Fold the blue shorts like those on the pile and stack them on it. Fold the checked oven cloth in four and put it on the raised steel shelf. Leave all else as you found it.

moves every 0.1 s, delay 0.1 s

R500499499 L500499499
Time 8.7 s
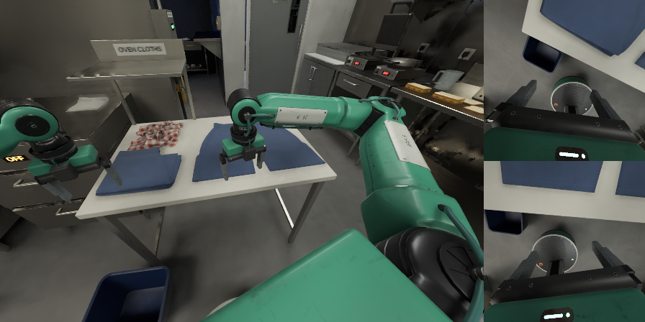C542 R501595342501600500590500544110e592552354 L395592321500600499589501545110e349549242 E474542

B502498500
B507491499
B514482498
B520472498
B527464497
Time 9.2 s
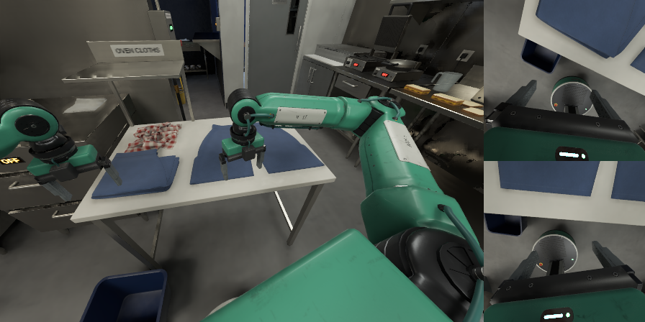C542 R501595343501600500590499544110e591552353 L395592322500600500589500545110e349549241 E474542

B532457497
L502499500 B536453496
B539448496
B541446495
B542444495
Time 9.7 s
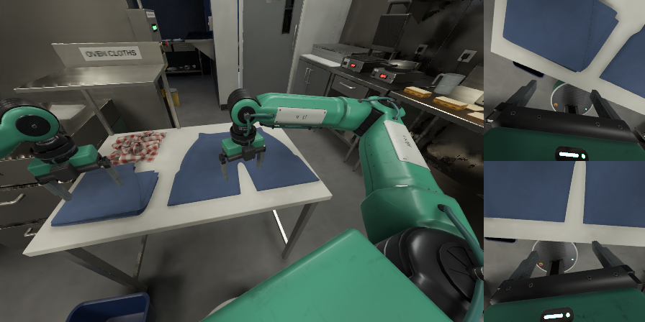C542 R501595343501600499590500544110e590552351 L395592321500600499589500545110e348549239 E474542

B541445495
B539447496
B536451496
B532458496
B527465497
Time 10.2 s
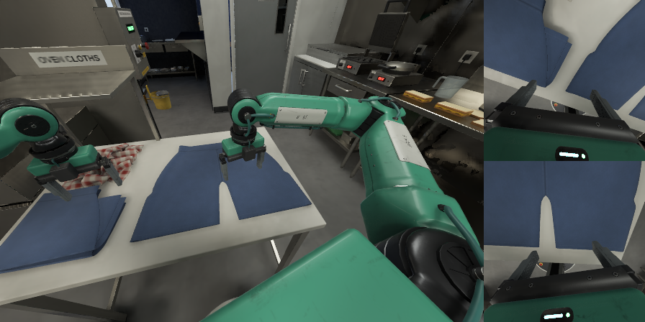C542 R501595342500600499590500544110e590552351 L395592321500600499589501545110e348549238 E474542

B521473498
B514481498
B507490499
hold
hold
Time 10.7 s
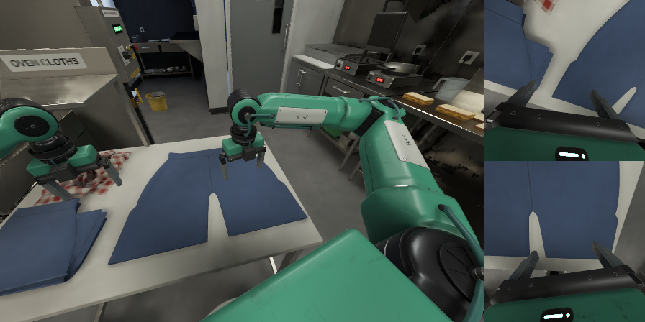C542 R501595342500600499590500544110e591551353 L395592321500600499589501545110e349549241 E474542

hold
hold
hold
hold
hold
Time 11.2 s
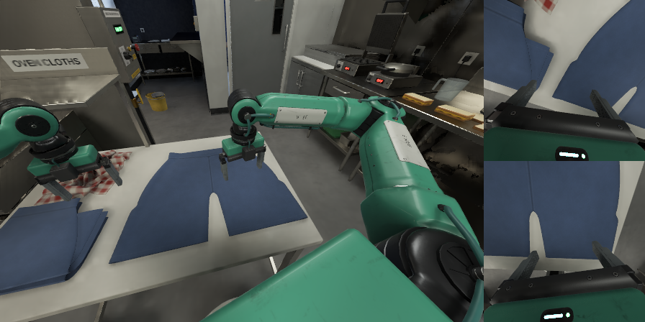C542 R501595342501600499590500544110e592552353 L395592321500600499589501545110e349549242 E474542

hold
E511505
E532515
E553524
E558526
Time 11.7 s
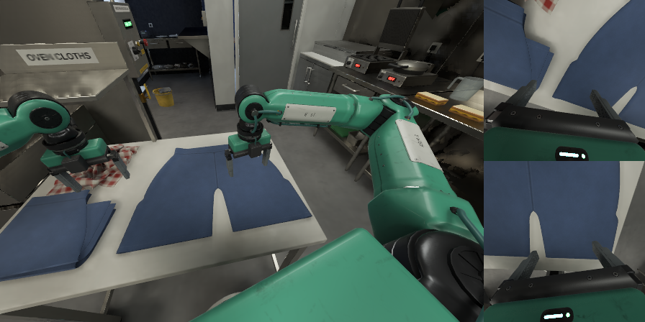C544 R512594342501600499594500535110e603551345 L405591331500600499593501536110e351548257 E480544

E542518
hold
hold
hold
hold
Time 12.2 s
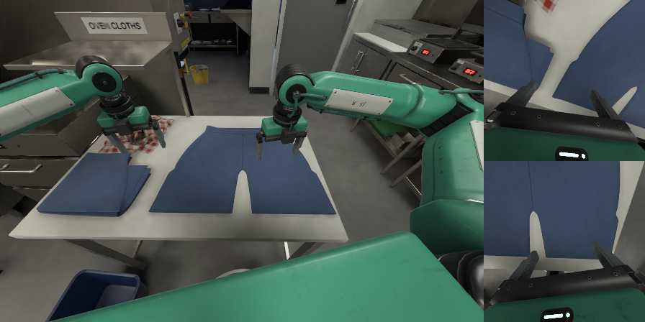C548 R528593340500600499598500521110e619550329 L420590345500600499598501522110e357547279 E488548

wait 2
R492499507502501500497 L501499496500501500497
R482499517503501500491 L502500492500501500491
R471500526505501500500 L503501489500502499500
R466501532506502500495 L503502487500502499486
R464501534507503500500 L503503486500503499500
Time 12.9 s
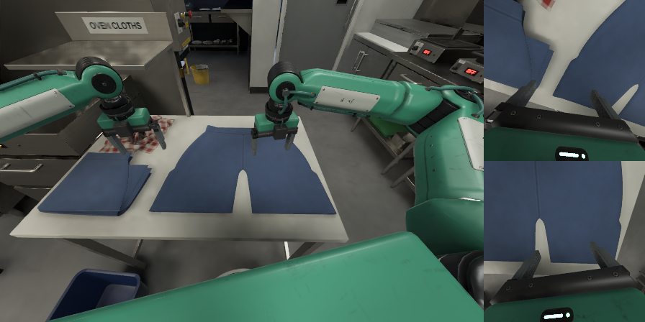C548 R521593347500600503598499520101e612549333 L421590343500600499598500520110e356547278 E488548

R465502535508503500494 L503503486500503499494
R466502534508502500500 L504504487500503499500
R467503533508502500494e464498514 L504506487500502499494
R468504533508502500500e465496512 L504507487500502499500
R470504533508503500495 L503508487500503499494
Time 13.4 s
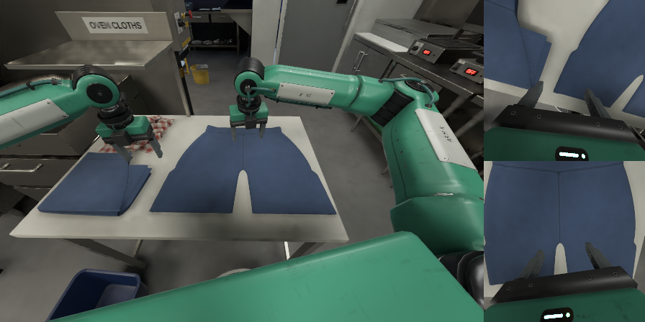C548 R503595365501599515599496516084e594549342 L423593336502600499599498515084e354549275 E488548

R471505533507503501500 L503508488501503499500
R472506532507502501494 L503509489501503499495
R473507531508502500500 L503510489500503499500
R474507530508502500494 L503511489500503499494
R475508530508503500500 L503511489
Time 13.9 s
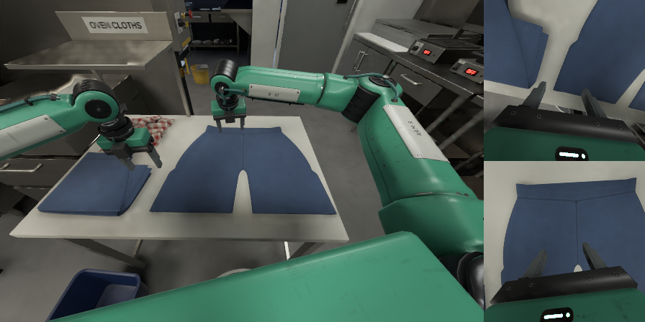C548 R488598382502596527599494511073e577549347 L424598330503600500599497510073e352552271 E488548

R477508530508503501495 L503512489500502499494
R478509530508502501500 L502513490500503499500
R479510529507502500494 L502513490500503499495
R479511529507502500500 L502513491500503500500
R481511528508502500494 L502514491500503500494e498504497
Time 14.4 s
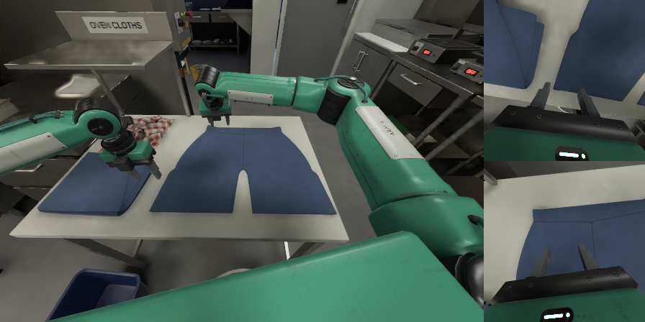C548 R475604397504592538600493506056e562551348 L425605325505600500600495506056e350555268 E488548

R482512528508502501500 L502515491500503499500
R483511528508502501495 L502514491501502499494
R484512528508503500500 L502515491501502499500
R485514527507502500500 L502516492500503499500
R486517526505501500500 L501519492
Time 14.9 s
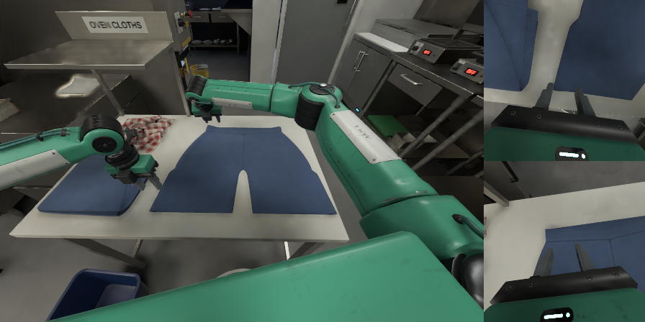C548 R465610412506587549600493500045e547554347 L426613321506600500600494501044e348558265 E488548

R488520525 L501521493
R491523522 L501521494
R493523518501500501500 L501520495
R496519513 L501516496
R498513509 L501511497
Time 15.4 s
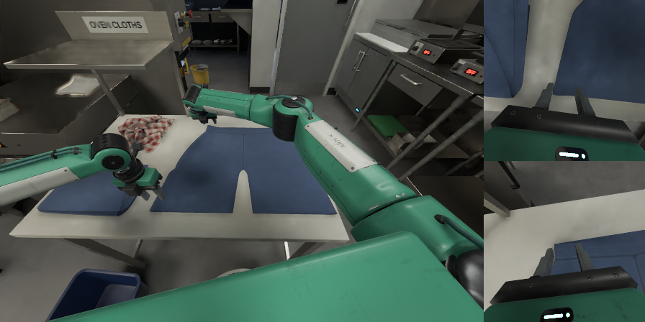C548 R459622424507585552600493499045e533562344 L426623318507600500600493499044e348563263 E488548

R499506504 L501505497
R501501501
hold
L501499500
R501499499
hold
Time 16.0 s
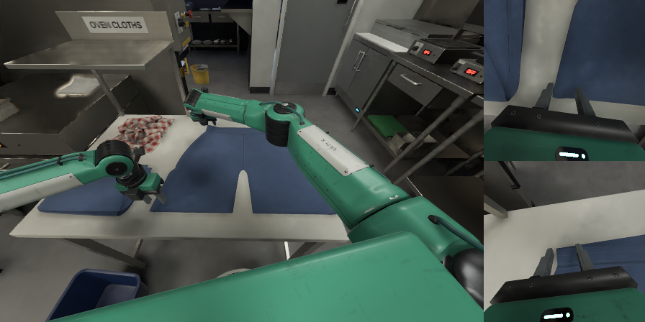C548 R458625427506585553600493499045e529564343 L426627317507600500600493499044e348565263 E488548

hold
L502498499
hold
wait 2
R501501498 L501501500
R501503497 L501503500
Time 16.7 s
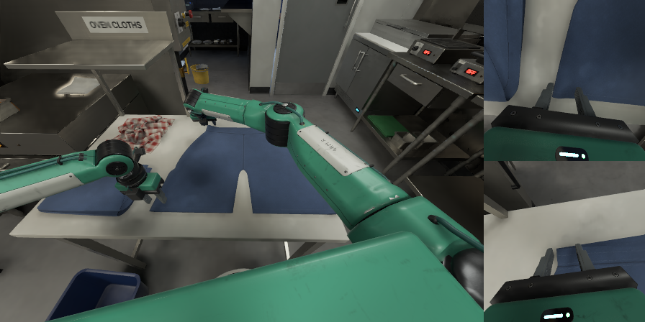C548 R458625427506585553600493499045e529564343 L426627317507600500600493499044e348565263 E488548

R501506496 L500506499
R501507496 L500507499
R501507496 L500507499
R501505496500501500500 L500506500e499499500
R501504497 L500504500
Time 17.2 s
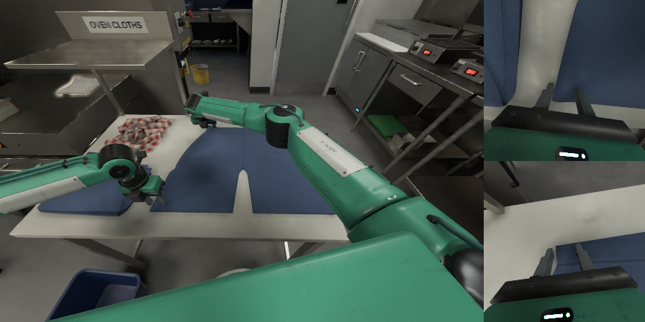C548 R457629426506585553600493499045e529566343 L426630317507600500600493499044e348566263 E488548

R501502497 L500502500
R501501498
hold
hold
hold
hold
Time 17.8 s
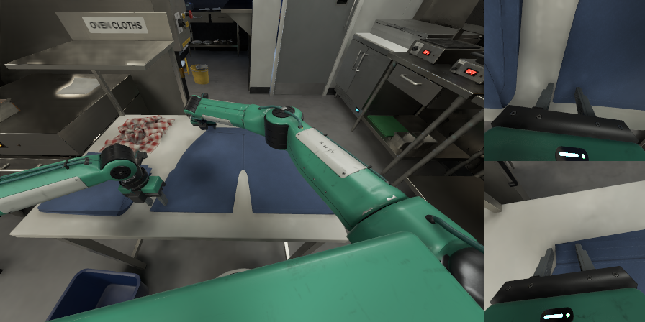C548 R457630425507585553600493498045e528567343 L425631318507600500600493499044e348566263 E488548

hold
R502498499
hold
R502498499
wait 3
R501500500 L501502499
R501501500
R501502500500500500497
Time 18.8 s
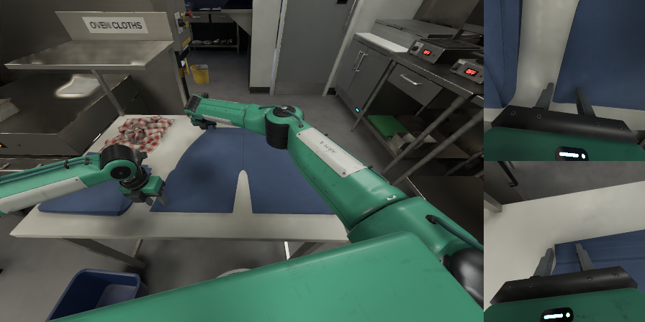C548 R458630425507585553600493498045e529567343 L425631318507600500600493499044e348566263 E488548

R502502501 L501501499
R502502501
L501502499
R501502500
hold
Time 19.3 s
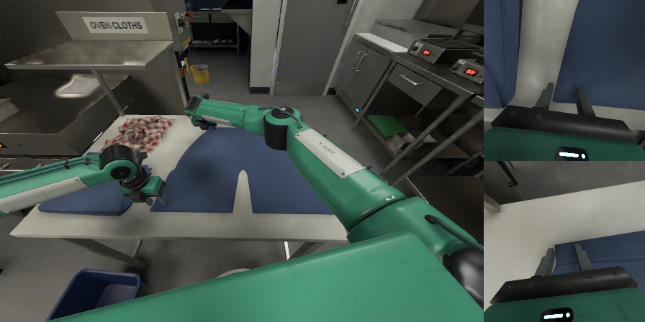C548 R458631426507585553600493498042e528567343 L426631318506600500600494499044e348566263 E488548

R501502501500500500503
hold
hold
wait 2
R502502500500500500496 L501502499500500499496
L502502499
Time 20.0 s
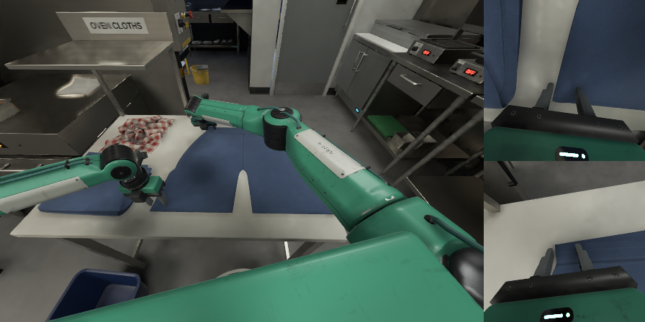C548 R457631426507585553600493498044e527568343 L425631318506600500600494499044e348566264 E488548

R503501500500500500494 L503501499500500499495
R504501500 L504501499
R504501500500500500496 L505501499500500500496
R504501500
R504502500500500500496 L504501499500500499495
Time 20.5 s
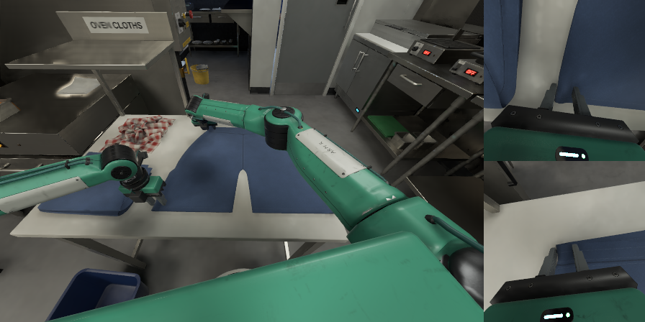C548 R458631426507585553600493499032e529567343 L426631318506600500600494499033e348566264 E488548

L504501499
R504501500500500501496 L504501499500500499495
R504502500 L504502499
R504502500500500500496 L504502499500500500496
R504502500 L504501499
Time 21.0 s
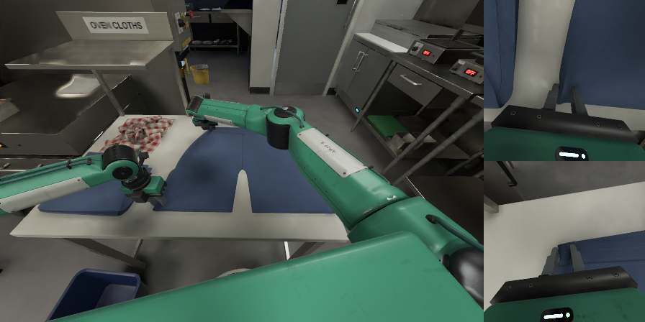C548 R459631426507585553600493499024e530567343 L427631318507600500600493499025e348566264 E488548

R504502500500500500496 L504501499500500500495
R505502500
R504502500500501501496 L503502499500500500495
R504502500 L503502499
R504502500500500500496 L503501499500501500497
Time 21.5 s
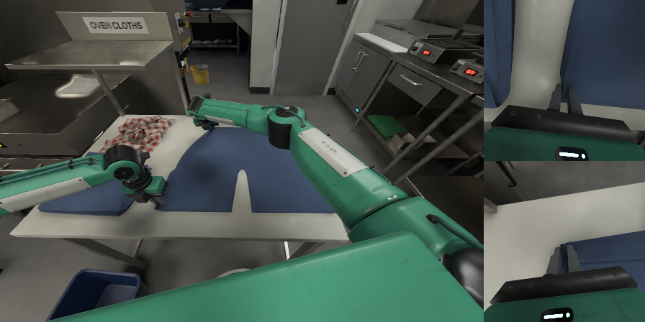C548 R460631426507584553600493498013e531567344 L428631318507600500600493499013e349566265 E488548

L503501499
R504503500500500500497 L503502500500500500497
L503502499
R504502499499500500495
R504502499 L503502499
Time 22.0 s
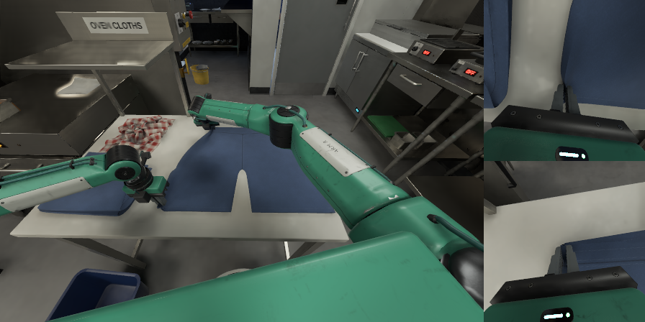C548 R461631426507584554600493499009e532567344 L429631318507600501600493499006e349566266 E488548

R504503500 L503501499
hold
hold
hold
R504499500500500502500 L503495499499500502500
R505495500500500503500 L505488499499500503500
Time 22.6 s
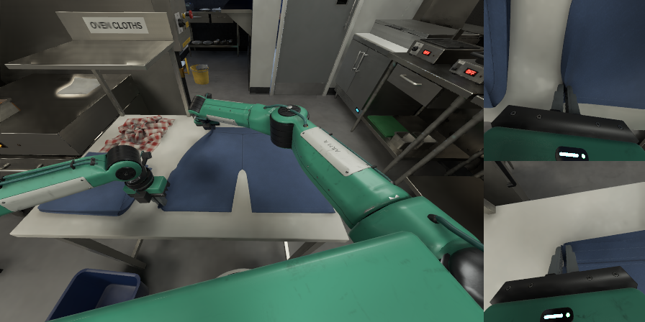C548 R461631426506584553600493499008e533567344 L429631318507600501600493499006e350566267 E488548

R506490500500500505500 L508480500500500505500
R505486499500500507500 L509475499500500507495
R505485499500500507500 L512474498500500507500
R505487499500500506500 L513476499500500506500
R505488499500500505500 L514478499500500506500
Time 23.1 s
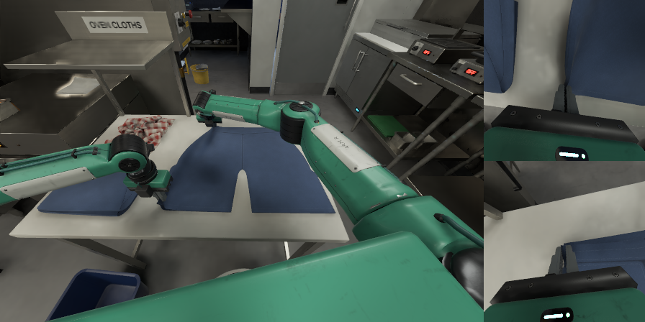C548 R463626426498585553600503499008e542564346 L434620317497600500600503499003e354561275 E488548

R505488499500500505500 L515478499500500505500
R505488500500500505500 L518479499499501505500
R505489499500500505500 L519479499499500505500
R506490499500500505500 L521480499500500505500e522483525
R506490499500500505500 L522481499500500505500e521485524
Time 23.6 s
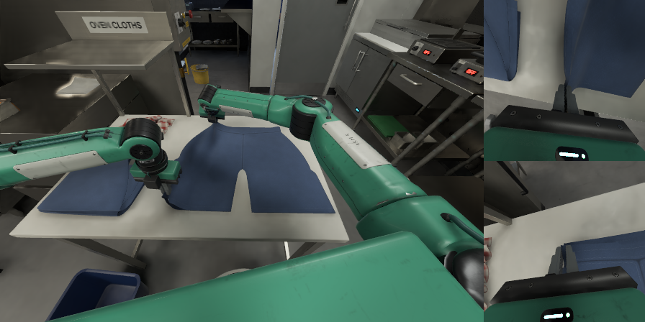C548 R465621426492584553599511498008e548562347 L441610318489599499599511499003e361556285 E488548

R506490499501500505500 L523482499500500505500e525488525
R505491499501500505500 L524483499500500505500e525487524
R506493499500500505500 L526484499500500505500e529474523
R506492500500499505500 L527485498500500505500e530469521
R506493500500499504500 L526487498500500504500e528476518
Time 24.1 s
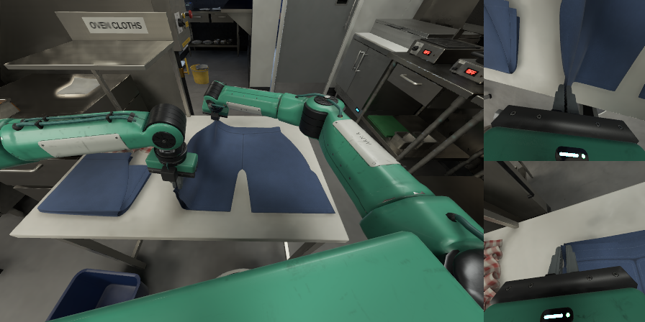C548 R467617426484583553598520498008e555562348 L453602318480598500598520499003e374546297 E488548

R504495499500500504500 L523489498500500503500e526481515
R503497498 L517493499500500503500e522482511
R502497499500500502500 L512495499e515484506
R501498499
hold
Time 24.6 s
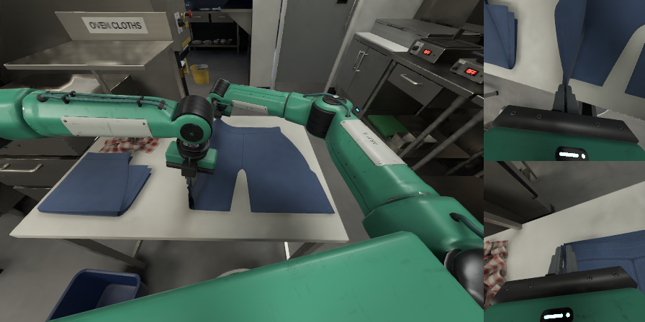C548 R469615426479582553597525498008e559562348 L463597318474597500597526499003e386535304 E488548

R500499499501500500500 L500499499
hold
R501499499
hold
hold
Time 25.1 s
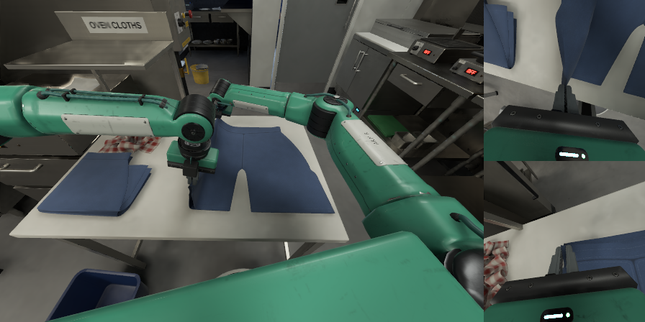C548 R469614426479582553597526499008e560562348 L463597317474597500597526499003e386534304 E488548

hold
hold
hold
hold
hold
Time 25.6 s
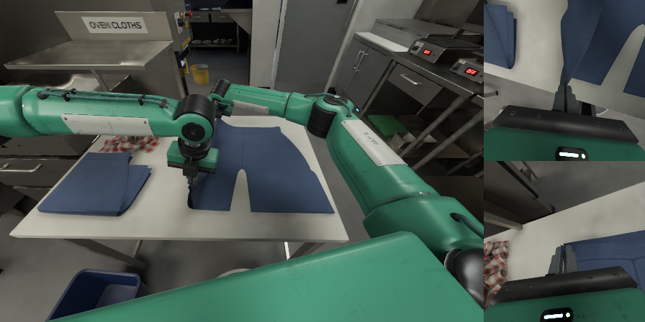C548 R469614426479582553597526499008e560562348 L463597317474597500597526499003e386534304 E488548

hold
hold
hold
hold
hold
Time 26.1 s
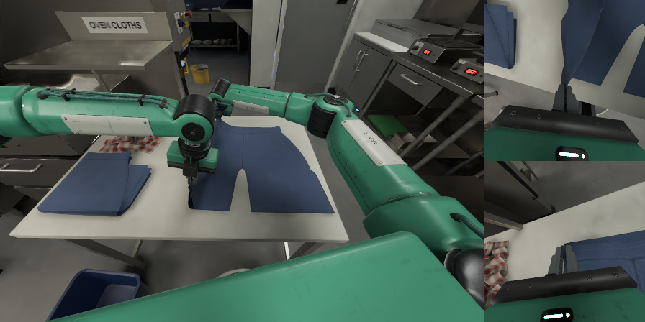C548 R469614426479582553597526499008e560562348 L463597317474597500597526499003e386534304 E488548

hold
hold
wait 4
B499497500
B497489500
B495476500
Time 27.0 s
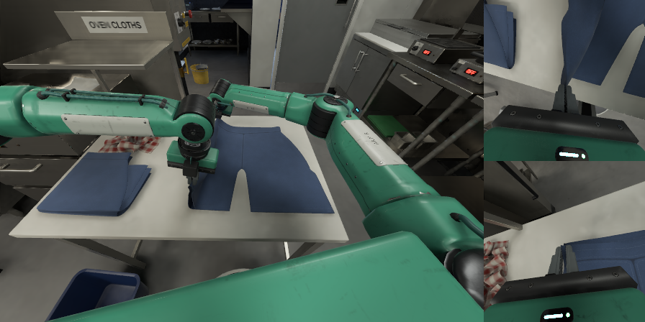C548 R469615426479582553597526499008e560562348 L463597317475597500597525499003e387534304 E488548

B492464500
B489453500
B487445500
L501499499500500501500 B486439501
L500499499 B485435500
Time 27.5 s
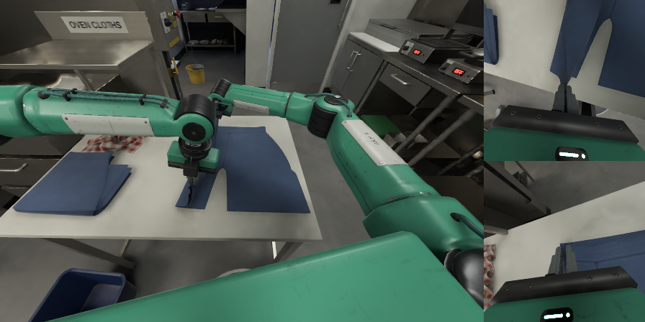C548 R469614426479582553597526499008e557562348 L463597317474597500597526499003e384534304 E488548

B484435500
B485438500
B486442500
B488449500
B490459500
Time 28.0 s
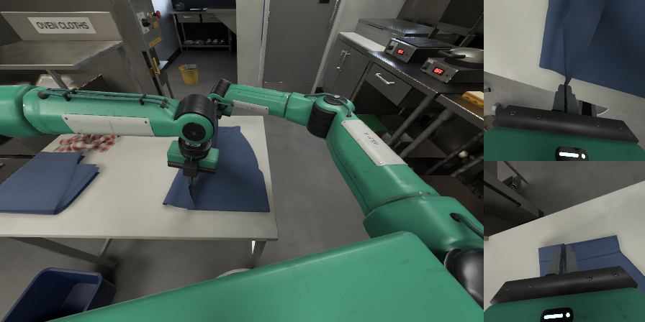C548 R469614426479582553597526499008e557562348 L463597317474596500596526499003e383534304 E488548

B493471500
B496483500
hold
hold
hold
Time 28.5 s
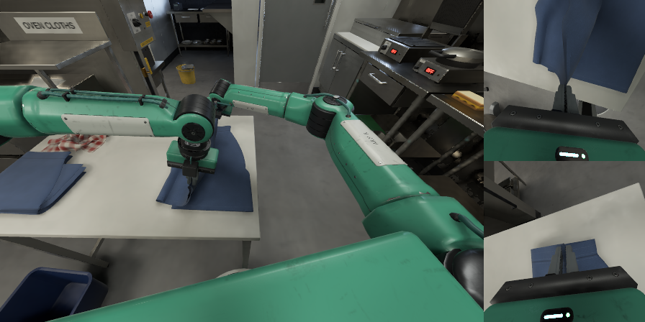C548 R469614426479582553597526499008e559562348 L463597317474597500597526499003e386534304 E488548

hold
hold
hold
hold
hold
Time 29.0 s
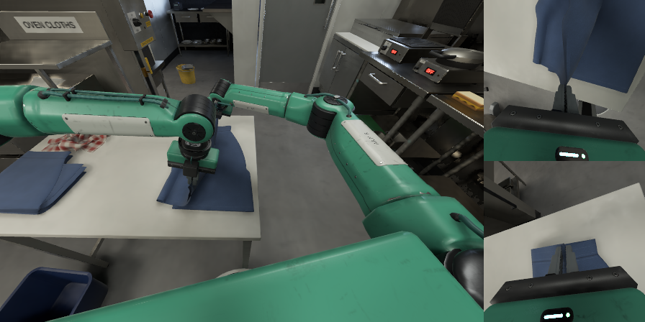C548 R469614426479582553597526499008e560562348 L463597317474597500597526499003e387534304 E488548

hold
hold
R501499499500500502500 L506499499500500501500
R502499499500500505500 L513500498500500503500
R504500499500500508500 L521500498500500505500
R506500499501500509500 L526501498501500506500e535487514
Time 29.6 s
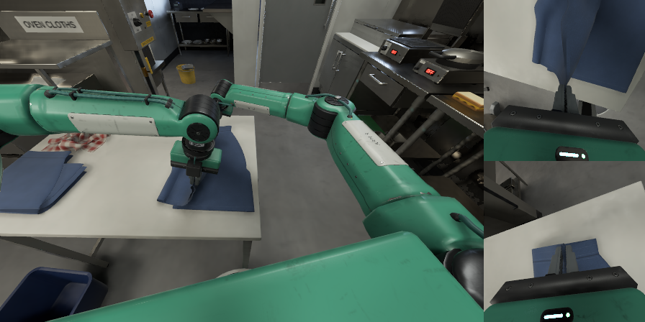C548 R470614426477581553596529499008e562563348 L466597317472596500596528499003e390534306 E488548

R506500499501500510500 L527502498501500506500e540480512
R505500499500500510500 L526502497500500506500e538484511
R504502499500499510500 L524503497500500506500e536494511
R503502499501499510500 L523504498500500506500e535498510
R504502499501500510500 L522504498500500506500e536491506
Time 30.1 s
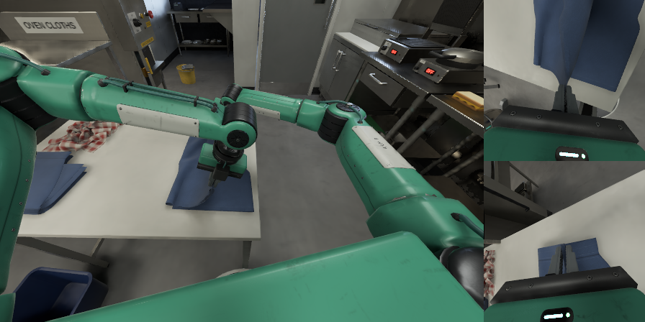C548 R471616426463576553589545499008e570567347 L478598317462592500592538499003e409527313 E488548

R504502499500500510500 L521504498501500506500e537485503
R504502499500500510500 L520506497501500506500e536491503
R503502499501500510500 L520509498500500506500e534501505
R503504499501500509500 L519512498500500506500
R503505499500500510500 L519514498500501506500
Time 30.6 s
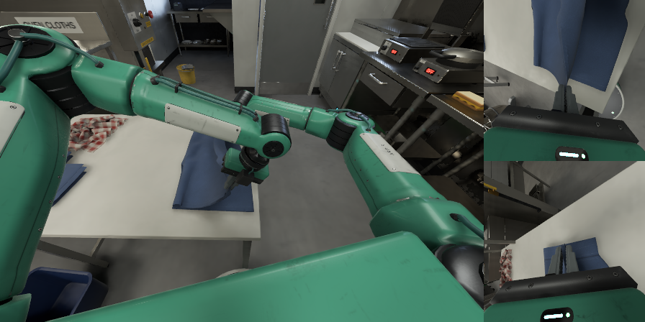C548 R473617426450568554580560499008e578573345 L489602317452588500588548499003e428523315 E488548

R503504499500500510500 L518517497500501506500
R503505499500500509500 L516518497500500506500
R502504499501500508500 L513518498501500505500
R502504499501500507500 L511516498501500504500
R501503499501500506500 L508512498500500503500
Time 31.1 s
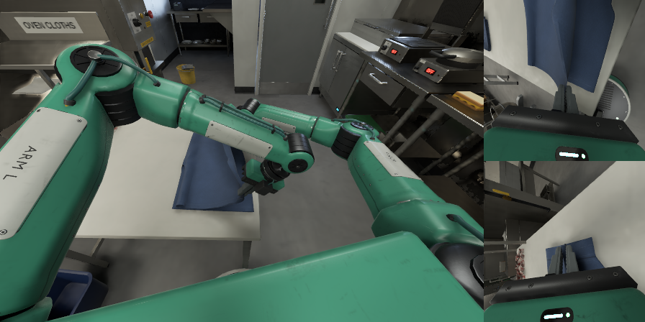C548 R475620426439558554569572499008e584580342 L498611316442582501582558499003e445529317 E488548

R500502499500500504500 L506508498500500502500
R499500499500500502500 L503504498500500501500
R499499499
hold
hold
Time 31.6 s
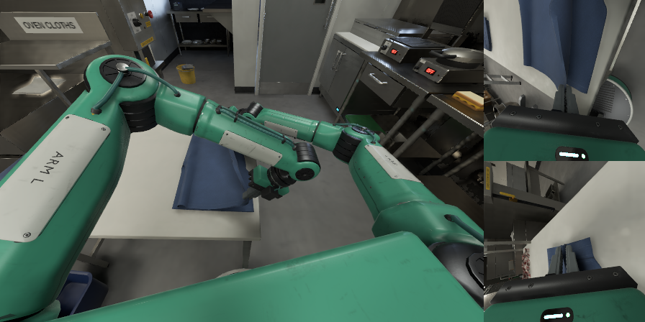C548 R476622426436554554564577499008e585582341 L501615316440580501580560499003e450532318 E488548

L499499499
hold
R498499498
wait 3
R499499499
hold
L500502498
R500500499 L501505498
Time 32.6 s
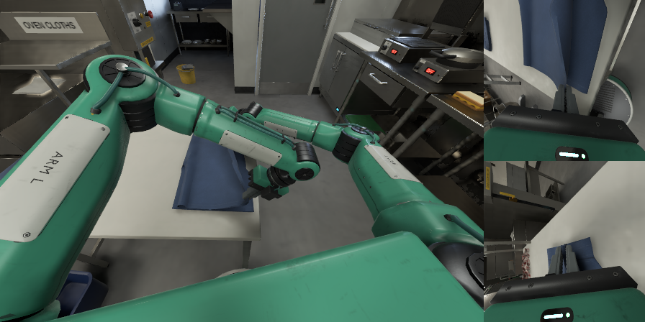C548 R475622426436554554564577499008e585583341 L501615316440580501580560499003e450532318 E488548

R501502499 L502509498
R502503499 L502512499500500501500
R501503498 L502514499
R501503498 L503514498
R501503499 L502513498500499500500
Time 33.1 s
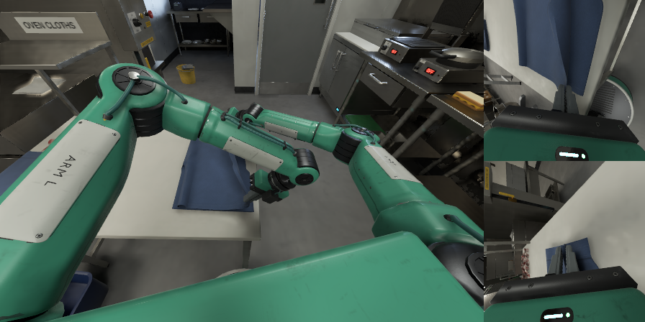C548 R476623426436554554564577499008e585583341 L502620316439579501579561499003e453536318 E488548

R501502499 L502511498
R501502499 L501508498
L501505498
hold
L500500499500500501500
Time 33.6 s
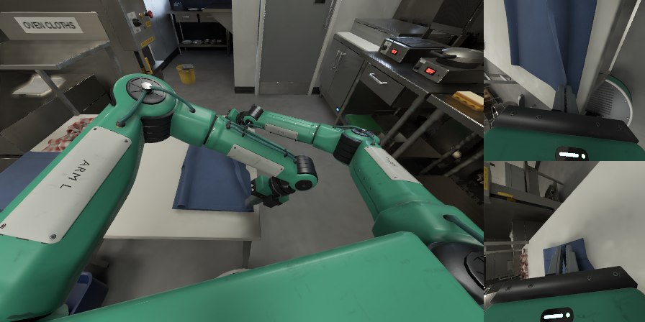C548 R477625426436554554564577499008e586584341 L503626316439579500579561500003e455540319 E488548

hold
hold
hold
hold
R499499499500500500516 L499499498500500500516
hold
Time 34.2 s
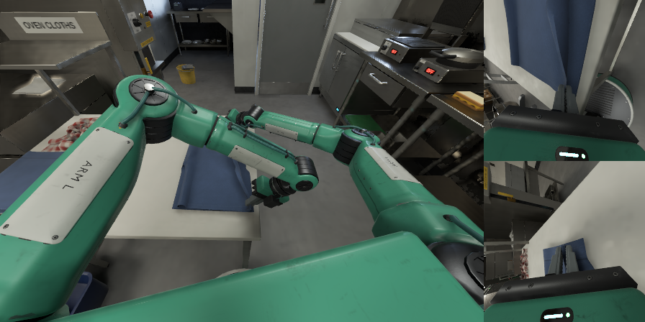C548 R477625426436554554564577499013e586584341 L504626316438579501579562499007e455540318 E488548

hold
hold
hold
hold
R501498498 L500498499
R503495498 L502497499500501499500
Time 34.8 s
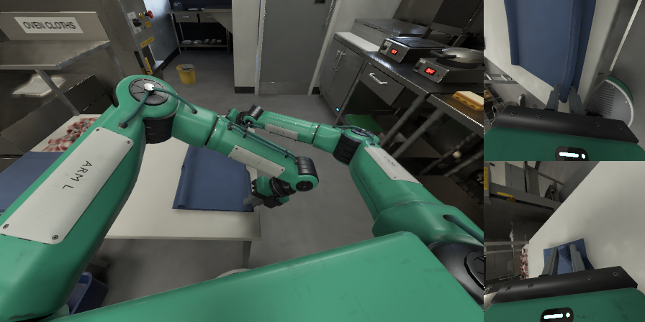C548 R477625426436554554564577499024e586584341 L504626316438578500578562499019e455540318 E488548

R509492496 L507493499500501498500e504494498
R518488494 L515489498500500497500e507493497
R525484491499500499500 L518483498499500495500e503493498
R526479490497500497500 L513479499498502493500e493493500
R521475489494501494507 L505475500498505491507
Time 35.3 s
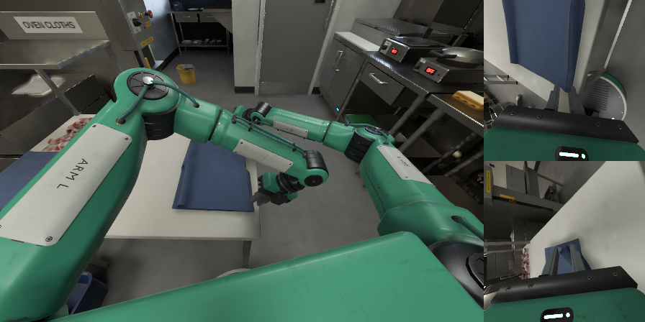C548 R486618423437556553565576498024e595580339 L510619316444583500583556497019e456536318 E488548

R516469489491501492500 L499470499497507489500
R512467489490501491510 L497468499496508488504
R511470489489501491500 L496471499495508488500
R510478488489503492500 L496478499495509490500
R509486488491508494500 L495485500496511493500
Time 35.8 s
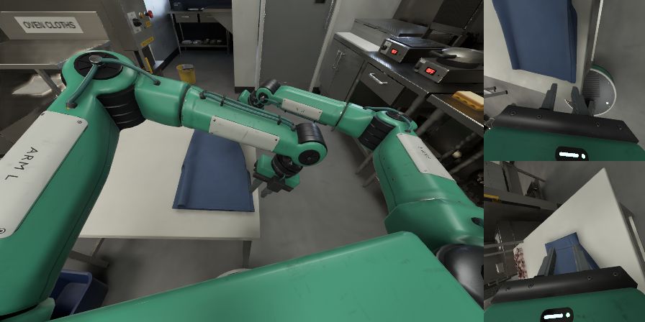C548 R494605419446572544575565485035e598569340 L510606316460592501590539483030e444531318 E488548

R507493489493509497500 L495492500498511496500
hold
R500498497 L499499499
hold
hold
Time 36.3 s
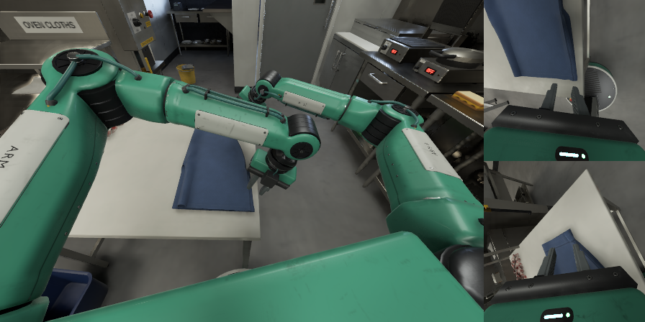C548 R496602416453577543575560473035e598564340 L508603316465594502590534472030e438530318 E488548

hold
hold
L498499498
hold
L498499498
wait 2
R501499494498503499500 L490498503499504499500
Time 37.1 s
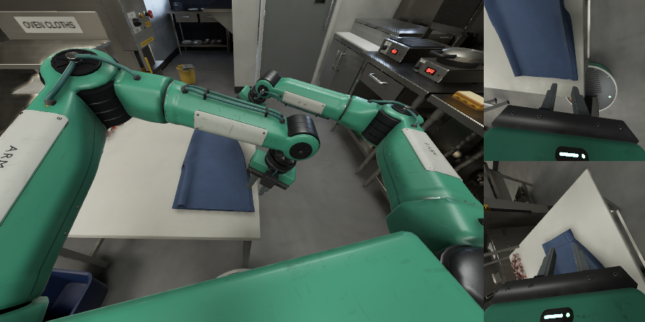C548 R496602416453577543575560473035e598564340 L508603316465594502590534472030e437530318 E488548

R503499490495507498505 L479497507498508498506
R504498485492510498500 L468497512497512496500e461501498
R504498481490512498505 L462497515496515496504e454500495
R505499478489514497500 L461496517496517496500
R504499477489514497503 L462496517496517496504
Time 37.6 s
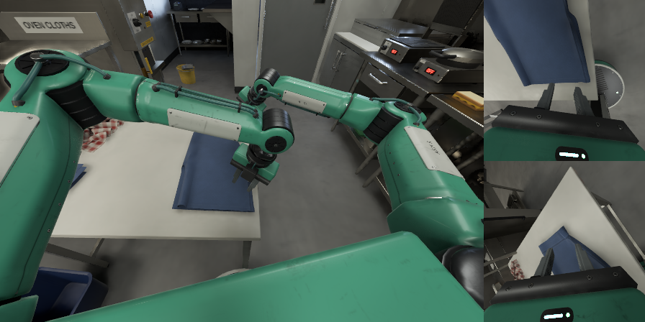C548 R498602410460583540572555458043e599562340 L497603320470595503585529456040e423530317 E488548

R503499478489513497500 L463497518496516496500
R503500477489513497503 L464498519497516496503
R502499476489514497500 L466498519497517495500
R501499475489514497503 L467498520496517495504
R500499475489513497500 L468498520496517496500
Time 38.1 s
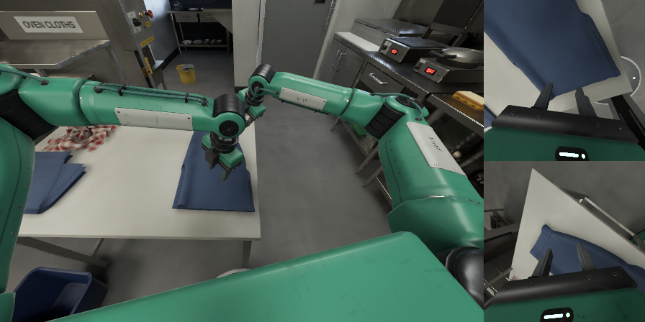C548 R500602399474591531560541431049e597559341 L478601330479598505570518431047e399533311 E488548

R501500475489513497503 L469499521497516496504
R501499475489514497500 L471499521497516496500e474507487
R500499474489514497504 L473499521496517496504e478506488
R499499473489513498500 L474498521496517496500
R499500474489513498500e494497503 L475500522497517496503
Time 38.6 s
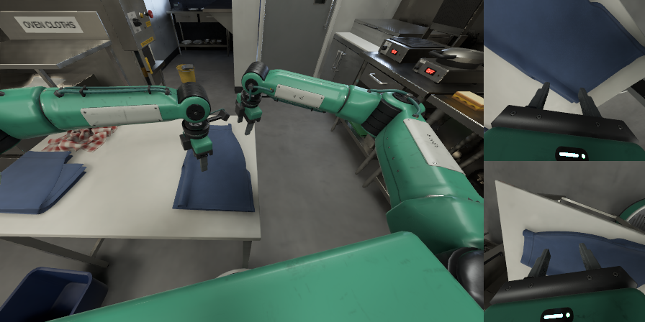C548 R501602386485597518542522412059e595557342 L462601341488599502547508412059e384538304 E488548

R499502474491514497500 L477503522498516496500
R498507473492515496506 L478508522498516496500
R495519471494515496500 L479518523499516497500
R492529472495515496500 L482529524500516497505
R492534474496514496500 L485534522500514497500
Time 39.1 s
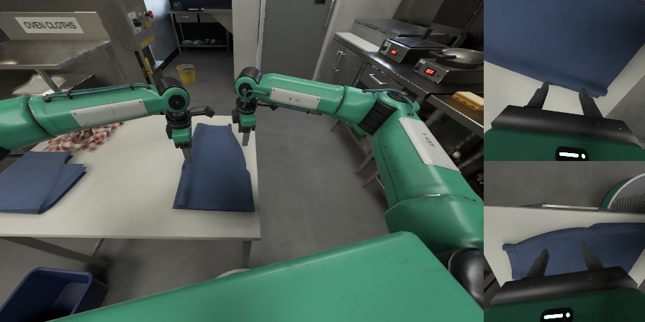C548 R500606373493600505519507402065e592557343 L450605353496600499519500402062e377544300 E488548

R492532477496512496503 L487532519500512497500
R493525482497509497500 L491525514500509498500
R496518487498506498500 L494517510501506499500e502509502
R498508493 L498508505501503500500
R500502496500501500500
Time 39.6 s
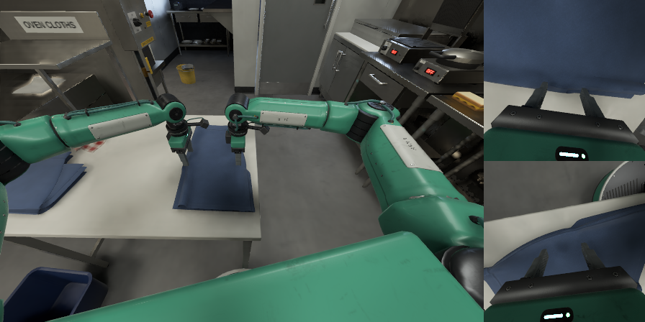C548 R496621362500600500500500400068e587564344 L444620363500600499500499400067e377554300 E488548

L501500499
hold
hold
hold
R501499500
L501498499
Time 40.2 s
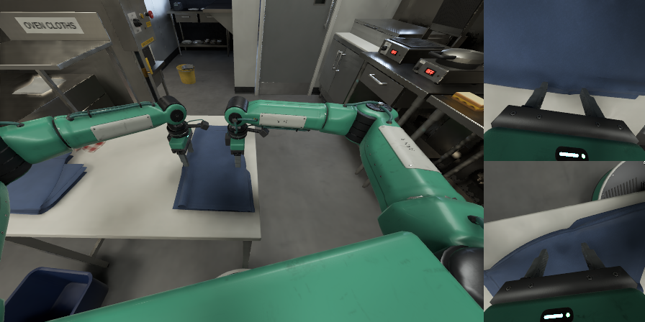C548 R496622362500600500499500400068e587565344 L444622363500600500499500400067e377554300 E488548

hold
hold
hold
R501503499 L503503500
R502506500 L506506501
R502511500 L507510501500501499500
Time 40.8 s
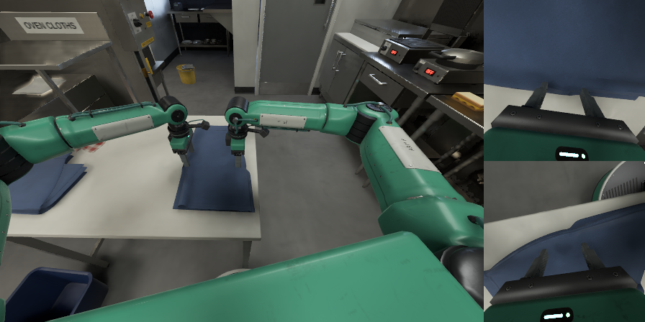C548 R497624362500600500499500400068e587565344 L446623364500600500499500400067e378555301 E488548

R502513500 L506512501
R501513500 L504513499
R500511500 L502512499
R500509499 L500509499
R500506499 L500506499
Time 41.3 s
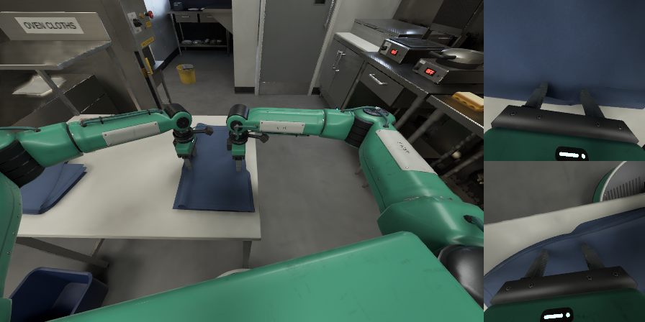C548 R497630362500600500499500400068e588568344 L447629364501600499498499400067e379558302 E488548

hold
R500500499
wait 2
R500500499 L500500499
R500501499 L500502499
R500502499 L500503499
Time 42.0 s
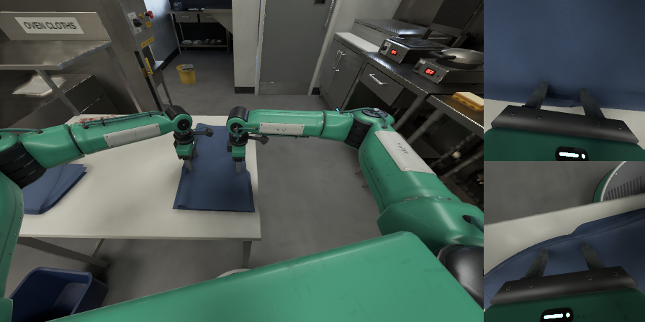C548 R497631362500600500499500400068e588569343 L447630364501600500498500400067e379559302 E488548

R500503499 L500503499
L500503499
L500503499
R500502500 L500503499
hold
R500502499
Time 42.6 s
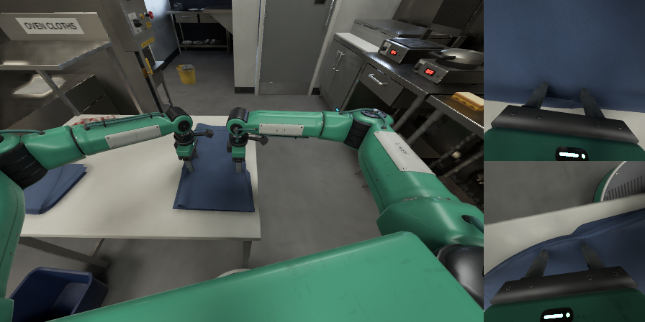C548 R497632363500600500499500400068e587570344 L447631364501600500498500400067e379560303 E488548

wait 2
R500502499500500500496 L500503499500499500497
hold
R500503499 L500503499500500500500
L500502499
R501502500500500500496 L500503499500500500496
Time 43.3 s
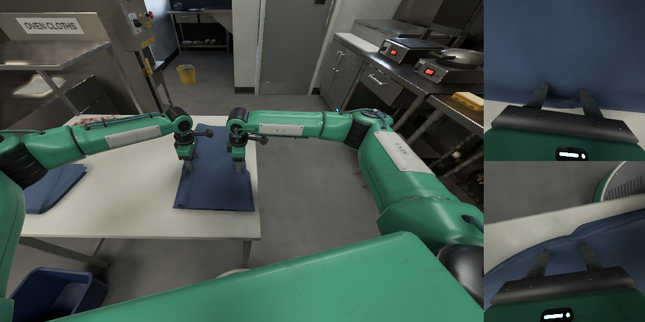C548 R497632363500600500499500400064e587570344 L447631364500600500498500400064e379560303 E488548

hold
R500503499500501500497 L500502499
R500503499
R500503499500500500497 L500503499500500500496
hold
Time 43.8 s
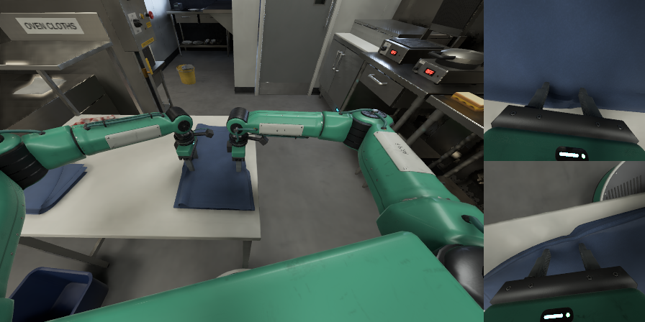C548 R497632363500600500498500400055e587570344 L447631364500600500499500400057e379560303 E488548

R501502499 L500502499500500500497
L500503499
R500503499500500500497 L500503499500500500497
hold
R500503499500500500497
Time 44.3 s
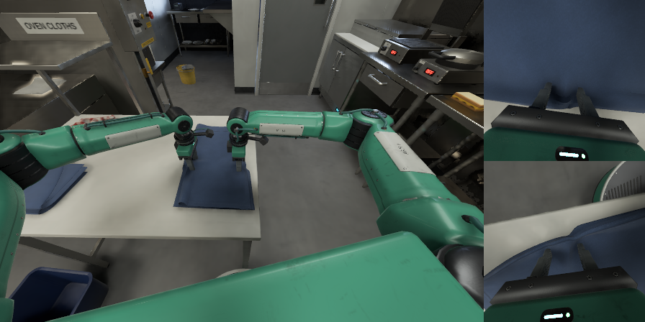C548 R497632363500600500499500400053e587570344 L447631364500600500498500400052e379560303 E488548

hold
R501502499500500500497 L500502499500500500497
L500502499500500500497
R501503500 L500503499500500500497
hold
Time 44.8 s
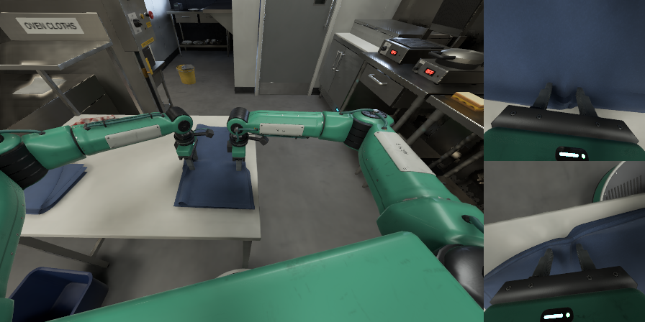C548 R497632363500600500499500400048e588570344 L447631364500600500498500400047e379560303 E488548

R501503499500500500497 L500503499500500500497
hold
R500503499500500499497
hold
R501503499500500500497 L500502499500500500496
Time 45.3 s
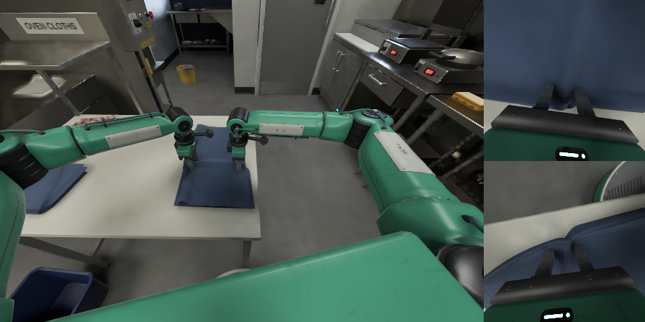C548 R497632363500600500499500400042e587570344 L447631364500600500498500400044e379560303 E488548

hold
L500503499
hold
R501503499500501499496 L500503499500500500496
hold
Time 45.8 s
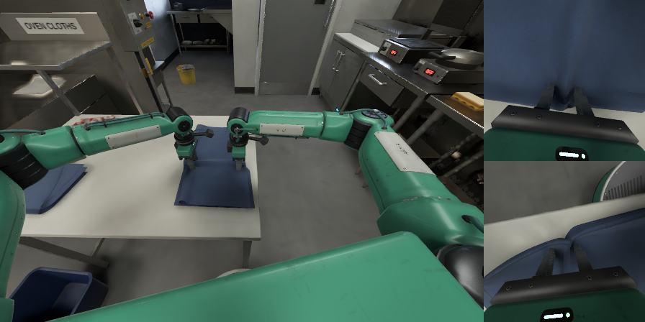C548 R497632363500600500499500400036e588570344 L447631364500600500498500400037e379560303 E488548

R500503500500500500500 L499502499500500500497
hold
L500503499
hold
hold
R501503499500500500496 L500503499500500500497
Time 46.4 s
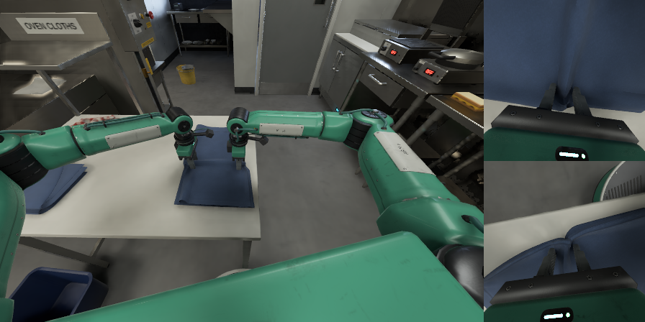C548 R497632363500600500499500400036e587570344 L447631364500600500498500400035e379560303 E488548

hold
hold
hold
hold
hold
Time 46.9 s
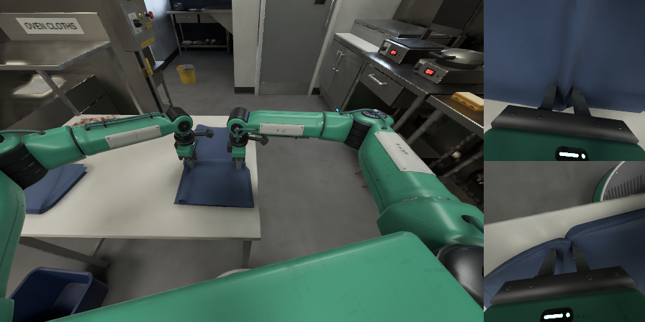C548 R497632363499600500499500400033e588570344 L447631364500600500498500400032e379560303 E488548

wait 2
R501503500500500499495 L500502499500500500496
hold
L499503499
hold
R501503499500500500496 L500503499500500500495
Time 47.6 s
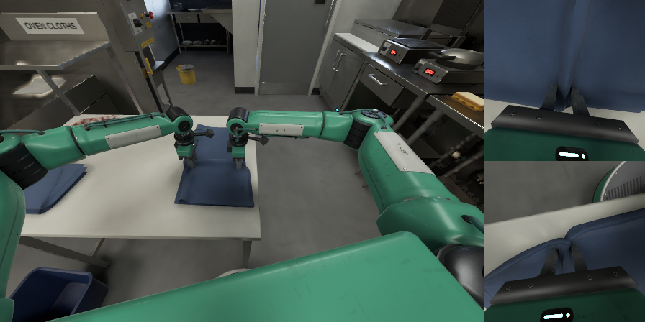C548 R497632363500600500499500400029e587570344 L447631364500600500498500400029e379560303 E488548

hold
R500503500500501500497
hold
R501503500500500500497 L500503499499500500496
hold
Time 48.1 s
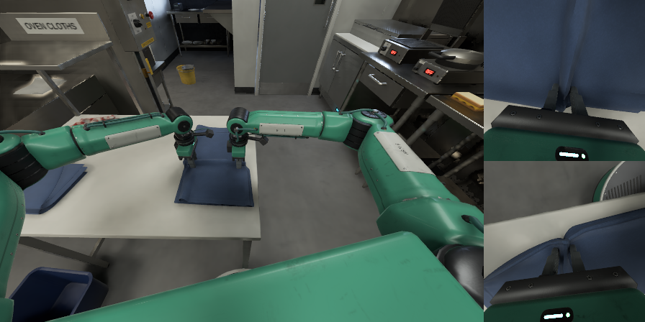C548 R497632363500600500498500400023e587570344 L447631364500600500499500400025e379560303 E488548

L500503499500500500497
hold
R501503499501500499495 L499503499500500500497
hold
R500503500500500500500
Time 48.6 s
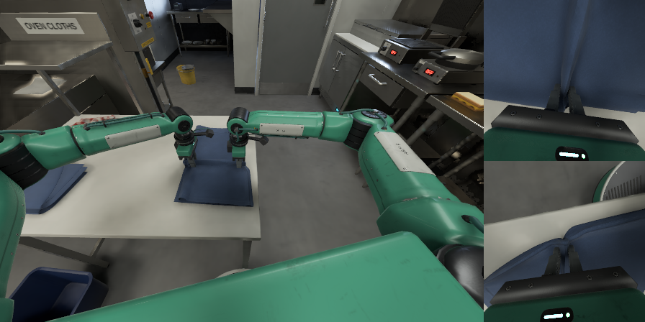C548 R497632363500600500499500400017e587570344 L447631364500600500498500400018e379560303 E488548

hold
R501503499500500500495 L500503500500500500494
hold
hold
hold
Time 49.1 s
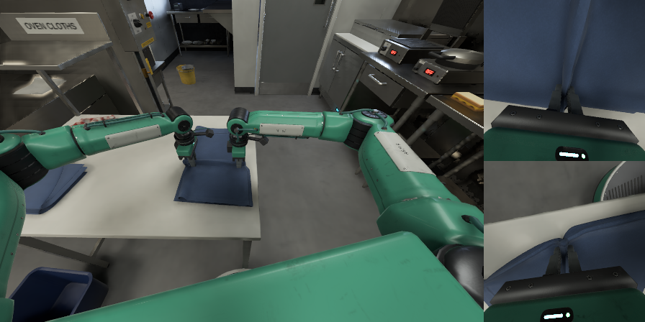C548 R497632363499600500499500400014e588570344 L447631364500600500498500400013e379560303 E488548

R501503500500501499494 L499502499500500500495
hold
L499503499
R501503499500500500500
R501503499500500500494 L500503499500500500495
L500503499500500500495
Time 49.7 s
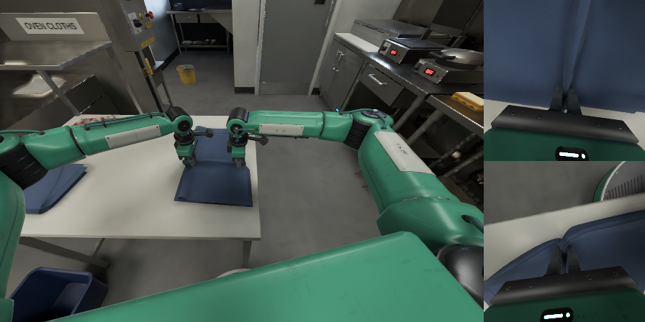C548 R497632363500600500498500400012e587570344 L447631364500600500498500400009e379560303 E488548

hold
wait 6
R501496499 L499496499
R501488499 L499488499499500500500
R500478499 L499478499
R500470499500499500500 L500470498
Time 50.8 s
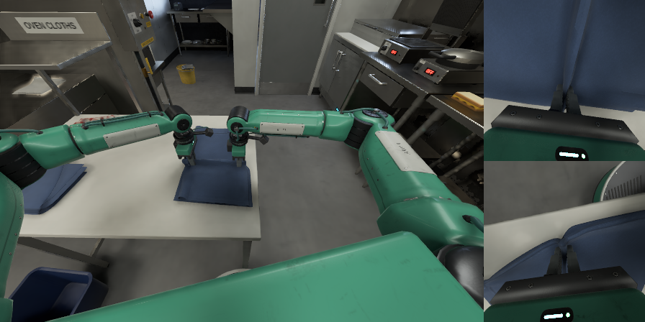C548 R497630362500600500498500400011e588569343 L447629364501600500499500400008e379559302 E488548

R501467498 L500467498
R501467499 L500467499
R500468499501500499500 L499468500501500501500
R500468500503500499500 L499467500503500501500e499483498
R500468499505500500500 L499467499505500500500e497482496
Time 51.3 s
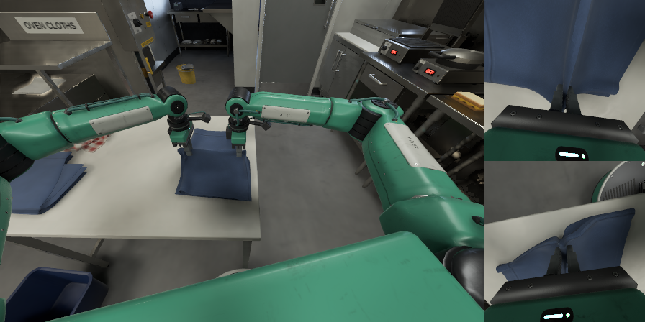C548 R497614363500600501499501400011e588561344 L447613364500600500499500400008e378552301 E488548

R500466500507500500500 L499467499507500500500
R500467500508500499500 L499467500508500500500
R500468500508500499500 L499467501507500500500
R500468500507500500500 L499467501507500499500
R499467500507500500500 L499467501508500500500
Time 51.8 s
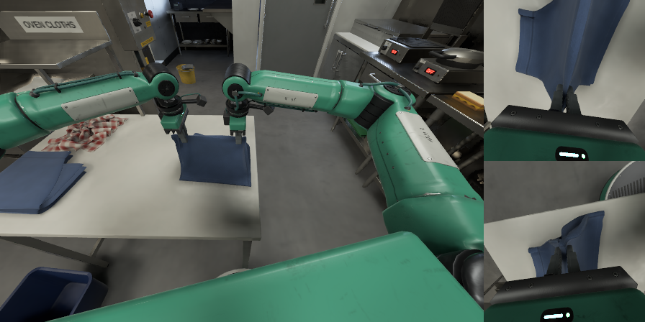C548 R497597363501599512499512401011e588552344 L447596365500599512499512401008e375543298 E488548

R499467501507500499500 L499468501508500500500e497484494
R499467501508500499500 L498467501508500500500
R498467501509500500500 L498467501509500500500
R497468501511500500500 L497467502510500500500
R496467502512500500500 L496467503512500500500
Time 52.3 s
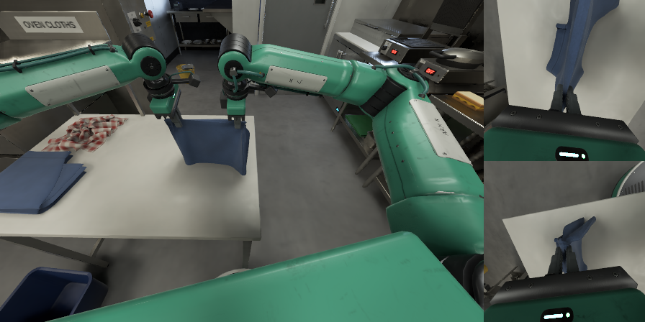C548 R496580364501597526499526403008e587542344 L446579366500597526499526403008e373535294 E488548

R495468503513500499500 L494467503513500500500
R493468504513500499500 L492467503513500500500e492488488
R491468504513500500500e491477497 L491467504513500499500
R492471503511500500500e494472494 L492471504512500499500
R493475503510500500500e495470492 L492475503510500500500
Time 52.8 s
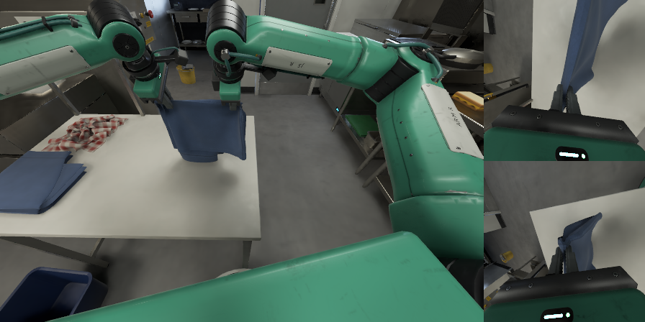C548 R492564367501588547499547412008e583532342 L442563368501589546499546411008e369529288 E488548

R495481502508500500500 L494481503508500500500
R497486501505500500500 L496486502506500500500
R499492501503500500500 L498493501
L500496500
R501499499
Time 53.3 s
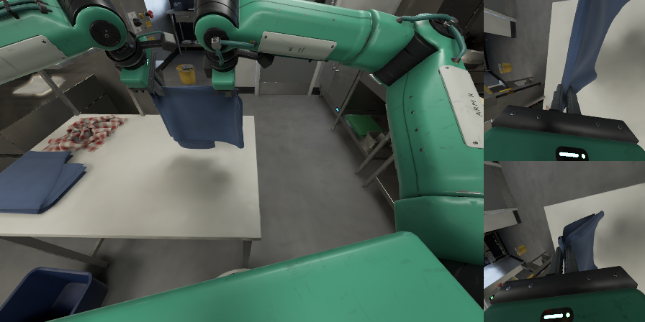C548 R490555368501582557499557418007e581522340 L440554370501582557499557418008e366528285 E488548

hold
hold
hold
hold
hold
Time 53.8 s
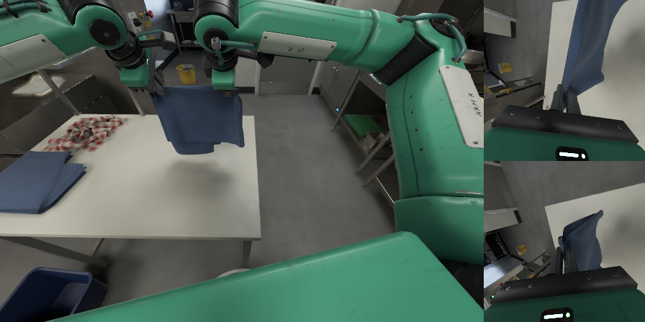C548 R490555368501582557499557418007e581522340 L440554370501583556499556417008e366527285 E488548

hold
hold
hold
hold
hold
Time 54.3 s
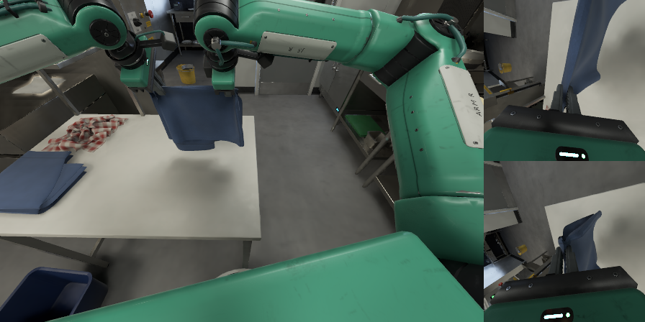C548 R490555368501582557499557418007e581522340 L440554370501583556499556417008e366527285 E488548

hold
hold
hold
hold
hold
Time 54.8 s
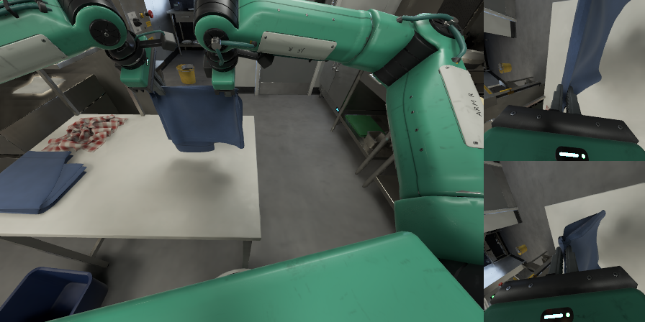C548 R490555368501582557499557418007e581522340 L440554370501583556499556417008e366527285 E488548

hold
hold
hold
hold
hold
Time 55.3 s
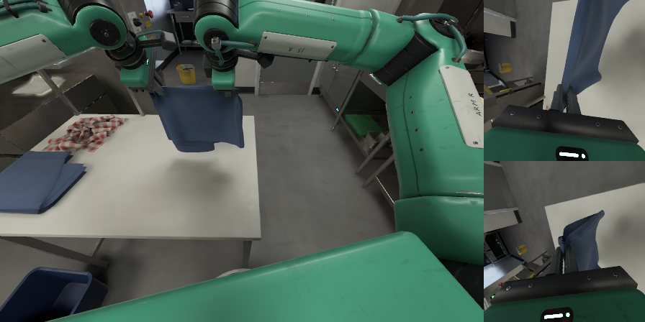C548 R490555368501582557499557418007e581522340 L440554370501583556499556417008e366527285 E488548

hold
hold
hold
hold
hold
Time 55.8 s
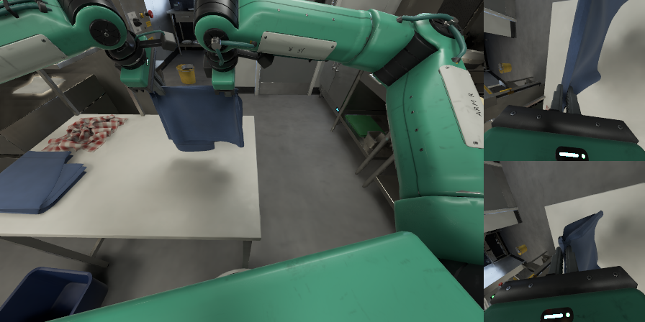C548 R490555368501582557499557418007e581522340 L440554370501583556499556417008e366527285 E488548

hold
hold
hold
hold
hold
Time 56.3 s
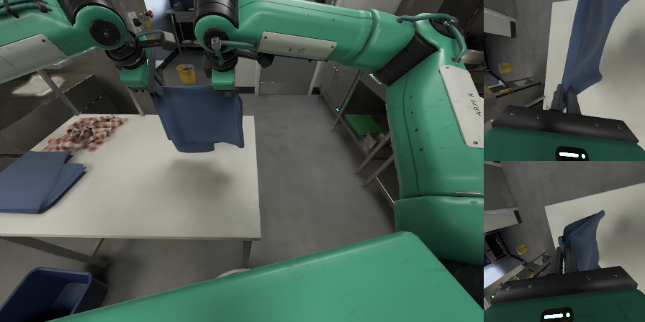C548 R490555368501582557499557418007e581522340 L440554370501583556499556417008e366527285 E488548

hold
hold
hold
hold
hold
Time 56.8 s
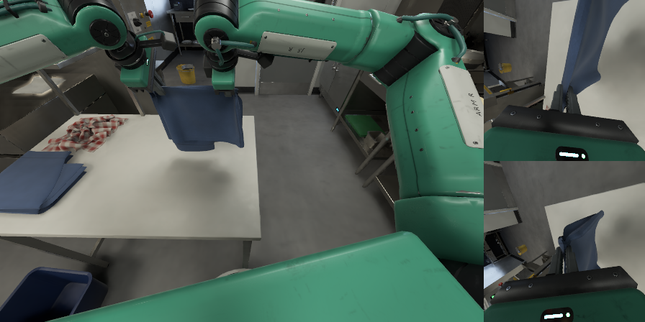C548 R490555368501582557499557418007e581522340 L440554370501583556499556417008e366527285 E488548

hold
hold
hold
hold
hold
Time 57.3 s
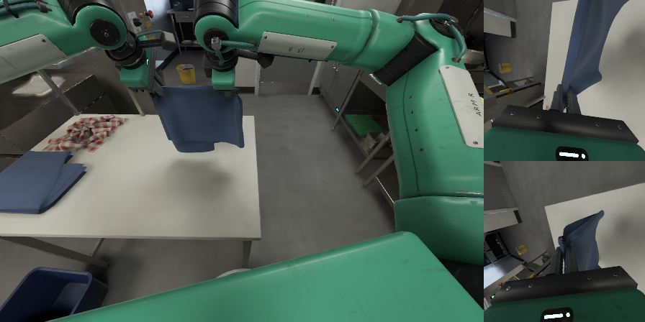C548 R490555368501582557499557418007e581522340 L440554370501583556499556417008e366527285 E488548

hold
hold
hold
hold
hold
B500502500
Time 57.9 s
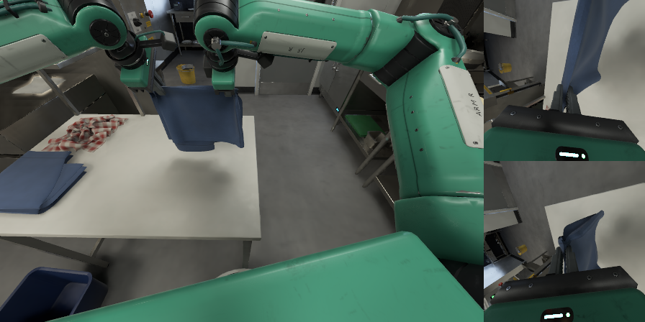C548 R490555368501582557499557418007e581522340 L440554370501583556499556417008e366527285 E488548

B499506500
B498514500
B497522500
B496530500
B495536500
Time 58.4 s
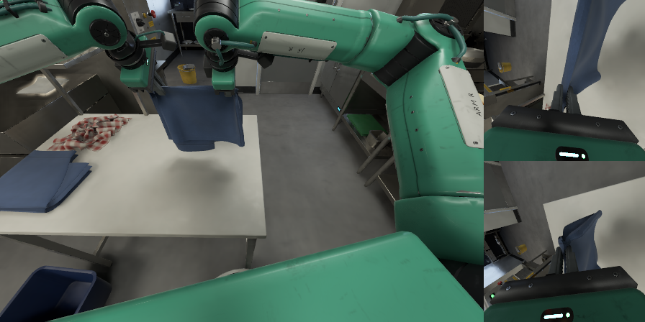C548 R490555368500582557499557418007e582522340 L440554370501583556499556417008e367527285 E488548

B495542500
B494549500
B493555500
B492559500
B492563500
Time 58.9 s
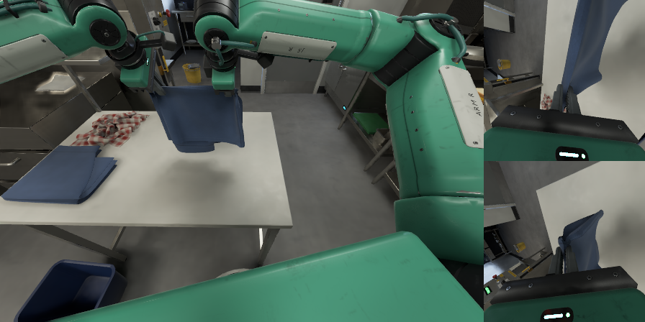C548 R490555368500582557499557418007e584522341 L440554370501583556499556417008e369527285 E488548

B491568500
B491571500
B491573500
B491574500
B490575500
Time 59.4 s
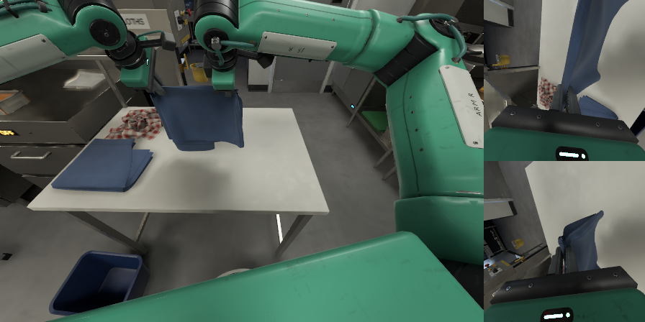C548 R490555368501582557499557418007e585522341 L440554370501583556499556417008e370527286 E488548

B490575500
B490573500
B491571500
B491568500
B492565500
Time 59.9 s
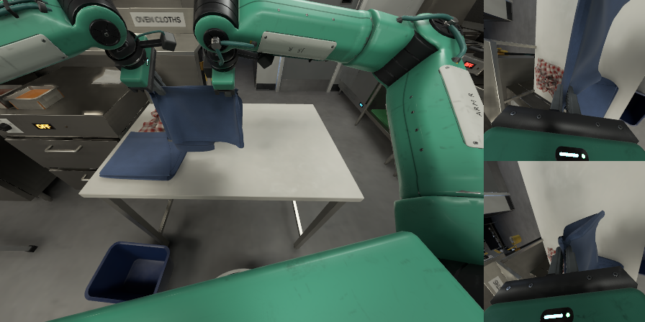C548 R490555368501582557499557418007e585522341 L440554370501583556499556417008e370528286 E488548

B492560500
B493557500
B493551500
B494545500
B495538500
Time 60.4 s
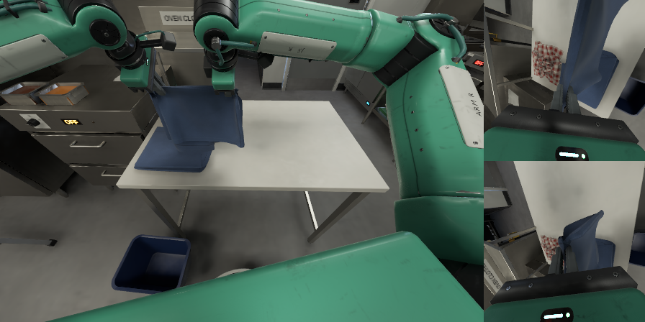C548 R490555368501582557500557418007e584522341 L440554370501583556499556417008e369527286 E488548

B496532500
B497524500
B498517500
B499509500
hold
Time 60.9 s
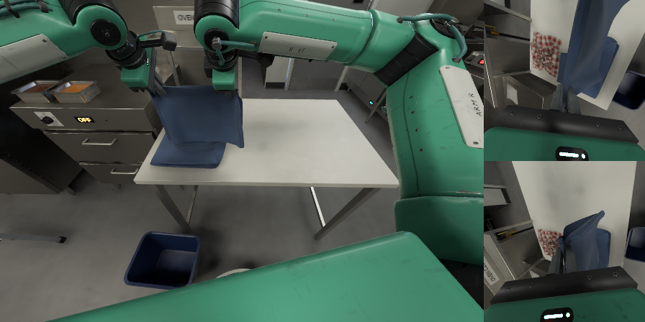C548 R490555368501582557499557418007e582522340 L440554370501583556499556417008e367527285 E488548

hold
hold
hold
hold
hold
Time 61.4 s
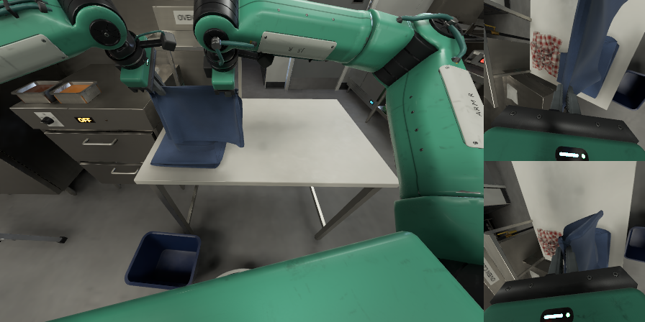C548 R490555368501582557499557418007e581522340 L440554370501583556499556417008e366527285 E488548

hold
hold
L501499499
hold
R500499500 L499499500
R494499505502500500500 L494498504502500500500
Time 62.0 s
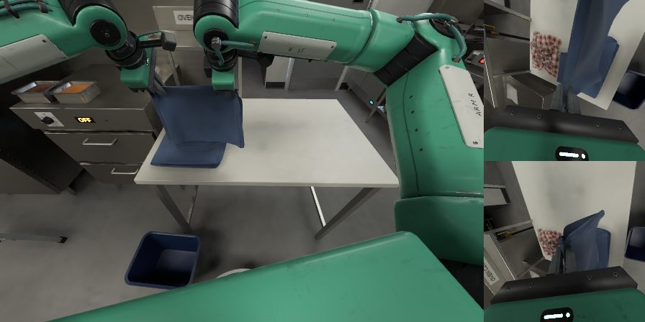C548 R490555368501582557499557418007e581522340 L440554370501583556499556417008e366528285 E488548

R488498511505500500500 L488498511505500500500
R481497518508500500500 L481497518508500500500
R477497522509500500500 L477497522510500500500
R477498524510500500500 L476497524511499500500
R478498525510500500500 L478498525511500500500
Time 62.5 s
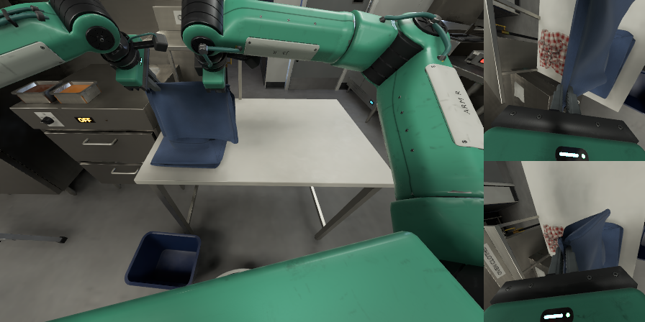C548 R482555376501577564499564423007e574522341 L432554377501577564499564423008e363531283 E488548

R481497526510500500500 L480498526511500500500e495509497
R483497526510500500500 L482498526510500500500
R486498526511500500500 L486498526510500500500
R488498527510500500500 L488498526510499500500
R490498528509500500500 L490498527509499500500
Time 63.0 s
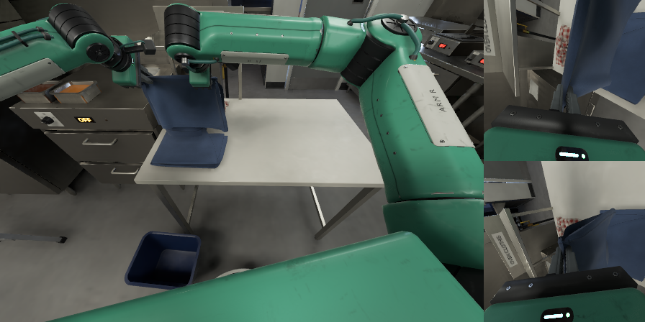C548 R472555389501565576500576435007e564522342 L422554391501565576499576435008e361536281 E488548

R492499528507500500500 L492498528508500500500
R493500529506500500500 L493499528507500500500
R494501529505500501500 L494501529505500500500
R494501530505500501500 L494501529505500500500e511505514
R496502531505499500500 L495502530505500500500e512504514
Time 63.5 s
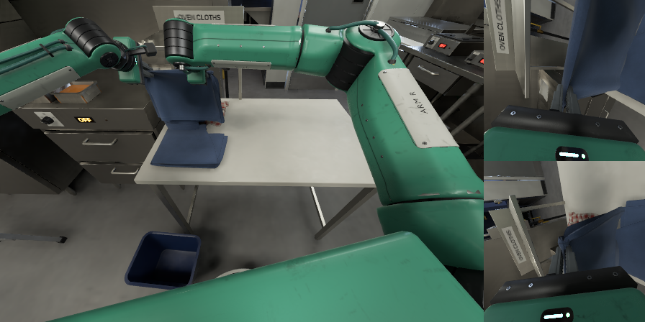C548 R467555405501556583499583444007e558525343 L417555406501556583499583444008e363540286 E488548

R496503531505499500500 L496503530505500500500
R497503530505500500500 L498503530505500500500
R499502527504500500500 L499502527505499500500
R500502523503500500500 L499502523504499500500
R501502517503500501500 L501501517503500500500
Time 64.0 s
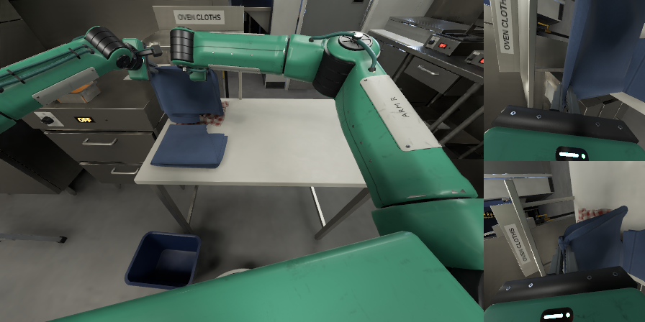C548 R464557421501549587500587451007e552529344 L414557422501550587499587450008e370543293 E488548

R502501512 L501500511
hold
L501498500
L501498499501500500500
R501498499 L501498499
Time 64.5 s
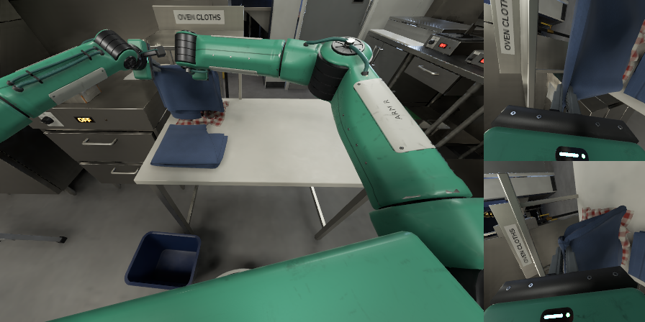C548 R464559427501547588499588453007e551531344 L414558428501548588499588452008e373544296 E488548

hold
hold
hold
hold
hold
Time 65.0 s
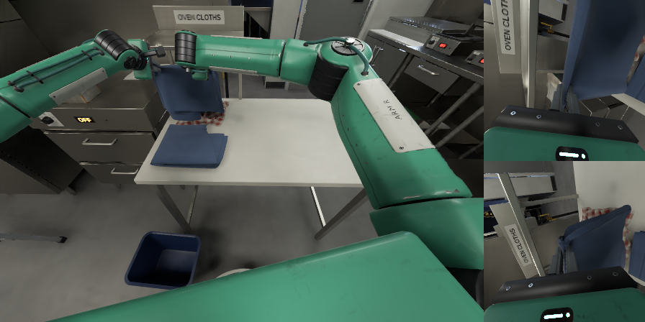C548 R464558427501547588499588453007e551531344 L414558428501547588499588453008e373544296 E488548

hold
hold
R501498498501500500500
hold
hold
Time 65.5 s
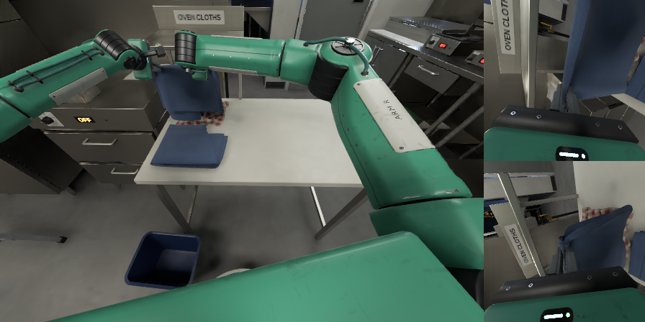C548 R464558427501547588499588453007e551531344 L414558428501547588499588453008e373544296 E488548

L501498498501500500500
hold
hold
hold
hold
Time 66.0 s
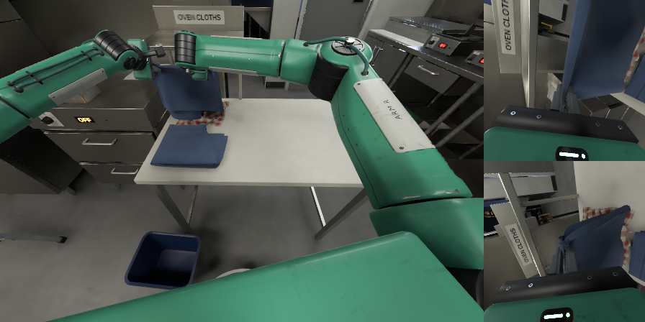C548 R464558427501547588499588453007e551531344 L414558428501547588499588453008e373544296 E488548

hold
hold
hold
hold
L501498499
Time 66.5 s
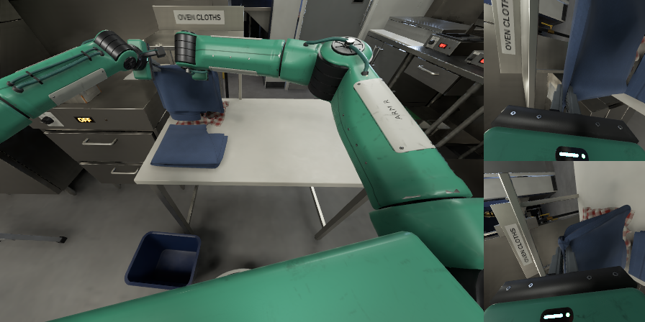C548 R464558427501547588499588453007e551531344 L414558428501547588499588453008e373544296 E488548

hold
hold
hold
hold
hold
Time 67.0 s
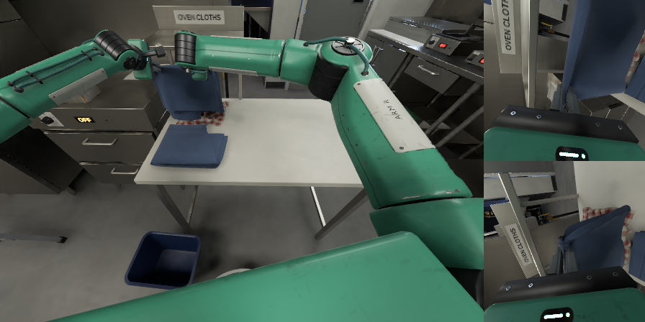C548 R464558427501547588499588453007e551531344 L414558428501547588499588453008e373544296 E488548

hold
hold
hold
R501503498 L501503497
R501508496 L501508495
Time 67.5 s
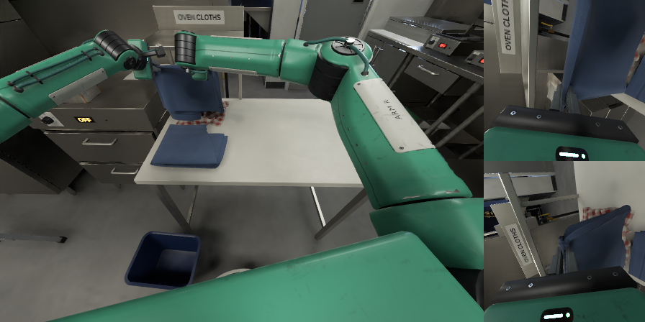C548 R464558426501547588499588453007e551531344 L414558428501547588499588453008e373544296 E488548

R501513493 L500513492
R501516492 L500515490501500500500
R501518490 L501516488
R501517489 L501516487e493506494
R501515487 L501515486501500500500e493505494
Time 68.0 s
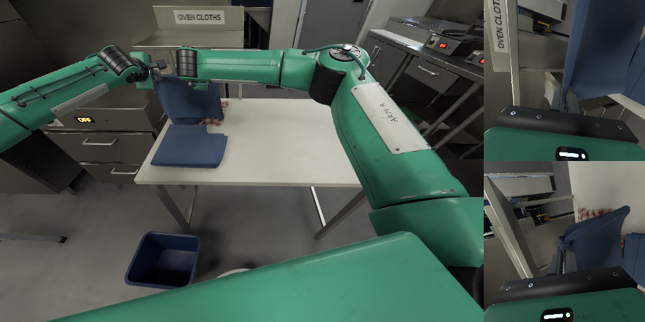C548 R464567423501547588499588453007e552534345 L414566423501547588499588453008e370548293 E488548

R501515486501500500500 L501514486e493508494
R501515485 L501515485e493510494
R501516484 L501514485e494511495
R501515484 L500515484
R501514484 L501514484
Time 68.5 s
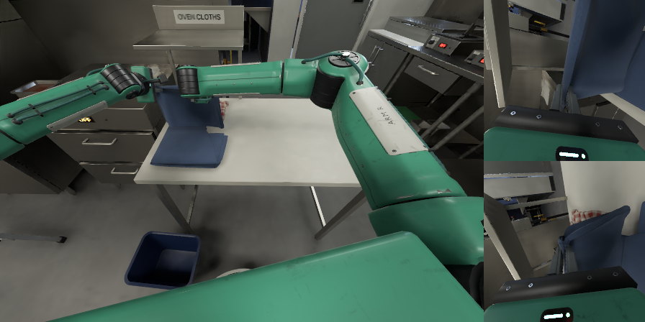C548 R464575416501546589499589454007e553537346 L414574416501546589499589454008e365551289 E488548

R501514484 L501513484
R501515484e499504501 L501514484
R501515484 L501514484
R501514484 L500514484
R501514484 L501514484
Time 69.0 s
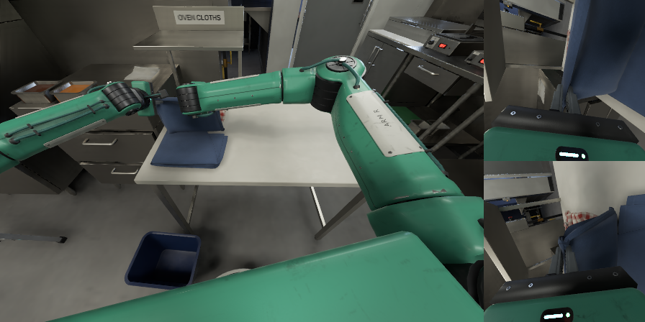C548 R464583408501546589499589454007e554539346 L414582408501546589499589454008e360556284 E488548

R501513485 L501513485
R501512486 L501512486
R501510488 L501509488
R502507490 L501507490
R502505492 L501505493
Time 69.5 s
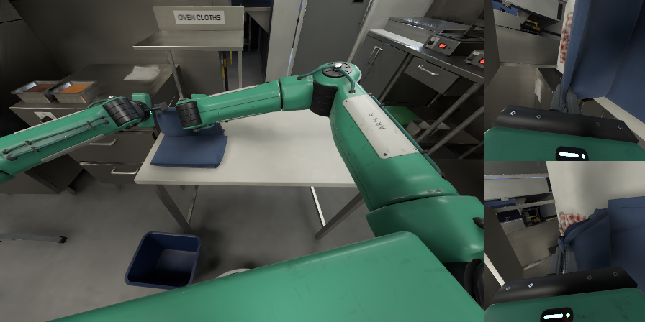C548 R464590401501546589499589454007e554542347 L414589402501546589499589454008e357561279 E488548

L501502496
L501499498
hold
hold
hold
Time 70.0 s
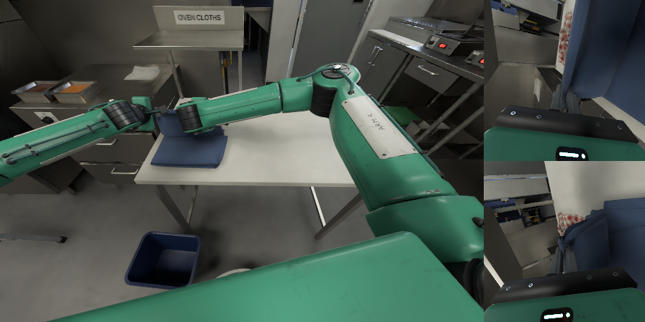C548 R464591400501546589499589454007e554543347 L414590400501546589499589454008e356562278 E488548

hold
hold
R502498499
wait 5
R501502496 L501501496
R501506492 L501505492
R501510487 L500509488
R501512485 L500511485
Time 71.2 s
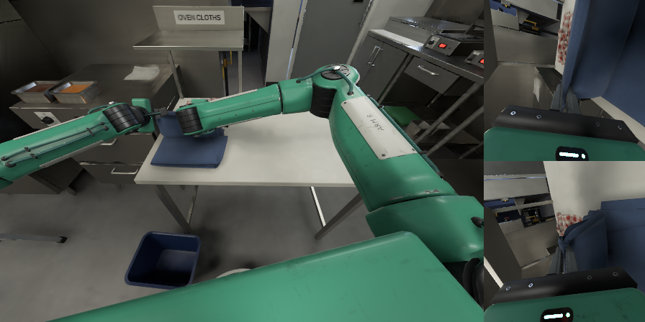C548 R464593398501546589499589454007e554544347 L414592399501546589499589454008e356562277 E488548

R501513484 L501513483
R501513484499500500500 L501512484500499500500
R501513484 L501513484
R501513484 L501512484
R501513484 L500513483500500500500
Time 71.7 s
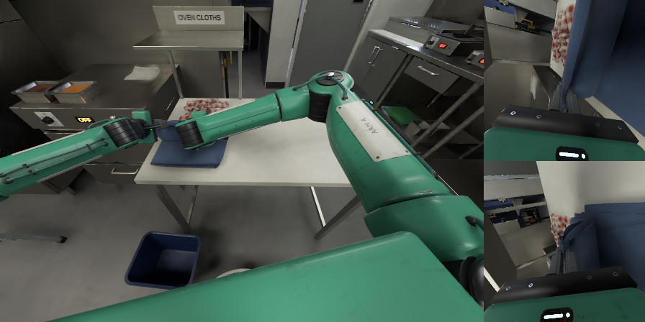C548 R464600390501547588500588453007e553547347 L414599391501546589500589454008e353566273 E488548

R501513483500501499500 L500512483e496503492
R501513483 L501512484e496503492
R501513483 L501512484
R501513483e492499499 L501512483
R501513483e489492498 L501512483
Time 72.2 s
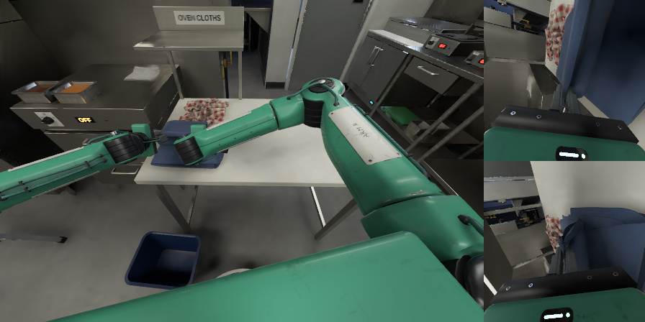C548 R464607382502547588500588453007e550551348 L414607382501547588500588453008e350569267 E488548

R501511484e492496499 L500512483500500500500
R501511483e494504500 L500511483
R501512483e491499499 L501511484
R501513483e488494498 L501512483
R501510485e489497498 L500510484
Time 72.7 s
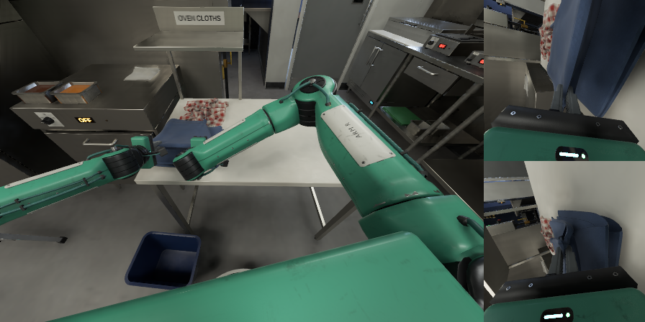C548 R464614373501547588500588453007e545550347 L414613374501547588500588453008e348572262 E488548

R501508487e493502499 L500507487
R502507490 L501506490
R501504493 L501504493
L501502496
R501500498
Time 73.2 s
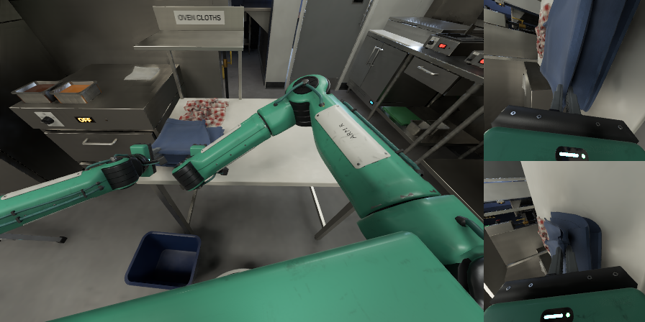C548 R464618368502547588500588453007e541549346 L414617369501547588500588453008e347574258 E488548

hold
hold
R502499498 L502499497
R503499496 L503499496
R504500494e500497500 L503500494
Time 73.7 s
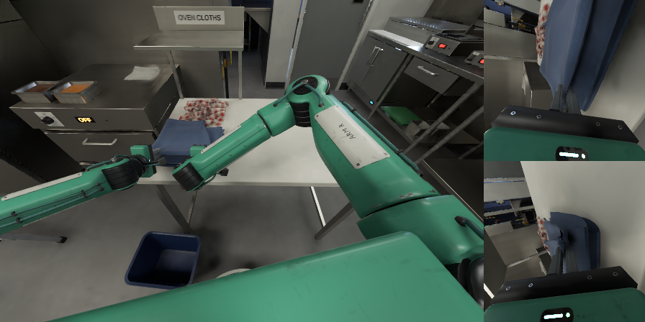C548 R464618368502547588500588453007e541550346 L414617368501547588500588453008e347575257 E488548

R504501494500500501500e497493499 L504500493
R504501493e497491499 L504501492
R505502493e495491498 L504502493
R505501493e497497499 L504502494
R504500495 L504500495
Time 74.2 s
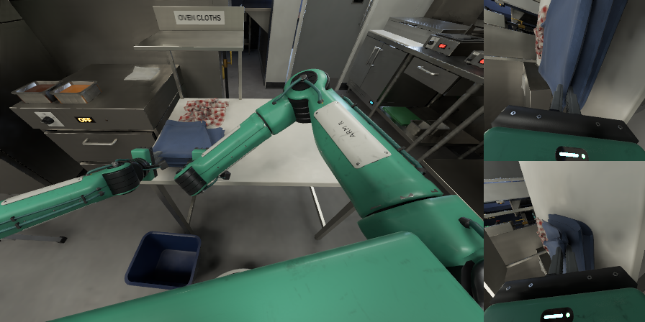C548 R465619365501547588499588453007e540546346 L415618365501547588500588453008e347575257 E488548

R504501496 L503499496
R503501497 L503500496
hold
hold
hold
R502497499500500500503 L501498500500501501510
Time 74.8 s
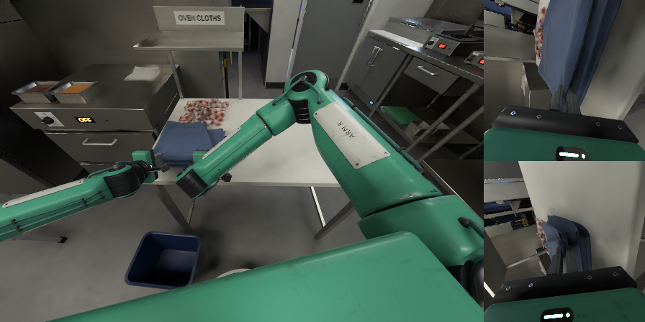C548 R466620364501547588499588453007e540547346 L416619364501547588500588453008e347576256 E488548

R502496500500500500513 L501496501500501501512
R501496500 L501495501
R501496501501500500510 L501495501500500500510
R501496501 L501496501
R501496501 L501496501
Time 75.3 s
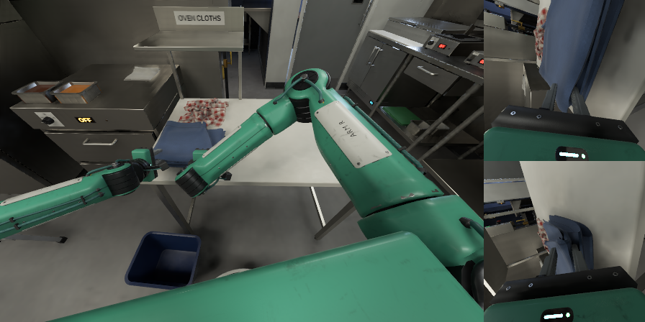C548 R466619364501547588499588453030e540546346 L416618365501547588499588453030e347575257 E488548

R501497500 L501497501
R501498499 L501498499
R501499495 L501499496
R501499491 L501499492
R501499487 L501499487
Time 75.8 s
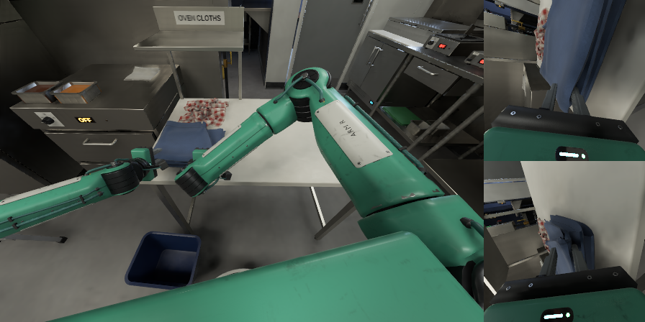C548 R466618363501547588500588453030e540546346 L416617364501547588499588453030e346575256 E488548

R501499485 L501498484
R501498485e493496498 L500498484
R501498485e491491497 L501497486
R500498485e488491496 L500497486
R501498486e489490496 L501497486
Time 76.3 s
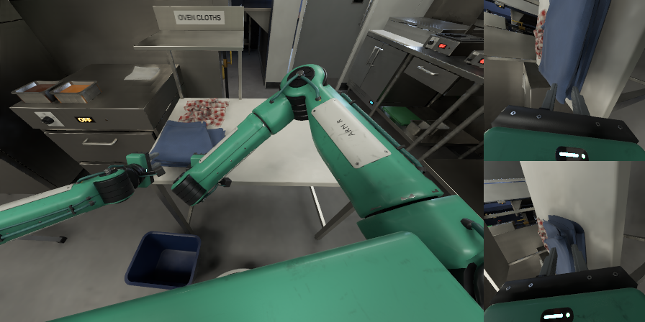C548 R466617356501547588499588453030e537544345 L416616357501547588499588453030e345575252 E488548

R501497487 L501497487
R501496488499500500500 L501496488499500500500
R501493489498500500500e497493498 L501494489498500500500
R501491489e496487497 L501491489498500501500
R501490490499500500500e495485496 L501490491
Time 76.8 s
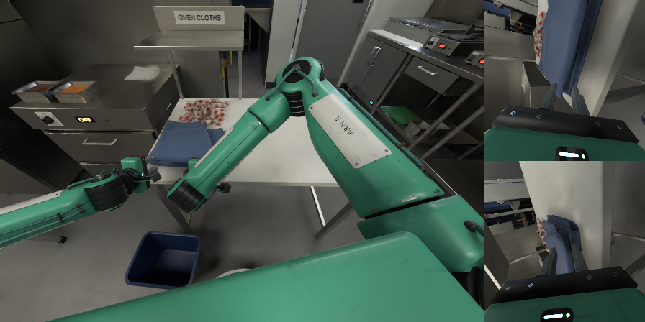C548 R466615350501548588500588452030e533540343 L416615351501549587499587451030e343573247 E488548

R501491492499500500500e496485496 L501490492499500500500
R501492495498500500500e497489496 L501492495
R501494496 L501493496499500500500
R501496498
hold
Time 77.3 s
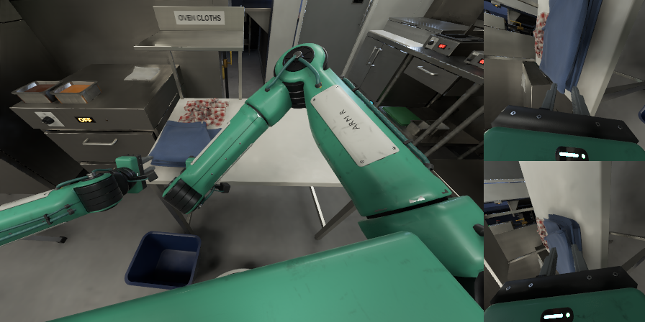C548 R466611347501550587500587450030e532533342 L416611348501550586499587450030e342570245 E488548

hold
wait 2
R506497499499498498500 L502497498499498498500
R512494499498495495500 L504494496497496495500
R519491500497491491500 L507490495496495491500
R523490501497489489504 L508489495495493489504
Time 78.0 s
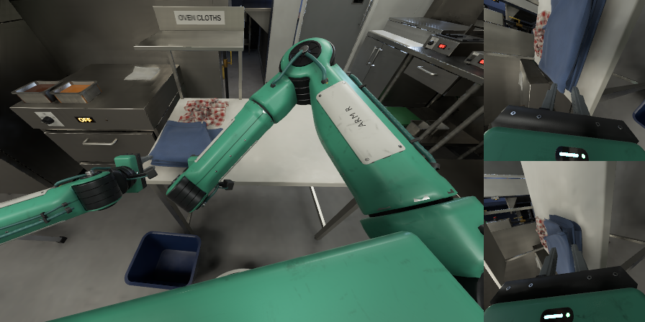C548 R469610347499552586507585449030e534531342 L417609347501552585505585448030e343570246 E488548

R524490502496489488500 L509490495495492489500
R524490503496489488500 L510490496495492489500
R524491504496489488500 L511490496494492489500
R524492505496489488500 L512490496494492488500e503495513
R524493506496488488500 L513491496495492488500
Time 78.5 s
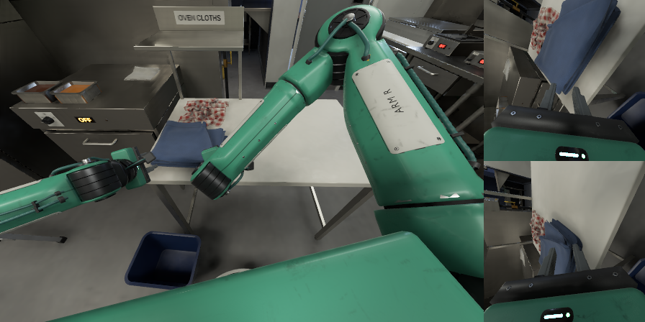C548 R481606349494558581535577447034e549520341 L421604345501560580530576442034e343569250 E488548

R524494506496488488504 L513491497495492489504
R524495506496489488500 L514493498494492489500
R524495506496489488500e529482490 L515493498495492488500
R524496507495489487500 L515494498495492488500
R524496507496489487500 L516495498495493489500
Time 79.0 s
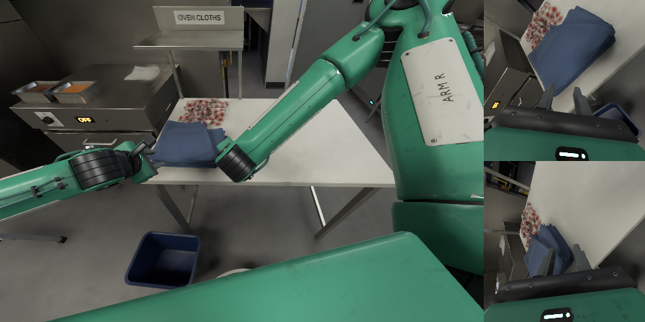C548 R493603353491565575562563453038e565511337 L428601344503567574554562442038e345568257 E488548

R524498507496489488500e535496494 L516496499495492489500
R524499508496488489500e541506496 L516497499495492489500
R525500509497487490500e544512496 L518497500495491490500
R525500510498486490500e544515495 L519497500495491491500
R524501511498486490500e543517494 L520498501496490491500
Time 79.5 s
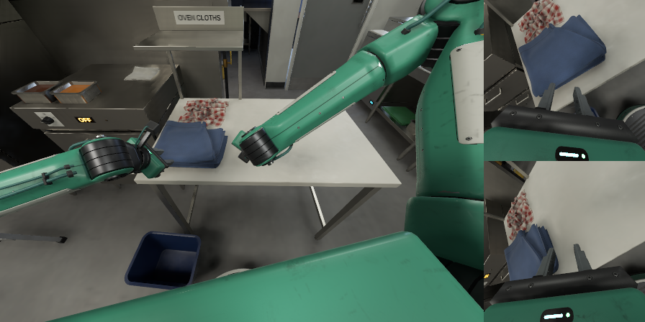C548 R505603357489572569582545466038e584509333 L436599344506572569572544447038e349570266 E488548

R524502512498486490500e541518492 L521498501496490491500
R524502513498486490500e539518490 L522498502496491491500
R524503514498486490500e537517489 L523498503496491491500
R523504515498486490500e535522490 L524499503496490491500
R523505516498486490500e533528491 L525499504495490492500
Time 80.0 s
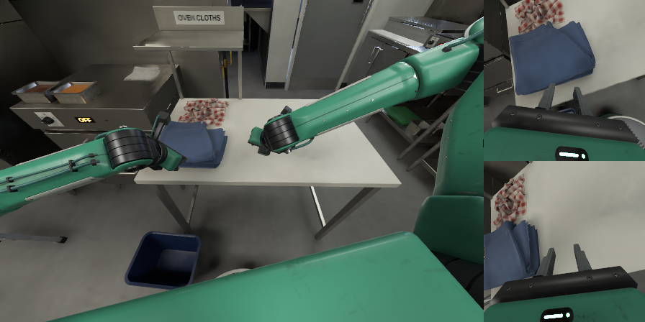C548 R517604365485577562595528487038e606518329 L447599346506576564587528459038e357572278 E488548

R524505517498486490500e532529490 L527498504495491491500
R524506517498486490500e529526489 L528498505496491491500
R523507518498486490500e520517490 L528499505496490491500
R522507518498486490500e517513491 L527499506496490491500
R520507517499488491500e512513494 L525499505496492492500
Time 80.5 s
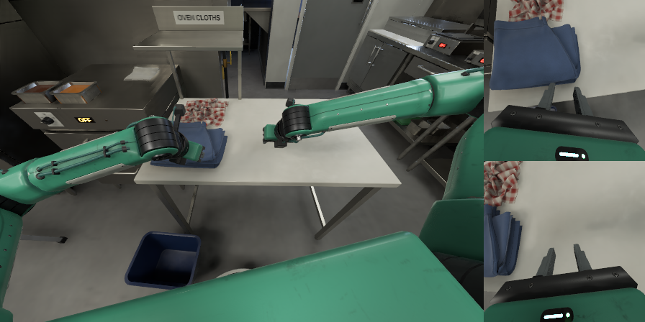C548 R529608374484582555599511511038e621530323 L461598349508580559596511473038e368576291 E488548

R517507514499490492503e509510496 L522499504497493494503
R513505511499492494500 L516499503498495495500
R509502508499494496500 L511499502499496496500
R504500503 L505499500
R501499500
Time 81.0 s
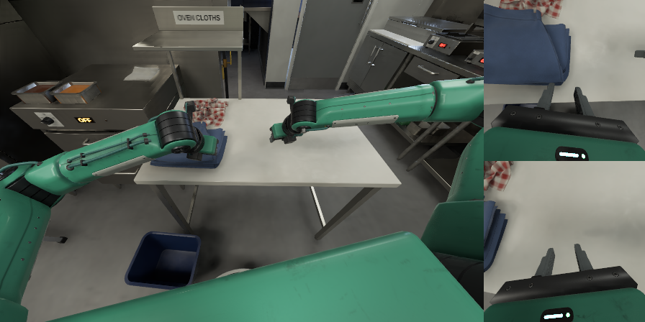C548 R536611381485585551596501526041e626534320 L470599351509582556599500483041e378578299 E488548

L500499499
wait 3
R499499499
L499499499
R497500499 L498499499
hold
hold
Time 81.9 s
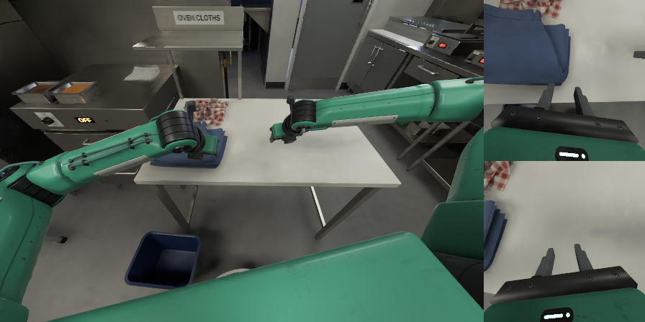C548 R536612381485585551596501526041e626534320 L470599351509582556599500483041e378578299 E488548

hold
hold
B504498501
B512492505
B523485509
B533478512
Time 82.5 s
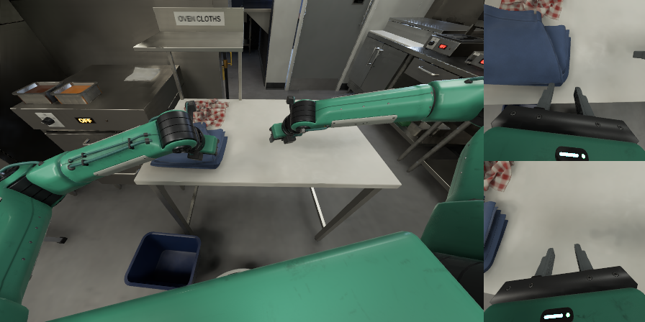C548 R536611381485585551596501526041e626534322 L470598352509582557599500483041e379579300 E488548

B541473515
B548469518
B553466520
B556464521
B557463521
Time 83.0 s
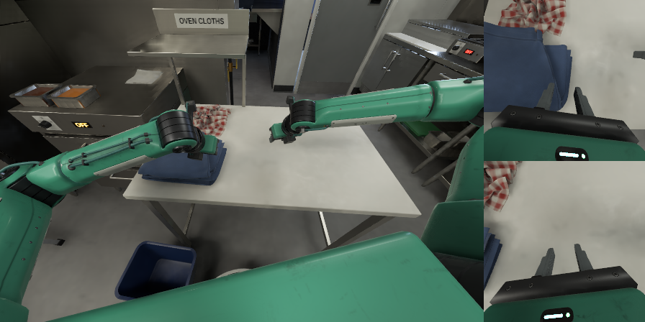C548 R536612381485585551596501526041e625534321 L470599352509582557599500483041e378579299 E488548

B556464520
B553466519
R499498498 B547470517
B539474515
B530480512
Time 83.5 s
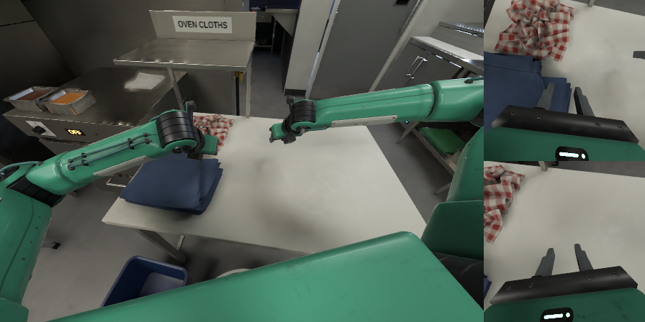C548 R535612380485585551596501526041e625534320 L470599351509582556599500483041e378578298 E488548

B520487508
B510493503
hold
hold
hold
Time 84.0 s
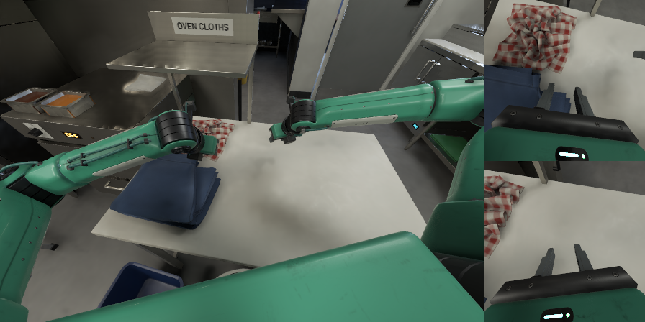C548 R535612380485585551596501526041e625534320 L470599351509582556599500483041e378578298 E488548

hold
R494502505 L499501505499500500500
R488502509 L499502509
R481504515 L499504513498500500500
R477505519 L499507516497500500500
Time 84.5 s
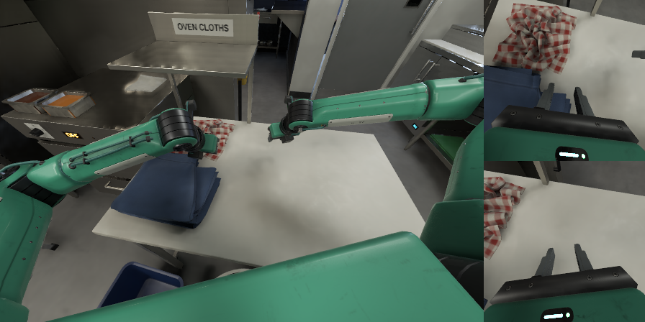C548 R533612383485585551596501526041e623534323 L470599353509582556599500483041e378579299 E488548

R475506521 L498508518497500500500
R475506521 L498508517497500501500
R475505521 L499508516497500501500
R475505522e469500518 L500509515498500500500
R476505522e468501517 L499510514498500500500
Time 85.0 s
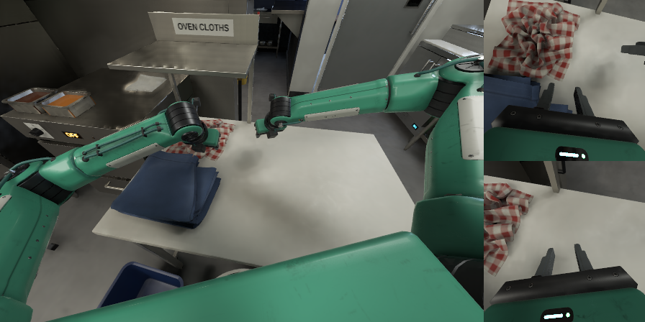C548 R521616394486585551597501526041e609535332 L469603362508586551599500483041e382579301 E488548

R475504522 L498511513497500500500
R476504522 L499511512497500500500
R476504522 L500511511497500501500
R477504522 L500511511497500501500
R476503522 L500512510496500501500
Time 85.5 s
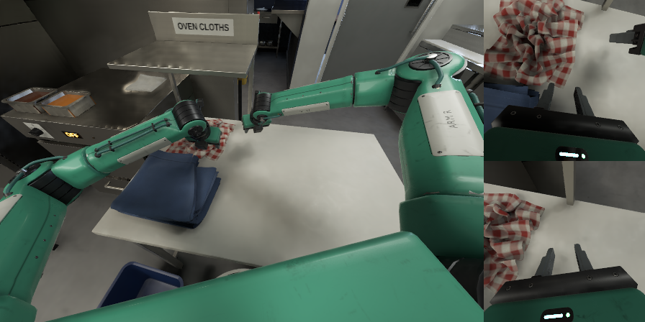C548 R509619406486585551597501526041e594536340 L469609370508588546599500483041e385581302 E488548

R477503522 L499514509496500501500
R477503522 L500514508496500501500
R480503520 L500513507496500500500
R482502517 L500511505497500500500e506501503
R487500513 L500509503498500500500
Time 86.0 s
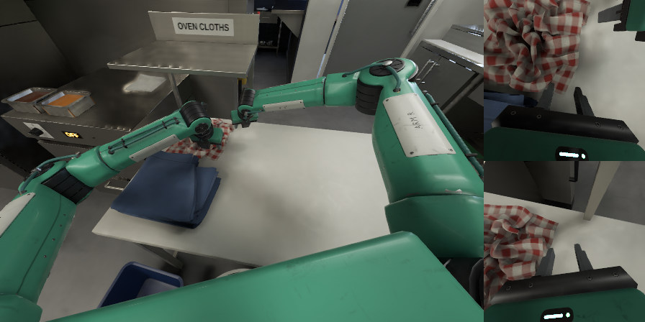C548 R497622418486585551596500526041e580541345 L469617375507592539599500483041e389583304 E488548

R491500508 L501506501498500500500
R496499504 L500503500
hold
hold
hold
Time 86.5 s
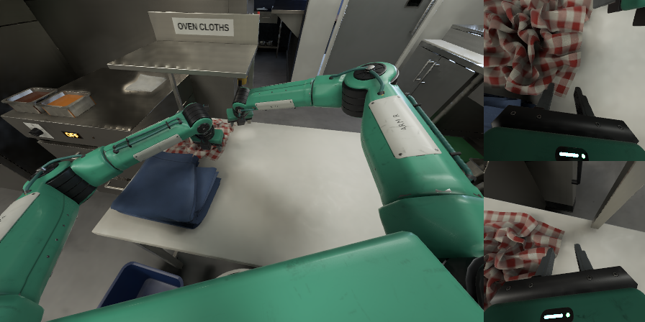C548 R493622422486585551596501526041e574543346 L469620376507593536599499483041e390583304 E488548

R500499499500500499500
hold
L501499499
hold
hold
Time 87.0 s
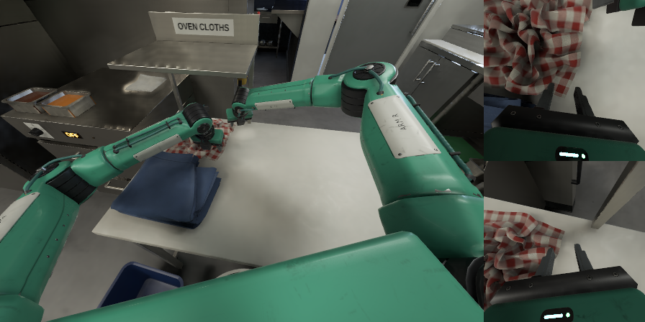C548 R493622422486585551596500526041e574543346 L469620376507593537599499483041e390584305 E488548

hold
R498499503500502500500 L500499500
R495499508500504500500 L500500501500499501500
R492499513500507500500 L500501501499498501500
R491500515500509501500 L499503501499497500500
R492500514501510501500 L499504501499496500500
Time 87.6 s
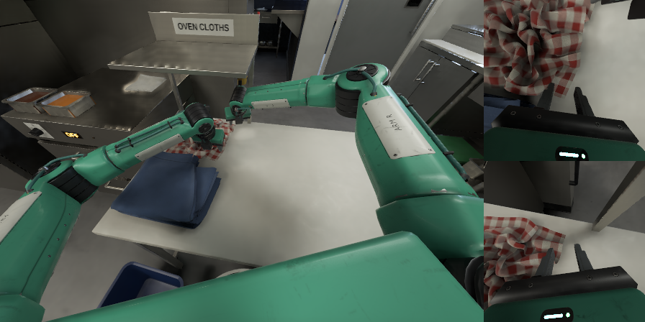C548 R491622426489585551598500521041e569544347 L470621376505593536599500485041e391583305 E488548

R493500512501509500500 L500505501499496500500
R494500509500509500500 L500506500499497500500
R495502507500509500500 L500507500499497500500
R496505504501507500500 L500508499
R497507502501504500500 L500509499
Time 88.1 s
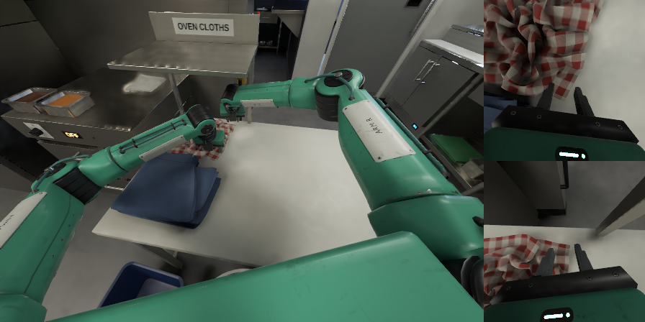C548 R487624432498585553600500503041e557547348 L469624377503594534600500491041e393585305 E488548

R499509501 L500509499
R499510500 L500508499
R500510500 L501507499
R500507500 L500506499
R500503499
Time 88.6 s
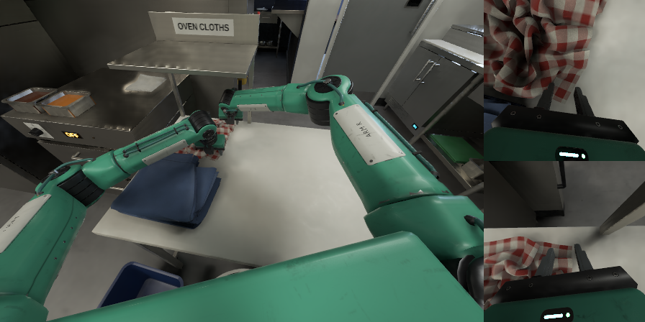C548 R487629433500585553600500500041e555550348 L469629377503594534600500491041e393587305 E488548

hold
hold
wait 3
R502498499
hold
hold
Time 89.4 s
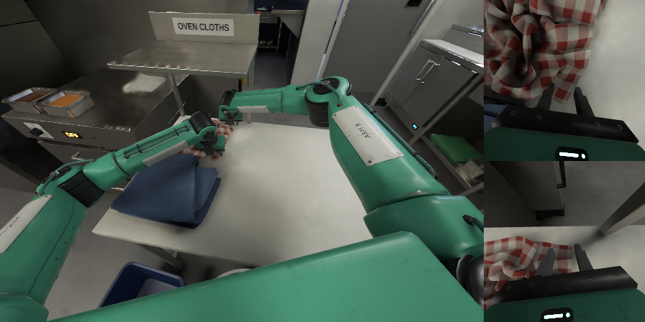C548 R487630433500585553600500500041e555551348 L469630377503594534600500491041e393588305 E488548

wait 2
R500500499 L500500500
R500501500 L500501500
R500502500 L501502500
R501501500 L501502500
R501501500 L500502500
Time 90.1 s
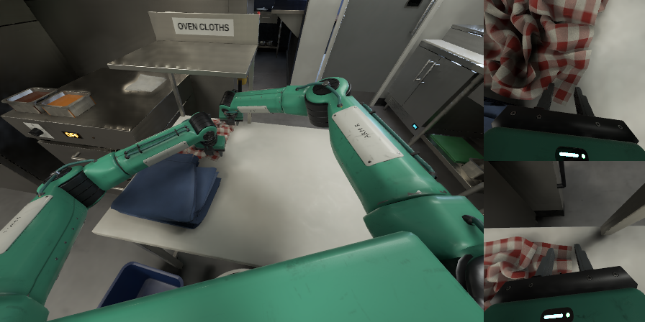C548 R487630434500585553600500501041e555552348 L469630378503594534600500491041e393588305 E488548

R501501501 L500502500
R500502501 L500503500
R500502501
hold
hold
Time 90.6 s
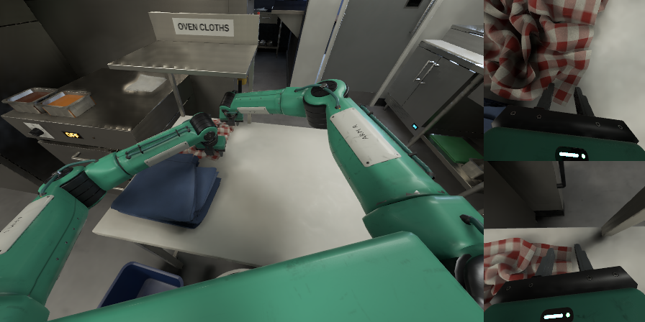C548 R487631435499585553600500500041e554553348 L469631378503594535600500491041e393588305 E488548

hold
R500501499 L500502500
R500502499
hold
R500502499500500500495 L500502500500500500495
hold
L500503499
R501503500
R501502499499500499496 L500502499500500499497
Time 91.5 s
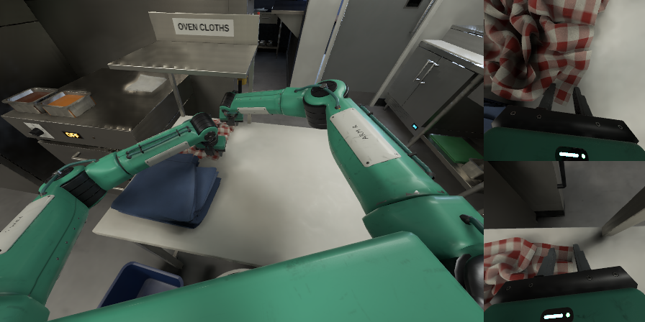C548 R487631435499584554600501500036e554553348 L469631378502594535600501491036e393588305 E488548

R501502499 L500502500499500499497
L500503500499499500497
R501503499500500500500
R501503499500500500496 L500502499500500500497
R501502499
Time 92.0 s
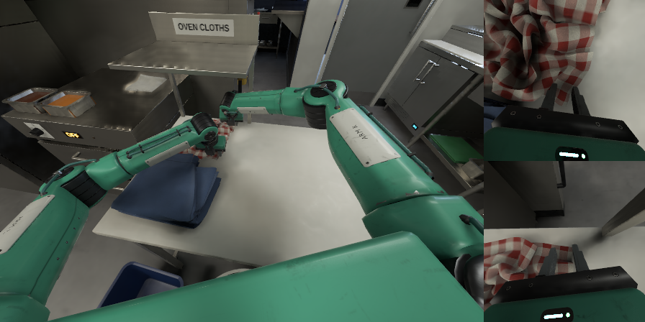C548 R487632435499585553600501500032e554553348 L469631378502594534600501492030e394588306 E488548

hold
hold
R501502499500500499496 L501503499500500499497
hold
L500502499
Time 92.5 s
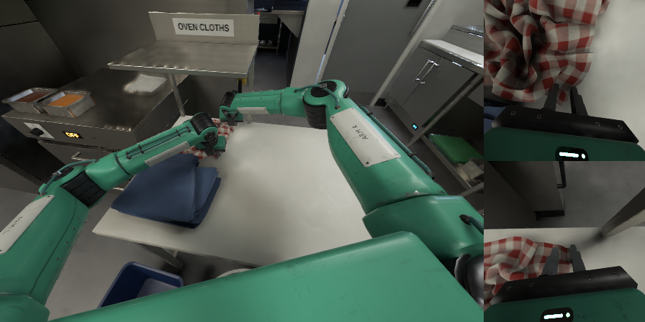C548 R487631435499584554600501500024e554553348 L469631378502594535600501492024e393588305 E488548

hold
R501503499499500500496 L500503499499500500496
hold
R501502499
L500502499
R501502499500500499496 L500502499500500500496
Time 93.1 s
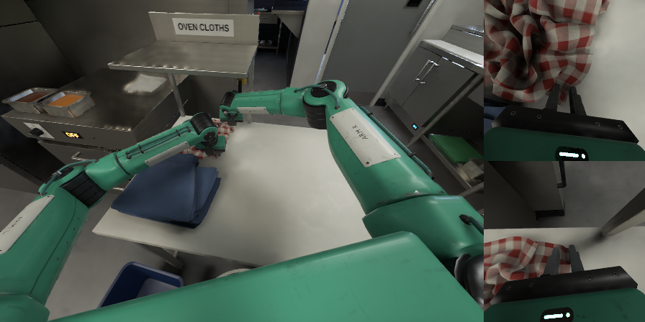C548 R487631435499585553600501500020e554553348 L469631378502594535600501491020e393588305 E488548

hold
R501503499500500500497 L500502499499500499497
R501503499500500500492
R501502499500500499497 L501503500500500500497
R501502499500500499505
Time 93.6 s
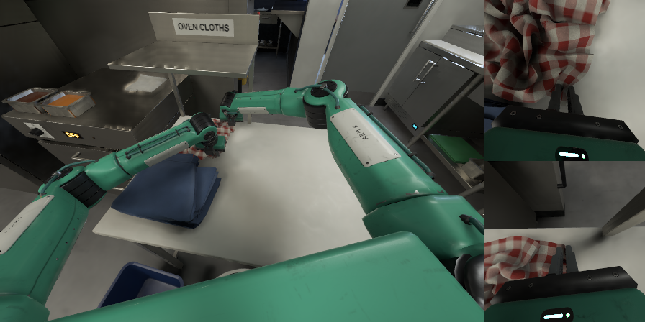C548 R487631435499584554600501500007e554553348 L469631378503594534600500491011e393589305 E488548

hold
L500502499
R501503499499500500497 L500502499499499500497
L500503499
R501502499 L500503499500500499503
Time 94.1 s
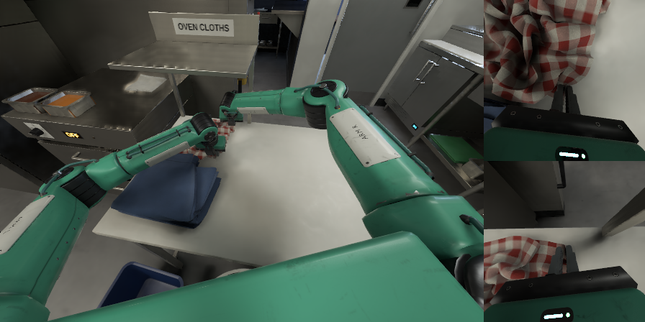C548 R487631435499585553600501500008e554553348 L469631378502594534600501492006e393588305 E488548

L500502499
hold
hold
L500503499
hold
hold
R501503499
hold
R501502499
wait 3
L500502500
hold
hold
L500503499
hold
R501503499
hold
R501502499
L500502499499500500500
hold
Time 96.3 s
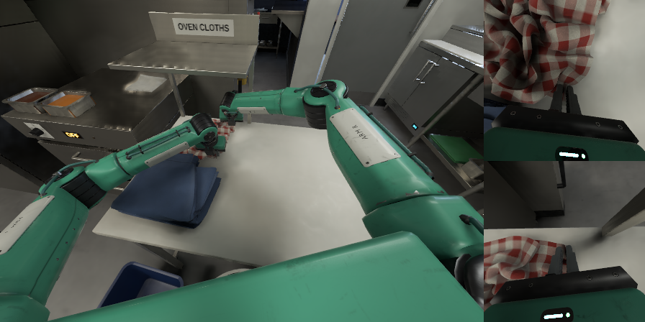C548 R487631435499585553600501500008e554553348 L469631378503594535600500492008e393589305 E488548

L500503499
hold
hold
hold
R501503499
hold
R501502499
hold
hold
L500502499
hold
hold
L500503499
hold
hold
hold
R501503499
hold
R501502499 L500502499
hold
L500503499
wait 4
R501503499500500500497 L500502499500500500497
hold
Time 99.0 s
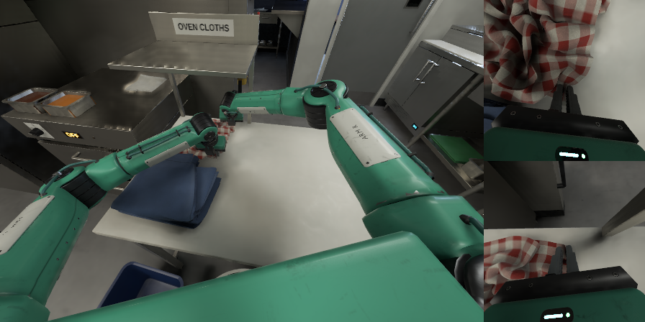C548 R487631435499585553600501500008e554553348 L470631378503594535600500491008e393589305 E488548

R501502499
R501502499500500499504 L499503500499500500504
R501502499500500499495 L499503500499500500495
hold
L500503499
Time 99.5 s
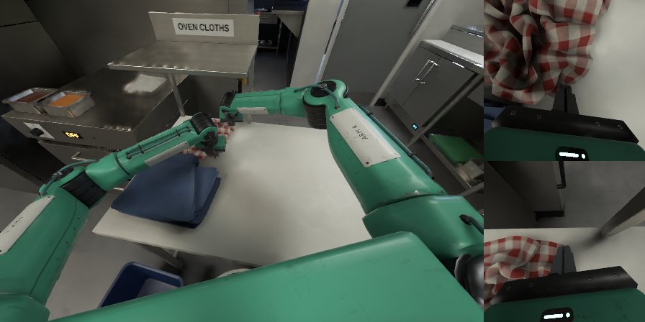C548 R487631435500584554600500500002e554553348 L469631378503594534600500491002e393589305 E488548

hold
R500503499
L500502499
hold
R500502499 L500503499
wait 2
R508500496499501500500 L501500498501500499500
R516498492498502499500 L502496497503501499500
R525494489498504498500 L504491496504502498500
R530490486498506497500 L507487495505502498500
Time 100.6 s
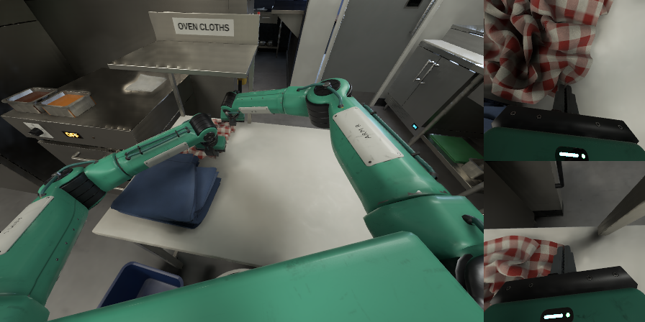C548 R490631433501585553600500499002e557552348 L470630378504593536600500491002e393589304 E488548

R533488486499506498500 L508487495506502498500
R533490487499506499500 L509488496505502499500
R534492489499505500500 L511491497504502500500
R534493489500504501500 L514493498503503501500
R534493490501504502500 L516494497502503501500
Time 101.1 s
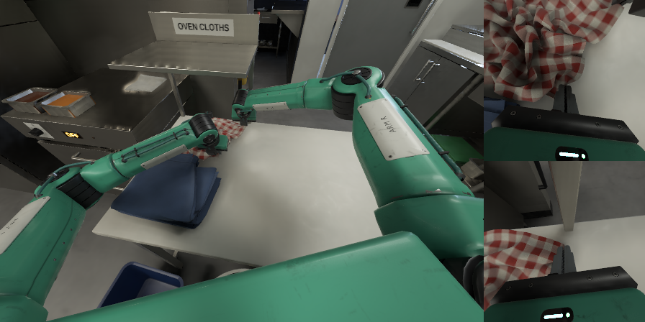C548 R508627427508586551599497489002e575544346 L475624376507589544599499487002e393588305 E488548

R533493490501504502500 L517494497502503501500
R533493490501504502500 L518495496502503501500
R534493490501504502500 L519495496502503501500
R534494490501504502500 L521495496502503501500
R534494491501504502500e527495490 L521496497502503501500e515496508
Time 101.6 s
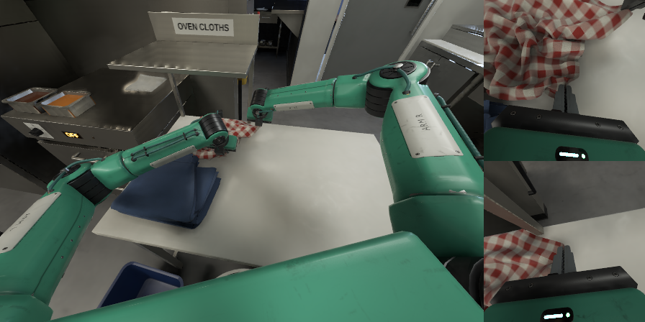C548 R523624423508585552599501483002e589541343 L483622375508588547598501482002e397588307 E488548

R533494491500504502500 L521496497502503501500
R532493491500504502500 L521495497502503501500
R532493490501504502500 L521495497502503501500
R532493490501504502500 L521495497502503501500
R532492490501504502500 L520494497502503501500
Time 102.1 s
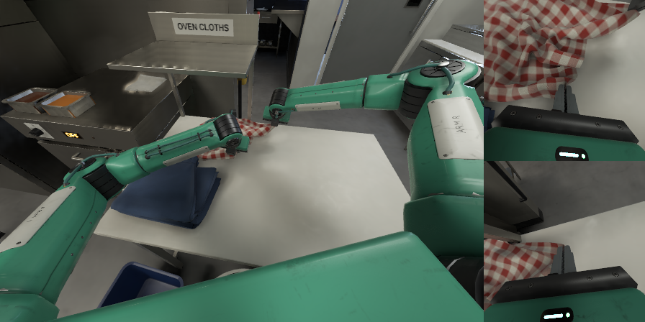C548 R541621418508585552597505476002e604538336 L494620374508587549597504477002e405586311 E488548

R531491490501504502500 L519494496503503501500
R530491489501504502500 L517493497503504502500
R530491489502505503500 L517492497503504502500
R530490489503506504500e524498481 L516491497503505503500
R529489488503507505500e524500480 L516491497504507505500
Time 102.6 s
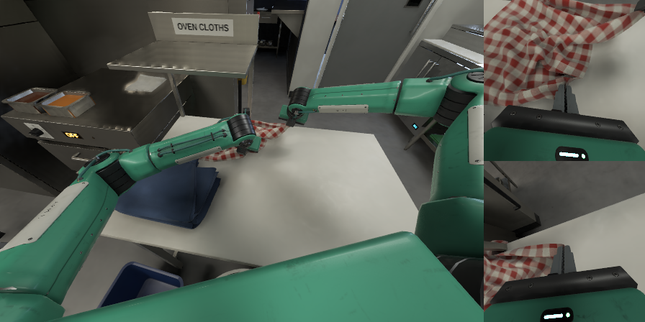C548 R557617414508584554595510469002e619538327 L504617373509585552595508471002e413585314 E488548

R529487488503508505500e524502479 L515489498504508506500
R529487487503508505500 L515488498504508506500
R528487487504507505500 L514487498504508505500
R528486486504507505500 L514486497504508505500e511486505
R528485485504507505500 L514485497504508505500e511485505
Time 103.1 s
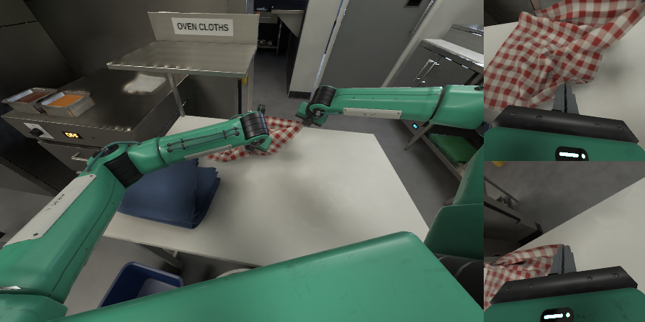C548 R572611408508581558588521458002e633539314 L512612373508582557589519460002e419579317 E488548

R527483485504508505500 L514484498504508506500e513484505
R527484485503508505500 L514484498504508506500
R527483485503507505500 L514483498504507505500
R527483484504507505500 L513482498504507505500
R526482484504507505500 L513481498504508505500
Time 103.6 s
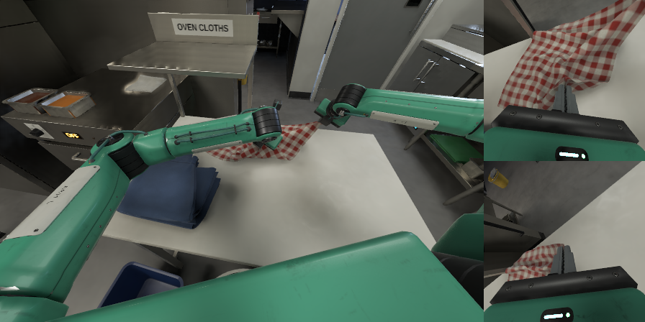C548 R587604401508578562580532449002e644544299 L520605372508579561581531450002e425572320 E488548

R525480483504508506500 L513480498504508505500
R525480483503508506500 L513480498504508505500
R525480483503507505500 L512479498505508506500
R525480483504507505500 L512478499505508506500
R524479482504508505500 L512478499504508505500
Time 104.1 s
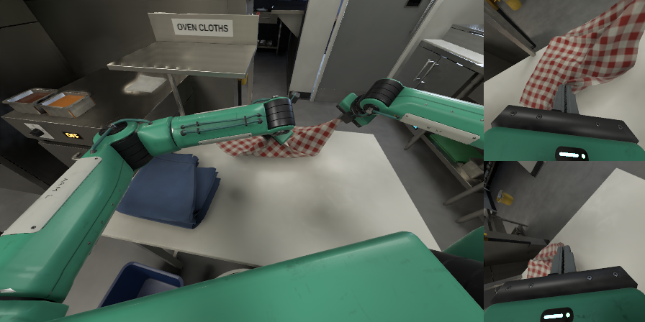C548 R602593392509575566568544441002e654552280 L528594372509575566568544441002e432562321 E488548

R524479482504508505500 L511478499504507505500
R520481484503506505500 L509480498504506505500e509483501
R517483486503505504500 L508482498503506504500e508484500
R513486489502504503500 L506486499502505503500
R509490492501503502500 L503490499502503502500
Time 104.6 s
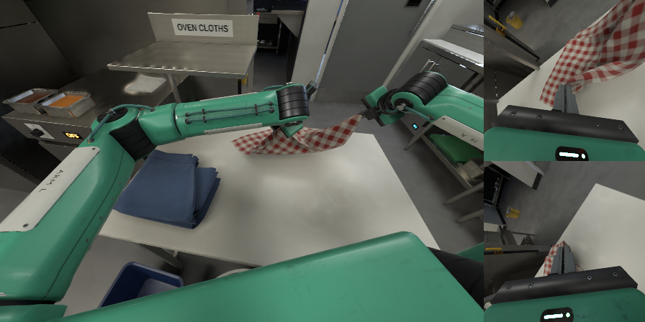C548 R612585385510572569557552437002e657558271 L533585372511572569557552437002e435555322 E488548

R504494495501502501500 L501494499
hold
hold
hold
hold
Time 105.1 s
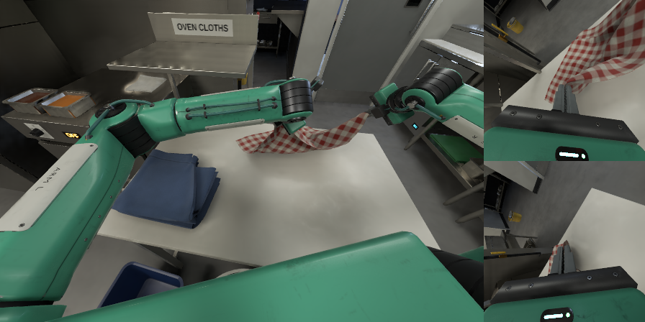C548 R615582383511571569555554436002e657560268 L534582372512571570555554436002e436553322 E488548

hold
R499498499 L499499499
R498498499
hold
hold
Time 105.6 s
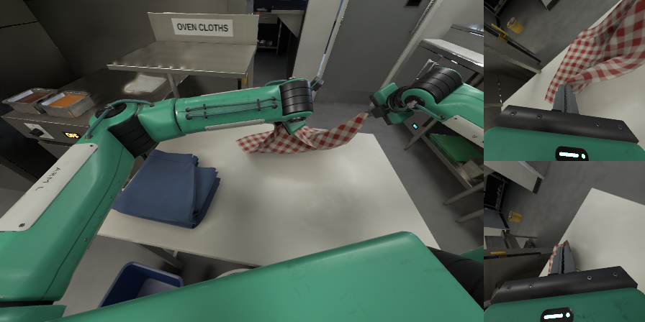C548 R614582383511571569555554436002e657560268 L534582372512571570555554436002e436553322 E488548

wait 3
R500497499 L499497499
R500493499e500495502 L499493499e501495500
R499487499e500488502 L499487498e501488500
R498482498e500483502 L499482498e501484500
R499476498e499482503 L499477498e502482500
R499478498e499483503 L499478499e502483500
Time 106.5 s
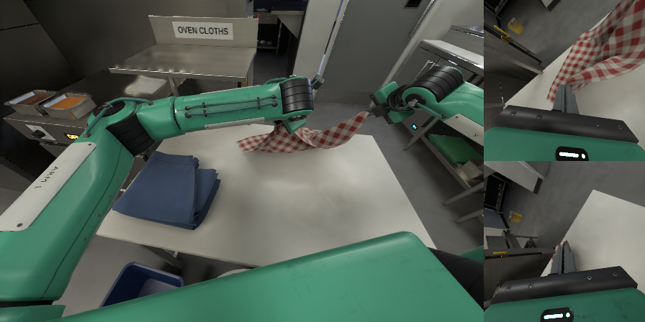C548 R614581383511571569555554436002e657559268 L534581372512571570555554436002e436552322 E488548

R499481499e500483502 L499481499e502484500
R499484499e500483502 L499484499e501485500
R499484499e500484501 L499485498e501485501
R499483499e500484501 L499484498e501485500
R499481499e500483502 L499482499e502484500
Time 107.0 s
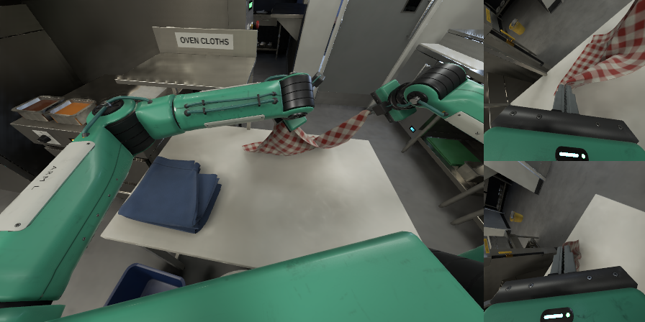C548 R614580383511571569555554436002e657558268 L534580372512571570555554436002e436551322 E488548

R499482498e500483502 L499482499e502485500
R499484498e500484501 L499485498e501486501
R499484498e500483501 L499484498e502486500
R500481499e500482502 L499482499e502484500
R499483499e500483502 L499483499e501484501
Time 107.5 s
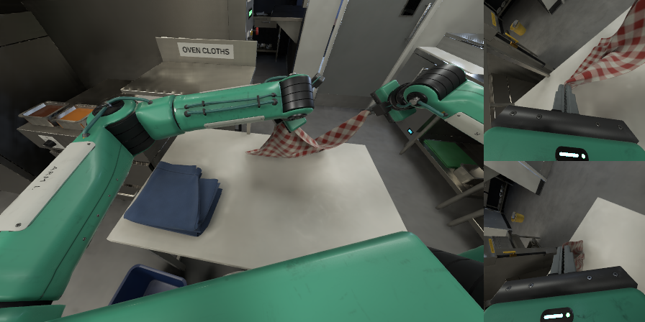C548 R614580383511571569555554436002e657559268 L534580372512571570555554436002e436552322 E488548

R499483499e500484502 L499483498e501484501
R499480499e500482502 L499481499e502484500
R499479498e500481501 L499480499e502483500
R499482498e500482501 L499482498e502484500
R499482498e500483501 L500482498e502484500
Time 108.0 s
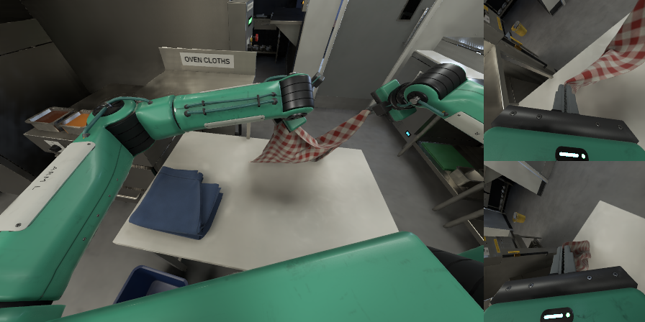C548 R614580383511571569555554436002e657559268 L533580372512571570555554436002e436552321 E488548

R499484499e500483501 L499484499e502485500
R499483499e500483502 L499483499e501484501
R499482499e500482502 L499482498e501484500
R499480498e500482501 L499481498e502483500
R499482498e500482501 L499482498e502484500
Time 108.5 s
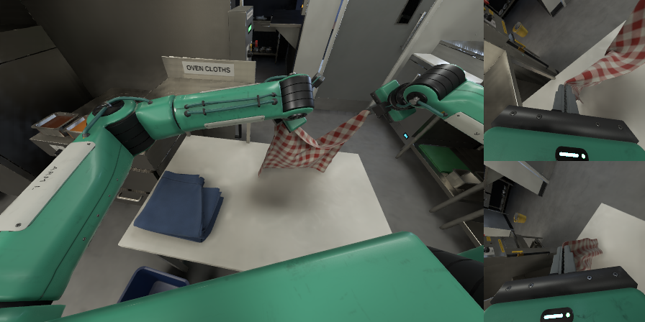C548 R614580383511571569555554436002e657559268 L534580372512571570555554436002e435552321 E488548

R499482498e500483501 L499483499e502484500
R499483499e500484502 L499484499e501485501
R499484499e500483501 L499484499e502485500
R499485499e500482500 L499486498e501486500
R499491498e500486500 L499491498e501490500
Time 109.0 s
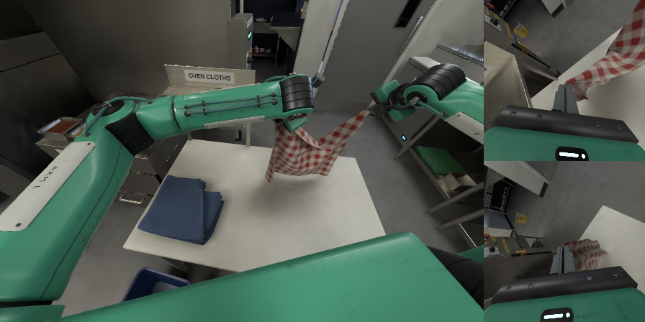C548 R614580383511571569555554436002e657559268 L534580372512571570555554436002e435552321 E488548

hold
hold
hold
hold
hold
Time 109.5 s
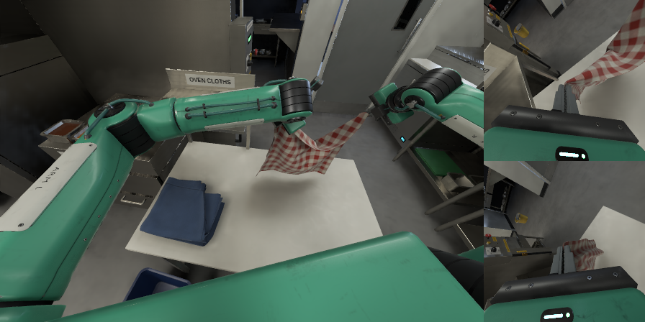C548 R614582383511571569555554436002e657560268 L534582372512571570555554436002e435553321 E488548

hold
R502494492501502502500 L499494497501503503500
R505490486502505505500 L500490496503505505500
R508485479504507508500 L501484494504507508500
R509481475505508509500e502519478 L501481492505509509500
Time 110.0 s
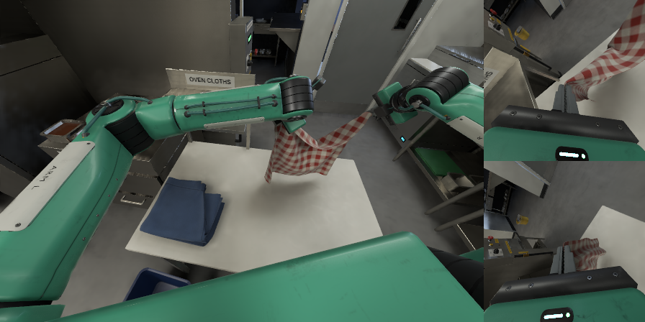C548 R616580381511571570551556435002e658561265 L534580372512570570551557435002e436551321 E488548

R510480473506509510500e500522479 L501479492506510510500
R509480474506510511500 L501480493506509510500
R510481475505510511500 L501481494505509511500
R511480475505510510500 L501480493505509511500
R510480474506509510500 L501480493506510510500
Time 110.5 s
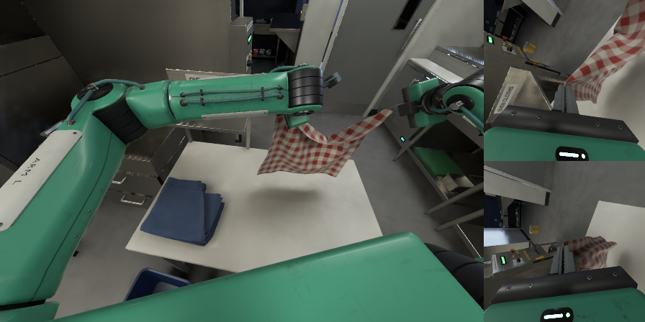C548 R621571368511566575528570434002e658572254 L535571369511566575528570434002e436542321 E488548

R510480473506509510500e496521484 L501479492506510510500
R510480473506510510500e495521487 L500479493506510510500
R510481474505510510500e495518490 L500480493506509510500
R509484477504508509500 L500483494505508509500
R507486481504507508500 L501486495504507508500
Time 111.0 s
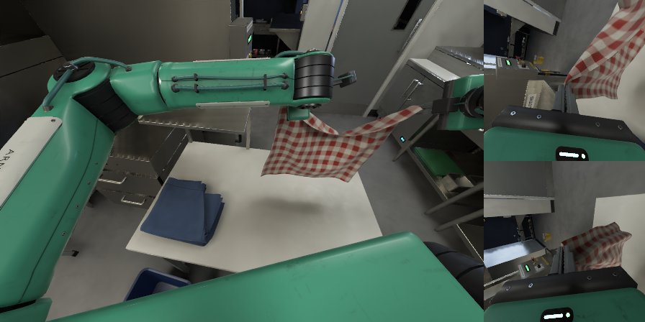C548 R627561356513560579504579439002e656582246 L536561366513560579503579439002e436532319 E488548

R505488485503506506500 L500488496503506506500
R503491489502504504500 L500491497502504504500
R501494493501502502500 L499494498502502502500
hold
hold
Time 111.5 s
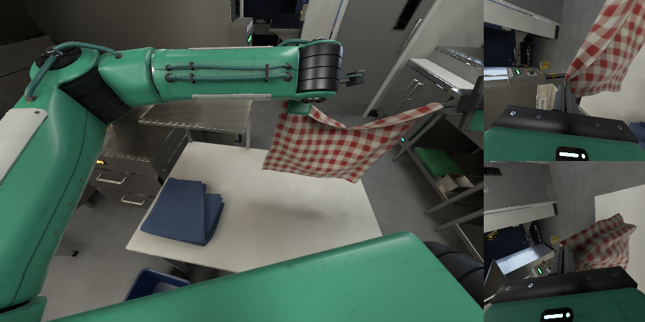C548 R630557349514558581491582443002e655586243 L536556365514558581490582443002e435528318 E488548

hold
hold
hold
hold
hold
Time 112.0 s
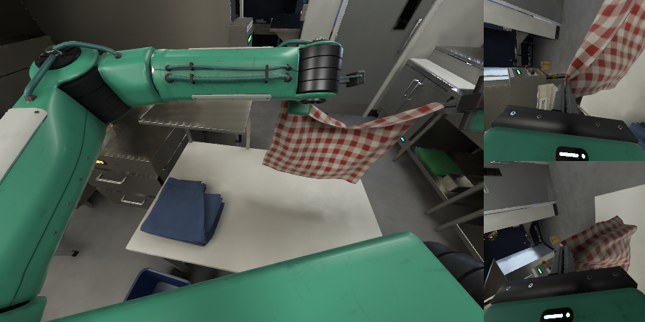C548 R630557349514558580491582443002e655586243 L536556365514557581490582444002e435528318 E488548

hold
hold
hold
hold
hold
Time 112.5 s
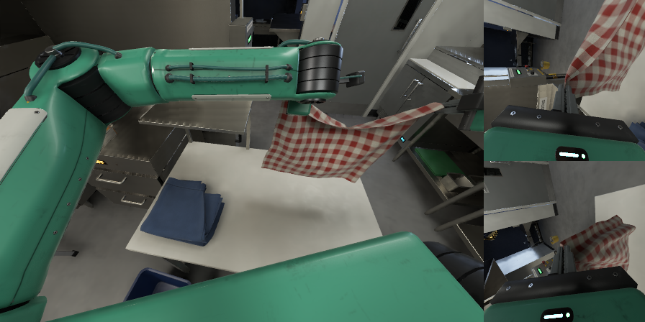C548 R630557349514558580491582443002e655586243 L536556365514557581490582444002e435528318 E488548

hold
hold
hold
hold
hold
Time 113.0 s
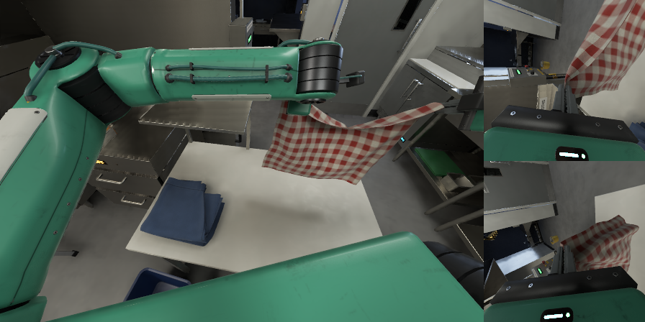C548 R630557349514558580491582443002e655586243 L536556365514557581490582444002e435528318 E488548

hold
hold
hold
hold
hold
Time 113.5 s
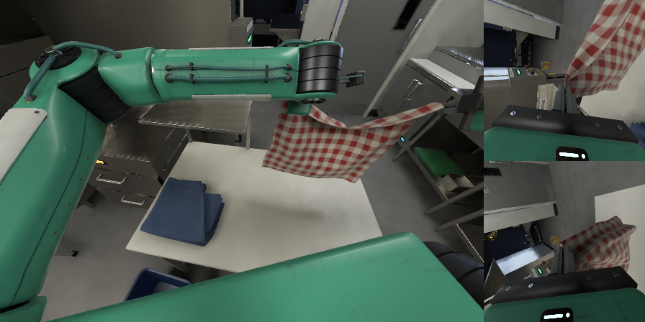C548 R630557349514558580491582443002e655586243 L536556365514557581490582444002e435528318 E488548

hold
hold
hold
hold
hold
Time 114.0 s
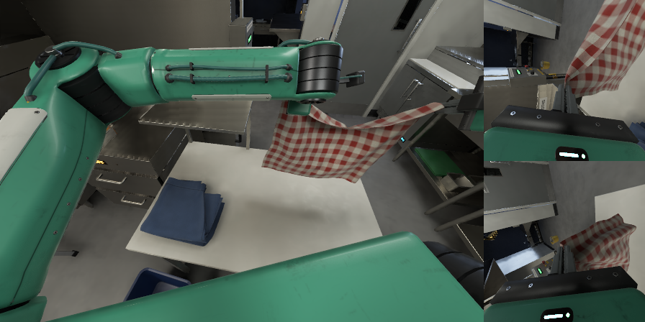C548 R630557349514558580491582443002e655586243 L536556365514557581490582444002e435528318 E488548

hold
hold
hold
hold
hold
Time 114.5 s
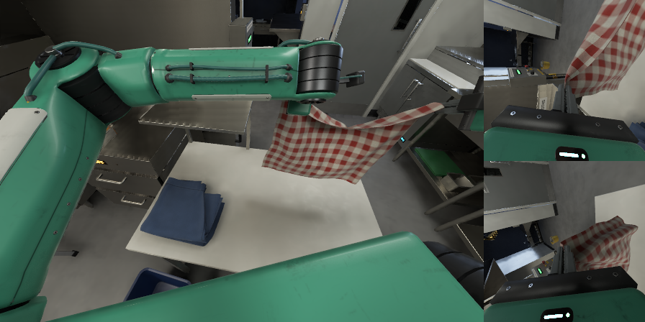C548 R630557349514558580491582443002e655586243 L536556365514557581490582444002e435528318 E488548

hold
hold
hold
hold
hold
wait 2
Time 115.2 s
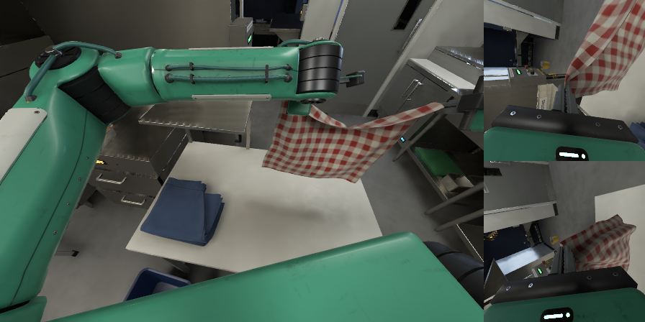C548 R630557349514558580491582443002e655586243 L536556365514557581490582444002e435528318 E488548

hold
L498499498
R499499500 L498499499
R497499501 L497499500 B499499499
R495498502 L495499501 B497499498
R495498503501499500500 L494499502500499500500 B496499497
R494498505 L493498502 B496498497
R492498507 L491498504 B495497496
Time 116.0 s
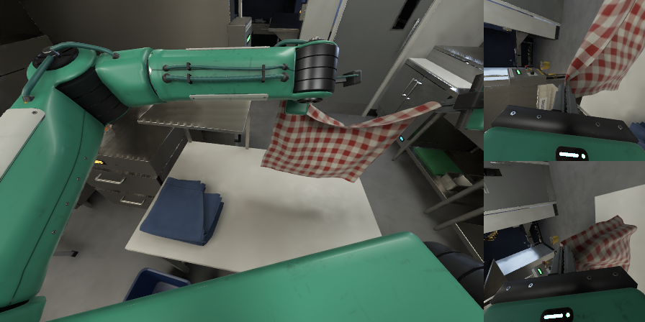C548 R629557350514557581491582443002e655585244 L535556366514557581490582443002e434528317 E488548

R490499509500499500500 L490499506500499500500 B493497496
R489499510e502493512 L489500507 B492497495
R488498510500499500500 L488498506 B492497494
R487498511500499500500 L486498507500499501500 B491496493
R485498514500498500500 L485499509500498500500 B490496492
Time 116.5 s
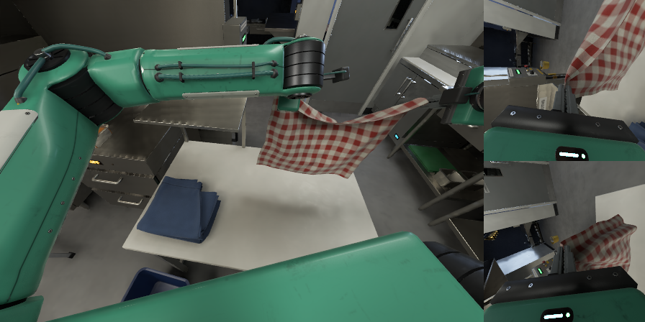C548 R624556356513557581492582443002e656581249 L530556370513558581491582443002e430529318 E488548

R485499515 L484499510 B489496492
R484498515501498501500 L483499511501498500500 B488495491
R482498516501498500500 L481498511e488498498 B487495491
R482498517500498500500 L481498511500498500500e488499498 B487495491
R480498518500498500500 L480498511500498500500 B486494490
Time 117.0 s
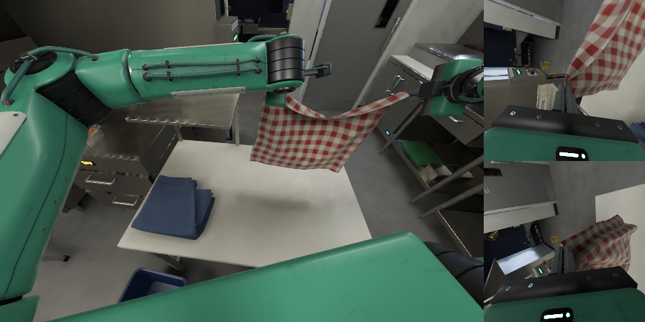C548 R616556364510557581493582443002e658572255 L522556376510557581493582443002e424529317 E488548

R478498519500498500500 L478499512500498500500 B486494490
R479499520500498500500 L478499513500498500500 B485494489
R478498520501498500500 L477499513500498500500 B485494489
R476497520501497500500 L476499513500498500500 B484493489
R476498520 L476499513501498500500 B484493489
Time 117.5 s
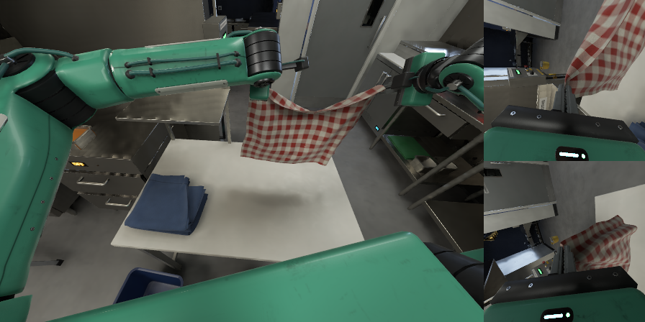C548 R606556375507557582495582443002e658561266 L511556383507558581495582442002e417530316 E488548

R476498520500498500500 L476499513501497500500 B484494488
R476499521500497500500 L475499513 B484494488
R475498521 L474498513500498501500 B483493488
R474498520501498500500e491478524 L474498513500497500500 B483493488
R475498520501497500500e489476524 L476498512500497500500 B483493488
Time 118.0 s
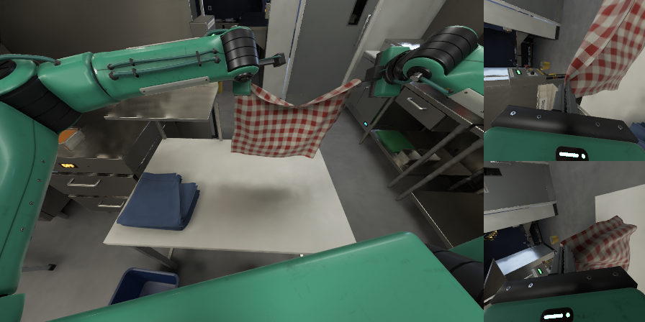C548 R592556388503558582498582442002e654548280 L497556391503558582497582442002e409532313 E488548

R476497519 L475499512500498500500 B484493488
R474498519500498500500 L473499513500498500500 B484493488
R474499520500497501500 L474499513500498500500e489500496 B484494488
R474499519 L475499511501498500500 B484494488
R475498517500498500500 L476498510501498500500 B484494489
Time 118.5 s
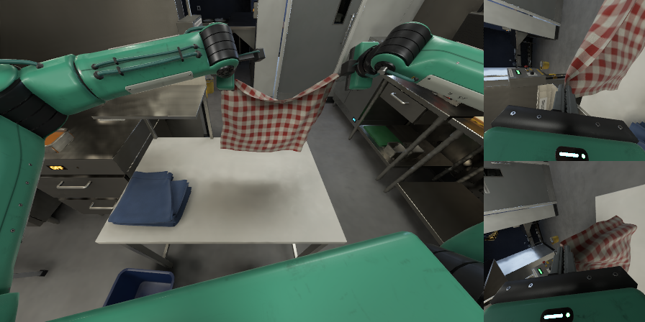C548 R580557399499558582500582442002e648538292 L485556398500558582500582442002e402533311 E488548

R476497517501498500500 L476498510500497500500 B484494489
R477498516501497500500 L477498510 B485494489
R477499516 L477499509500498500500 B486494489
R477498515500498500500 L478500509500498500500 B486494490
R477498515500498500500e483487519 L478500508500498500500 B487494491
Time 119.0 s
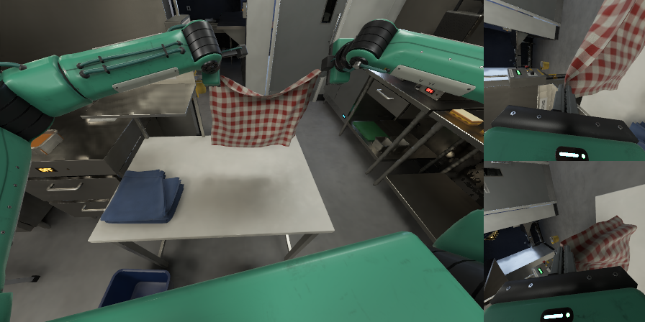C548 R569556408497557582503582443002e641533302 L474556404497558582502582442002e397534310 E488548

R479498513500498500500e484489517 L479499507501498500500 B487495491
R480497511501498500500e484491516 L480498506 B488495491
R482498511 L482499506500499501500 B489496492
R484498510500499500500 L483498506500498501500 B490496493
R484499510500499500500 L485498506 B491496493
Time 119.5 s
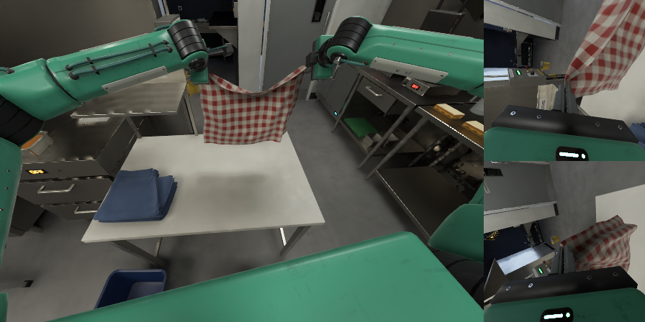C548 R559556416494557582505582443002e633528310 L464556408494558582504582443002e393535308 E488548

R485499508500498500500 L485499504500499500500 B492496494
R487499507 L488498503500499500500 B492497494
R488498505 L489499502 B493497495
R489498503 L490499501501499500500 B494498496
R491498503501499500500 L491499501 B495498497
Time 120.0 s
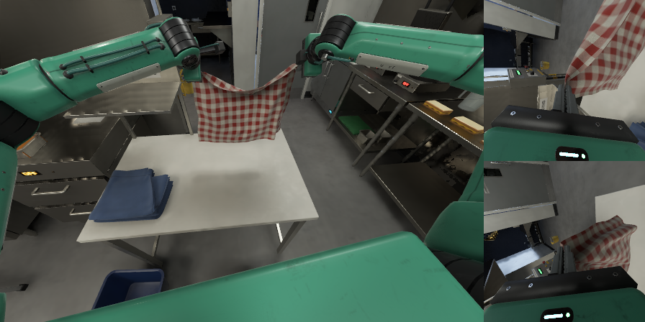C548 R552556420492558581506582443002e627526315 L457556411492558581505582442002e390536307 E488548

R493499504 L493499502 B496499497
R495498502 L495499501 B498499498
L497499500
hold
hold
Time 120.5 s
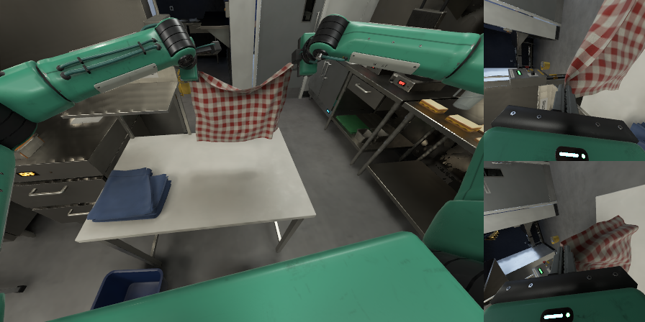C548 R549556422491557582506582443002e625526317 L455556412492557582505582443002e389537307 E488548

hold
R499498498
hold
hold
hold
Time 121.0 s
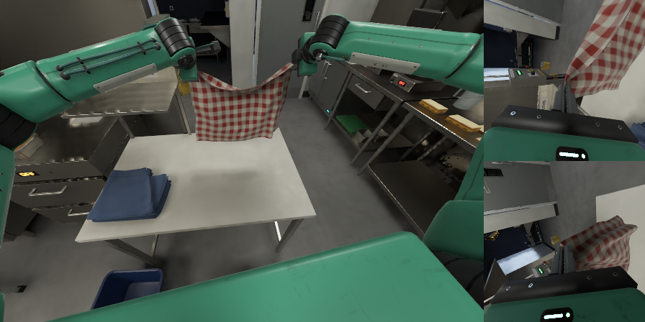C548 R549556422491557582506582443002e625525317 L455556412492557582505582443002e389537307 E488548

hold
hold
hold
hold
hold
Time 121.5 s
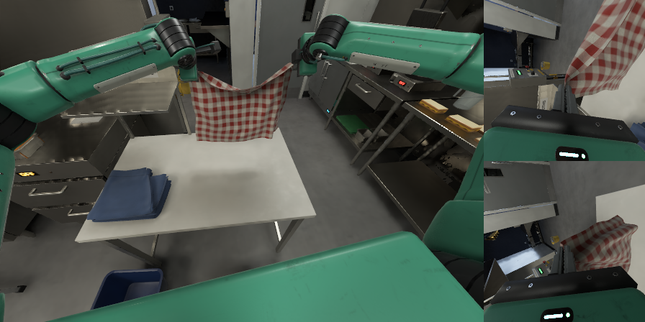C548 R549556422491557582506582443002e625525317 L455556412492557582505582443002e389536307 E488548

hold
R500501492499500500500 L498502492499500500500
R501504486498500500500 L498505485498500500500
R502507479497500500500 L498507478497500500500
R503509474495500499500 L498509474495500499500
R503511472495500499500 L498511472495500499500
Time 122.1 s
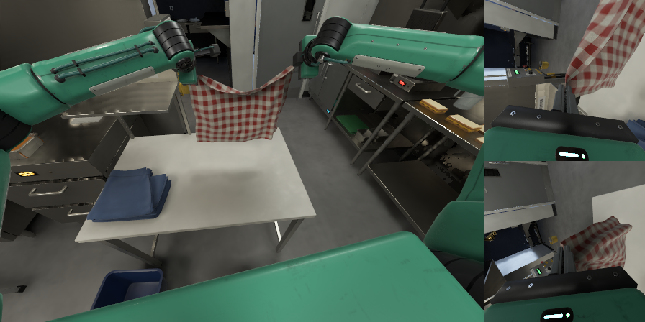C548 R550558418491559580506581441002e628526315 L454558407492559580505581441002e387537305 E488548

R503511473495500499500 L498511472495500500500
R503512473495500500500 L498511472495500500500
R503511473494500500500e507501492 L498511472494500499500
R503511473494500499500 L498511472494500499500e491501494
R503510473495500499500 L498511472495500500500e492499494
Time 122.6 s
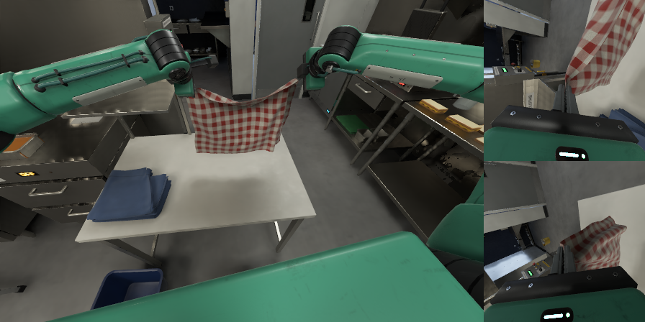C548 R552564404492566574507575434002e633529310 L454564394492566574507575434002e381539302 E488548

R503511473495500499500 L498511472495500500500
R503512473495500500500 L498512472494500500500
R503511473494500500500 L498511472494500499500
R503511473494500499500 L497511472495499499500
R503511473495500499500 L497511472495499500500
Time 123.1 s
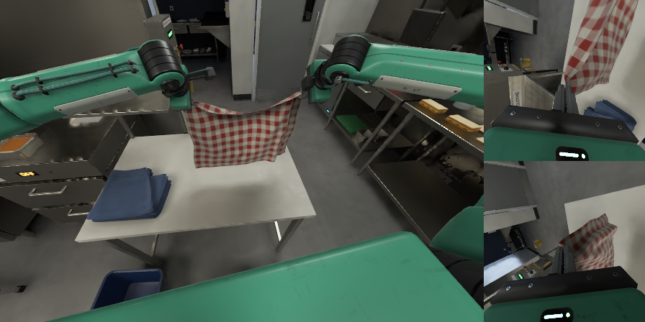C548 R554571391492573568508568428002e638531305 L454570380493573568507568427002e376539298 E488548

R503511473495500499500 L498511472495500500500
R503511473495500500500 L499511472495500499500
R503511473495500500500e504502493 L498511473495500499500
R503510476495501499500 L498509475495500500500
R502507479496500499500 L498508479496500500500
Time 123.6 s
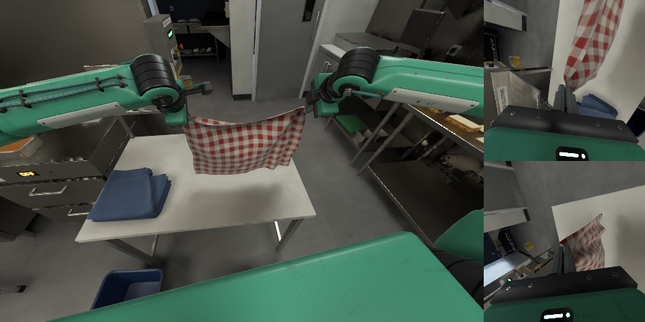C548 R556577378493579561509562422002e642534300 L453576366493579561509562422002e372541295 E488548

R501506484497500500500 L499506484497500500500
R501504488497500500500 L499504488497500499500
R500502493 L499501493e500498499
hold
hold
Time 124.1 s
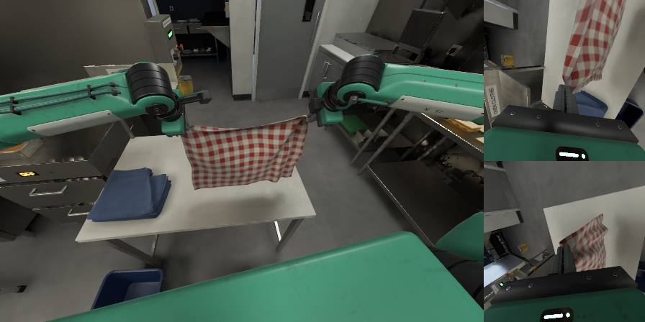C548 R557580371494582557509557419002e644536298 L453579359494582557509557419002e370542294 E488548

hold
hold
hold
hold
hold
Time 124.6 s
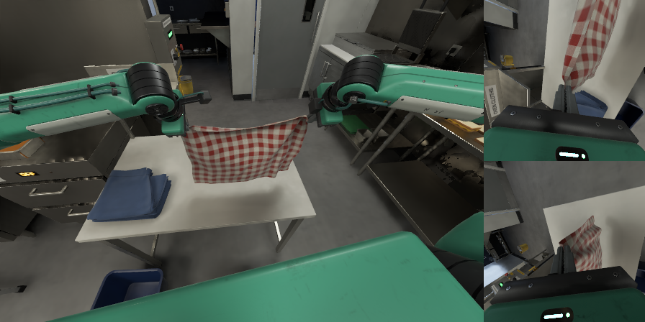C548 R557580371494582557509557419002e644536298 L453579359494582557509557419002e370541294 E488548

hold
hold
hold
hold
hold
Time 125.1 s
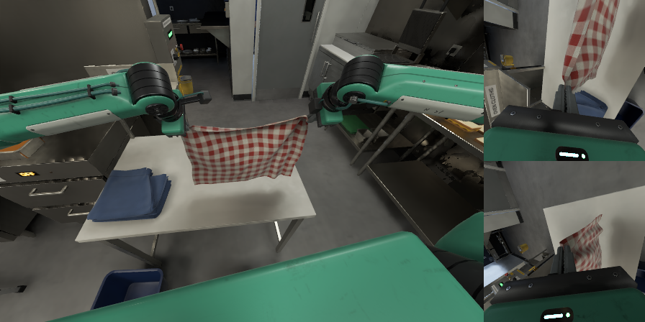C548 R557580371494582557509557419002e644536298 L453579359494582557509557419002e370541294 E488548

hold
hold
hold
hold
hold
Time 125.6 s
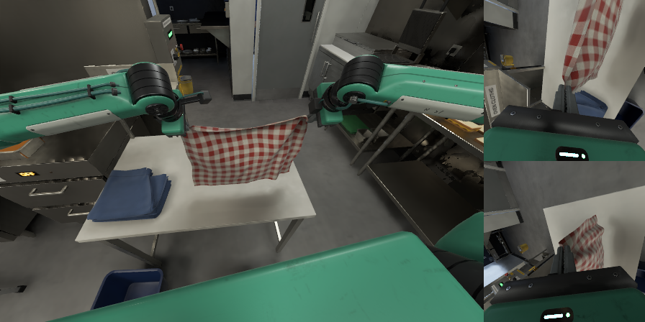C548 R557580371494582557509557419002e644536298 L453579359494582557509557419002e370541294 E488548

hold
hold
hold
hold
hold
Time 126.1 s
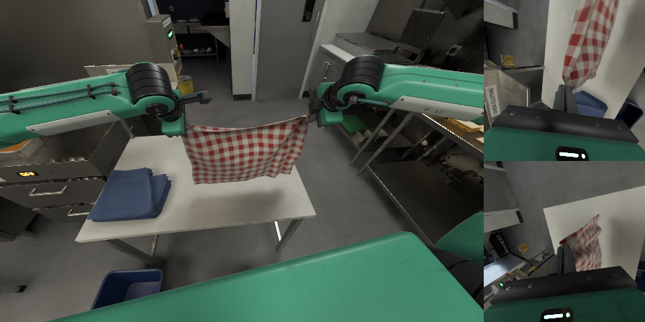C548 R557580371494582557509557419002e644536298 L453579359494582557509557419002e370541294 E488548

hold
hold
hold
hold
hold
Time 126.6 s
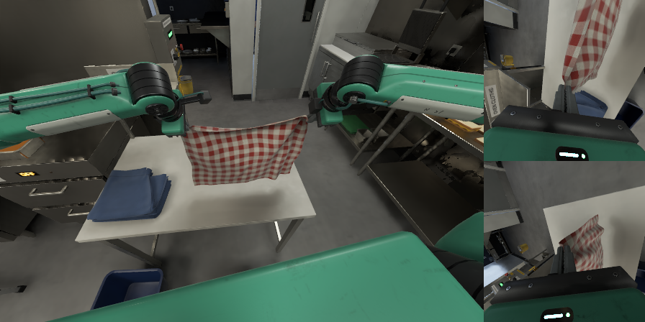C548 R557580371494582557509557419002e644536298 L453579359494582557509557419002e370541294 E488548

hold
hold
hold
hold
hold
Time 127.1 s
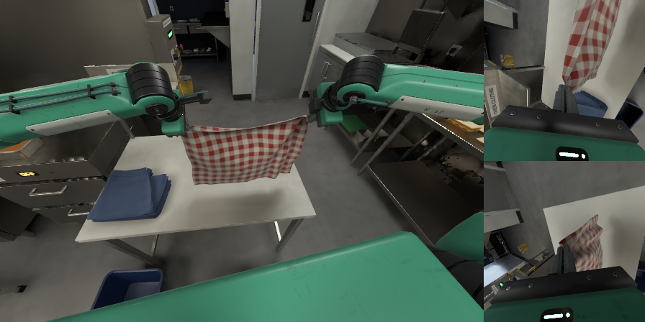C548 R557580371494582557509557419002e644536298 L453579359494582557509557419002e370541294 E488548

hold
hold
hold
hold
hold
hold
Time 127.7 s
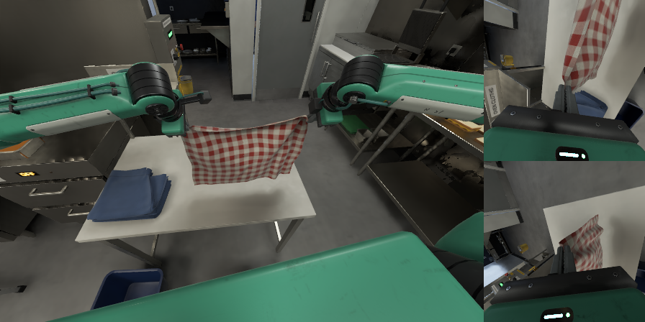C548 R557580371494582557509557419002e644536298 L453579359494582557509557419002e370541294 E488548

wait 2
R500499499 L498500498499500500500
R501500499499500500500 L498501498
R502501499497500500500 L497502498498500500500
R502502498497500499500 L497503499497500500500
R502502498497500499500 L496503499496500500500
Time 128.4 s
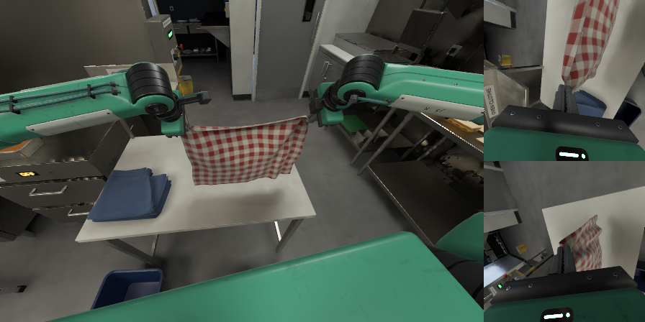C548 R558581371494583555509555417002e644536298 L452580359494583555509556417002e370542294 E488548

R502502499497500500500 L496503498496500500500
R502502499497500500500 L496502498
R501502499497500500500 L497501498498500500500
L497501498498500500500
R500500499
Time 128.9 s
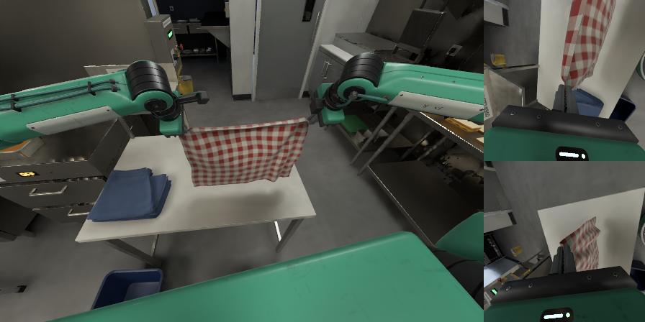C548 R559582371494586551509551414002e644536298 L451582359494586551509551414002e370542293 E488548

R500499498499500499500
R500499498
R499499498500500500500
hold
hold
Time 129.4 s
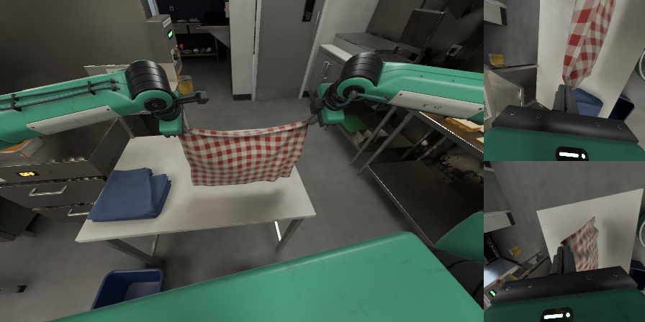C548 R559583371494586550510550414002e644536299 L451582359494586550509550414002e370542293 E488548

hold
hold
hold
hold
hold
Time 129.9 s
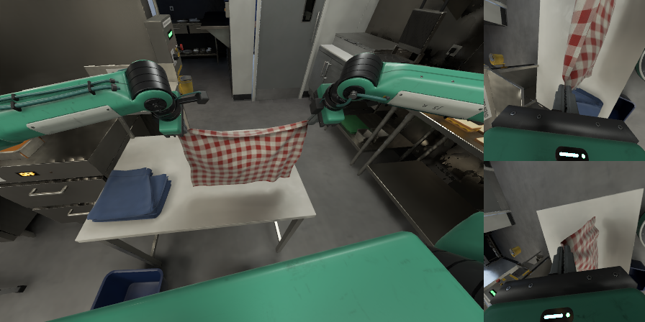C548 R559583371494586550510550414002e644536299 L451582359494586550509550414002e369542293 E488548

hold
hold
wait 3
R500500499 L499501498499500499500
R501502498499500500500 L499503498
R502504498498500500500 L499505498498500500500
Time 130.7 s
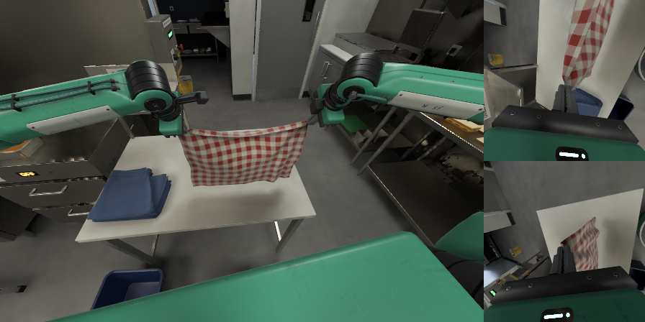C548 R559583371494586550510550414002e644536299 L451583359495587549510550414002e369543293 E488548

R503505498498500500500 L499506498498500500500
R504506498498501499500 L499506498498500500500
R504507498498501499500 L498506497498500499500
R503506498498500500500 L498506497497500499500
R502506498498500500500 L498507497
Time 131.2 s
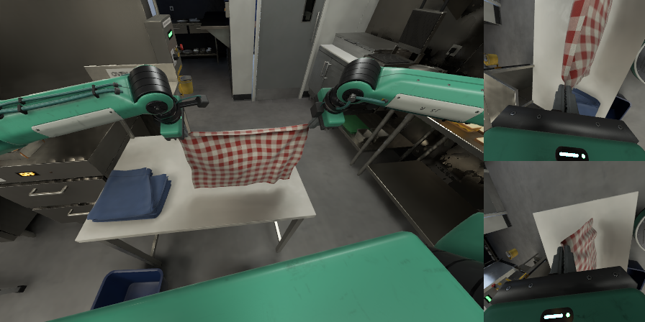C548 R561587371495588547509547412002e644538298 L450586358495588546510547412002e369544293 E488548

R503506498498500500500 L499507497498500500500
R503507498498500499500 L499507497498500500500
R503506498498500500500 L499506498498500500500
R502504498498500500500 L499504498498500500500
R501502498 L498503498
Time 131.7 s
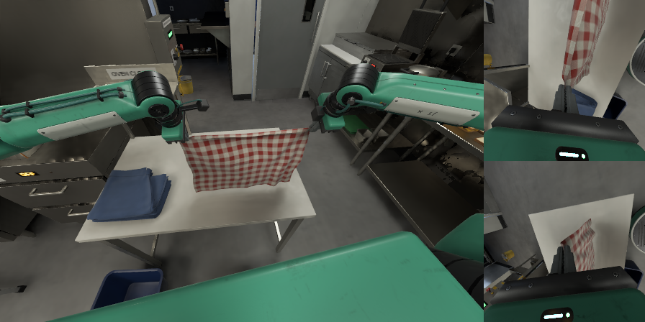C548 R563591370495590543509544411002e645539298 L450590358496590543510543410002e369546294 E488548

R501501498 L498502498499500500500
L498501498
R500500498
hold
hold
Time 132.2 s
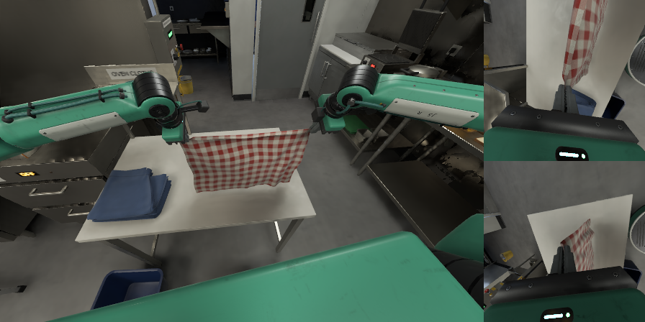C548 R564592370495590543510543410002e645540297 L450591358496591542510542410002e369547294 E488548

hold
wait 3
R499502504 L498503503
R498506509 L497507509
R497511516500500499500e491494513 L497512516501500501500
R497513520501500499500e489494515 L496515520502499501500
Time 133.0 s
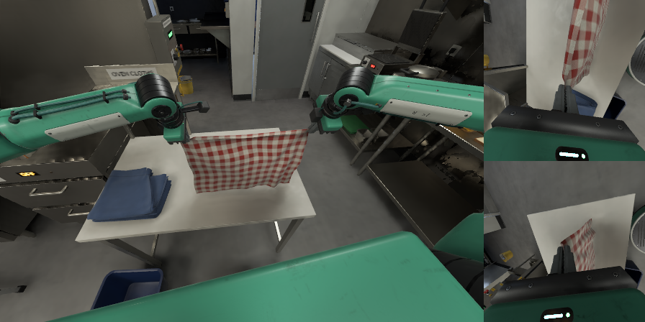C548 R563594373495590542510543410002e644540299 L450593360496591542510542410002e370548295 E488548

R497515521e490497515 L496516521
R497516520501500500500e490499515 L497517520502500501500
R498517519502500500500 L497518519
R498517519 L496518519502500500500
R498518519502500500500 L496518519e507508506
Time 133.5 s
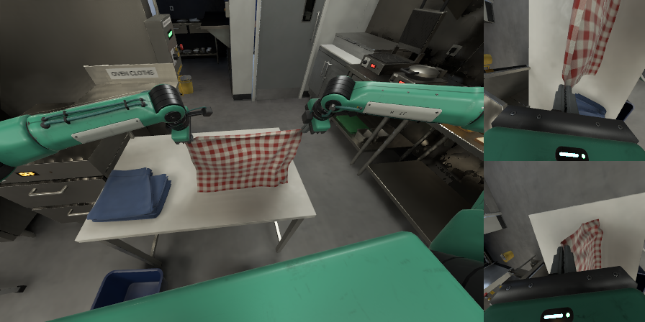C548 R562602384495590544510544411002e640538305 L449602371495590544510544411002e373553297 E488548

R497518519 L497519518502500500500
R498519519 L497519519
R498520519502500500500 L496519519502500501500
R498519518 L496520518
R497519518502500500500 L497519518502499500500
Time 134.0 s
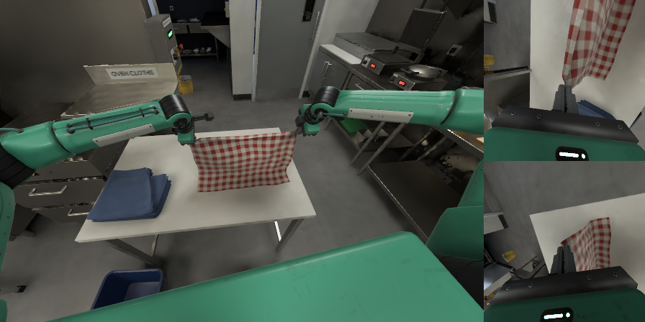C548 R561613394495589546510546412002e635540312 L448612381495589546509546412002e376558300 E488548

R498518518 L496519518502499500500
R498519519502500500500e485502516 L496519519
R498518519e485503516 L496519519502500500500
R497518519502500500500 L497519519
R498518519 L496518519502500501500
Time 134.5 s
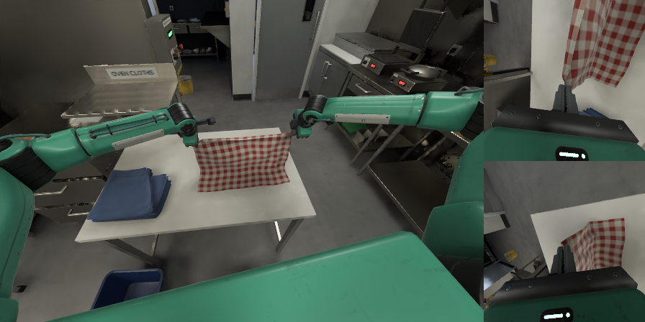C548 R560623404495588548510548413002e629542319 L446623391495587548510549413002e380564303 E488548

R498519519502500500500 L497519518502500501500
R498518519 L496519519
R497517519502501500500 L496519519502500500500
R497517519502501500500 L496519519
R497518518502500500500 L496518518502499500500
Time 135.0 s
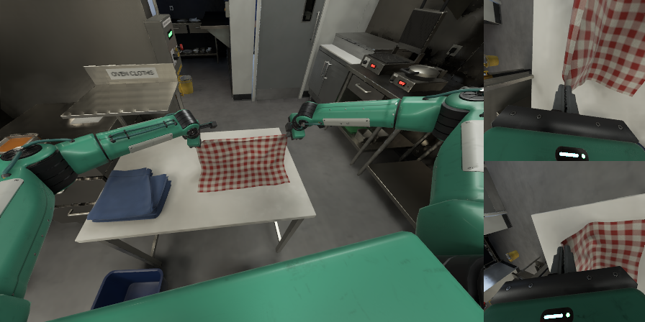C548 R559634414495586550509550414002e622547325 L445633402495586550509551414002e386570305 E488548

R498516517502500500500 L497516516502499501500
R499513514502500500500 L497513514502500501500
R499509510 L498509511e511505504
R499506506 L497506507e509502504
R499502503 L498502503
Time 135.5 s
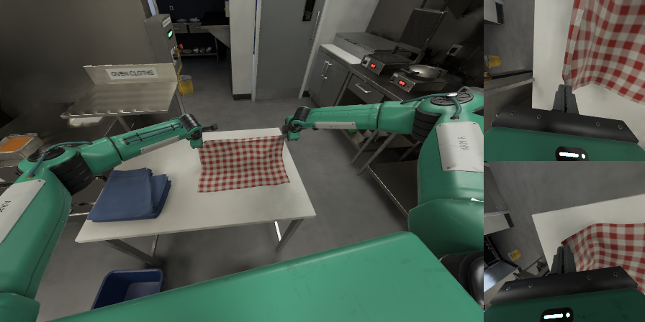C548 R558641422494585552510552415002e616552330 L444641410494585552509552415002e392574308 E488548

Re494500504
hold
hold
hold
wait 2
R499500494501500500500 L498501493501500500500
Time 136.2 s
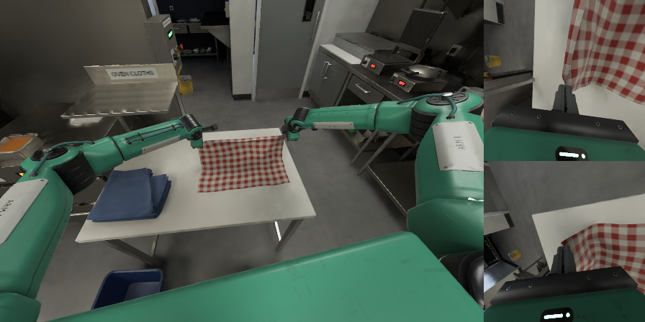C548 R558642423494585552510552415002e615552331 L444642410494585552509553415002e393574308 E488548

R498502489502500500500 L498503487502500500500
R498504483502500500500 L498505480502499500500
R498506480503500500500 L499506476503499500500
R499508479503500501500 L499507475503500501500
R498509479503500501500 L499509476503500501500
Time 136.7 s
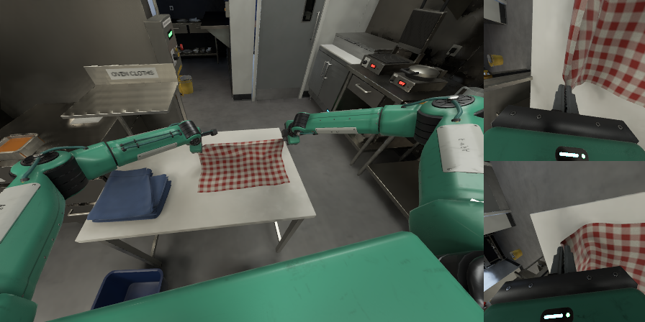C548 R557644417494583555510555417002e619553329 L444644404494583555510555417002e387576305 E488548

R499509479503500500500 L500510477503500500500
R500510479503500500500e507507496 L500511477503500500500
R501511479e506505495 L501511477
R501512478502500500500 L501512477502500500500e493505494
R501513478502501500500 L501513478e494506494
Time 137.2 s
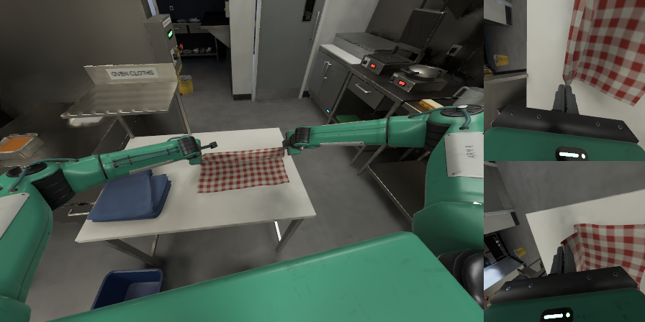C548 R557649407493581559509559420002e624556325 L445649392493581559509559420002e381580300 E488548

R502513478502501500500 L501513479502500500500
R502514479502500500500 L502515478
R502515479 L502515479502500501500
R502516480502500500500 L501516480
R501517480502500500500 L501517481502499500500
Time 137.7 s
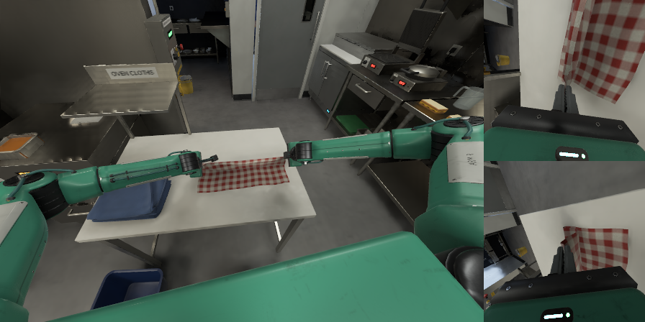C548 R558657396493579561509562422002e628562321 L446656381493579561509562422002e378584296 E488548

R501518482 L501517482
R501518483501500500500 L501518483501500500500
R501519485e499512499 L500519485501500501500
R501519486501500500500e498511500 L500520485
R500515489e501515496 L501515489501500500500
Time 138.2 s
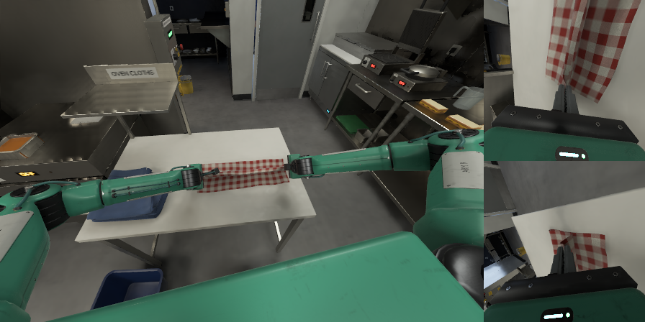C548 R559667388493577563508563423002e630569319 L447666373493577563509563423002e377591292 E488548

R499511492501500500500e505523490 L500511492
R499509493501500501500e509535480 L500508495501500500500
R498508495e510544473 L500507495
R497506495e507550469 L500506495
R500505496e505549467 L500506495
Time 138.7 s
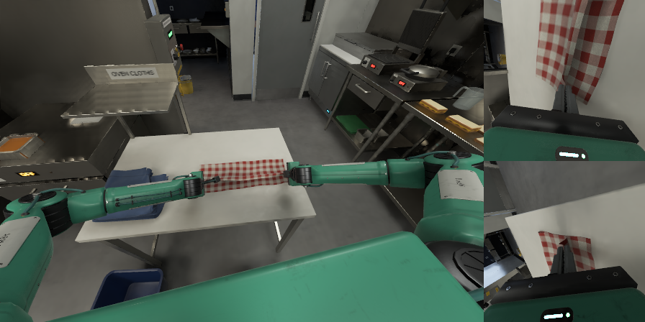C548 R559674384493577564508564424002e633583311 L447673369493577564509564424002e377595291 E488548

R504503497e503537472 L500504497501500500500
Re501519485
hold
R500498500
hold
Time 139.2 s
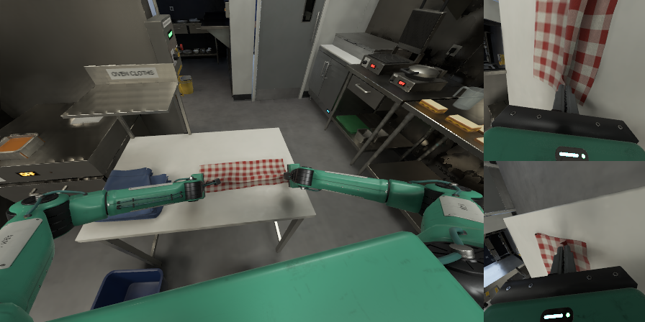C548 R560675383492577564508564424002e635597300 L447675368493576564509565424002e377597290 E488548

hold
hold
hold
R499499499500500499510 L499499499499500500510
R499499500500500499516 L498499500499500500516
R498499500499500500500 L499499501499500500500
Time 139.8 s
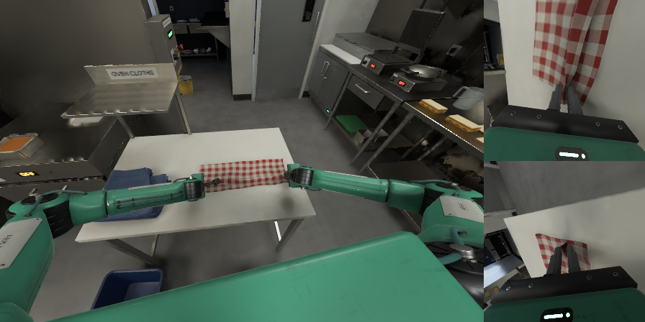C548 R560675383493577564509564424018e635597300 L447675368493577563509564424018e377596290 E488548

R498499500 L499500501499500500500
hold
R499499498500500499500 L500499498499500500500
R500499495499500499500 L500499494
R500499490 L501499490499500499500
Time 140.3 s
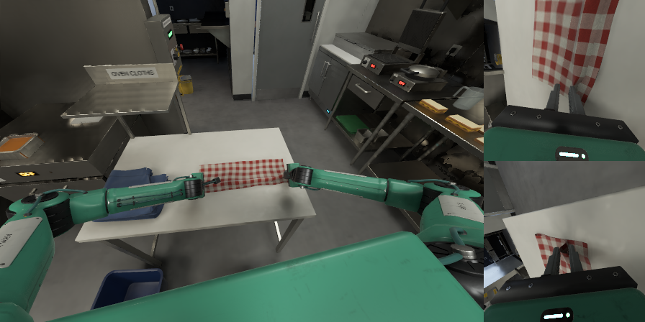C548 R560675383493577563509563423018e634597301 L447675369493578562509563422018e377596291 E488548

R501499485498500500500 L501499485498500499500
R502499481498500500500 L501498482498501500500e496497498
R502498480497500500500 L501499480497500500500e496497498
R501498480496500499500 L501498480496500500500e496497498
R501496480496500499500 L502496479496500499500e495497497
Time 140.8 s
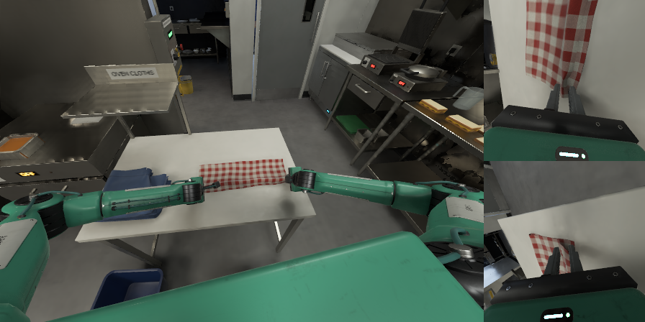C548 R561675374494581559509559420018e637595298 L448675360493581558509559419018e375595289 E488548

R501494480496500499500 L501493481496500499500
R501492482495500500500 L501492483495500499500
R500490486495500500504 L501490486495500500504
R499487489495500499500 L502487489495500500500
R498484491495500499500 L503484492496500500500
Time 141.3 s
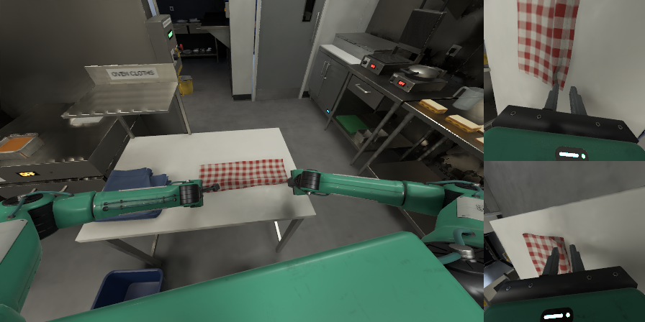C548 R561672367494585553510553416022e640592297 L449671352494585552509553415022e373593288 E488548

R498483493496500500500 L503484494496500499500
R497485495497500500503 L503485495496500499503
R497487497498500500500 L502488497
R497490498498500500500 L501490499499500500500
R499494498 L500495499499500500500
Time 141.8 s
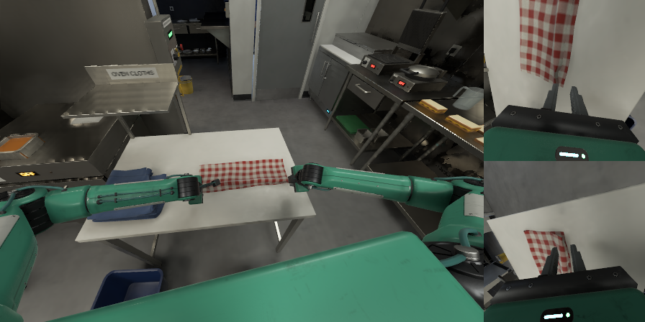C548 R560664365495588547510548413025e641588297 L451664350495588547510547412025e372589290 E488548

L500497499
hold
hold
R495499506499497498500 L502499499501497498500
R490498514498493497504 L504499500502493496503
R485498521498488496500 L507499501502490493500
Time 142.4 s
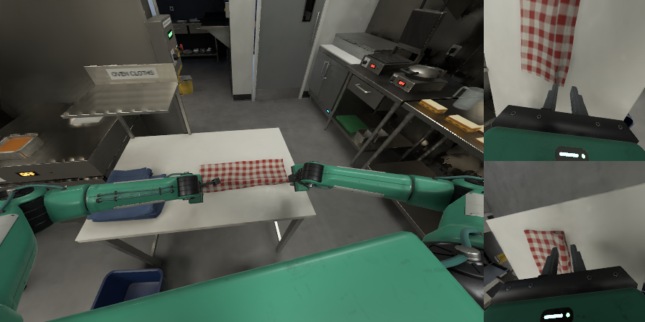C548 R560664365495588546511547412025e641588298 L451663351495588547512547413025e372589290 E488548

R482498524497485494500 L510499502503487491500
R479498525497484494500 L512498503503486491500
R479498525496483494504 L513499504503486491505e509512502
R479498523496483494500 L513498505504486491500e511512503
R478498522497484494500 L515499505504486491500e512515502
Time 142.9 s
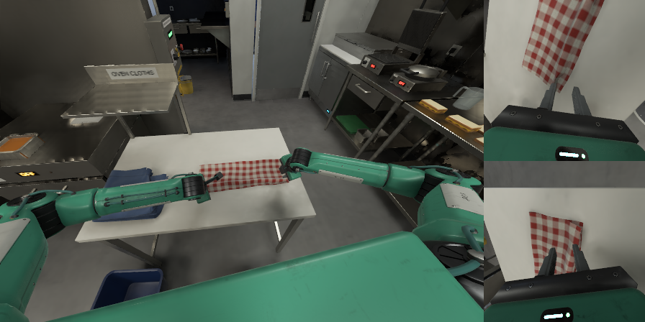C548 R551664378492592539538539416033e632591309 L457663352497587550537547420033e375595289 E488548

R477498521497484494500 L515499505504485490500e513515502
R478498520496484494505 L516499506503485490505e514515502
R478498519496484495500 L517498507503486491500
R477498517497484495500 L517499507503486491500
R477498516497484494500 L518499507504486491500
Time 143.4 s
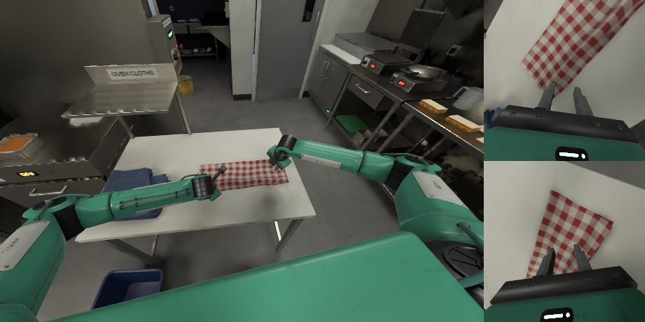C548 R539664389491595530564528429038e619592321 L465663356497584554564543437038e382603290 E488548

R476498515497483494505 L519499507504486491504
R476498514496483494500 L518499508504486491500
R476498513496484494500 L519498509504486491500
R476498511497484494500 L520499509503486491500
R476499509497484494504 L521498509503486490505e524512505
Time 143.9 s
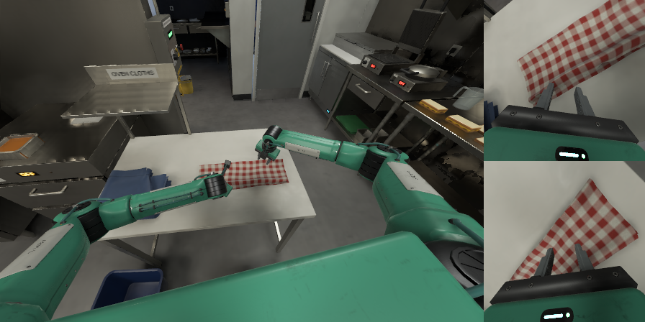C548 R527664398494597521585516450043e604591331 L475663360496581559584535458042e392611291 E488548

R476498509497484494500 L521499509504486490500
R475499507496484494500 L520499510504486491500
R475500507497483495500 L521501510503486491500
R475504505497483496505 L522504511504486490504
R474510504496483497500 L524510512504487489500
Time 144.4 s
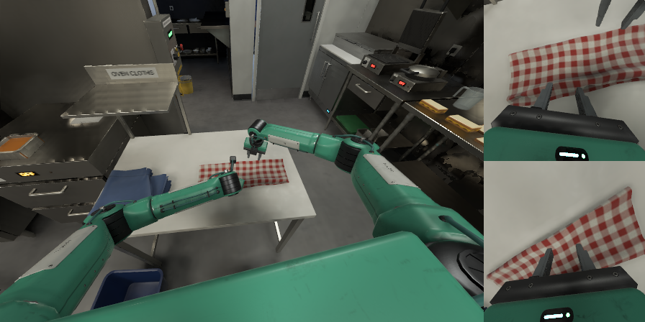C548 R515664402498599514597505477047e587590338 L486663366493578562596521484047e405618293 E488548

R473515503496484498500 L526514513504487489500e531513499
R476517502497486498500 L523516512503489490500
R479516501498487498500 L521515511503491492503
R484512500498490499500 L515512507503493494500
R489508499499493499503 L511507505502495496500
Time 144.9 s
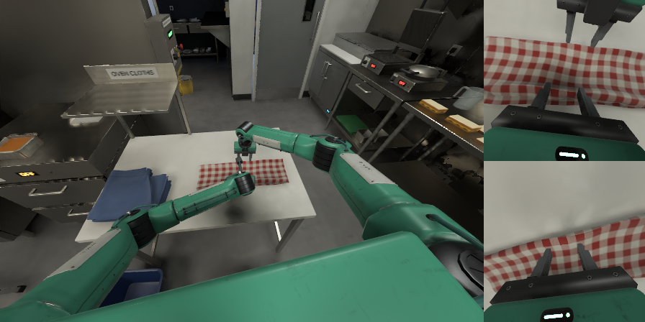C548 R502672404500600507600500504052e570592341 L498670373493575565600504506054e421625292 E488548

R495504498 L505503502501497498500
R497501498500499500500
R500499499
hold
hold
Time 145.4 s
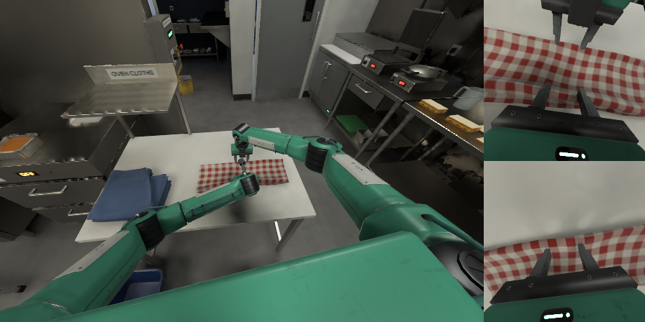C548 R499675404500600505599500511055e565593341 L501672375492574566599500511054e425626292 E488548

hold
R499501498 L499501501
R499503497 L499503504
R499506497 L499506505
R499507497 L499507504500500499500
R499508497 L499508501
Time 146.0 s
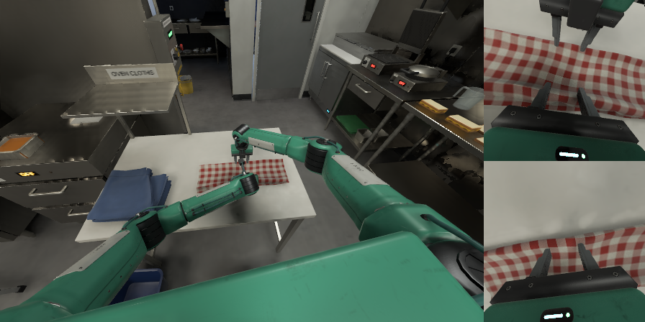C548 R499676404500600505599500511055e565594340 L501674377492574566599500511054e426626292 E488548

R499507497 L499507498
R500505498 L500506495
R500504498 L500505494
R500502499500500500497 L500504494
R499501499 L499503495
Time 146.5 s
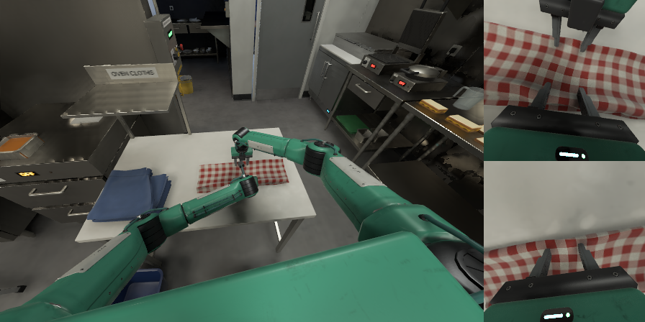C548 R499680403500600505599500511055e564596340 L501678376493575566599500511054e426628290 E488548

hold
hold
L500499499
hold
R500499498500500500503
hold
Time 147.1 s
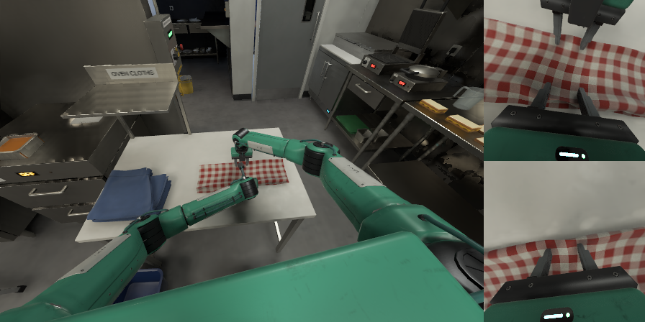C548 R499681403500600505599500511052e563596340 L501679375493574566599500511054e426628290 E488548

hold
R499498499501500500497
hold
R500499499500500500500
hold
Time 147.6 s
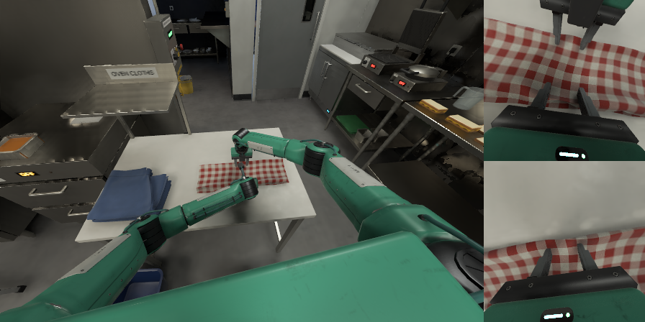C548 R499681403500600506599500511052e564596340 L501679375493574566599500511054e426628290 E488548

hold
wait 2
R500501498500500500503 L499501500
R500502497500500500503 L499502500
R500503497500500500497 L500503500
R500502498 L500503500
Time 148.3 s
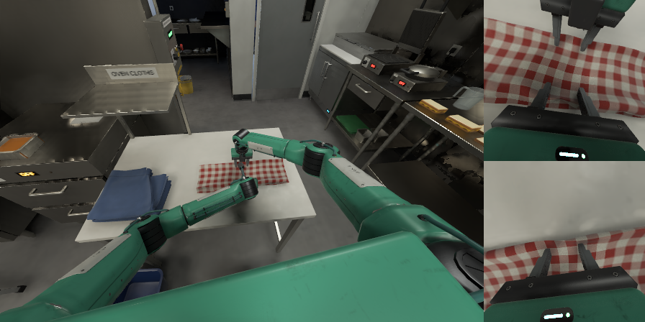C548 R499682403500600505599500511055e563597339 L501679375493574566599500511054e427629290 E488548

R499503498
R499504498
hold
hold
R500503498
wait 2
R500503498500500500496 L499503500500500499494
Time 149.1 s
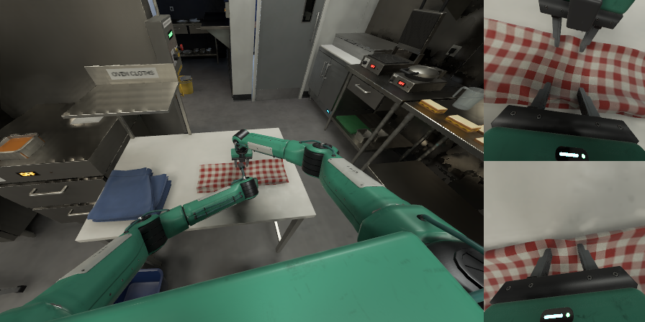C548 R499682403500600505599500511052e563597340 L501680376493574567599500511054e427629290 E488548

L499502499
hold
L500503499499500500500
L500503499499500500497
L499503499499500500509
hold
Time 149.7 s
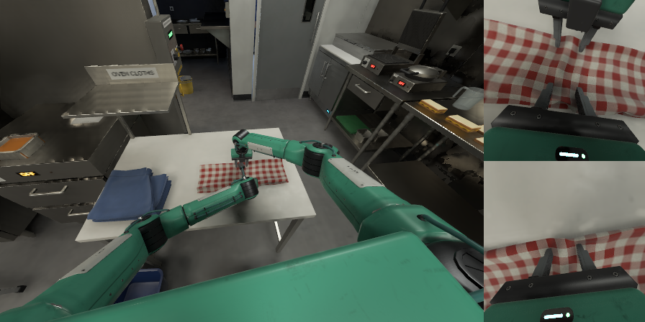C548 R499682403500600506599500511048e563597340 L501680376492574567599500511046e427629290 E488548

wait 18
R500504498
hold
R500503498
L499504500
hold
L499503499
hold
hold
hold
hold
hold
hold
hold
hold
hold
hold
hold
R500504498
hold
R500503498
hold
hold
hold
hold
hold
R500503498500500500496 L499504499500500499497
hold
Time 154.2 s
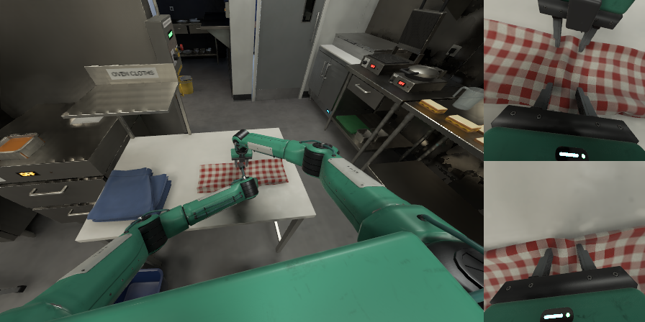C548 R499682403500600506599500511048e563597340 L501680376493574567599500511048e427629290 E488548

R501504498500500500497 L499503499
L500503499499500500497
R501503498 L500503499499500500490
hold
R500503499500500500497 L499503499499500499505
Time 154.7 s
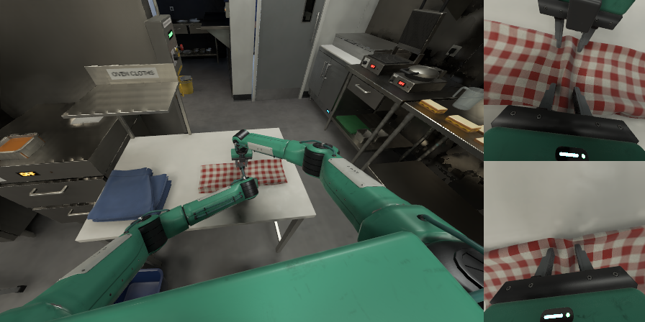C548 R499682403500600506599500511042e563597340 L501680376493574567599500511035e427629290 E488548

R500503499500500500508
hold
hold
R501503498500500500497 L499503499500500500497
hold
R500504499500500500497
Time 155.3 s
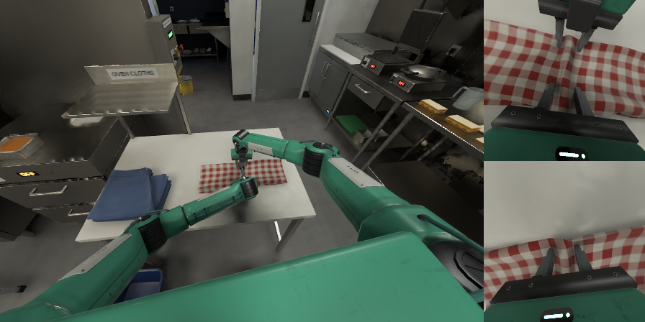C548 R499682403500600506599500511037e564597340 L501680376493574567599500511037e427629290 E488548

L500504499499500500497
R500503498
L499503499
R500503499500500500497 L499503499499500499497
R500503499499500500508
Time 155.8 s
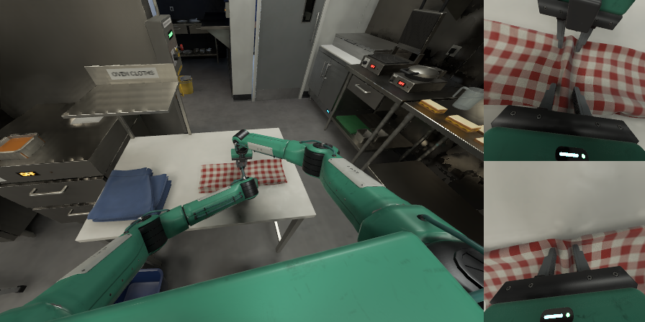C548 R499682403500600506599500511034e563597340 L501680376493574567599500511034e427629290 E488548

R501503498500500500497 L500503499499500500497
hold
R501503499
hold
hold
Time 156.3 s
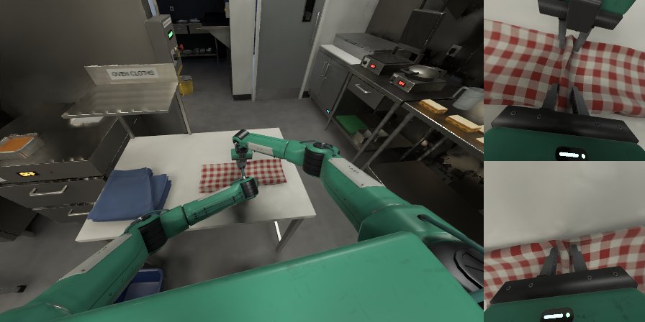C548 R499682403500600506599500511028e563597340 L501680376493574567599500511028e427629290 E488548

hold
R501504498
hold
hold
R501503499
hold
hold
R501504498
hold
R501503499
hold
hold
R501504498
hold
R501503499
hold
hold
R501504498
hold
R501503499
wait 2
R501504498
hold
R501503499
hold
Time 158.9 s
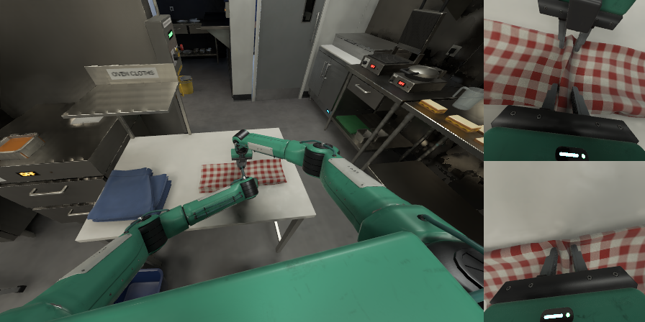C548 R499682403500600506599500511028e564597340 L501680376493574567599500511028e427629290 E488548

hold
hold
R501504498
hold
R501503499
hold
hold
hold
R501504498
hold
R501503499
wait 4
R501504498
hold
R501503499
hold
R501504498499500500496 L500504499500500499496
hold
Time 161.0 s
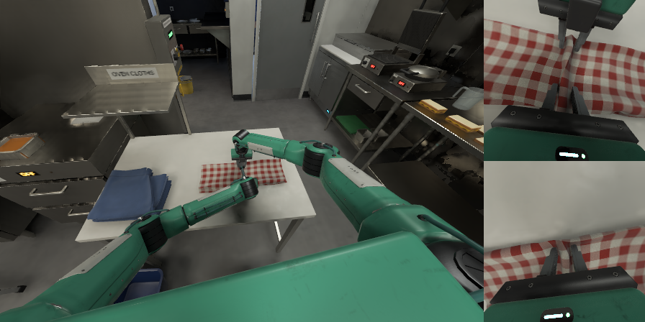C548 R499682403500600506599500511027e563597340 L501680376493574567599500511027e427629290 E488548

R500503499500500500497 L499503499499500500497
hold
R500503499500500500497 L500503499499500500497
hold
R500504498500500500497 L499503499499500500497
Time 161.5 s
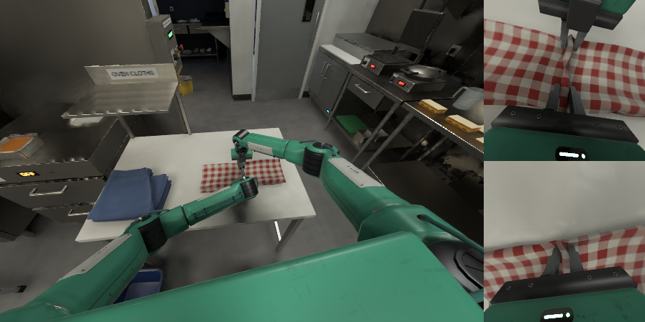C548 R499682403500600505599500511019e563597340 L501680376493574567599500511019e427629290 E488548

hold
R501503498500500500497
hold
R500503499500500500497 L500503499500500500496
hold
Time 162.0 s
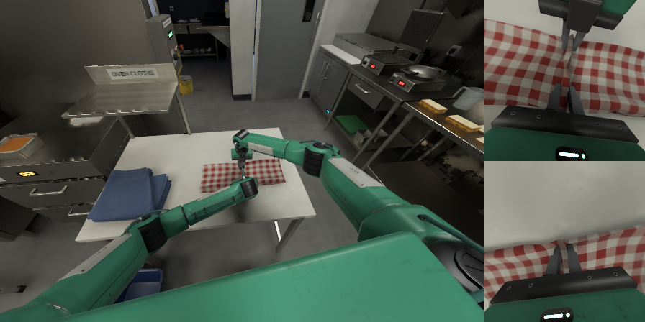C548 R499682403499600506599500510014e563597340 L501680376493574567599500511014e427629290 E488548

R500504498
hold
R500503499500499500496 L500504499499500499495
R500503499500499500504
L499503498
R500504498
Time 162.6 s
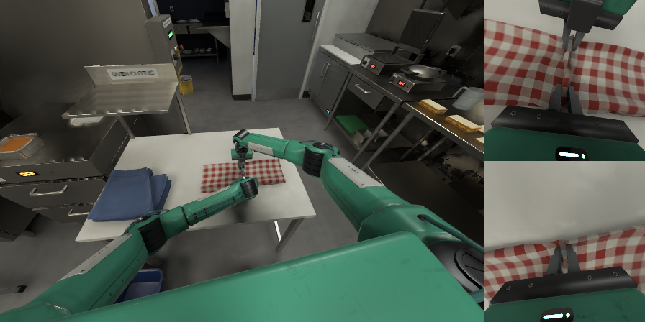C548 R499682403499600506599500511012e563597340 L501680376493574567599499511013e427629290 E488548

R500504498500500500490 L500503499499500500494
R500503498
R500503499500500500495 L500504499499500500495
R500503499500500500495 L500503499499500500495
R500503499500500500495 L499503498
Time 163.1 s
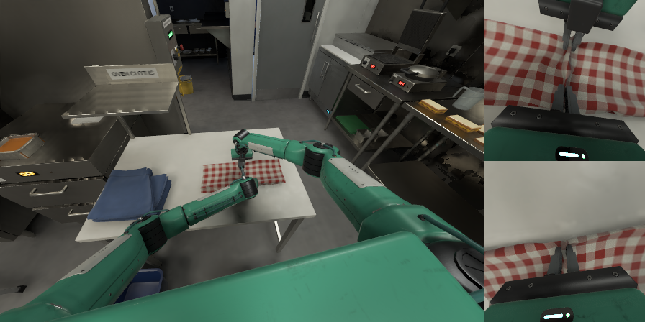C548 R499682403500600506599500511010e564597340 L501680376493574567599499511004e427629290 E488548

hold
R500504499
L499504498
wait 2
R500496499 L499496498
R500487498 L499488498
R500475499500501500500 L500476499
R500467499 L500467498
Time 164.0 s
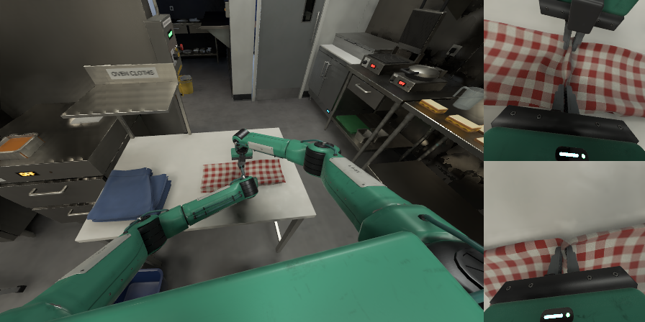C548 R499680402500600505599500511010e565596340 L501678376493575566599500511004e426628290 E488548

R500463499 L500464498e496489510
R500463499 L500465498e497488511
R500464500 L499465499500500501500e498489510
R500465500 L499465499e499489510
R500464499499501501500 L499464499500500501500e499488511
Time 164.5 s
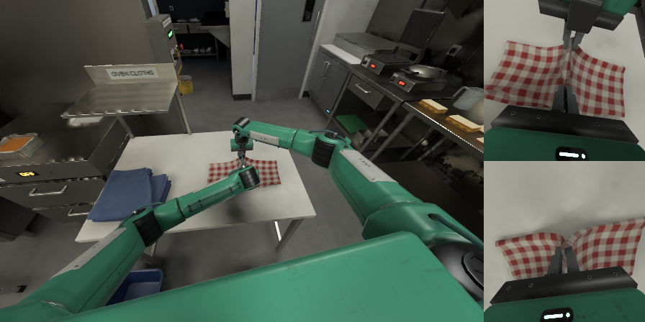C548 R499663403500600505599500511010e570588342 L501661376493575566599500511004e424624294 E488548

R500463499 L499465498500501501500
R499463500500501502500 L499465499500501502500
R498462500500501502500 L498464499500501502500
R499463500500501502500 L498464500500501502500
R499463500500501501500 L497464500500501502500e498484512
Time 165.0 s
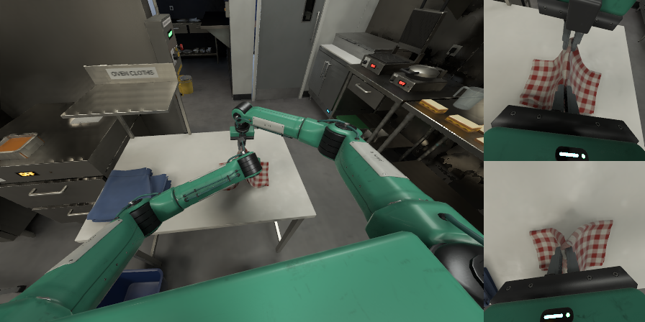C548 R499645403497600505600503509010e574580344 L501642376492574566600503509004e423618299 E488548

R498463500500502501500 L496464500e498482512
R497463500500502502500 L495465499500501502500
R497465499 L495466499499502502500
R497466500500501502500 L496466500
R497467500500502502500 L495468500500502502500
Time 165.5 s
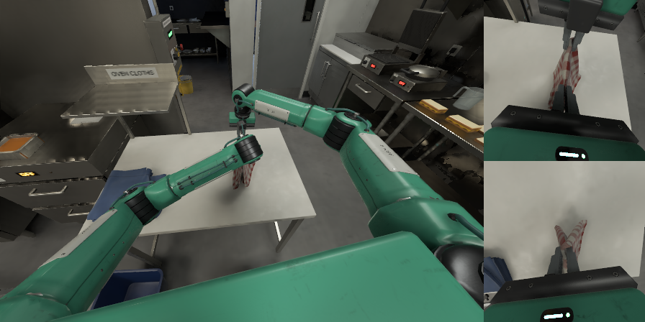C548 R498627403494600505600505507010e576572345 L499624376491575566600506507004e423610304 E488548

R497468500500503502500 L494468500501502503500
R495468500500503503500 L493468500501503503500e495481510
R493469500501504504500 L492469500500504503500
R492470500501505504500 L489469501500505504500
R490470500501505504500 L487470501500505504500
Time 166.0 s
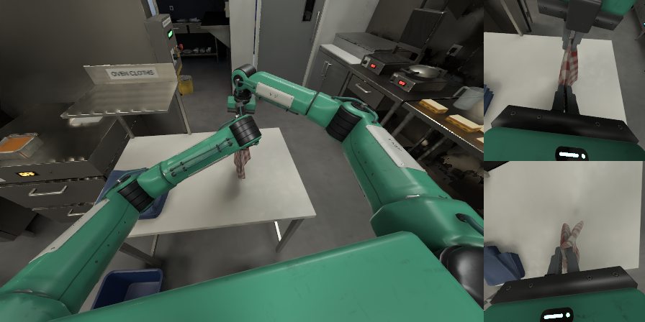C548 R496611404490599505599510501010e576565346 L496608377491574567599510502004e421601309 E488548

R488469501500504504500 L485470501501504504500
R486470500500504504500 L483470501501504504500
R485470500501505504500 L482471501501505505500
R484471501501505504500 L480471502501505505500
R483472501501504504500 L479472501500504504500
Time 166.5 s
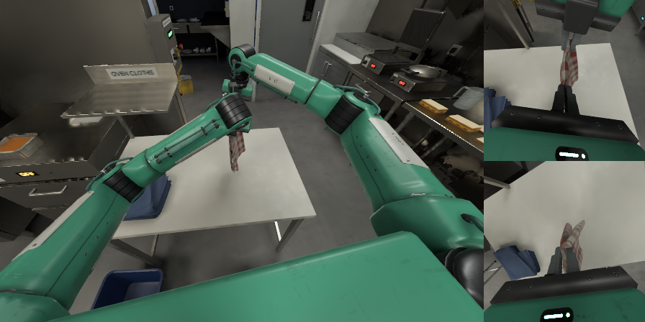C548 R490595405483598507598518493010e573559347 L489593378491573568598518494004e415592312 E488548

R481472501501504504500 L477472502500504504500e481482501
R479473501501505504500 L476472502501505504500e479481500
R478472502501505505500 L474472503501505504500
R478474501500505504500 L472473502500505504500
R478474502501504504500 L472474502500504504500
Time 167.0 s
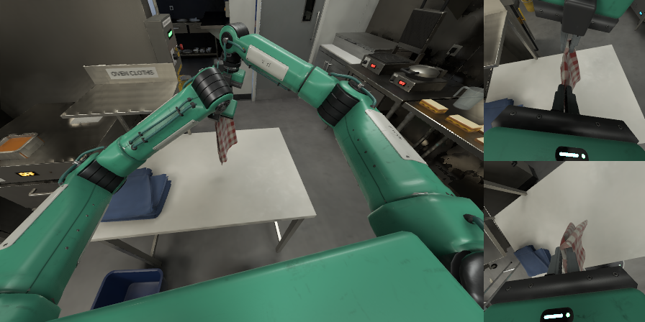C548 R480581407476597510596525485010e565553348 L477579380492571569596525486004e406583312 E488548

R477475502501504504500 L471475503501504504500
R476475502501504504500 L471475503501504504500
R478478501501504504500 L473478502501504504500
R481482501501504503500 L477481502500504503500
R486486501501503503500 L483486501500503502500
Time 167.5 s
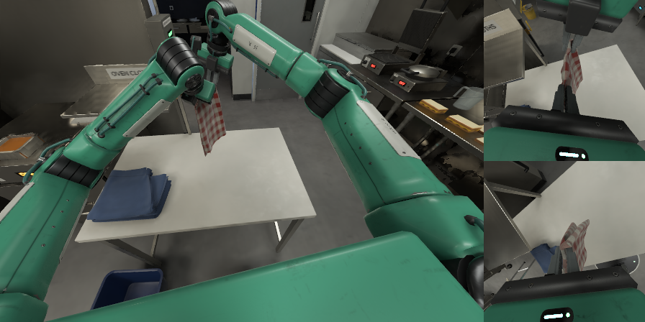C548 R468569409471595513592532478010e554546347 L462566382492570570592532479004e395576309 E488548

R490490500500502502500 L488489501501502502500
R496494500 L494495500
hold
hold
R501499498
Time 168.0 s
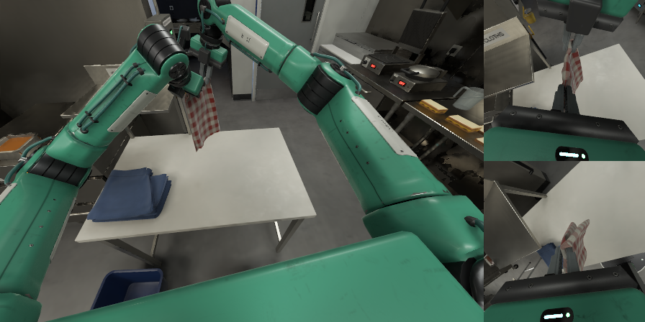C548 R464565409469594514591534475010e550543346 L457562383492570571591534476004e392573308 E488548

hold
hold
R501499498 L501499498
R502499498 L502499498
hold
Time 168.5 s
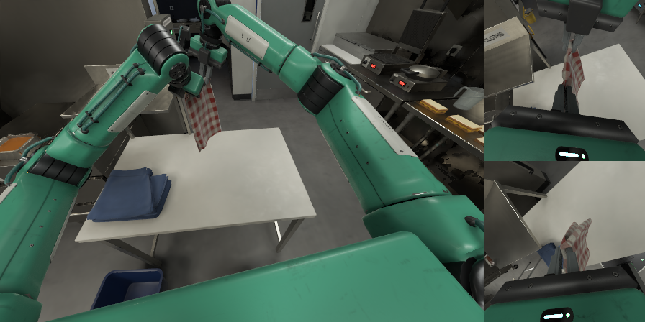C548 R464565409469594514591534475010e550543346 L457562383492570571591534476004e392573308 E488548

hold
hold
hold
hold
hold
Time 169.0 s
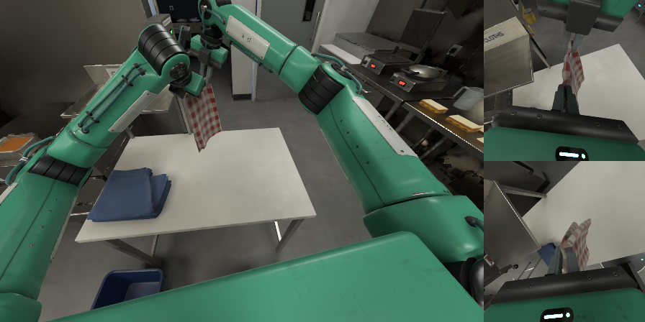C548 R464565409469594514591534475010e550543346 L457562383492570571591534476004e392573308 E488548

hold
hold
hold
hold
hold
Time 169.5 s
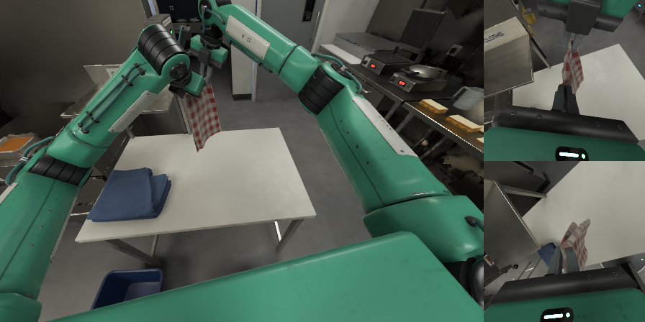C548 R464565409469594514591534475010e550543346 L457562383492570571591534476004e392573308 E488548

hold
hold
hold
hold
hold
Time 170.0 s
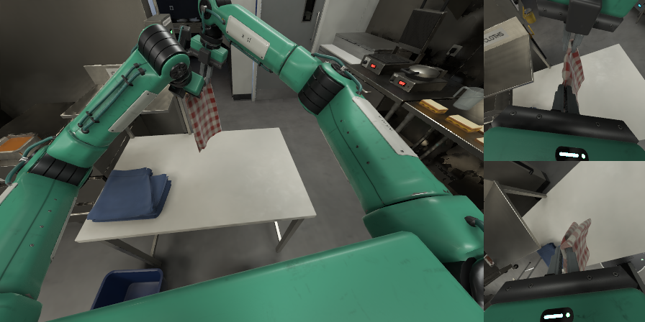C548 R464565409469594514591534475010e550543346 L457562383492570571591534476004e392573308 E488548

hold
hold
hold
hold
hold
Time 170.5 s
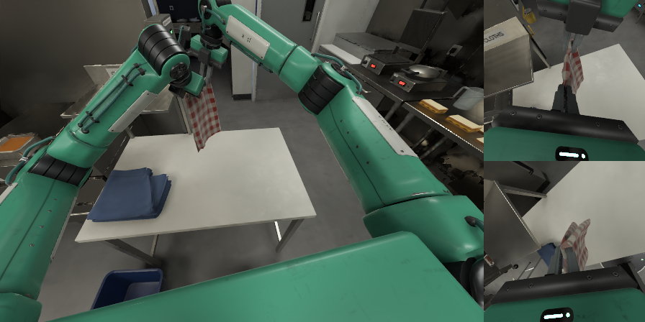C548 R464565409469594514591534475010e550543346 L457562383492570571591534476004e392573308 E488548

hold
hold
hold
hold
R501495498e496498500 L501494498e500494500
R501488498e496492500 L501488498e500487500
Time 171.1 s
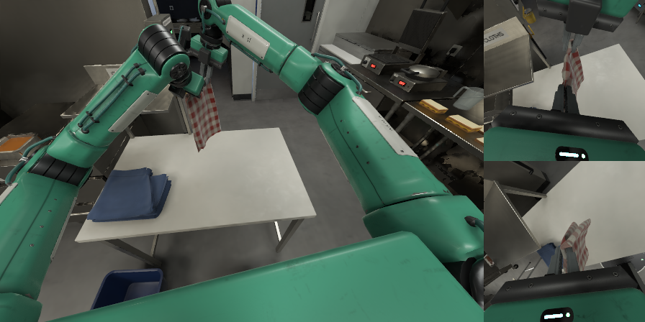C548 R464565409469594514591534475010e550543346 L457562383492570571591534476004e392573308 E488548

R500481498e496483500 L501481498e500481500
R500476498e495477500 L500476498e500477500
R501471498e495474499 L500471498e501474501
R501469498e494473499 L500469499e502473502
R501473498e495476499 L501472499e502476502
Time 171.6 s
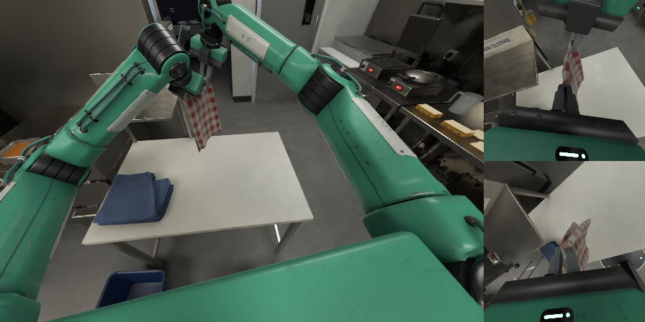C548 R464564409469594514591534475010e550545346 L457562383492570571591534476004e392574308 E488548

R500477499e495479499 L501477499e501479501
R501479499e496480500 L500479499e501480500
R501478498e496479500 L500478499e500479500
R501478498e496479500 L500477498e501479500
R500476498e495478500 L501476498e501478500
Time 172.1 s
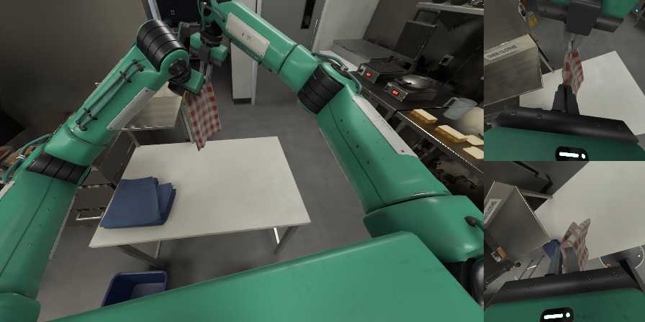C548 R464563409469594514591534475010e550544346 L457561383492570571591534476004e392573308 E488548

R500476498e496477500 L501476498e501478500
R501476498e496477500 L501476498e501477500
R501476498e496477500 L500476498e500477500
R501477498e496477500 L500477499e500478500
R501480498e497480500 L500480499e500480500
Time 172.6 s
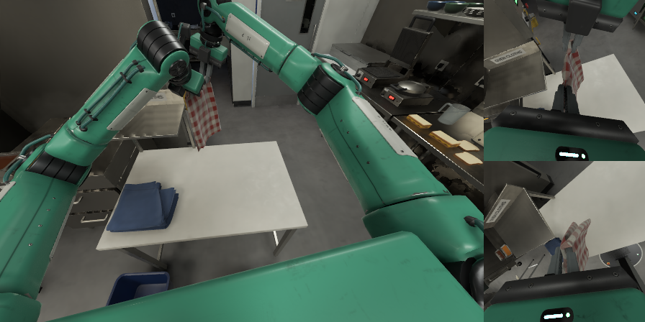C548 R464564409469594514591534475010e550544346 L457561383492570571591534476004e392573308 E488548

R501486499e497486500 L501487498e500486499
Re495494500 L501493498
hold
R500500498
hold
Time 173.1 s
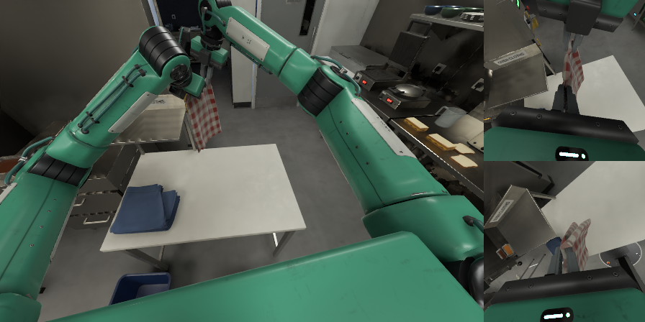C548 R464565409469594514591534475010e550544346 L457563383492570571591534476004e392573308 E488548

hold
hold
hold
hold
hold
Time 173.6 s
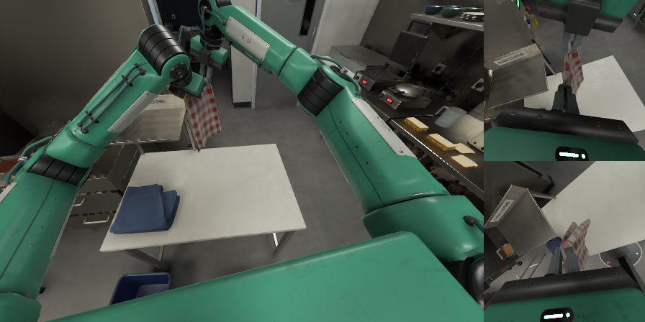C548 R464565409469594514591534475010e550544346 L457563383492570571591534476004e392573308 E488548

hold
hold
hold
hold
B501500501
B506501504
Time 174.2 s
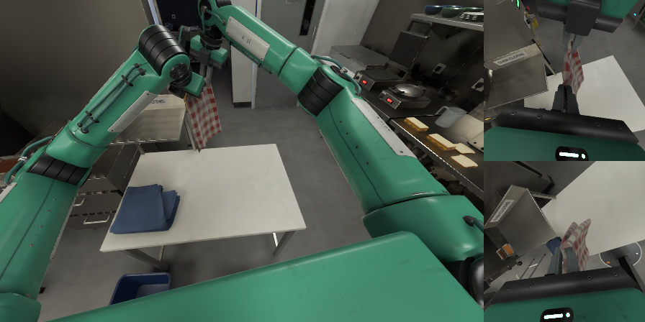C548 R464565409469594514591534475010e550544346 L457563383492570571591534476004e392573308 E488548

B513503509
B520505514
B526507518
B532508522
B537509526
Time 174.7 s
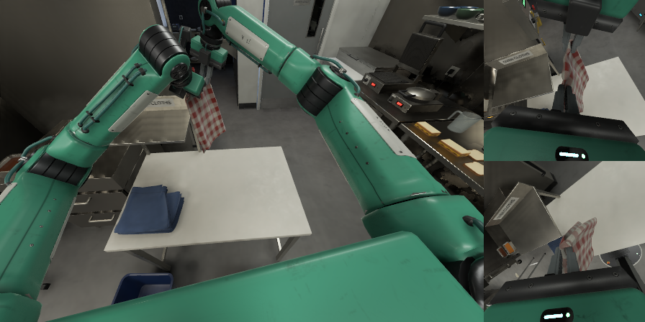C548 R464565410468594514591534475010e547544349 L457563384492570571591535476004e389573309 E488548

B541510529
B545512531
B548513533
B549513535
B550513536
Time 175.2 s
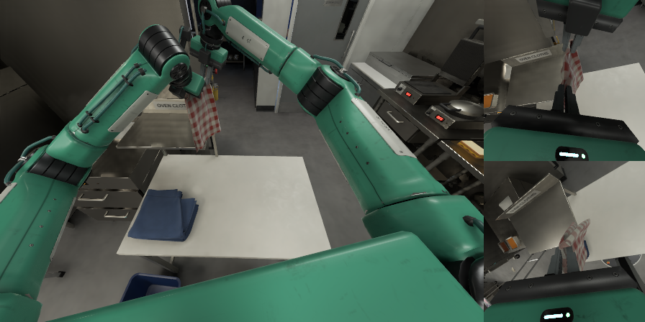C548 R464565409468594514591534475010e549544347 L457562383492570571591535476004e391573308 E488548

B551513536
B549513535
L501498497500500500500 B547512534
B544512532
B541511529
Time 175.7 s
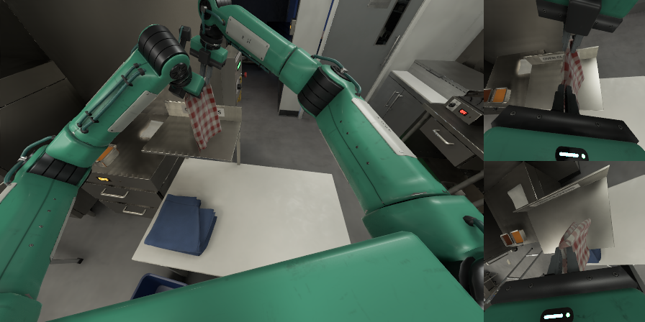C548 R464565409469594514591534475010e550544346 L457563383492570571591534476004e392573307 E488548

B537509525
B531507521
B525506518
B518505513
L502498496 B512503508
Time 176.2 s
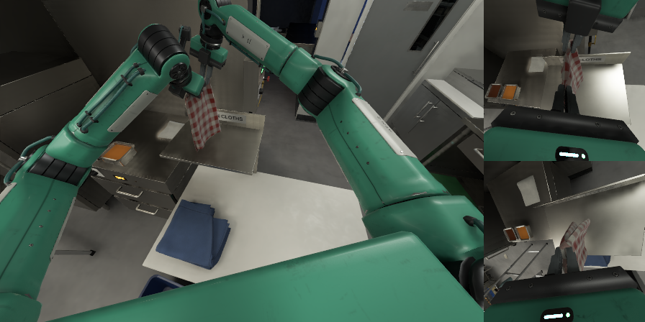C548 R464565408469594513591534475010e551544345 L457563382493570571591534476004e392573307 E488548

hold
hold
hold
hold
hold
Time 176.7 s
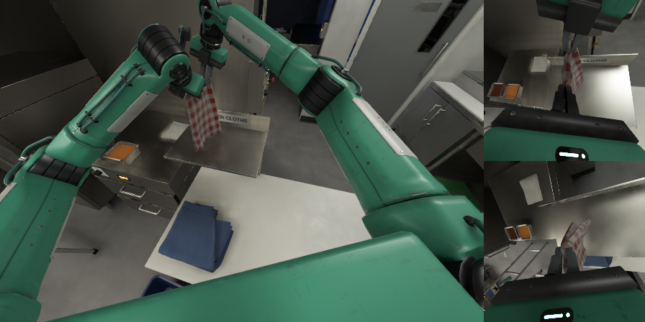C548 R464565409469594514591534475010e550544346 L457562382492570571591534476004e392573308 E488548

hold
hold
hold
hold
hold
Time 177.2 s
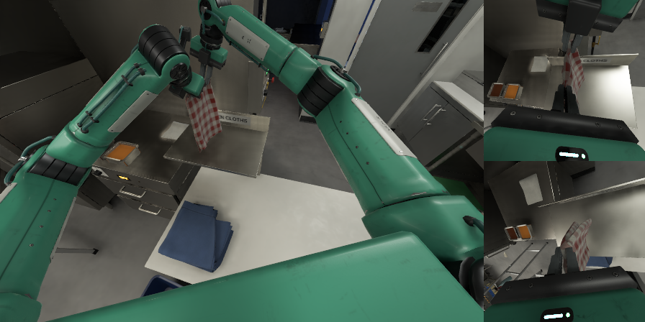C548 R464565409469594514591534475010e550544346 L457563383492570571591534476004e392573308 E488548

hold
hold
hold
hold
hold
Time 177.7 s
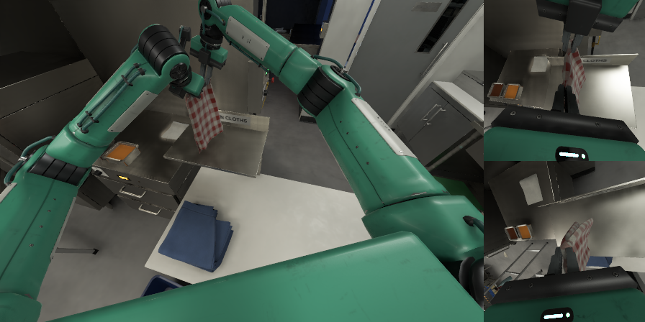C548 R464565409469594514591534475010e550544346 L457563383492570571591534476004e392573308 E488548

hold
hold
hold
hold
hold
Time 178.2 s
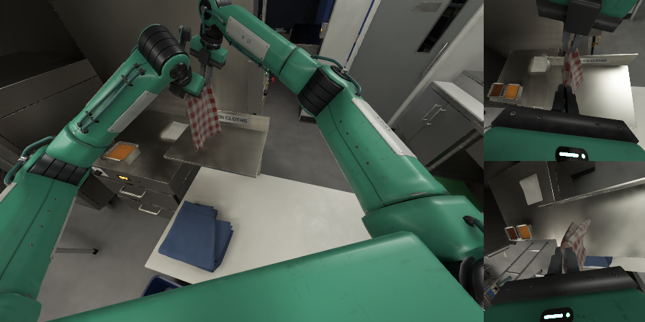C548 R464565409469594514591534475010e550544346 L457563383492570571591534476004e392573308 E488548

hold
hold
hold
hold
hold
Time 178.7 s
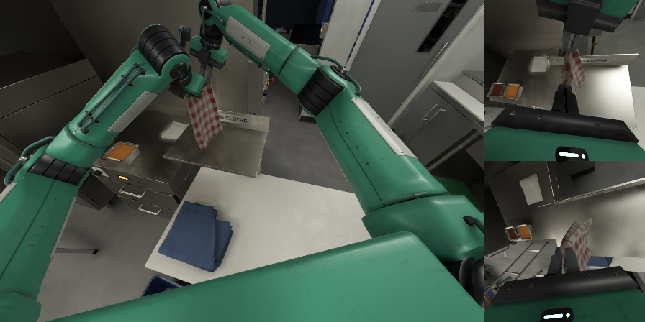C548 R464565409469594514591534475010e550544346 L457563383492570571591534476004e392573308 E488548

hold
hold
R492499501501500501500 L492499502501500501500
R483500505501500503500 L482500505501500503500
R474501508501500505500 L474501507501500504500
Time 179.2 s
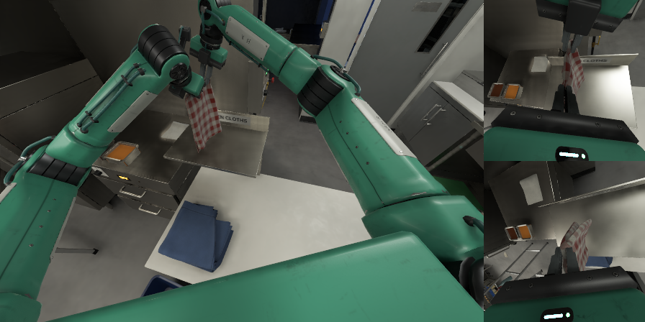C548 R461565410468594514591535476010e546544346 L455563384492570571590535476004e389573307 E488548

R471503509502500506500 L471503508502500505500
R475504508503500506500 L476504507502500506500
R483505506503500506500 L483505505502500506500
R493506503502500506500 L493506503502500506500
R502509500501500505500 L500509500501500505500
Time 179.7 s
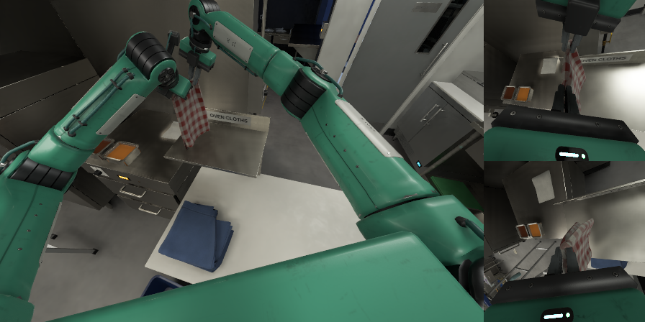C548 R450567414460590516587543477010e540545344 L444565388486567573587543477004e385573303 E488548

R509513497501500504500 L508513497501500504500
R513517496501500503500 L513516495501500503500
R516519495501500502500 L517518495501500502500
R517518494500500502500 L517518494501500502500
R517517494500500503500 L516519494501500502500
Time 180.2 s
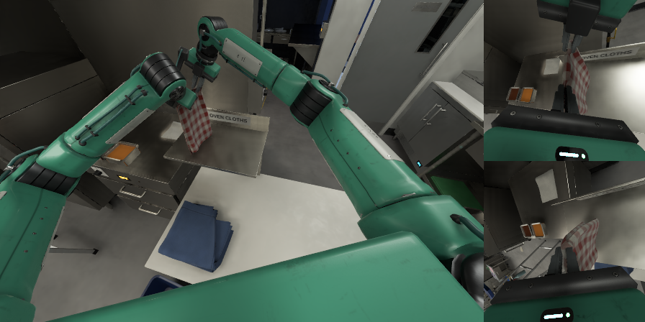C548 R454576413454587518584550478010e551555347 L448573387482564574584550478004e386578303 E488548

R516517494500500503500 L516517494500500503500
R516516494501500503500 L516516494500500503500
R516515494 L516515494
R516515495501500502500 L516515494501500502500
R516515495501500502500 L517514494501500503500e509504504
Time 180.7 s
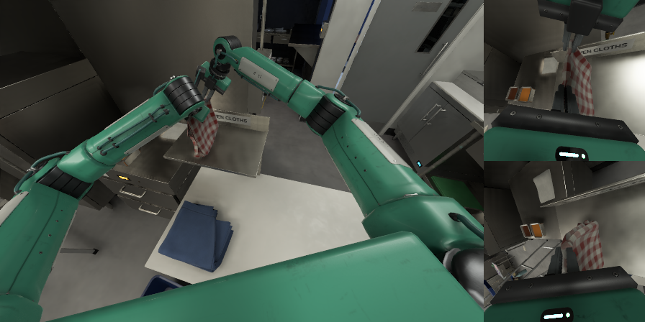C548 R461584411450585519582553478010e562562347 L455582385479563575582553478004e390582305 E488548

R516515494500500503500 L516515494501500503500
R517514494500500503500 L516514494501500502500
R517515494501500503500 L517515494500500502500
R516514495 L517515494500500503500
R516515494501500502500 L517515494501500503500
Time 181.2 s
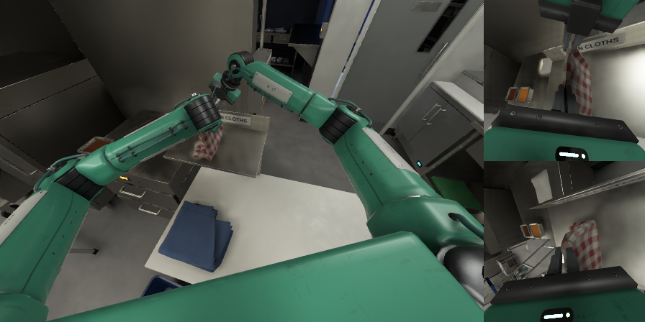C548 R470592409446582520579557479010e573570346 L463590383477561576579557479004e395584307 E488548

R516514494500500503500 L516514494501500502500
R516515495500500503500 L515514494501500502500
R515514495501500502500 L516515493501500502500
R515515494501500502500 L516516493501500503500
R516515494501500503500 L516515494
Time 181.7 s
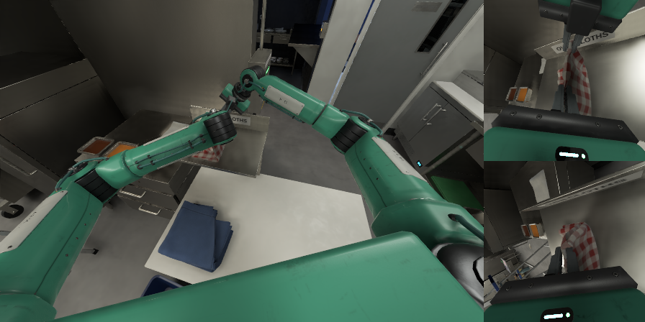C548 R478601407443579521577561479010e584576343 L472598380474559576577561480004e401589308 E488548

R516515494 L515514494500500502500
R515515495500500502500 L515515494500500503500
R515515495501500502500 L515515494501500503500e514504503
R514515494501500503500 L515515494501500502500e514504503
R514512495 L513512494501500502500
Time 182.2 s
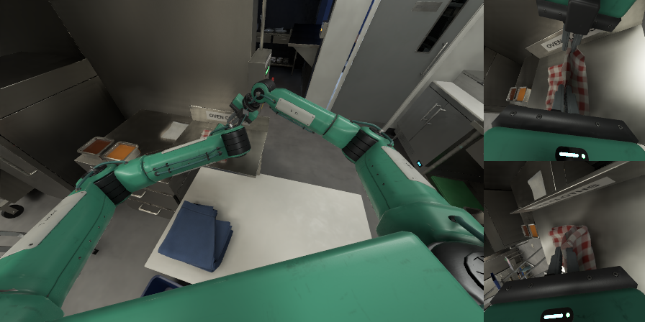C548 R486609405439577522574564480010e593582338 L480607378471557577574565480004e409592310 E488548

R511510495500500502500 L512511494
R508507496 L508507495500500501500
R505506497501500501500 L505505496500500501500
L502502497
L500501498
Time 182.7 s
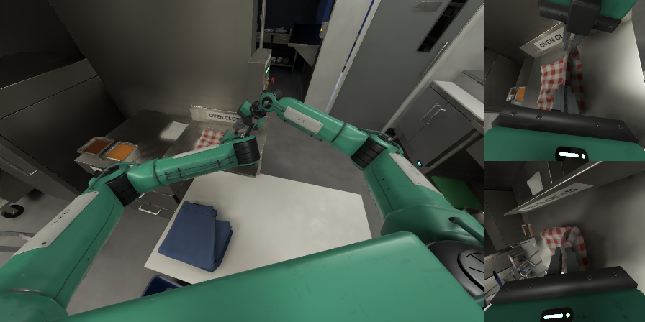C548 R492614403437574522572567481010e599586335 L486612377469555577572567481004e414594311 E488548

hold
hold
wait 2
L498498498
R498499499
hold
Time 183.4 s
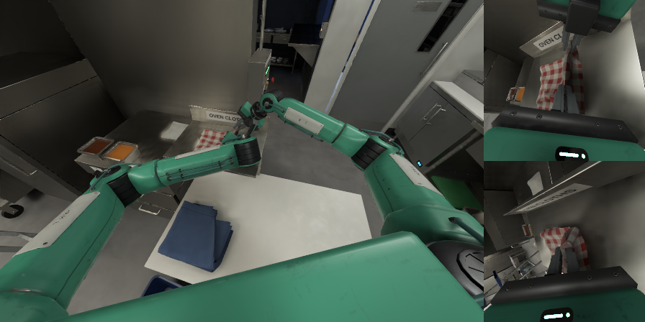C548 R492614403437574523572567481010e600586334 L486612377469555577572567481004e414594310 E488548

hold
R499499498500500500500
hold
R501500498 L500500497
R504501498 L503502496500500501500
R507504497500500501500 L507504496
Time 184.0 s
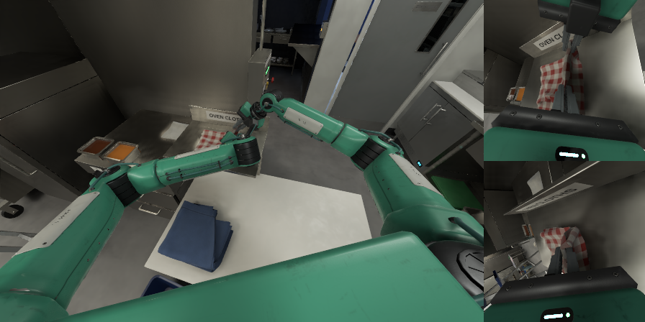C548 R492615403437574522572567481010e600586334 L486612377469555577572567481004e414594310 E488548

R510506496500500502500 L510506495501500502500
R512507495501500502500 L511507494
R512507495501500502500 L512508494501500502500
R511507495 L512508494
R511507495500500501500 L512507495501500502500
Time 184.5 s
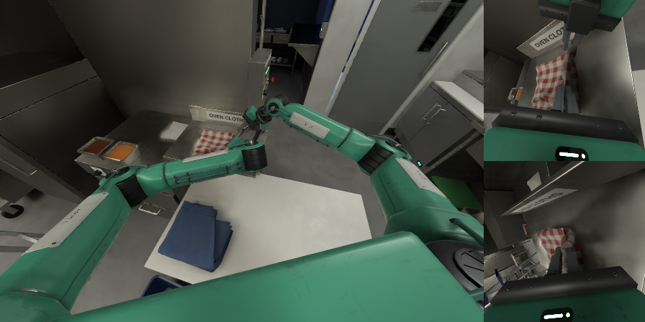C548 R497618402435572523570569481010e605589331 L491616375468554578570569481004e419596311 E488548

R512507495501500502500 L512507495
R513507495 L512507494500500502500
R512506495500500502500 L513507494500500502500
R512506495500500502500 L512506494
R512506496 L511506495501500501500e513500501
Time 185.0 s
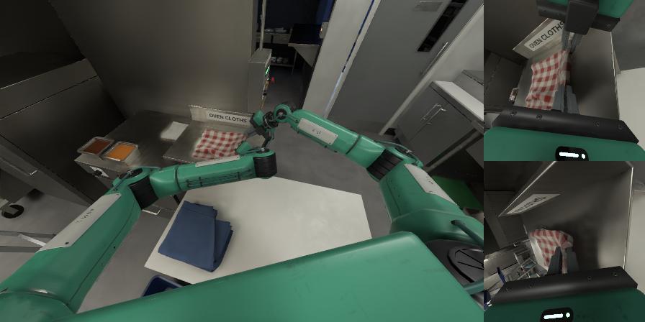C548 R505623400432570523568571482010e612591325 L499621373466552578567572482004e427598311 E488548

R510505496501500501500 L510505495501500502500
R507504496501500501500 L508503496
R505502497 L506503496
R503500498 L503501497
hold
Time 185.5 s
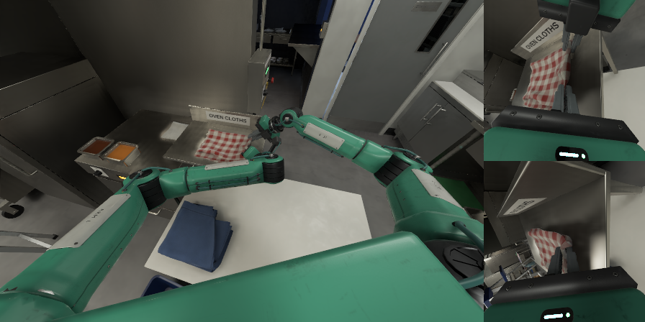C548 R509625398431568524566573482010e615592323 L503623372465551579566573482004e431599311 E488548

L499499498
hold
hold
R499498499500500500510 L498498498500500500512
R498497499500500501511 L498496498500500500517
R496497499 L497495499
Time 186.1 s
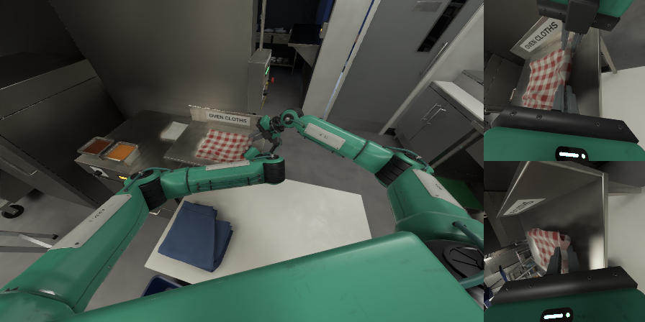C548 R510625399431568524566573482021e615592323 L503623372465551579566573482018e431599311 E488548

R496497498500500500505 L497496499500500500505
R497497499 L497496499
R497497499 L497496499
hold
R499498498 L499499499
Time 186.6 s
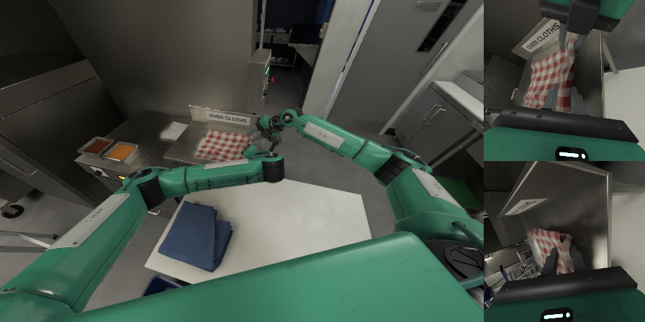C548 R509625399431568523566573482026e615592323 L503622372465551579566573482026e431598312 E488548

R503498497 L503499497
R508498496 L508499496
R513499494 L513499494
R517499493 L517498494
R518498493 L518498493
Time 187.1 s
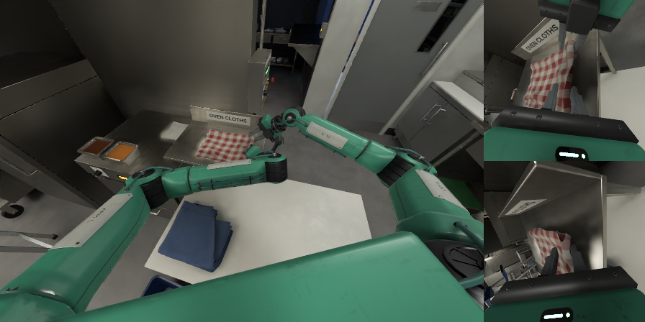C548 R512624398431568523566573482026e618592321 L506622371465551579566573482026e434598312 E488548

R517497494 L518497493
R516496494 L517496494
R517494494500500499500 L516494494500500499500
R517492493 L516492494e517495501
R516491493500500498500 L515491494500500498500e516494502
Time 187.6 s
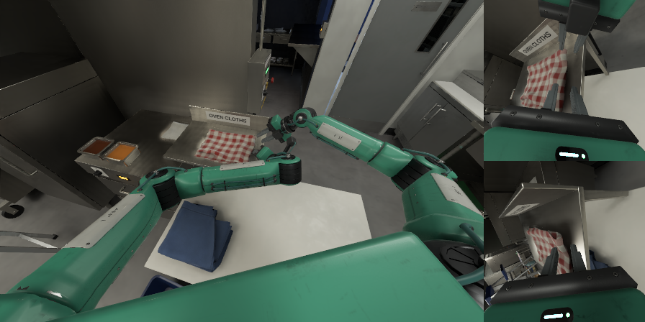C548 R521623395431568524566573482026e624590316 L515620369465551579566573482026e443598312 E488548

R514490494499500497500 L514490494500500497500
R512489494499500497506 L512489493499500497506
R510488493499500497500 L510487493499500497500
R510487492499500496500 L510486492499500496500
R509485491499500496500 L509485491499500496500
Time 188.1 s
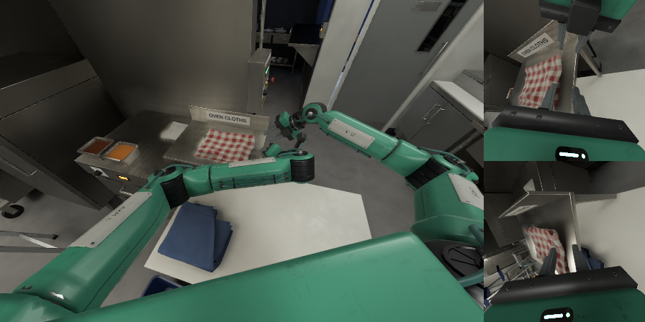C548 R529617392434572523569569481032e630584313 L523615366467554578570569481032e450596312 E488548

R509484491499500496505 L509484491499500496506
R508482490499500496500 L508483490499500496500
R506481490499500496500 L506482490499500497500
R504483491499500497500 L504483491499500497500
R503485492499500497503 L502485492500500497500
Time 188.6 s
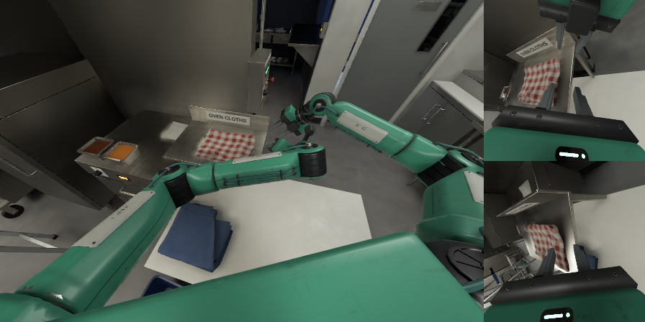C548 R533610389439576522574564480037e632580312 L527607362471557577574565480038e452594312 E488548

R502488493 L501488494500500498500
R500491495 L500491495500500499503
R500494497500500499500 L500494497
hold
hold
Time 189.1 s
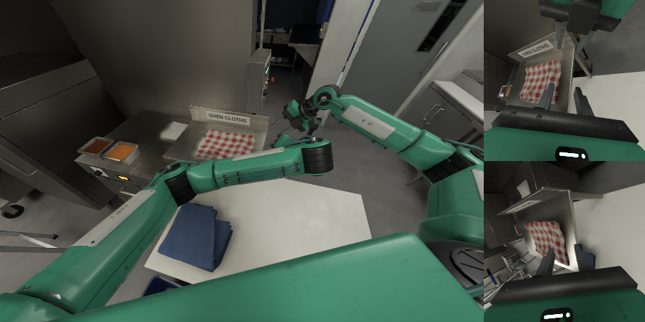C548 R535605387442578521576562479040e633578312 L529602360473558576576562480041e454593313 E488548

hold
hold
hold
R507495491500500498505 L495495489499500497504e489474511
R517491483500501495514 L490490480498500494513e480455518
R528486475501501492500 L483485471497499492500e473449518
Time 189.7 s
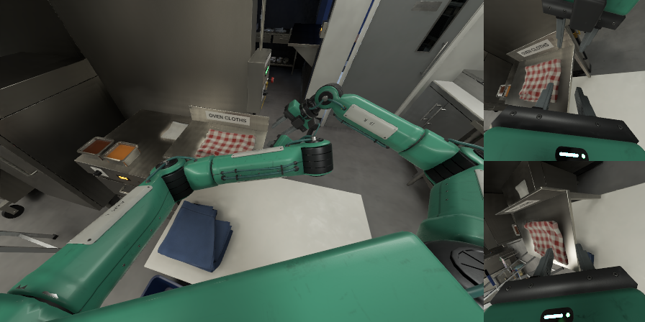C548 R537604385443580521577560479054e633577311 L527601357474559576577560479053e452590314 E488548

R534485469501501491508 L478485465496499490509e470457513
R536484467500502490500 L474485463495499489500e469466508
R535486468500502489509 L473487466495499489508e466476505
R532490471500502489500 L472490470495499490500e468481502
R530495472500501490505 L471494474495499490505e464479501
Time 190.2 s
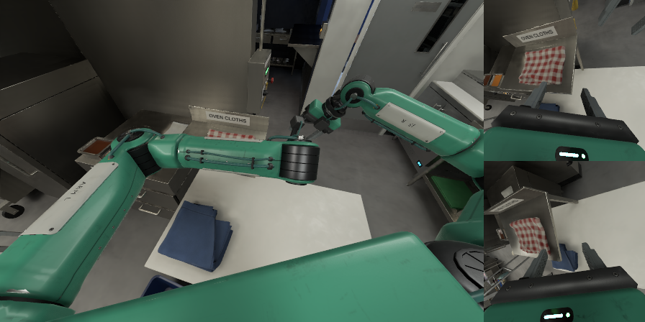C548 R555597370458588524586547477071e645567299 L516594342485568572587544477071e436570321 E488548

R528496473501501491500 L470497477495499492500e464475499
R527499472501501491505 L469500478495499494505e465475497
R526498473501501492500 L467499478495499494500e462472495
R526500473501501492504 L464500479495499494505e458470491
R525500474501501492500 L461500482495499495500e455467487
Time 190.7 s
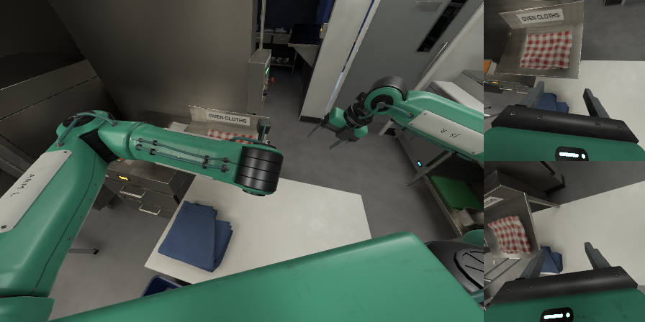C548 R570596357473593526591533476085e653560284 L501594330494575566592530475086e417558319 E488548

R524501474501501492505 L459501484495499495505e452470483
R523500475501500492500 L458501486495499495500e448484480
R522500475501500492505 L456501487495500494505e443501475
R521502475501501492500 L453504488495500494500e441512469
R520502476502501492505e503488472 L451504490495499495505e438511463
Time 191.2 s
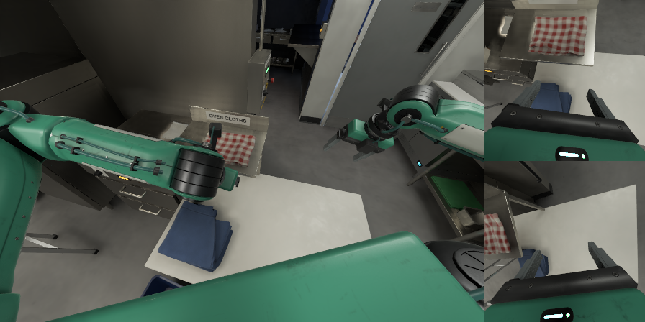C548 R582597345486595529595521476095e657552267 L480595323501580560595518474096e391548310 E488548

R519503477502501492500 L449505492495499495500e437511454
R518503477501501492505 L448506494495499495504e437514446
R517503478501501492500 L447506496496499495500e441513439
R515505479501501492503 L446507498496499495504e447512433
R513505482501501493500 L450508500496500495500e457509434
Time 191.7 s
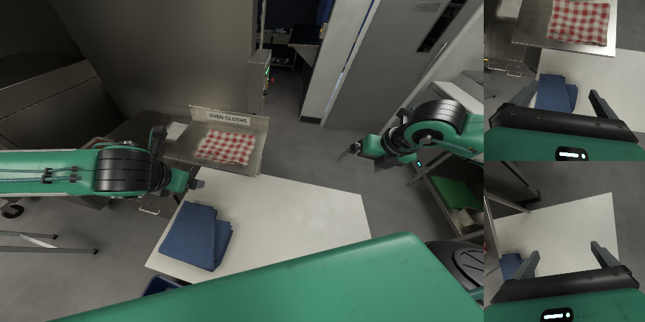C548 R593599334500595532597508475108e659545252 L454598321508585553596507474109e360553285 E488548

R510504485501501494500 L457507501497500496500
R508504489501500496500 L467506502498499497500
R505504493500500497500 L477505502498499498500
R504502497 L488502501
hold
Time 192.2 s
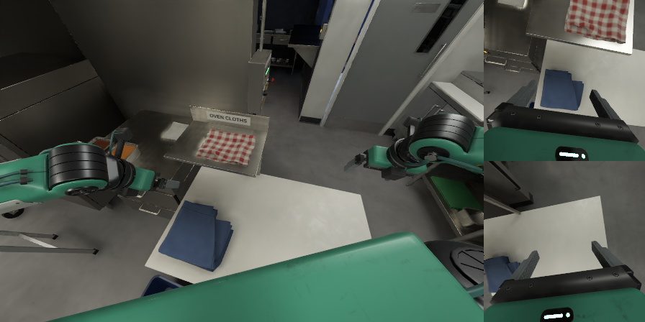C548 R597601329508594533597500474108e659541246 L436601322513586549597499474109e344557258 E488548

hold
L500499499
hold
L499499498
R499499498
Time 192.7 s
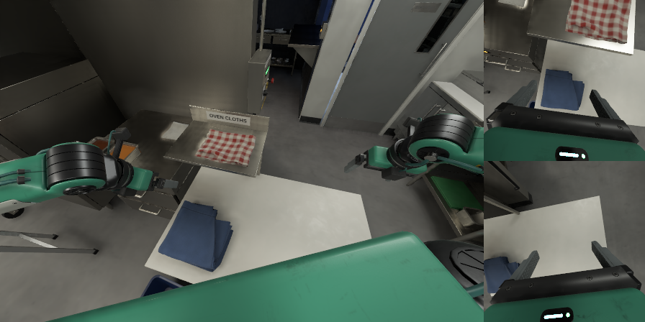C548 R597601328508594533597500474108e659541245 L435601322513586548597500474109e344557257 E488548

hold
hold
hold
hold
hold
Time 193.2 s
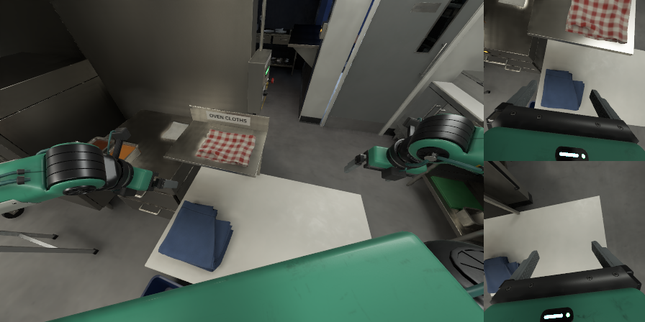C548 R597601328508594533597500474108e659541245 L435601322513586548597500475109e344557256 E488548

hold
hold
hold
hold
hold
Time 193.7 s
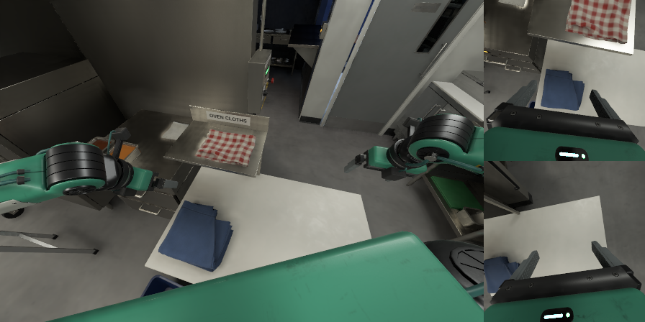C548 R597601328508594533597500474108e659541245 L435601322513586548597500475109e344557257 E488548

done
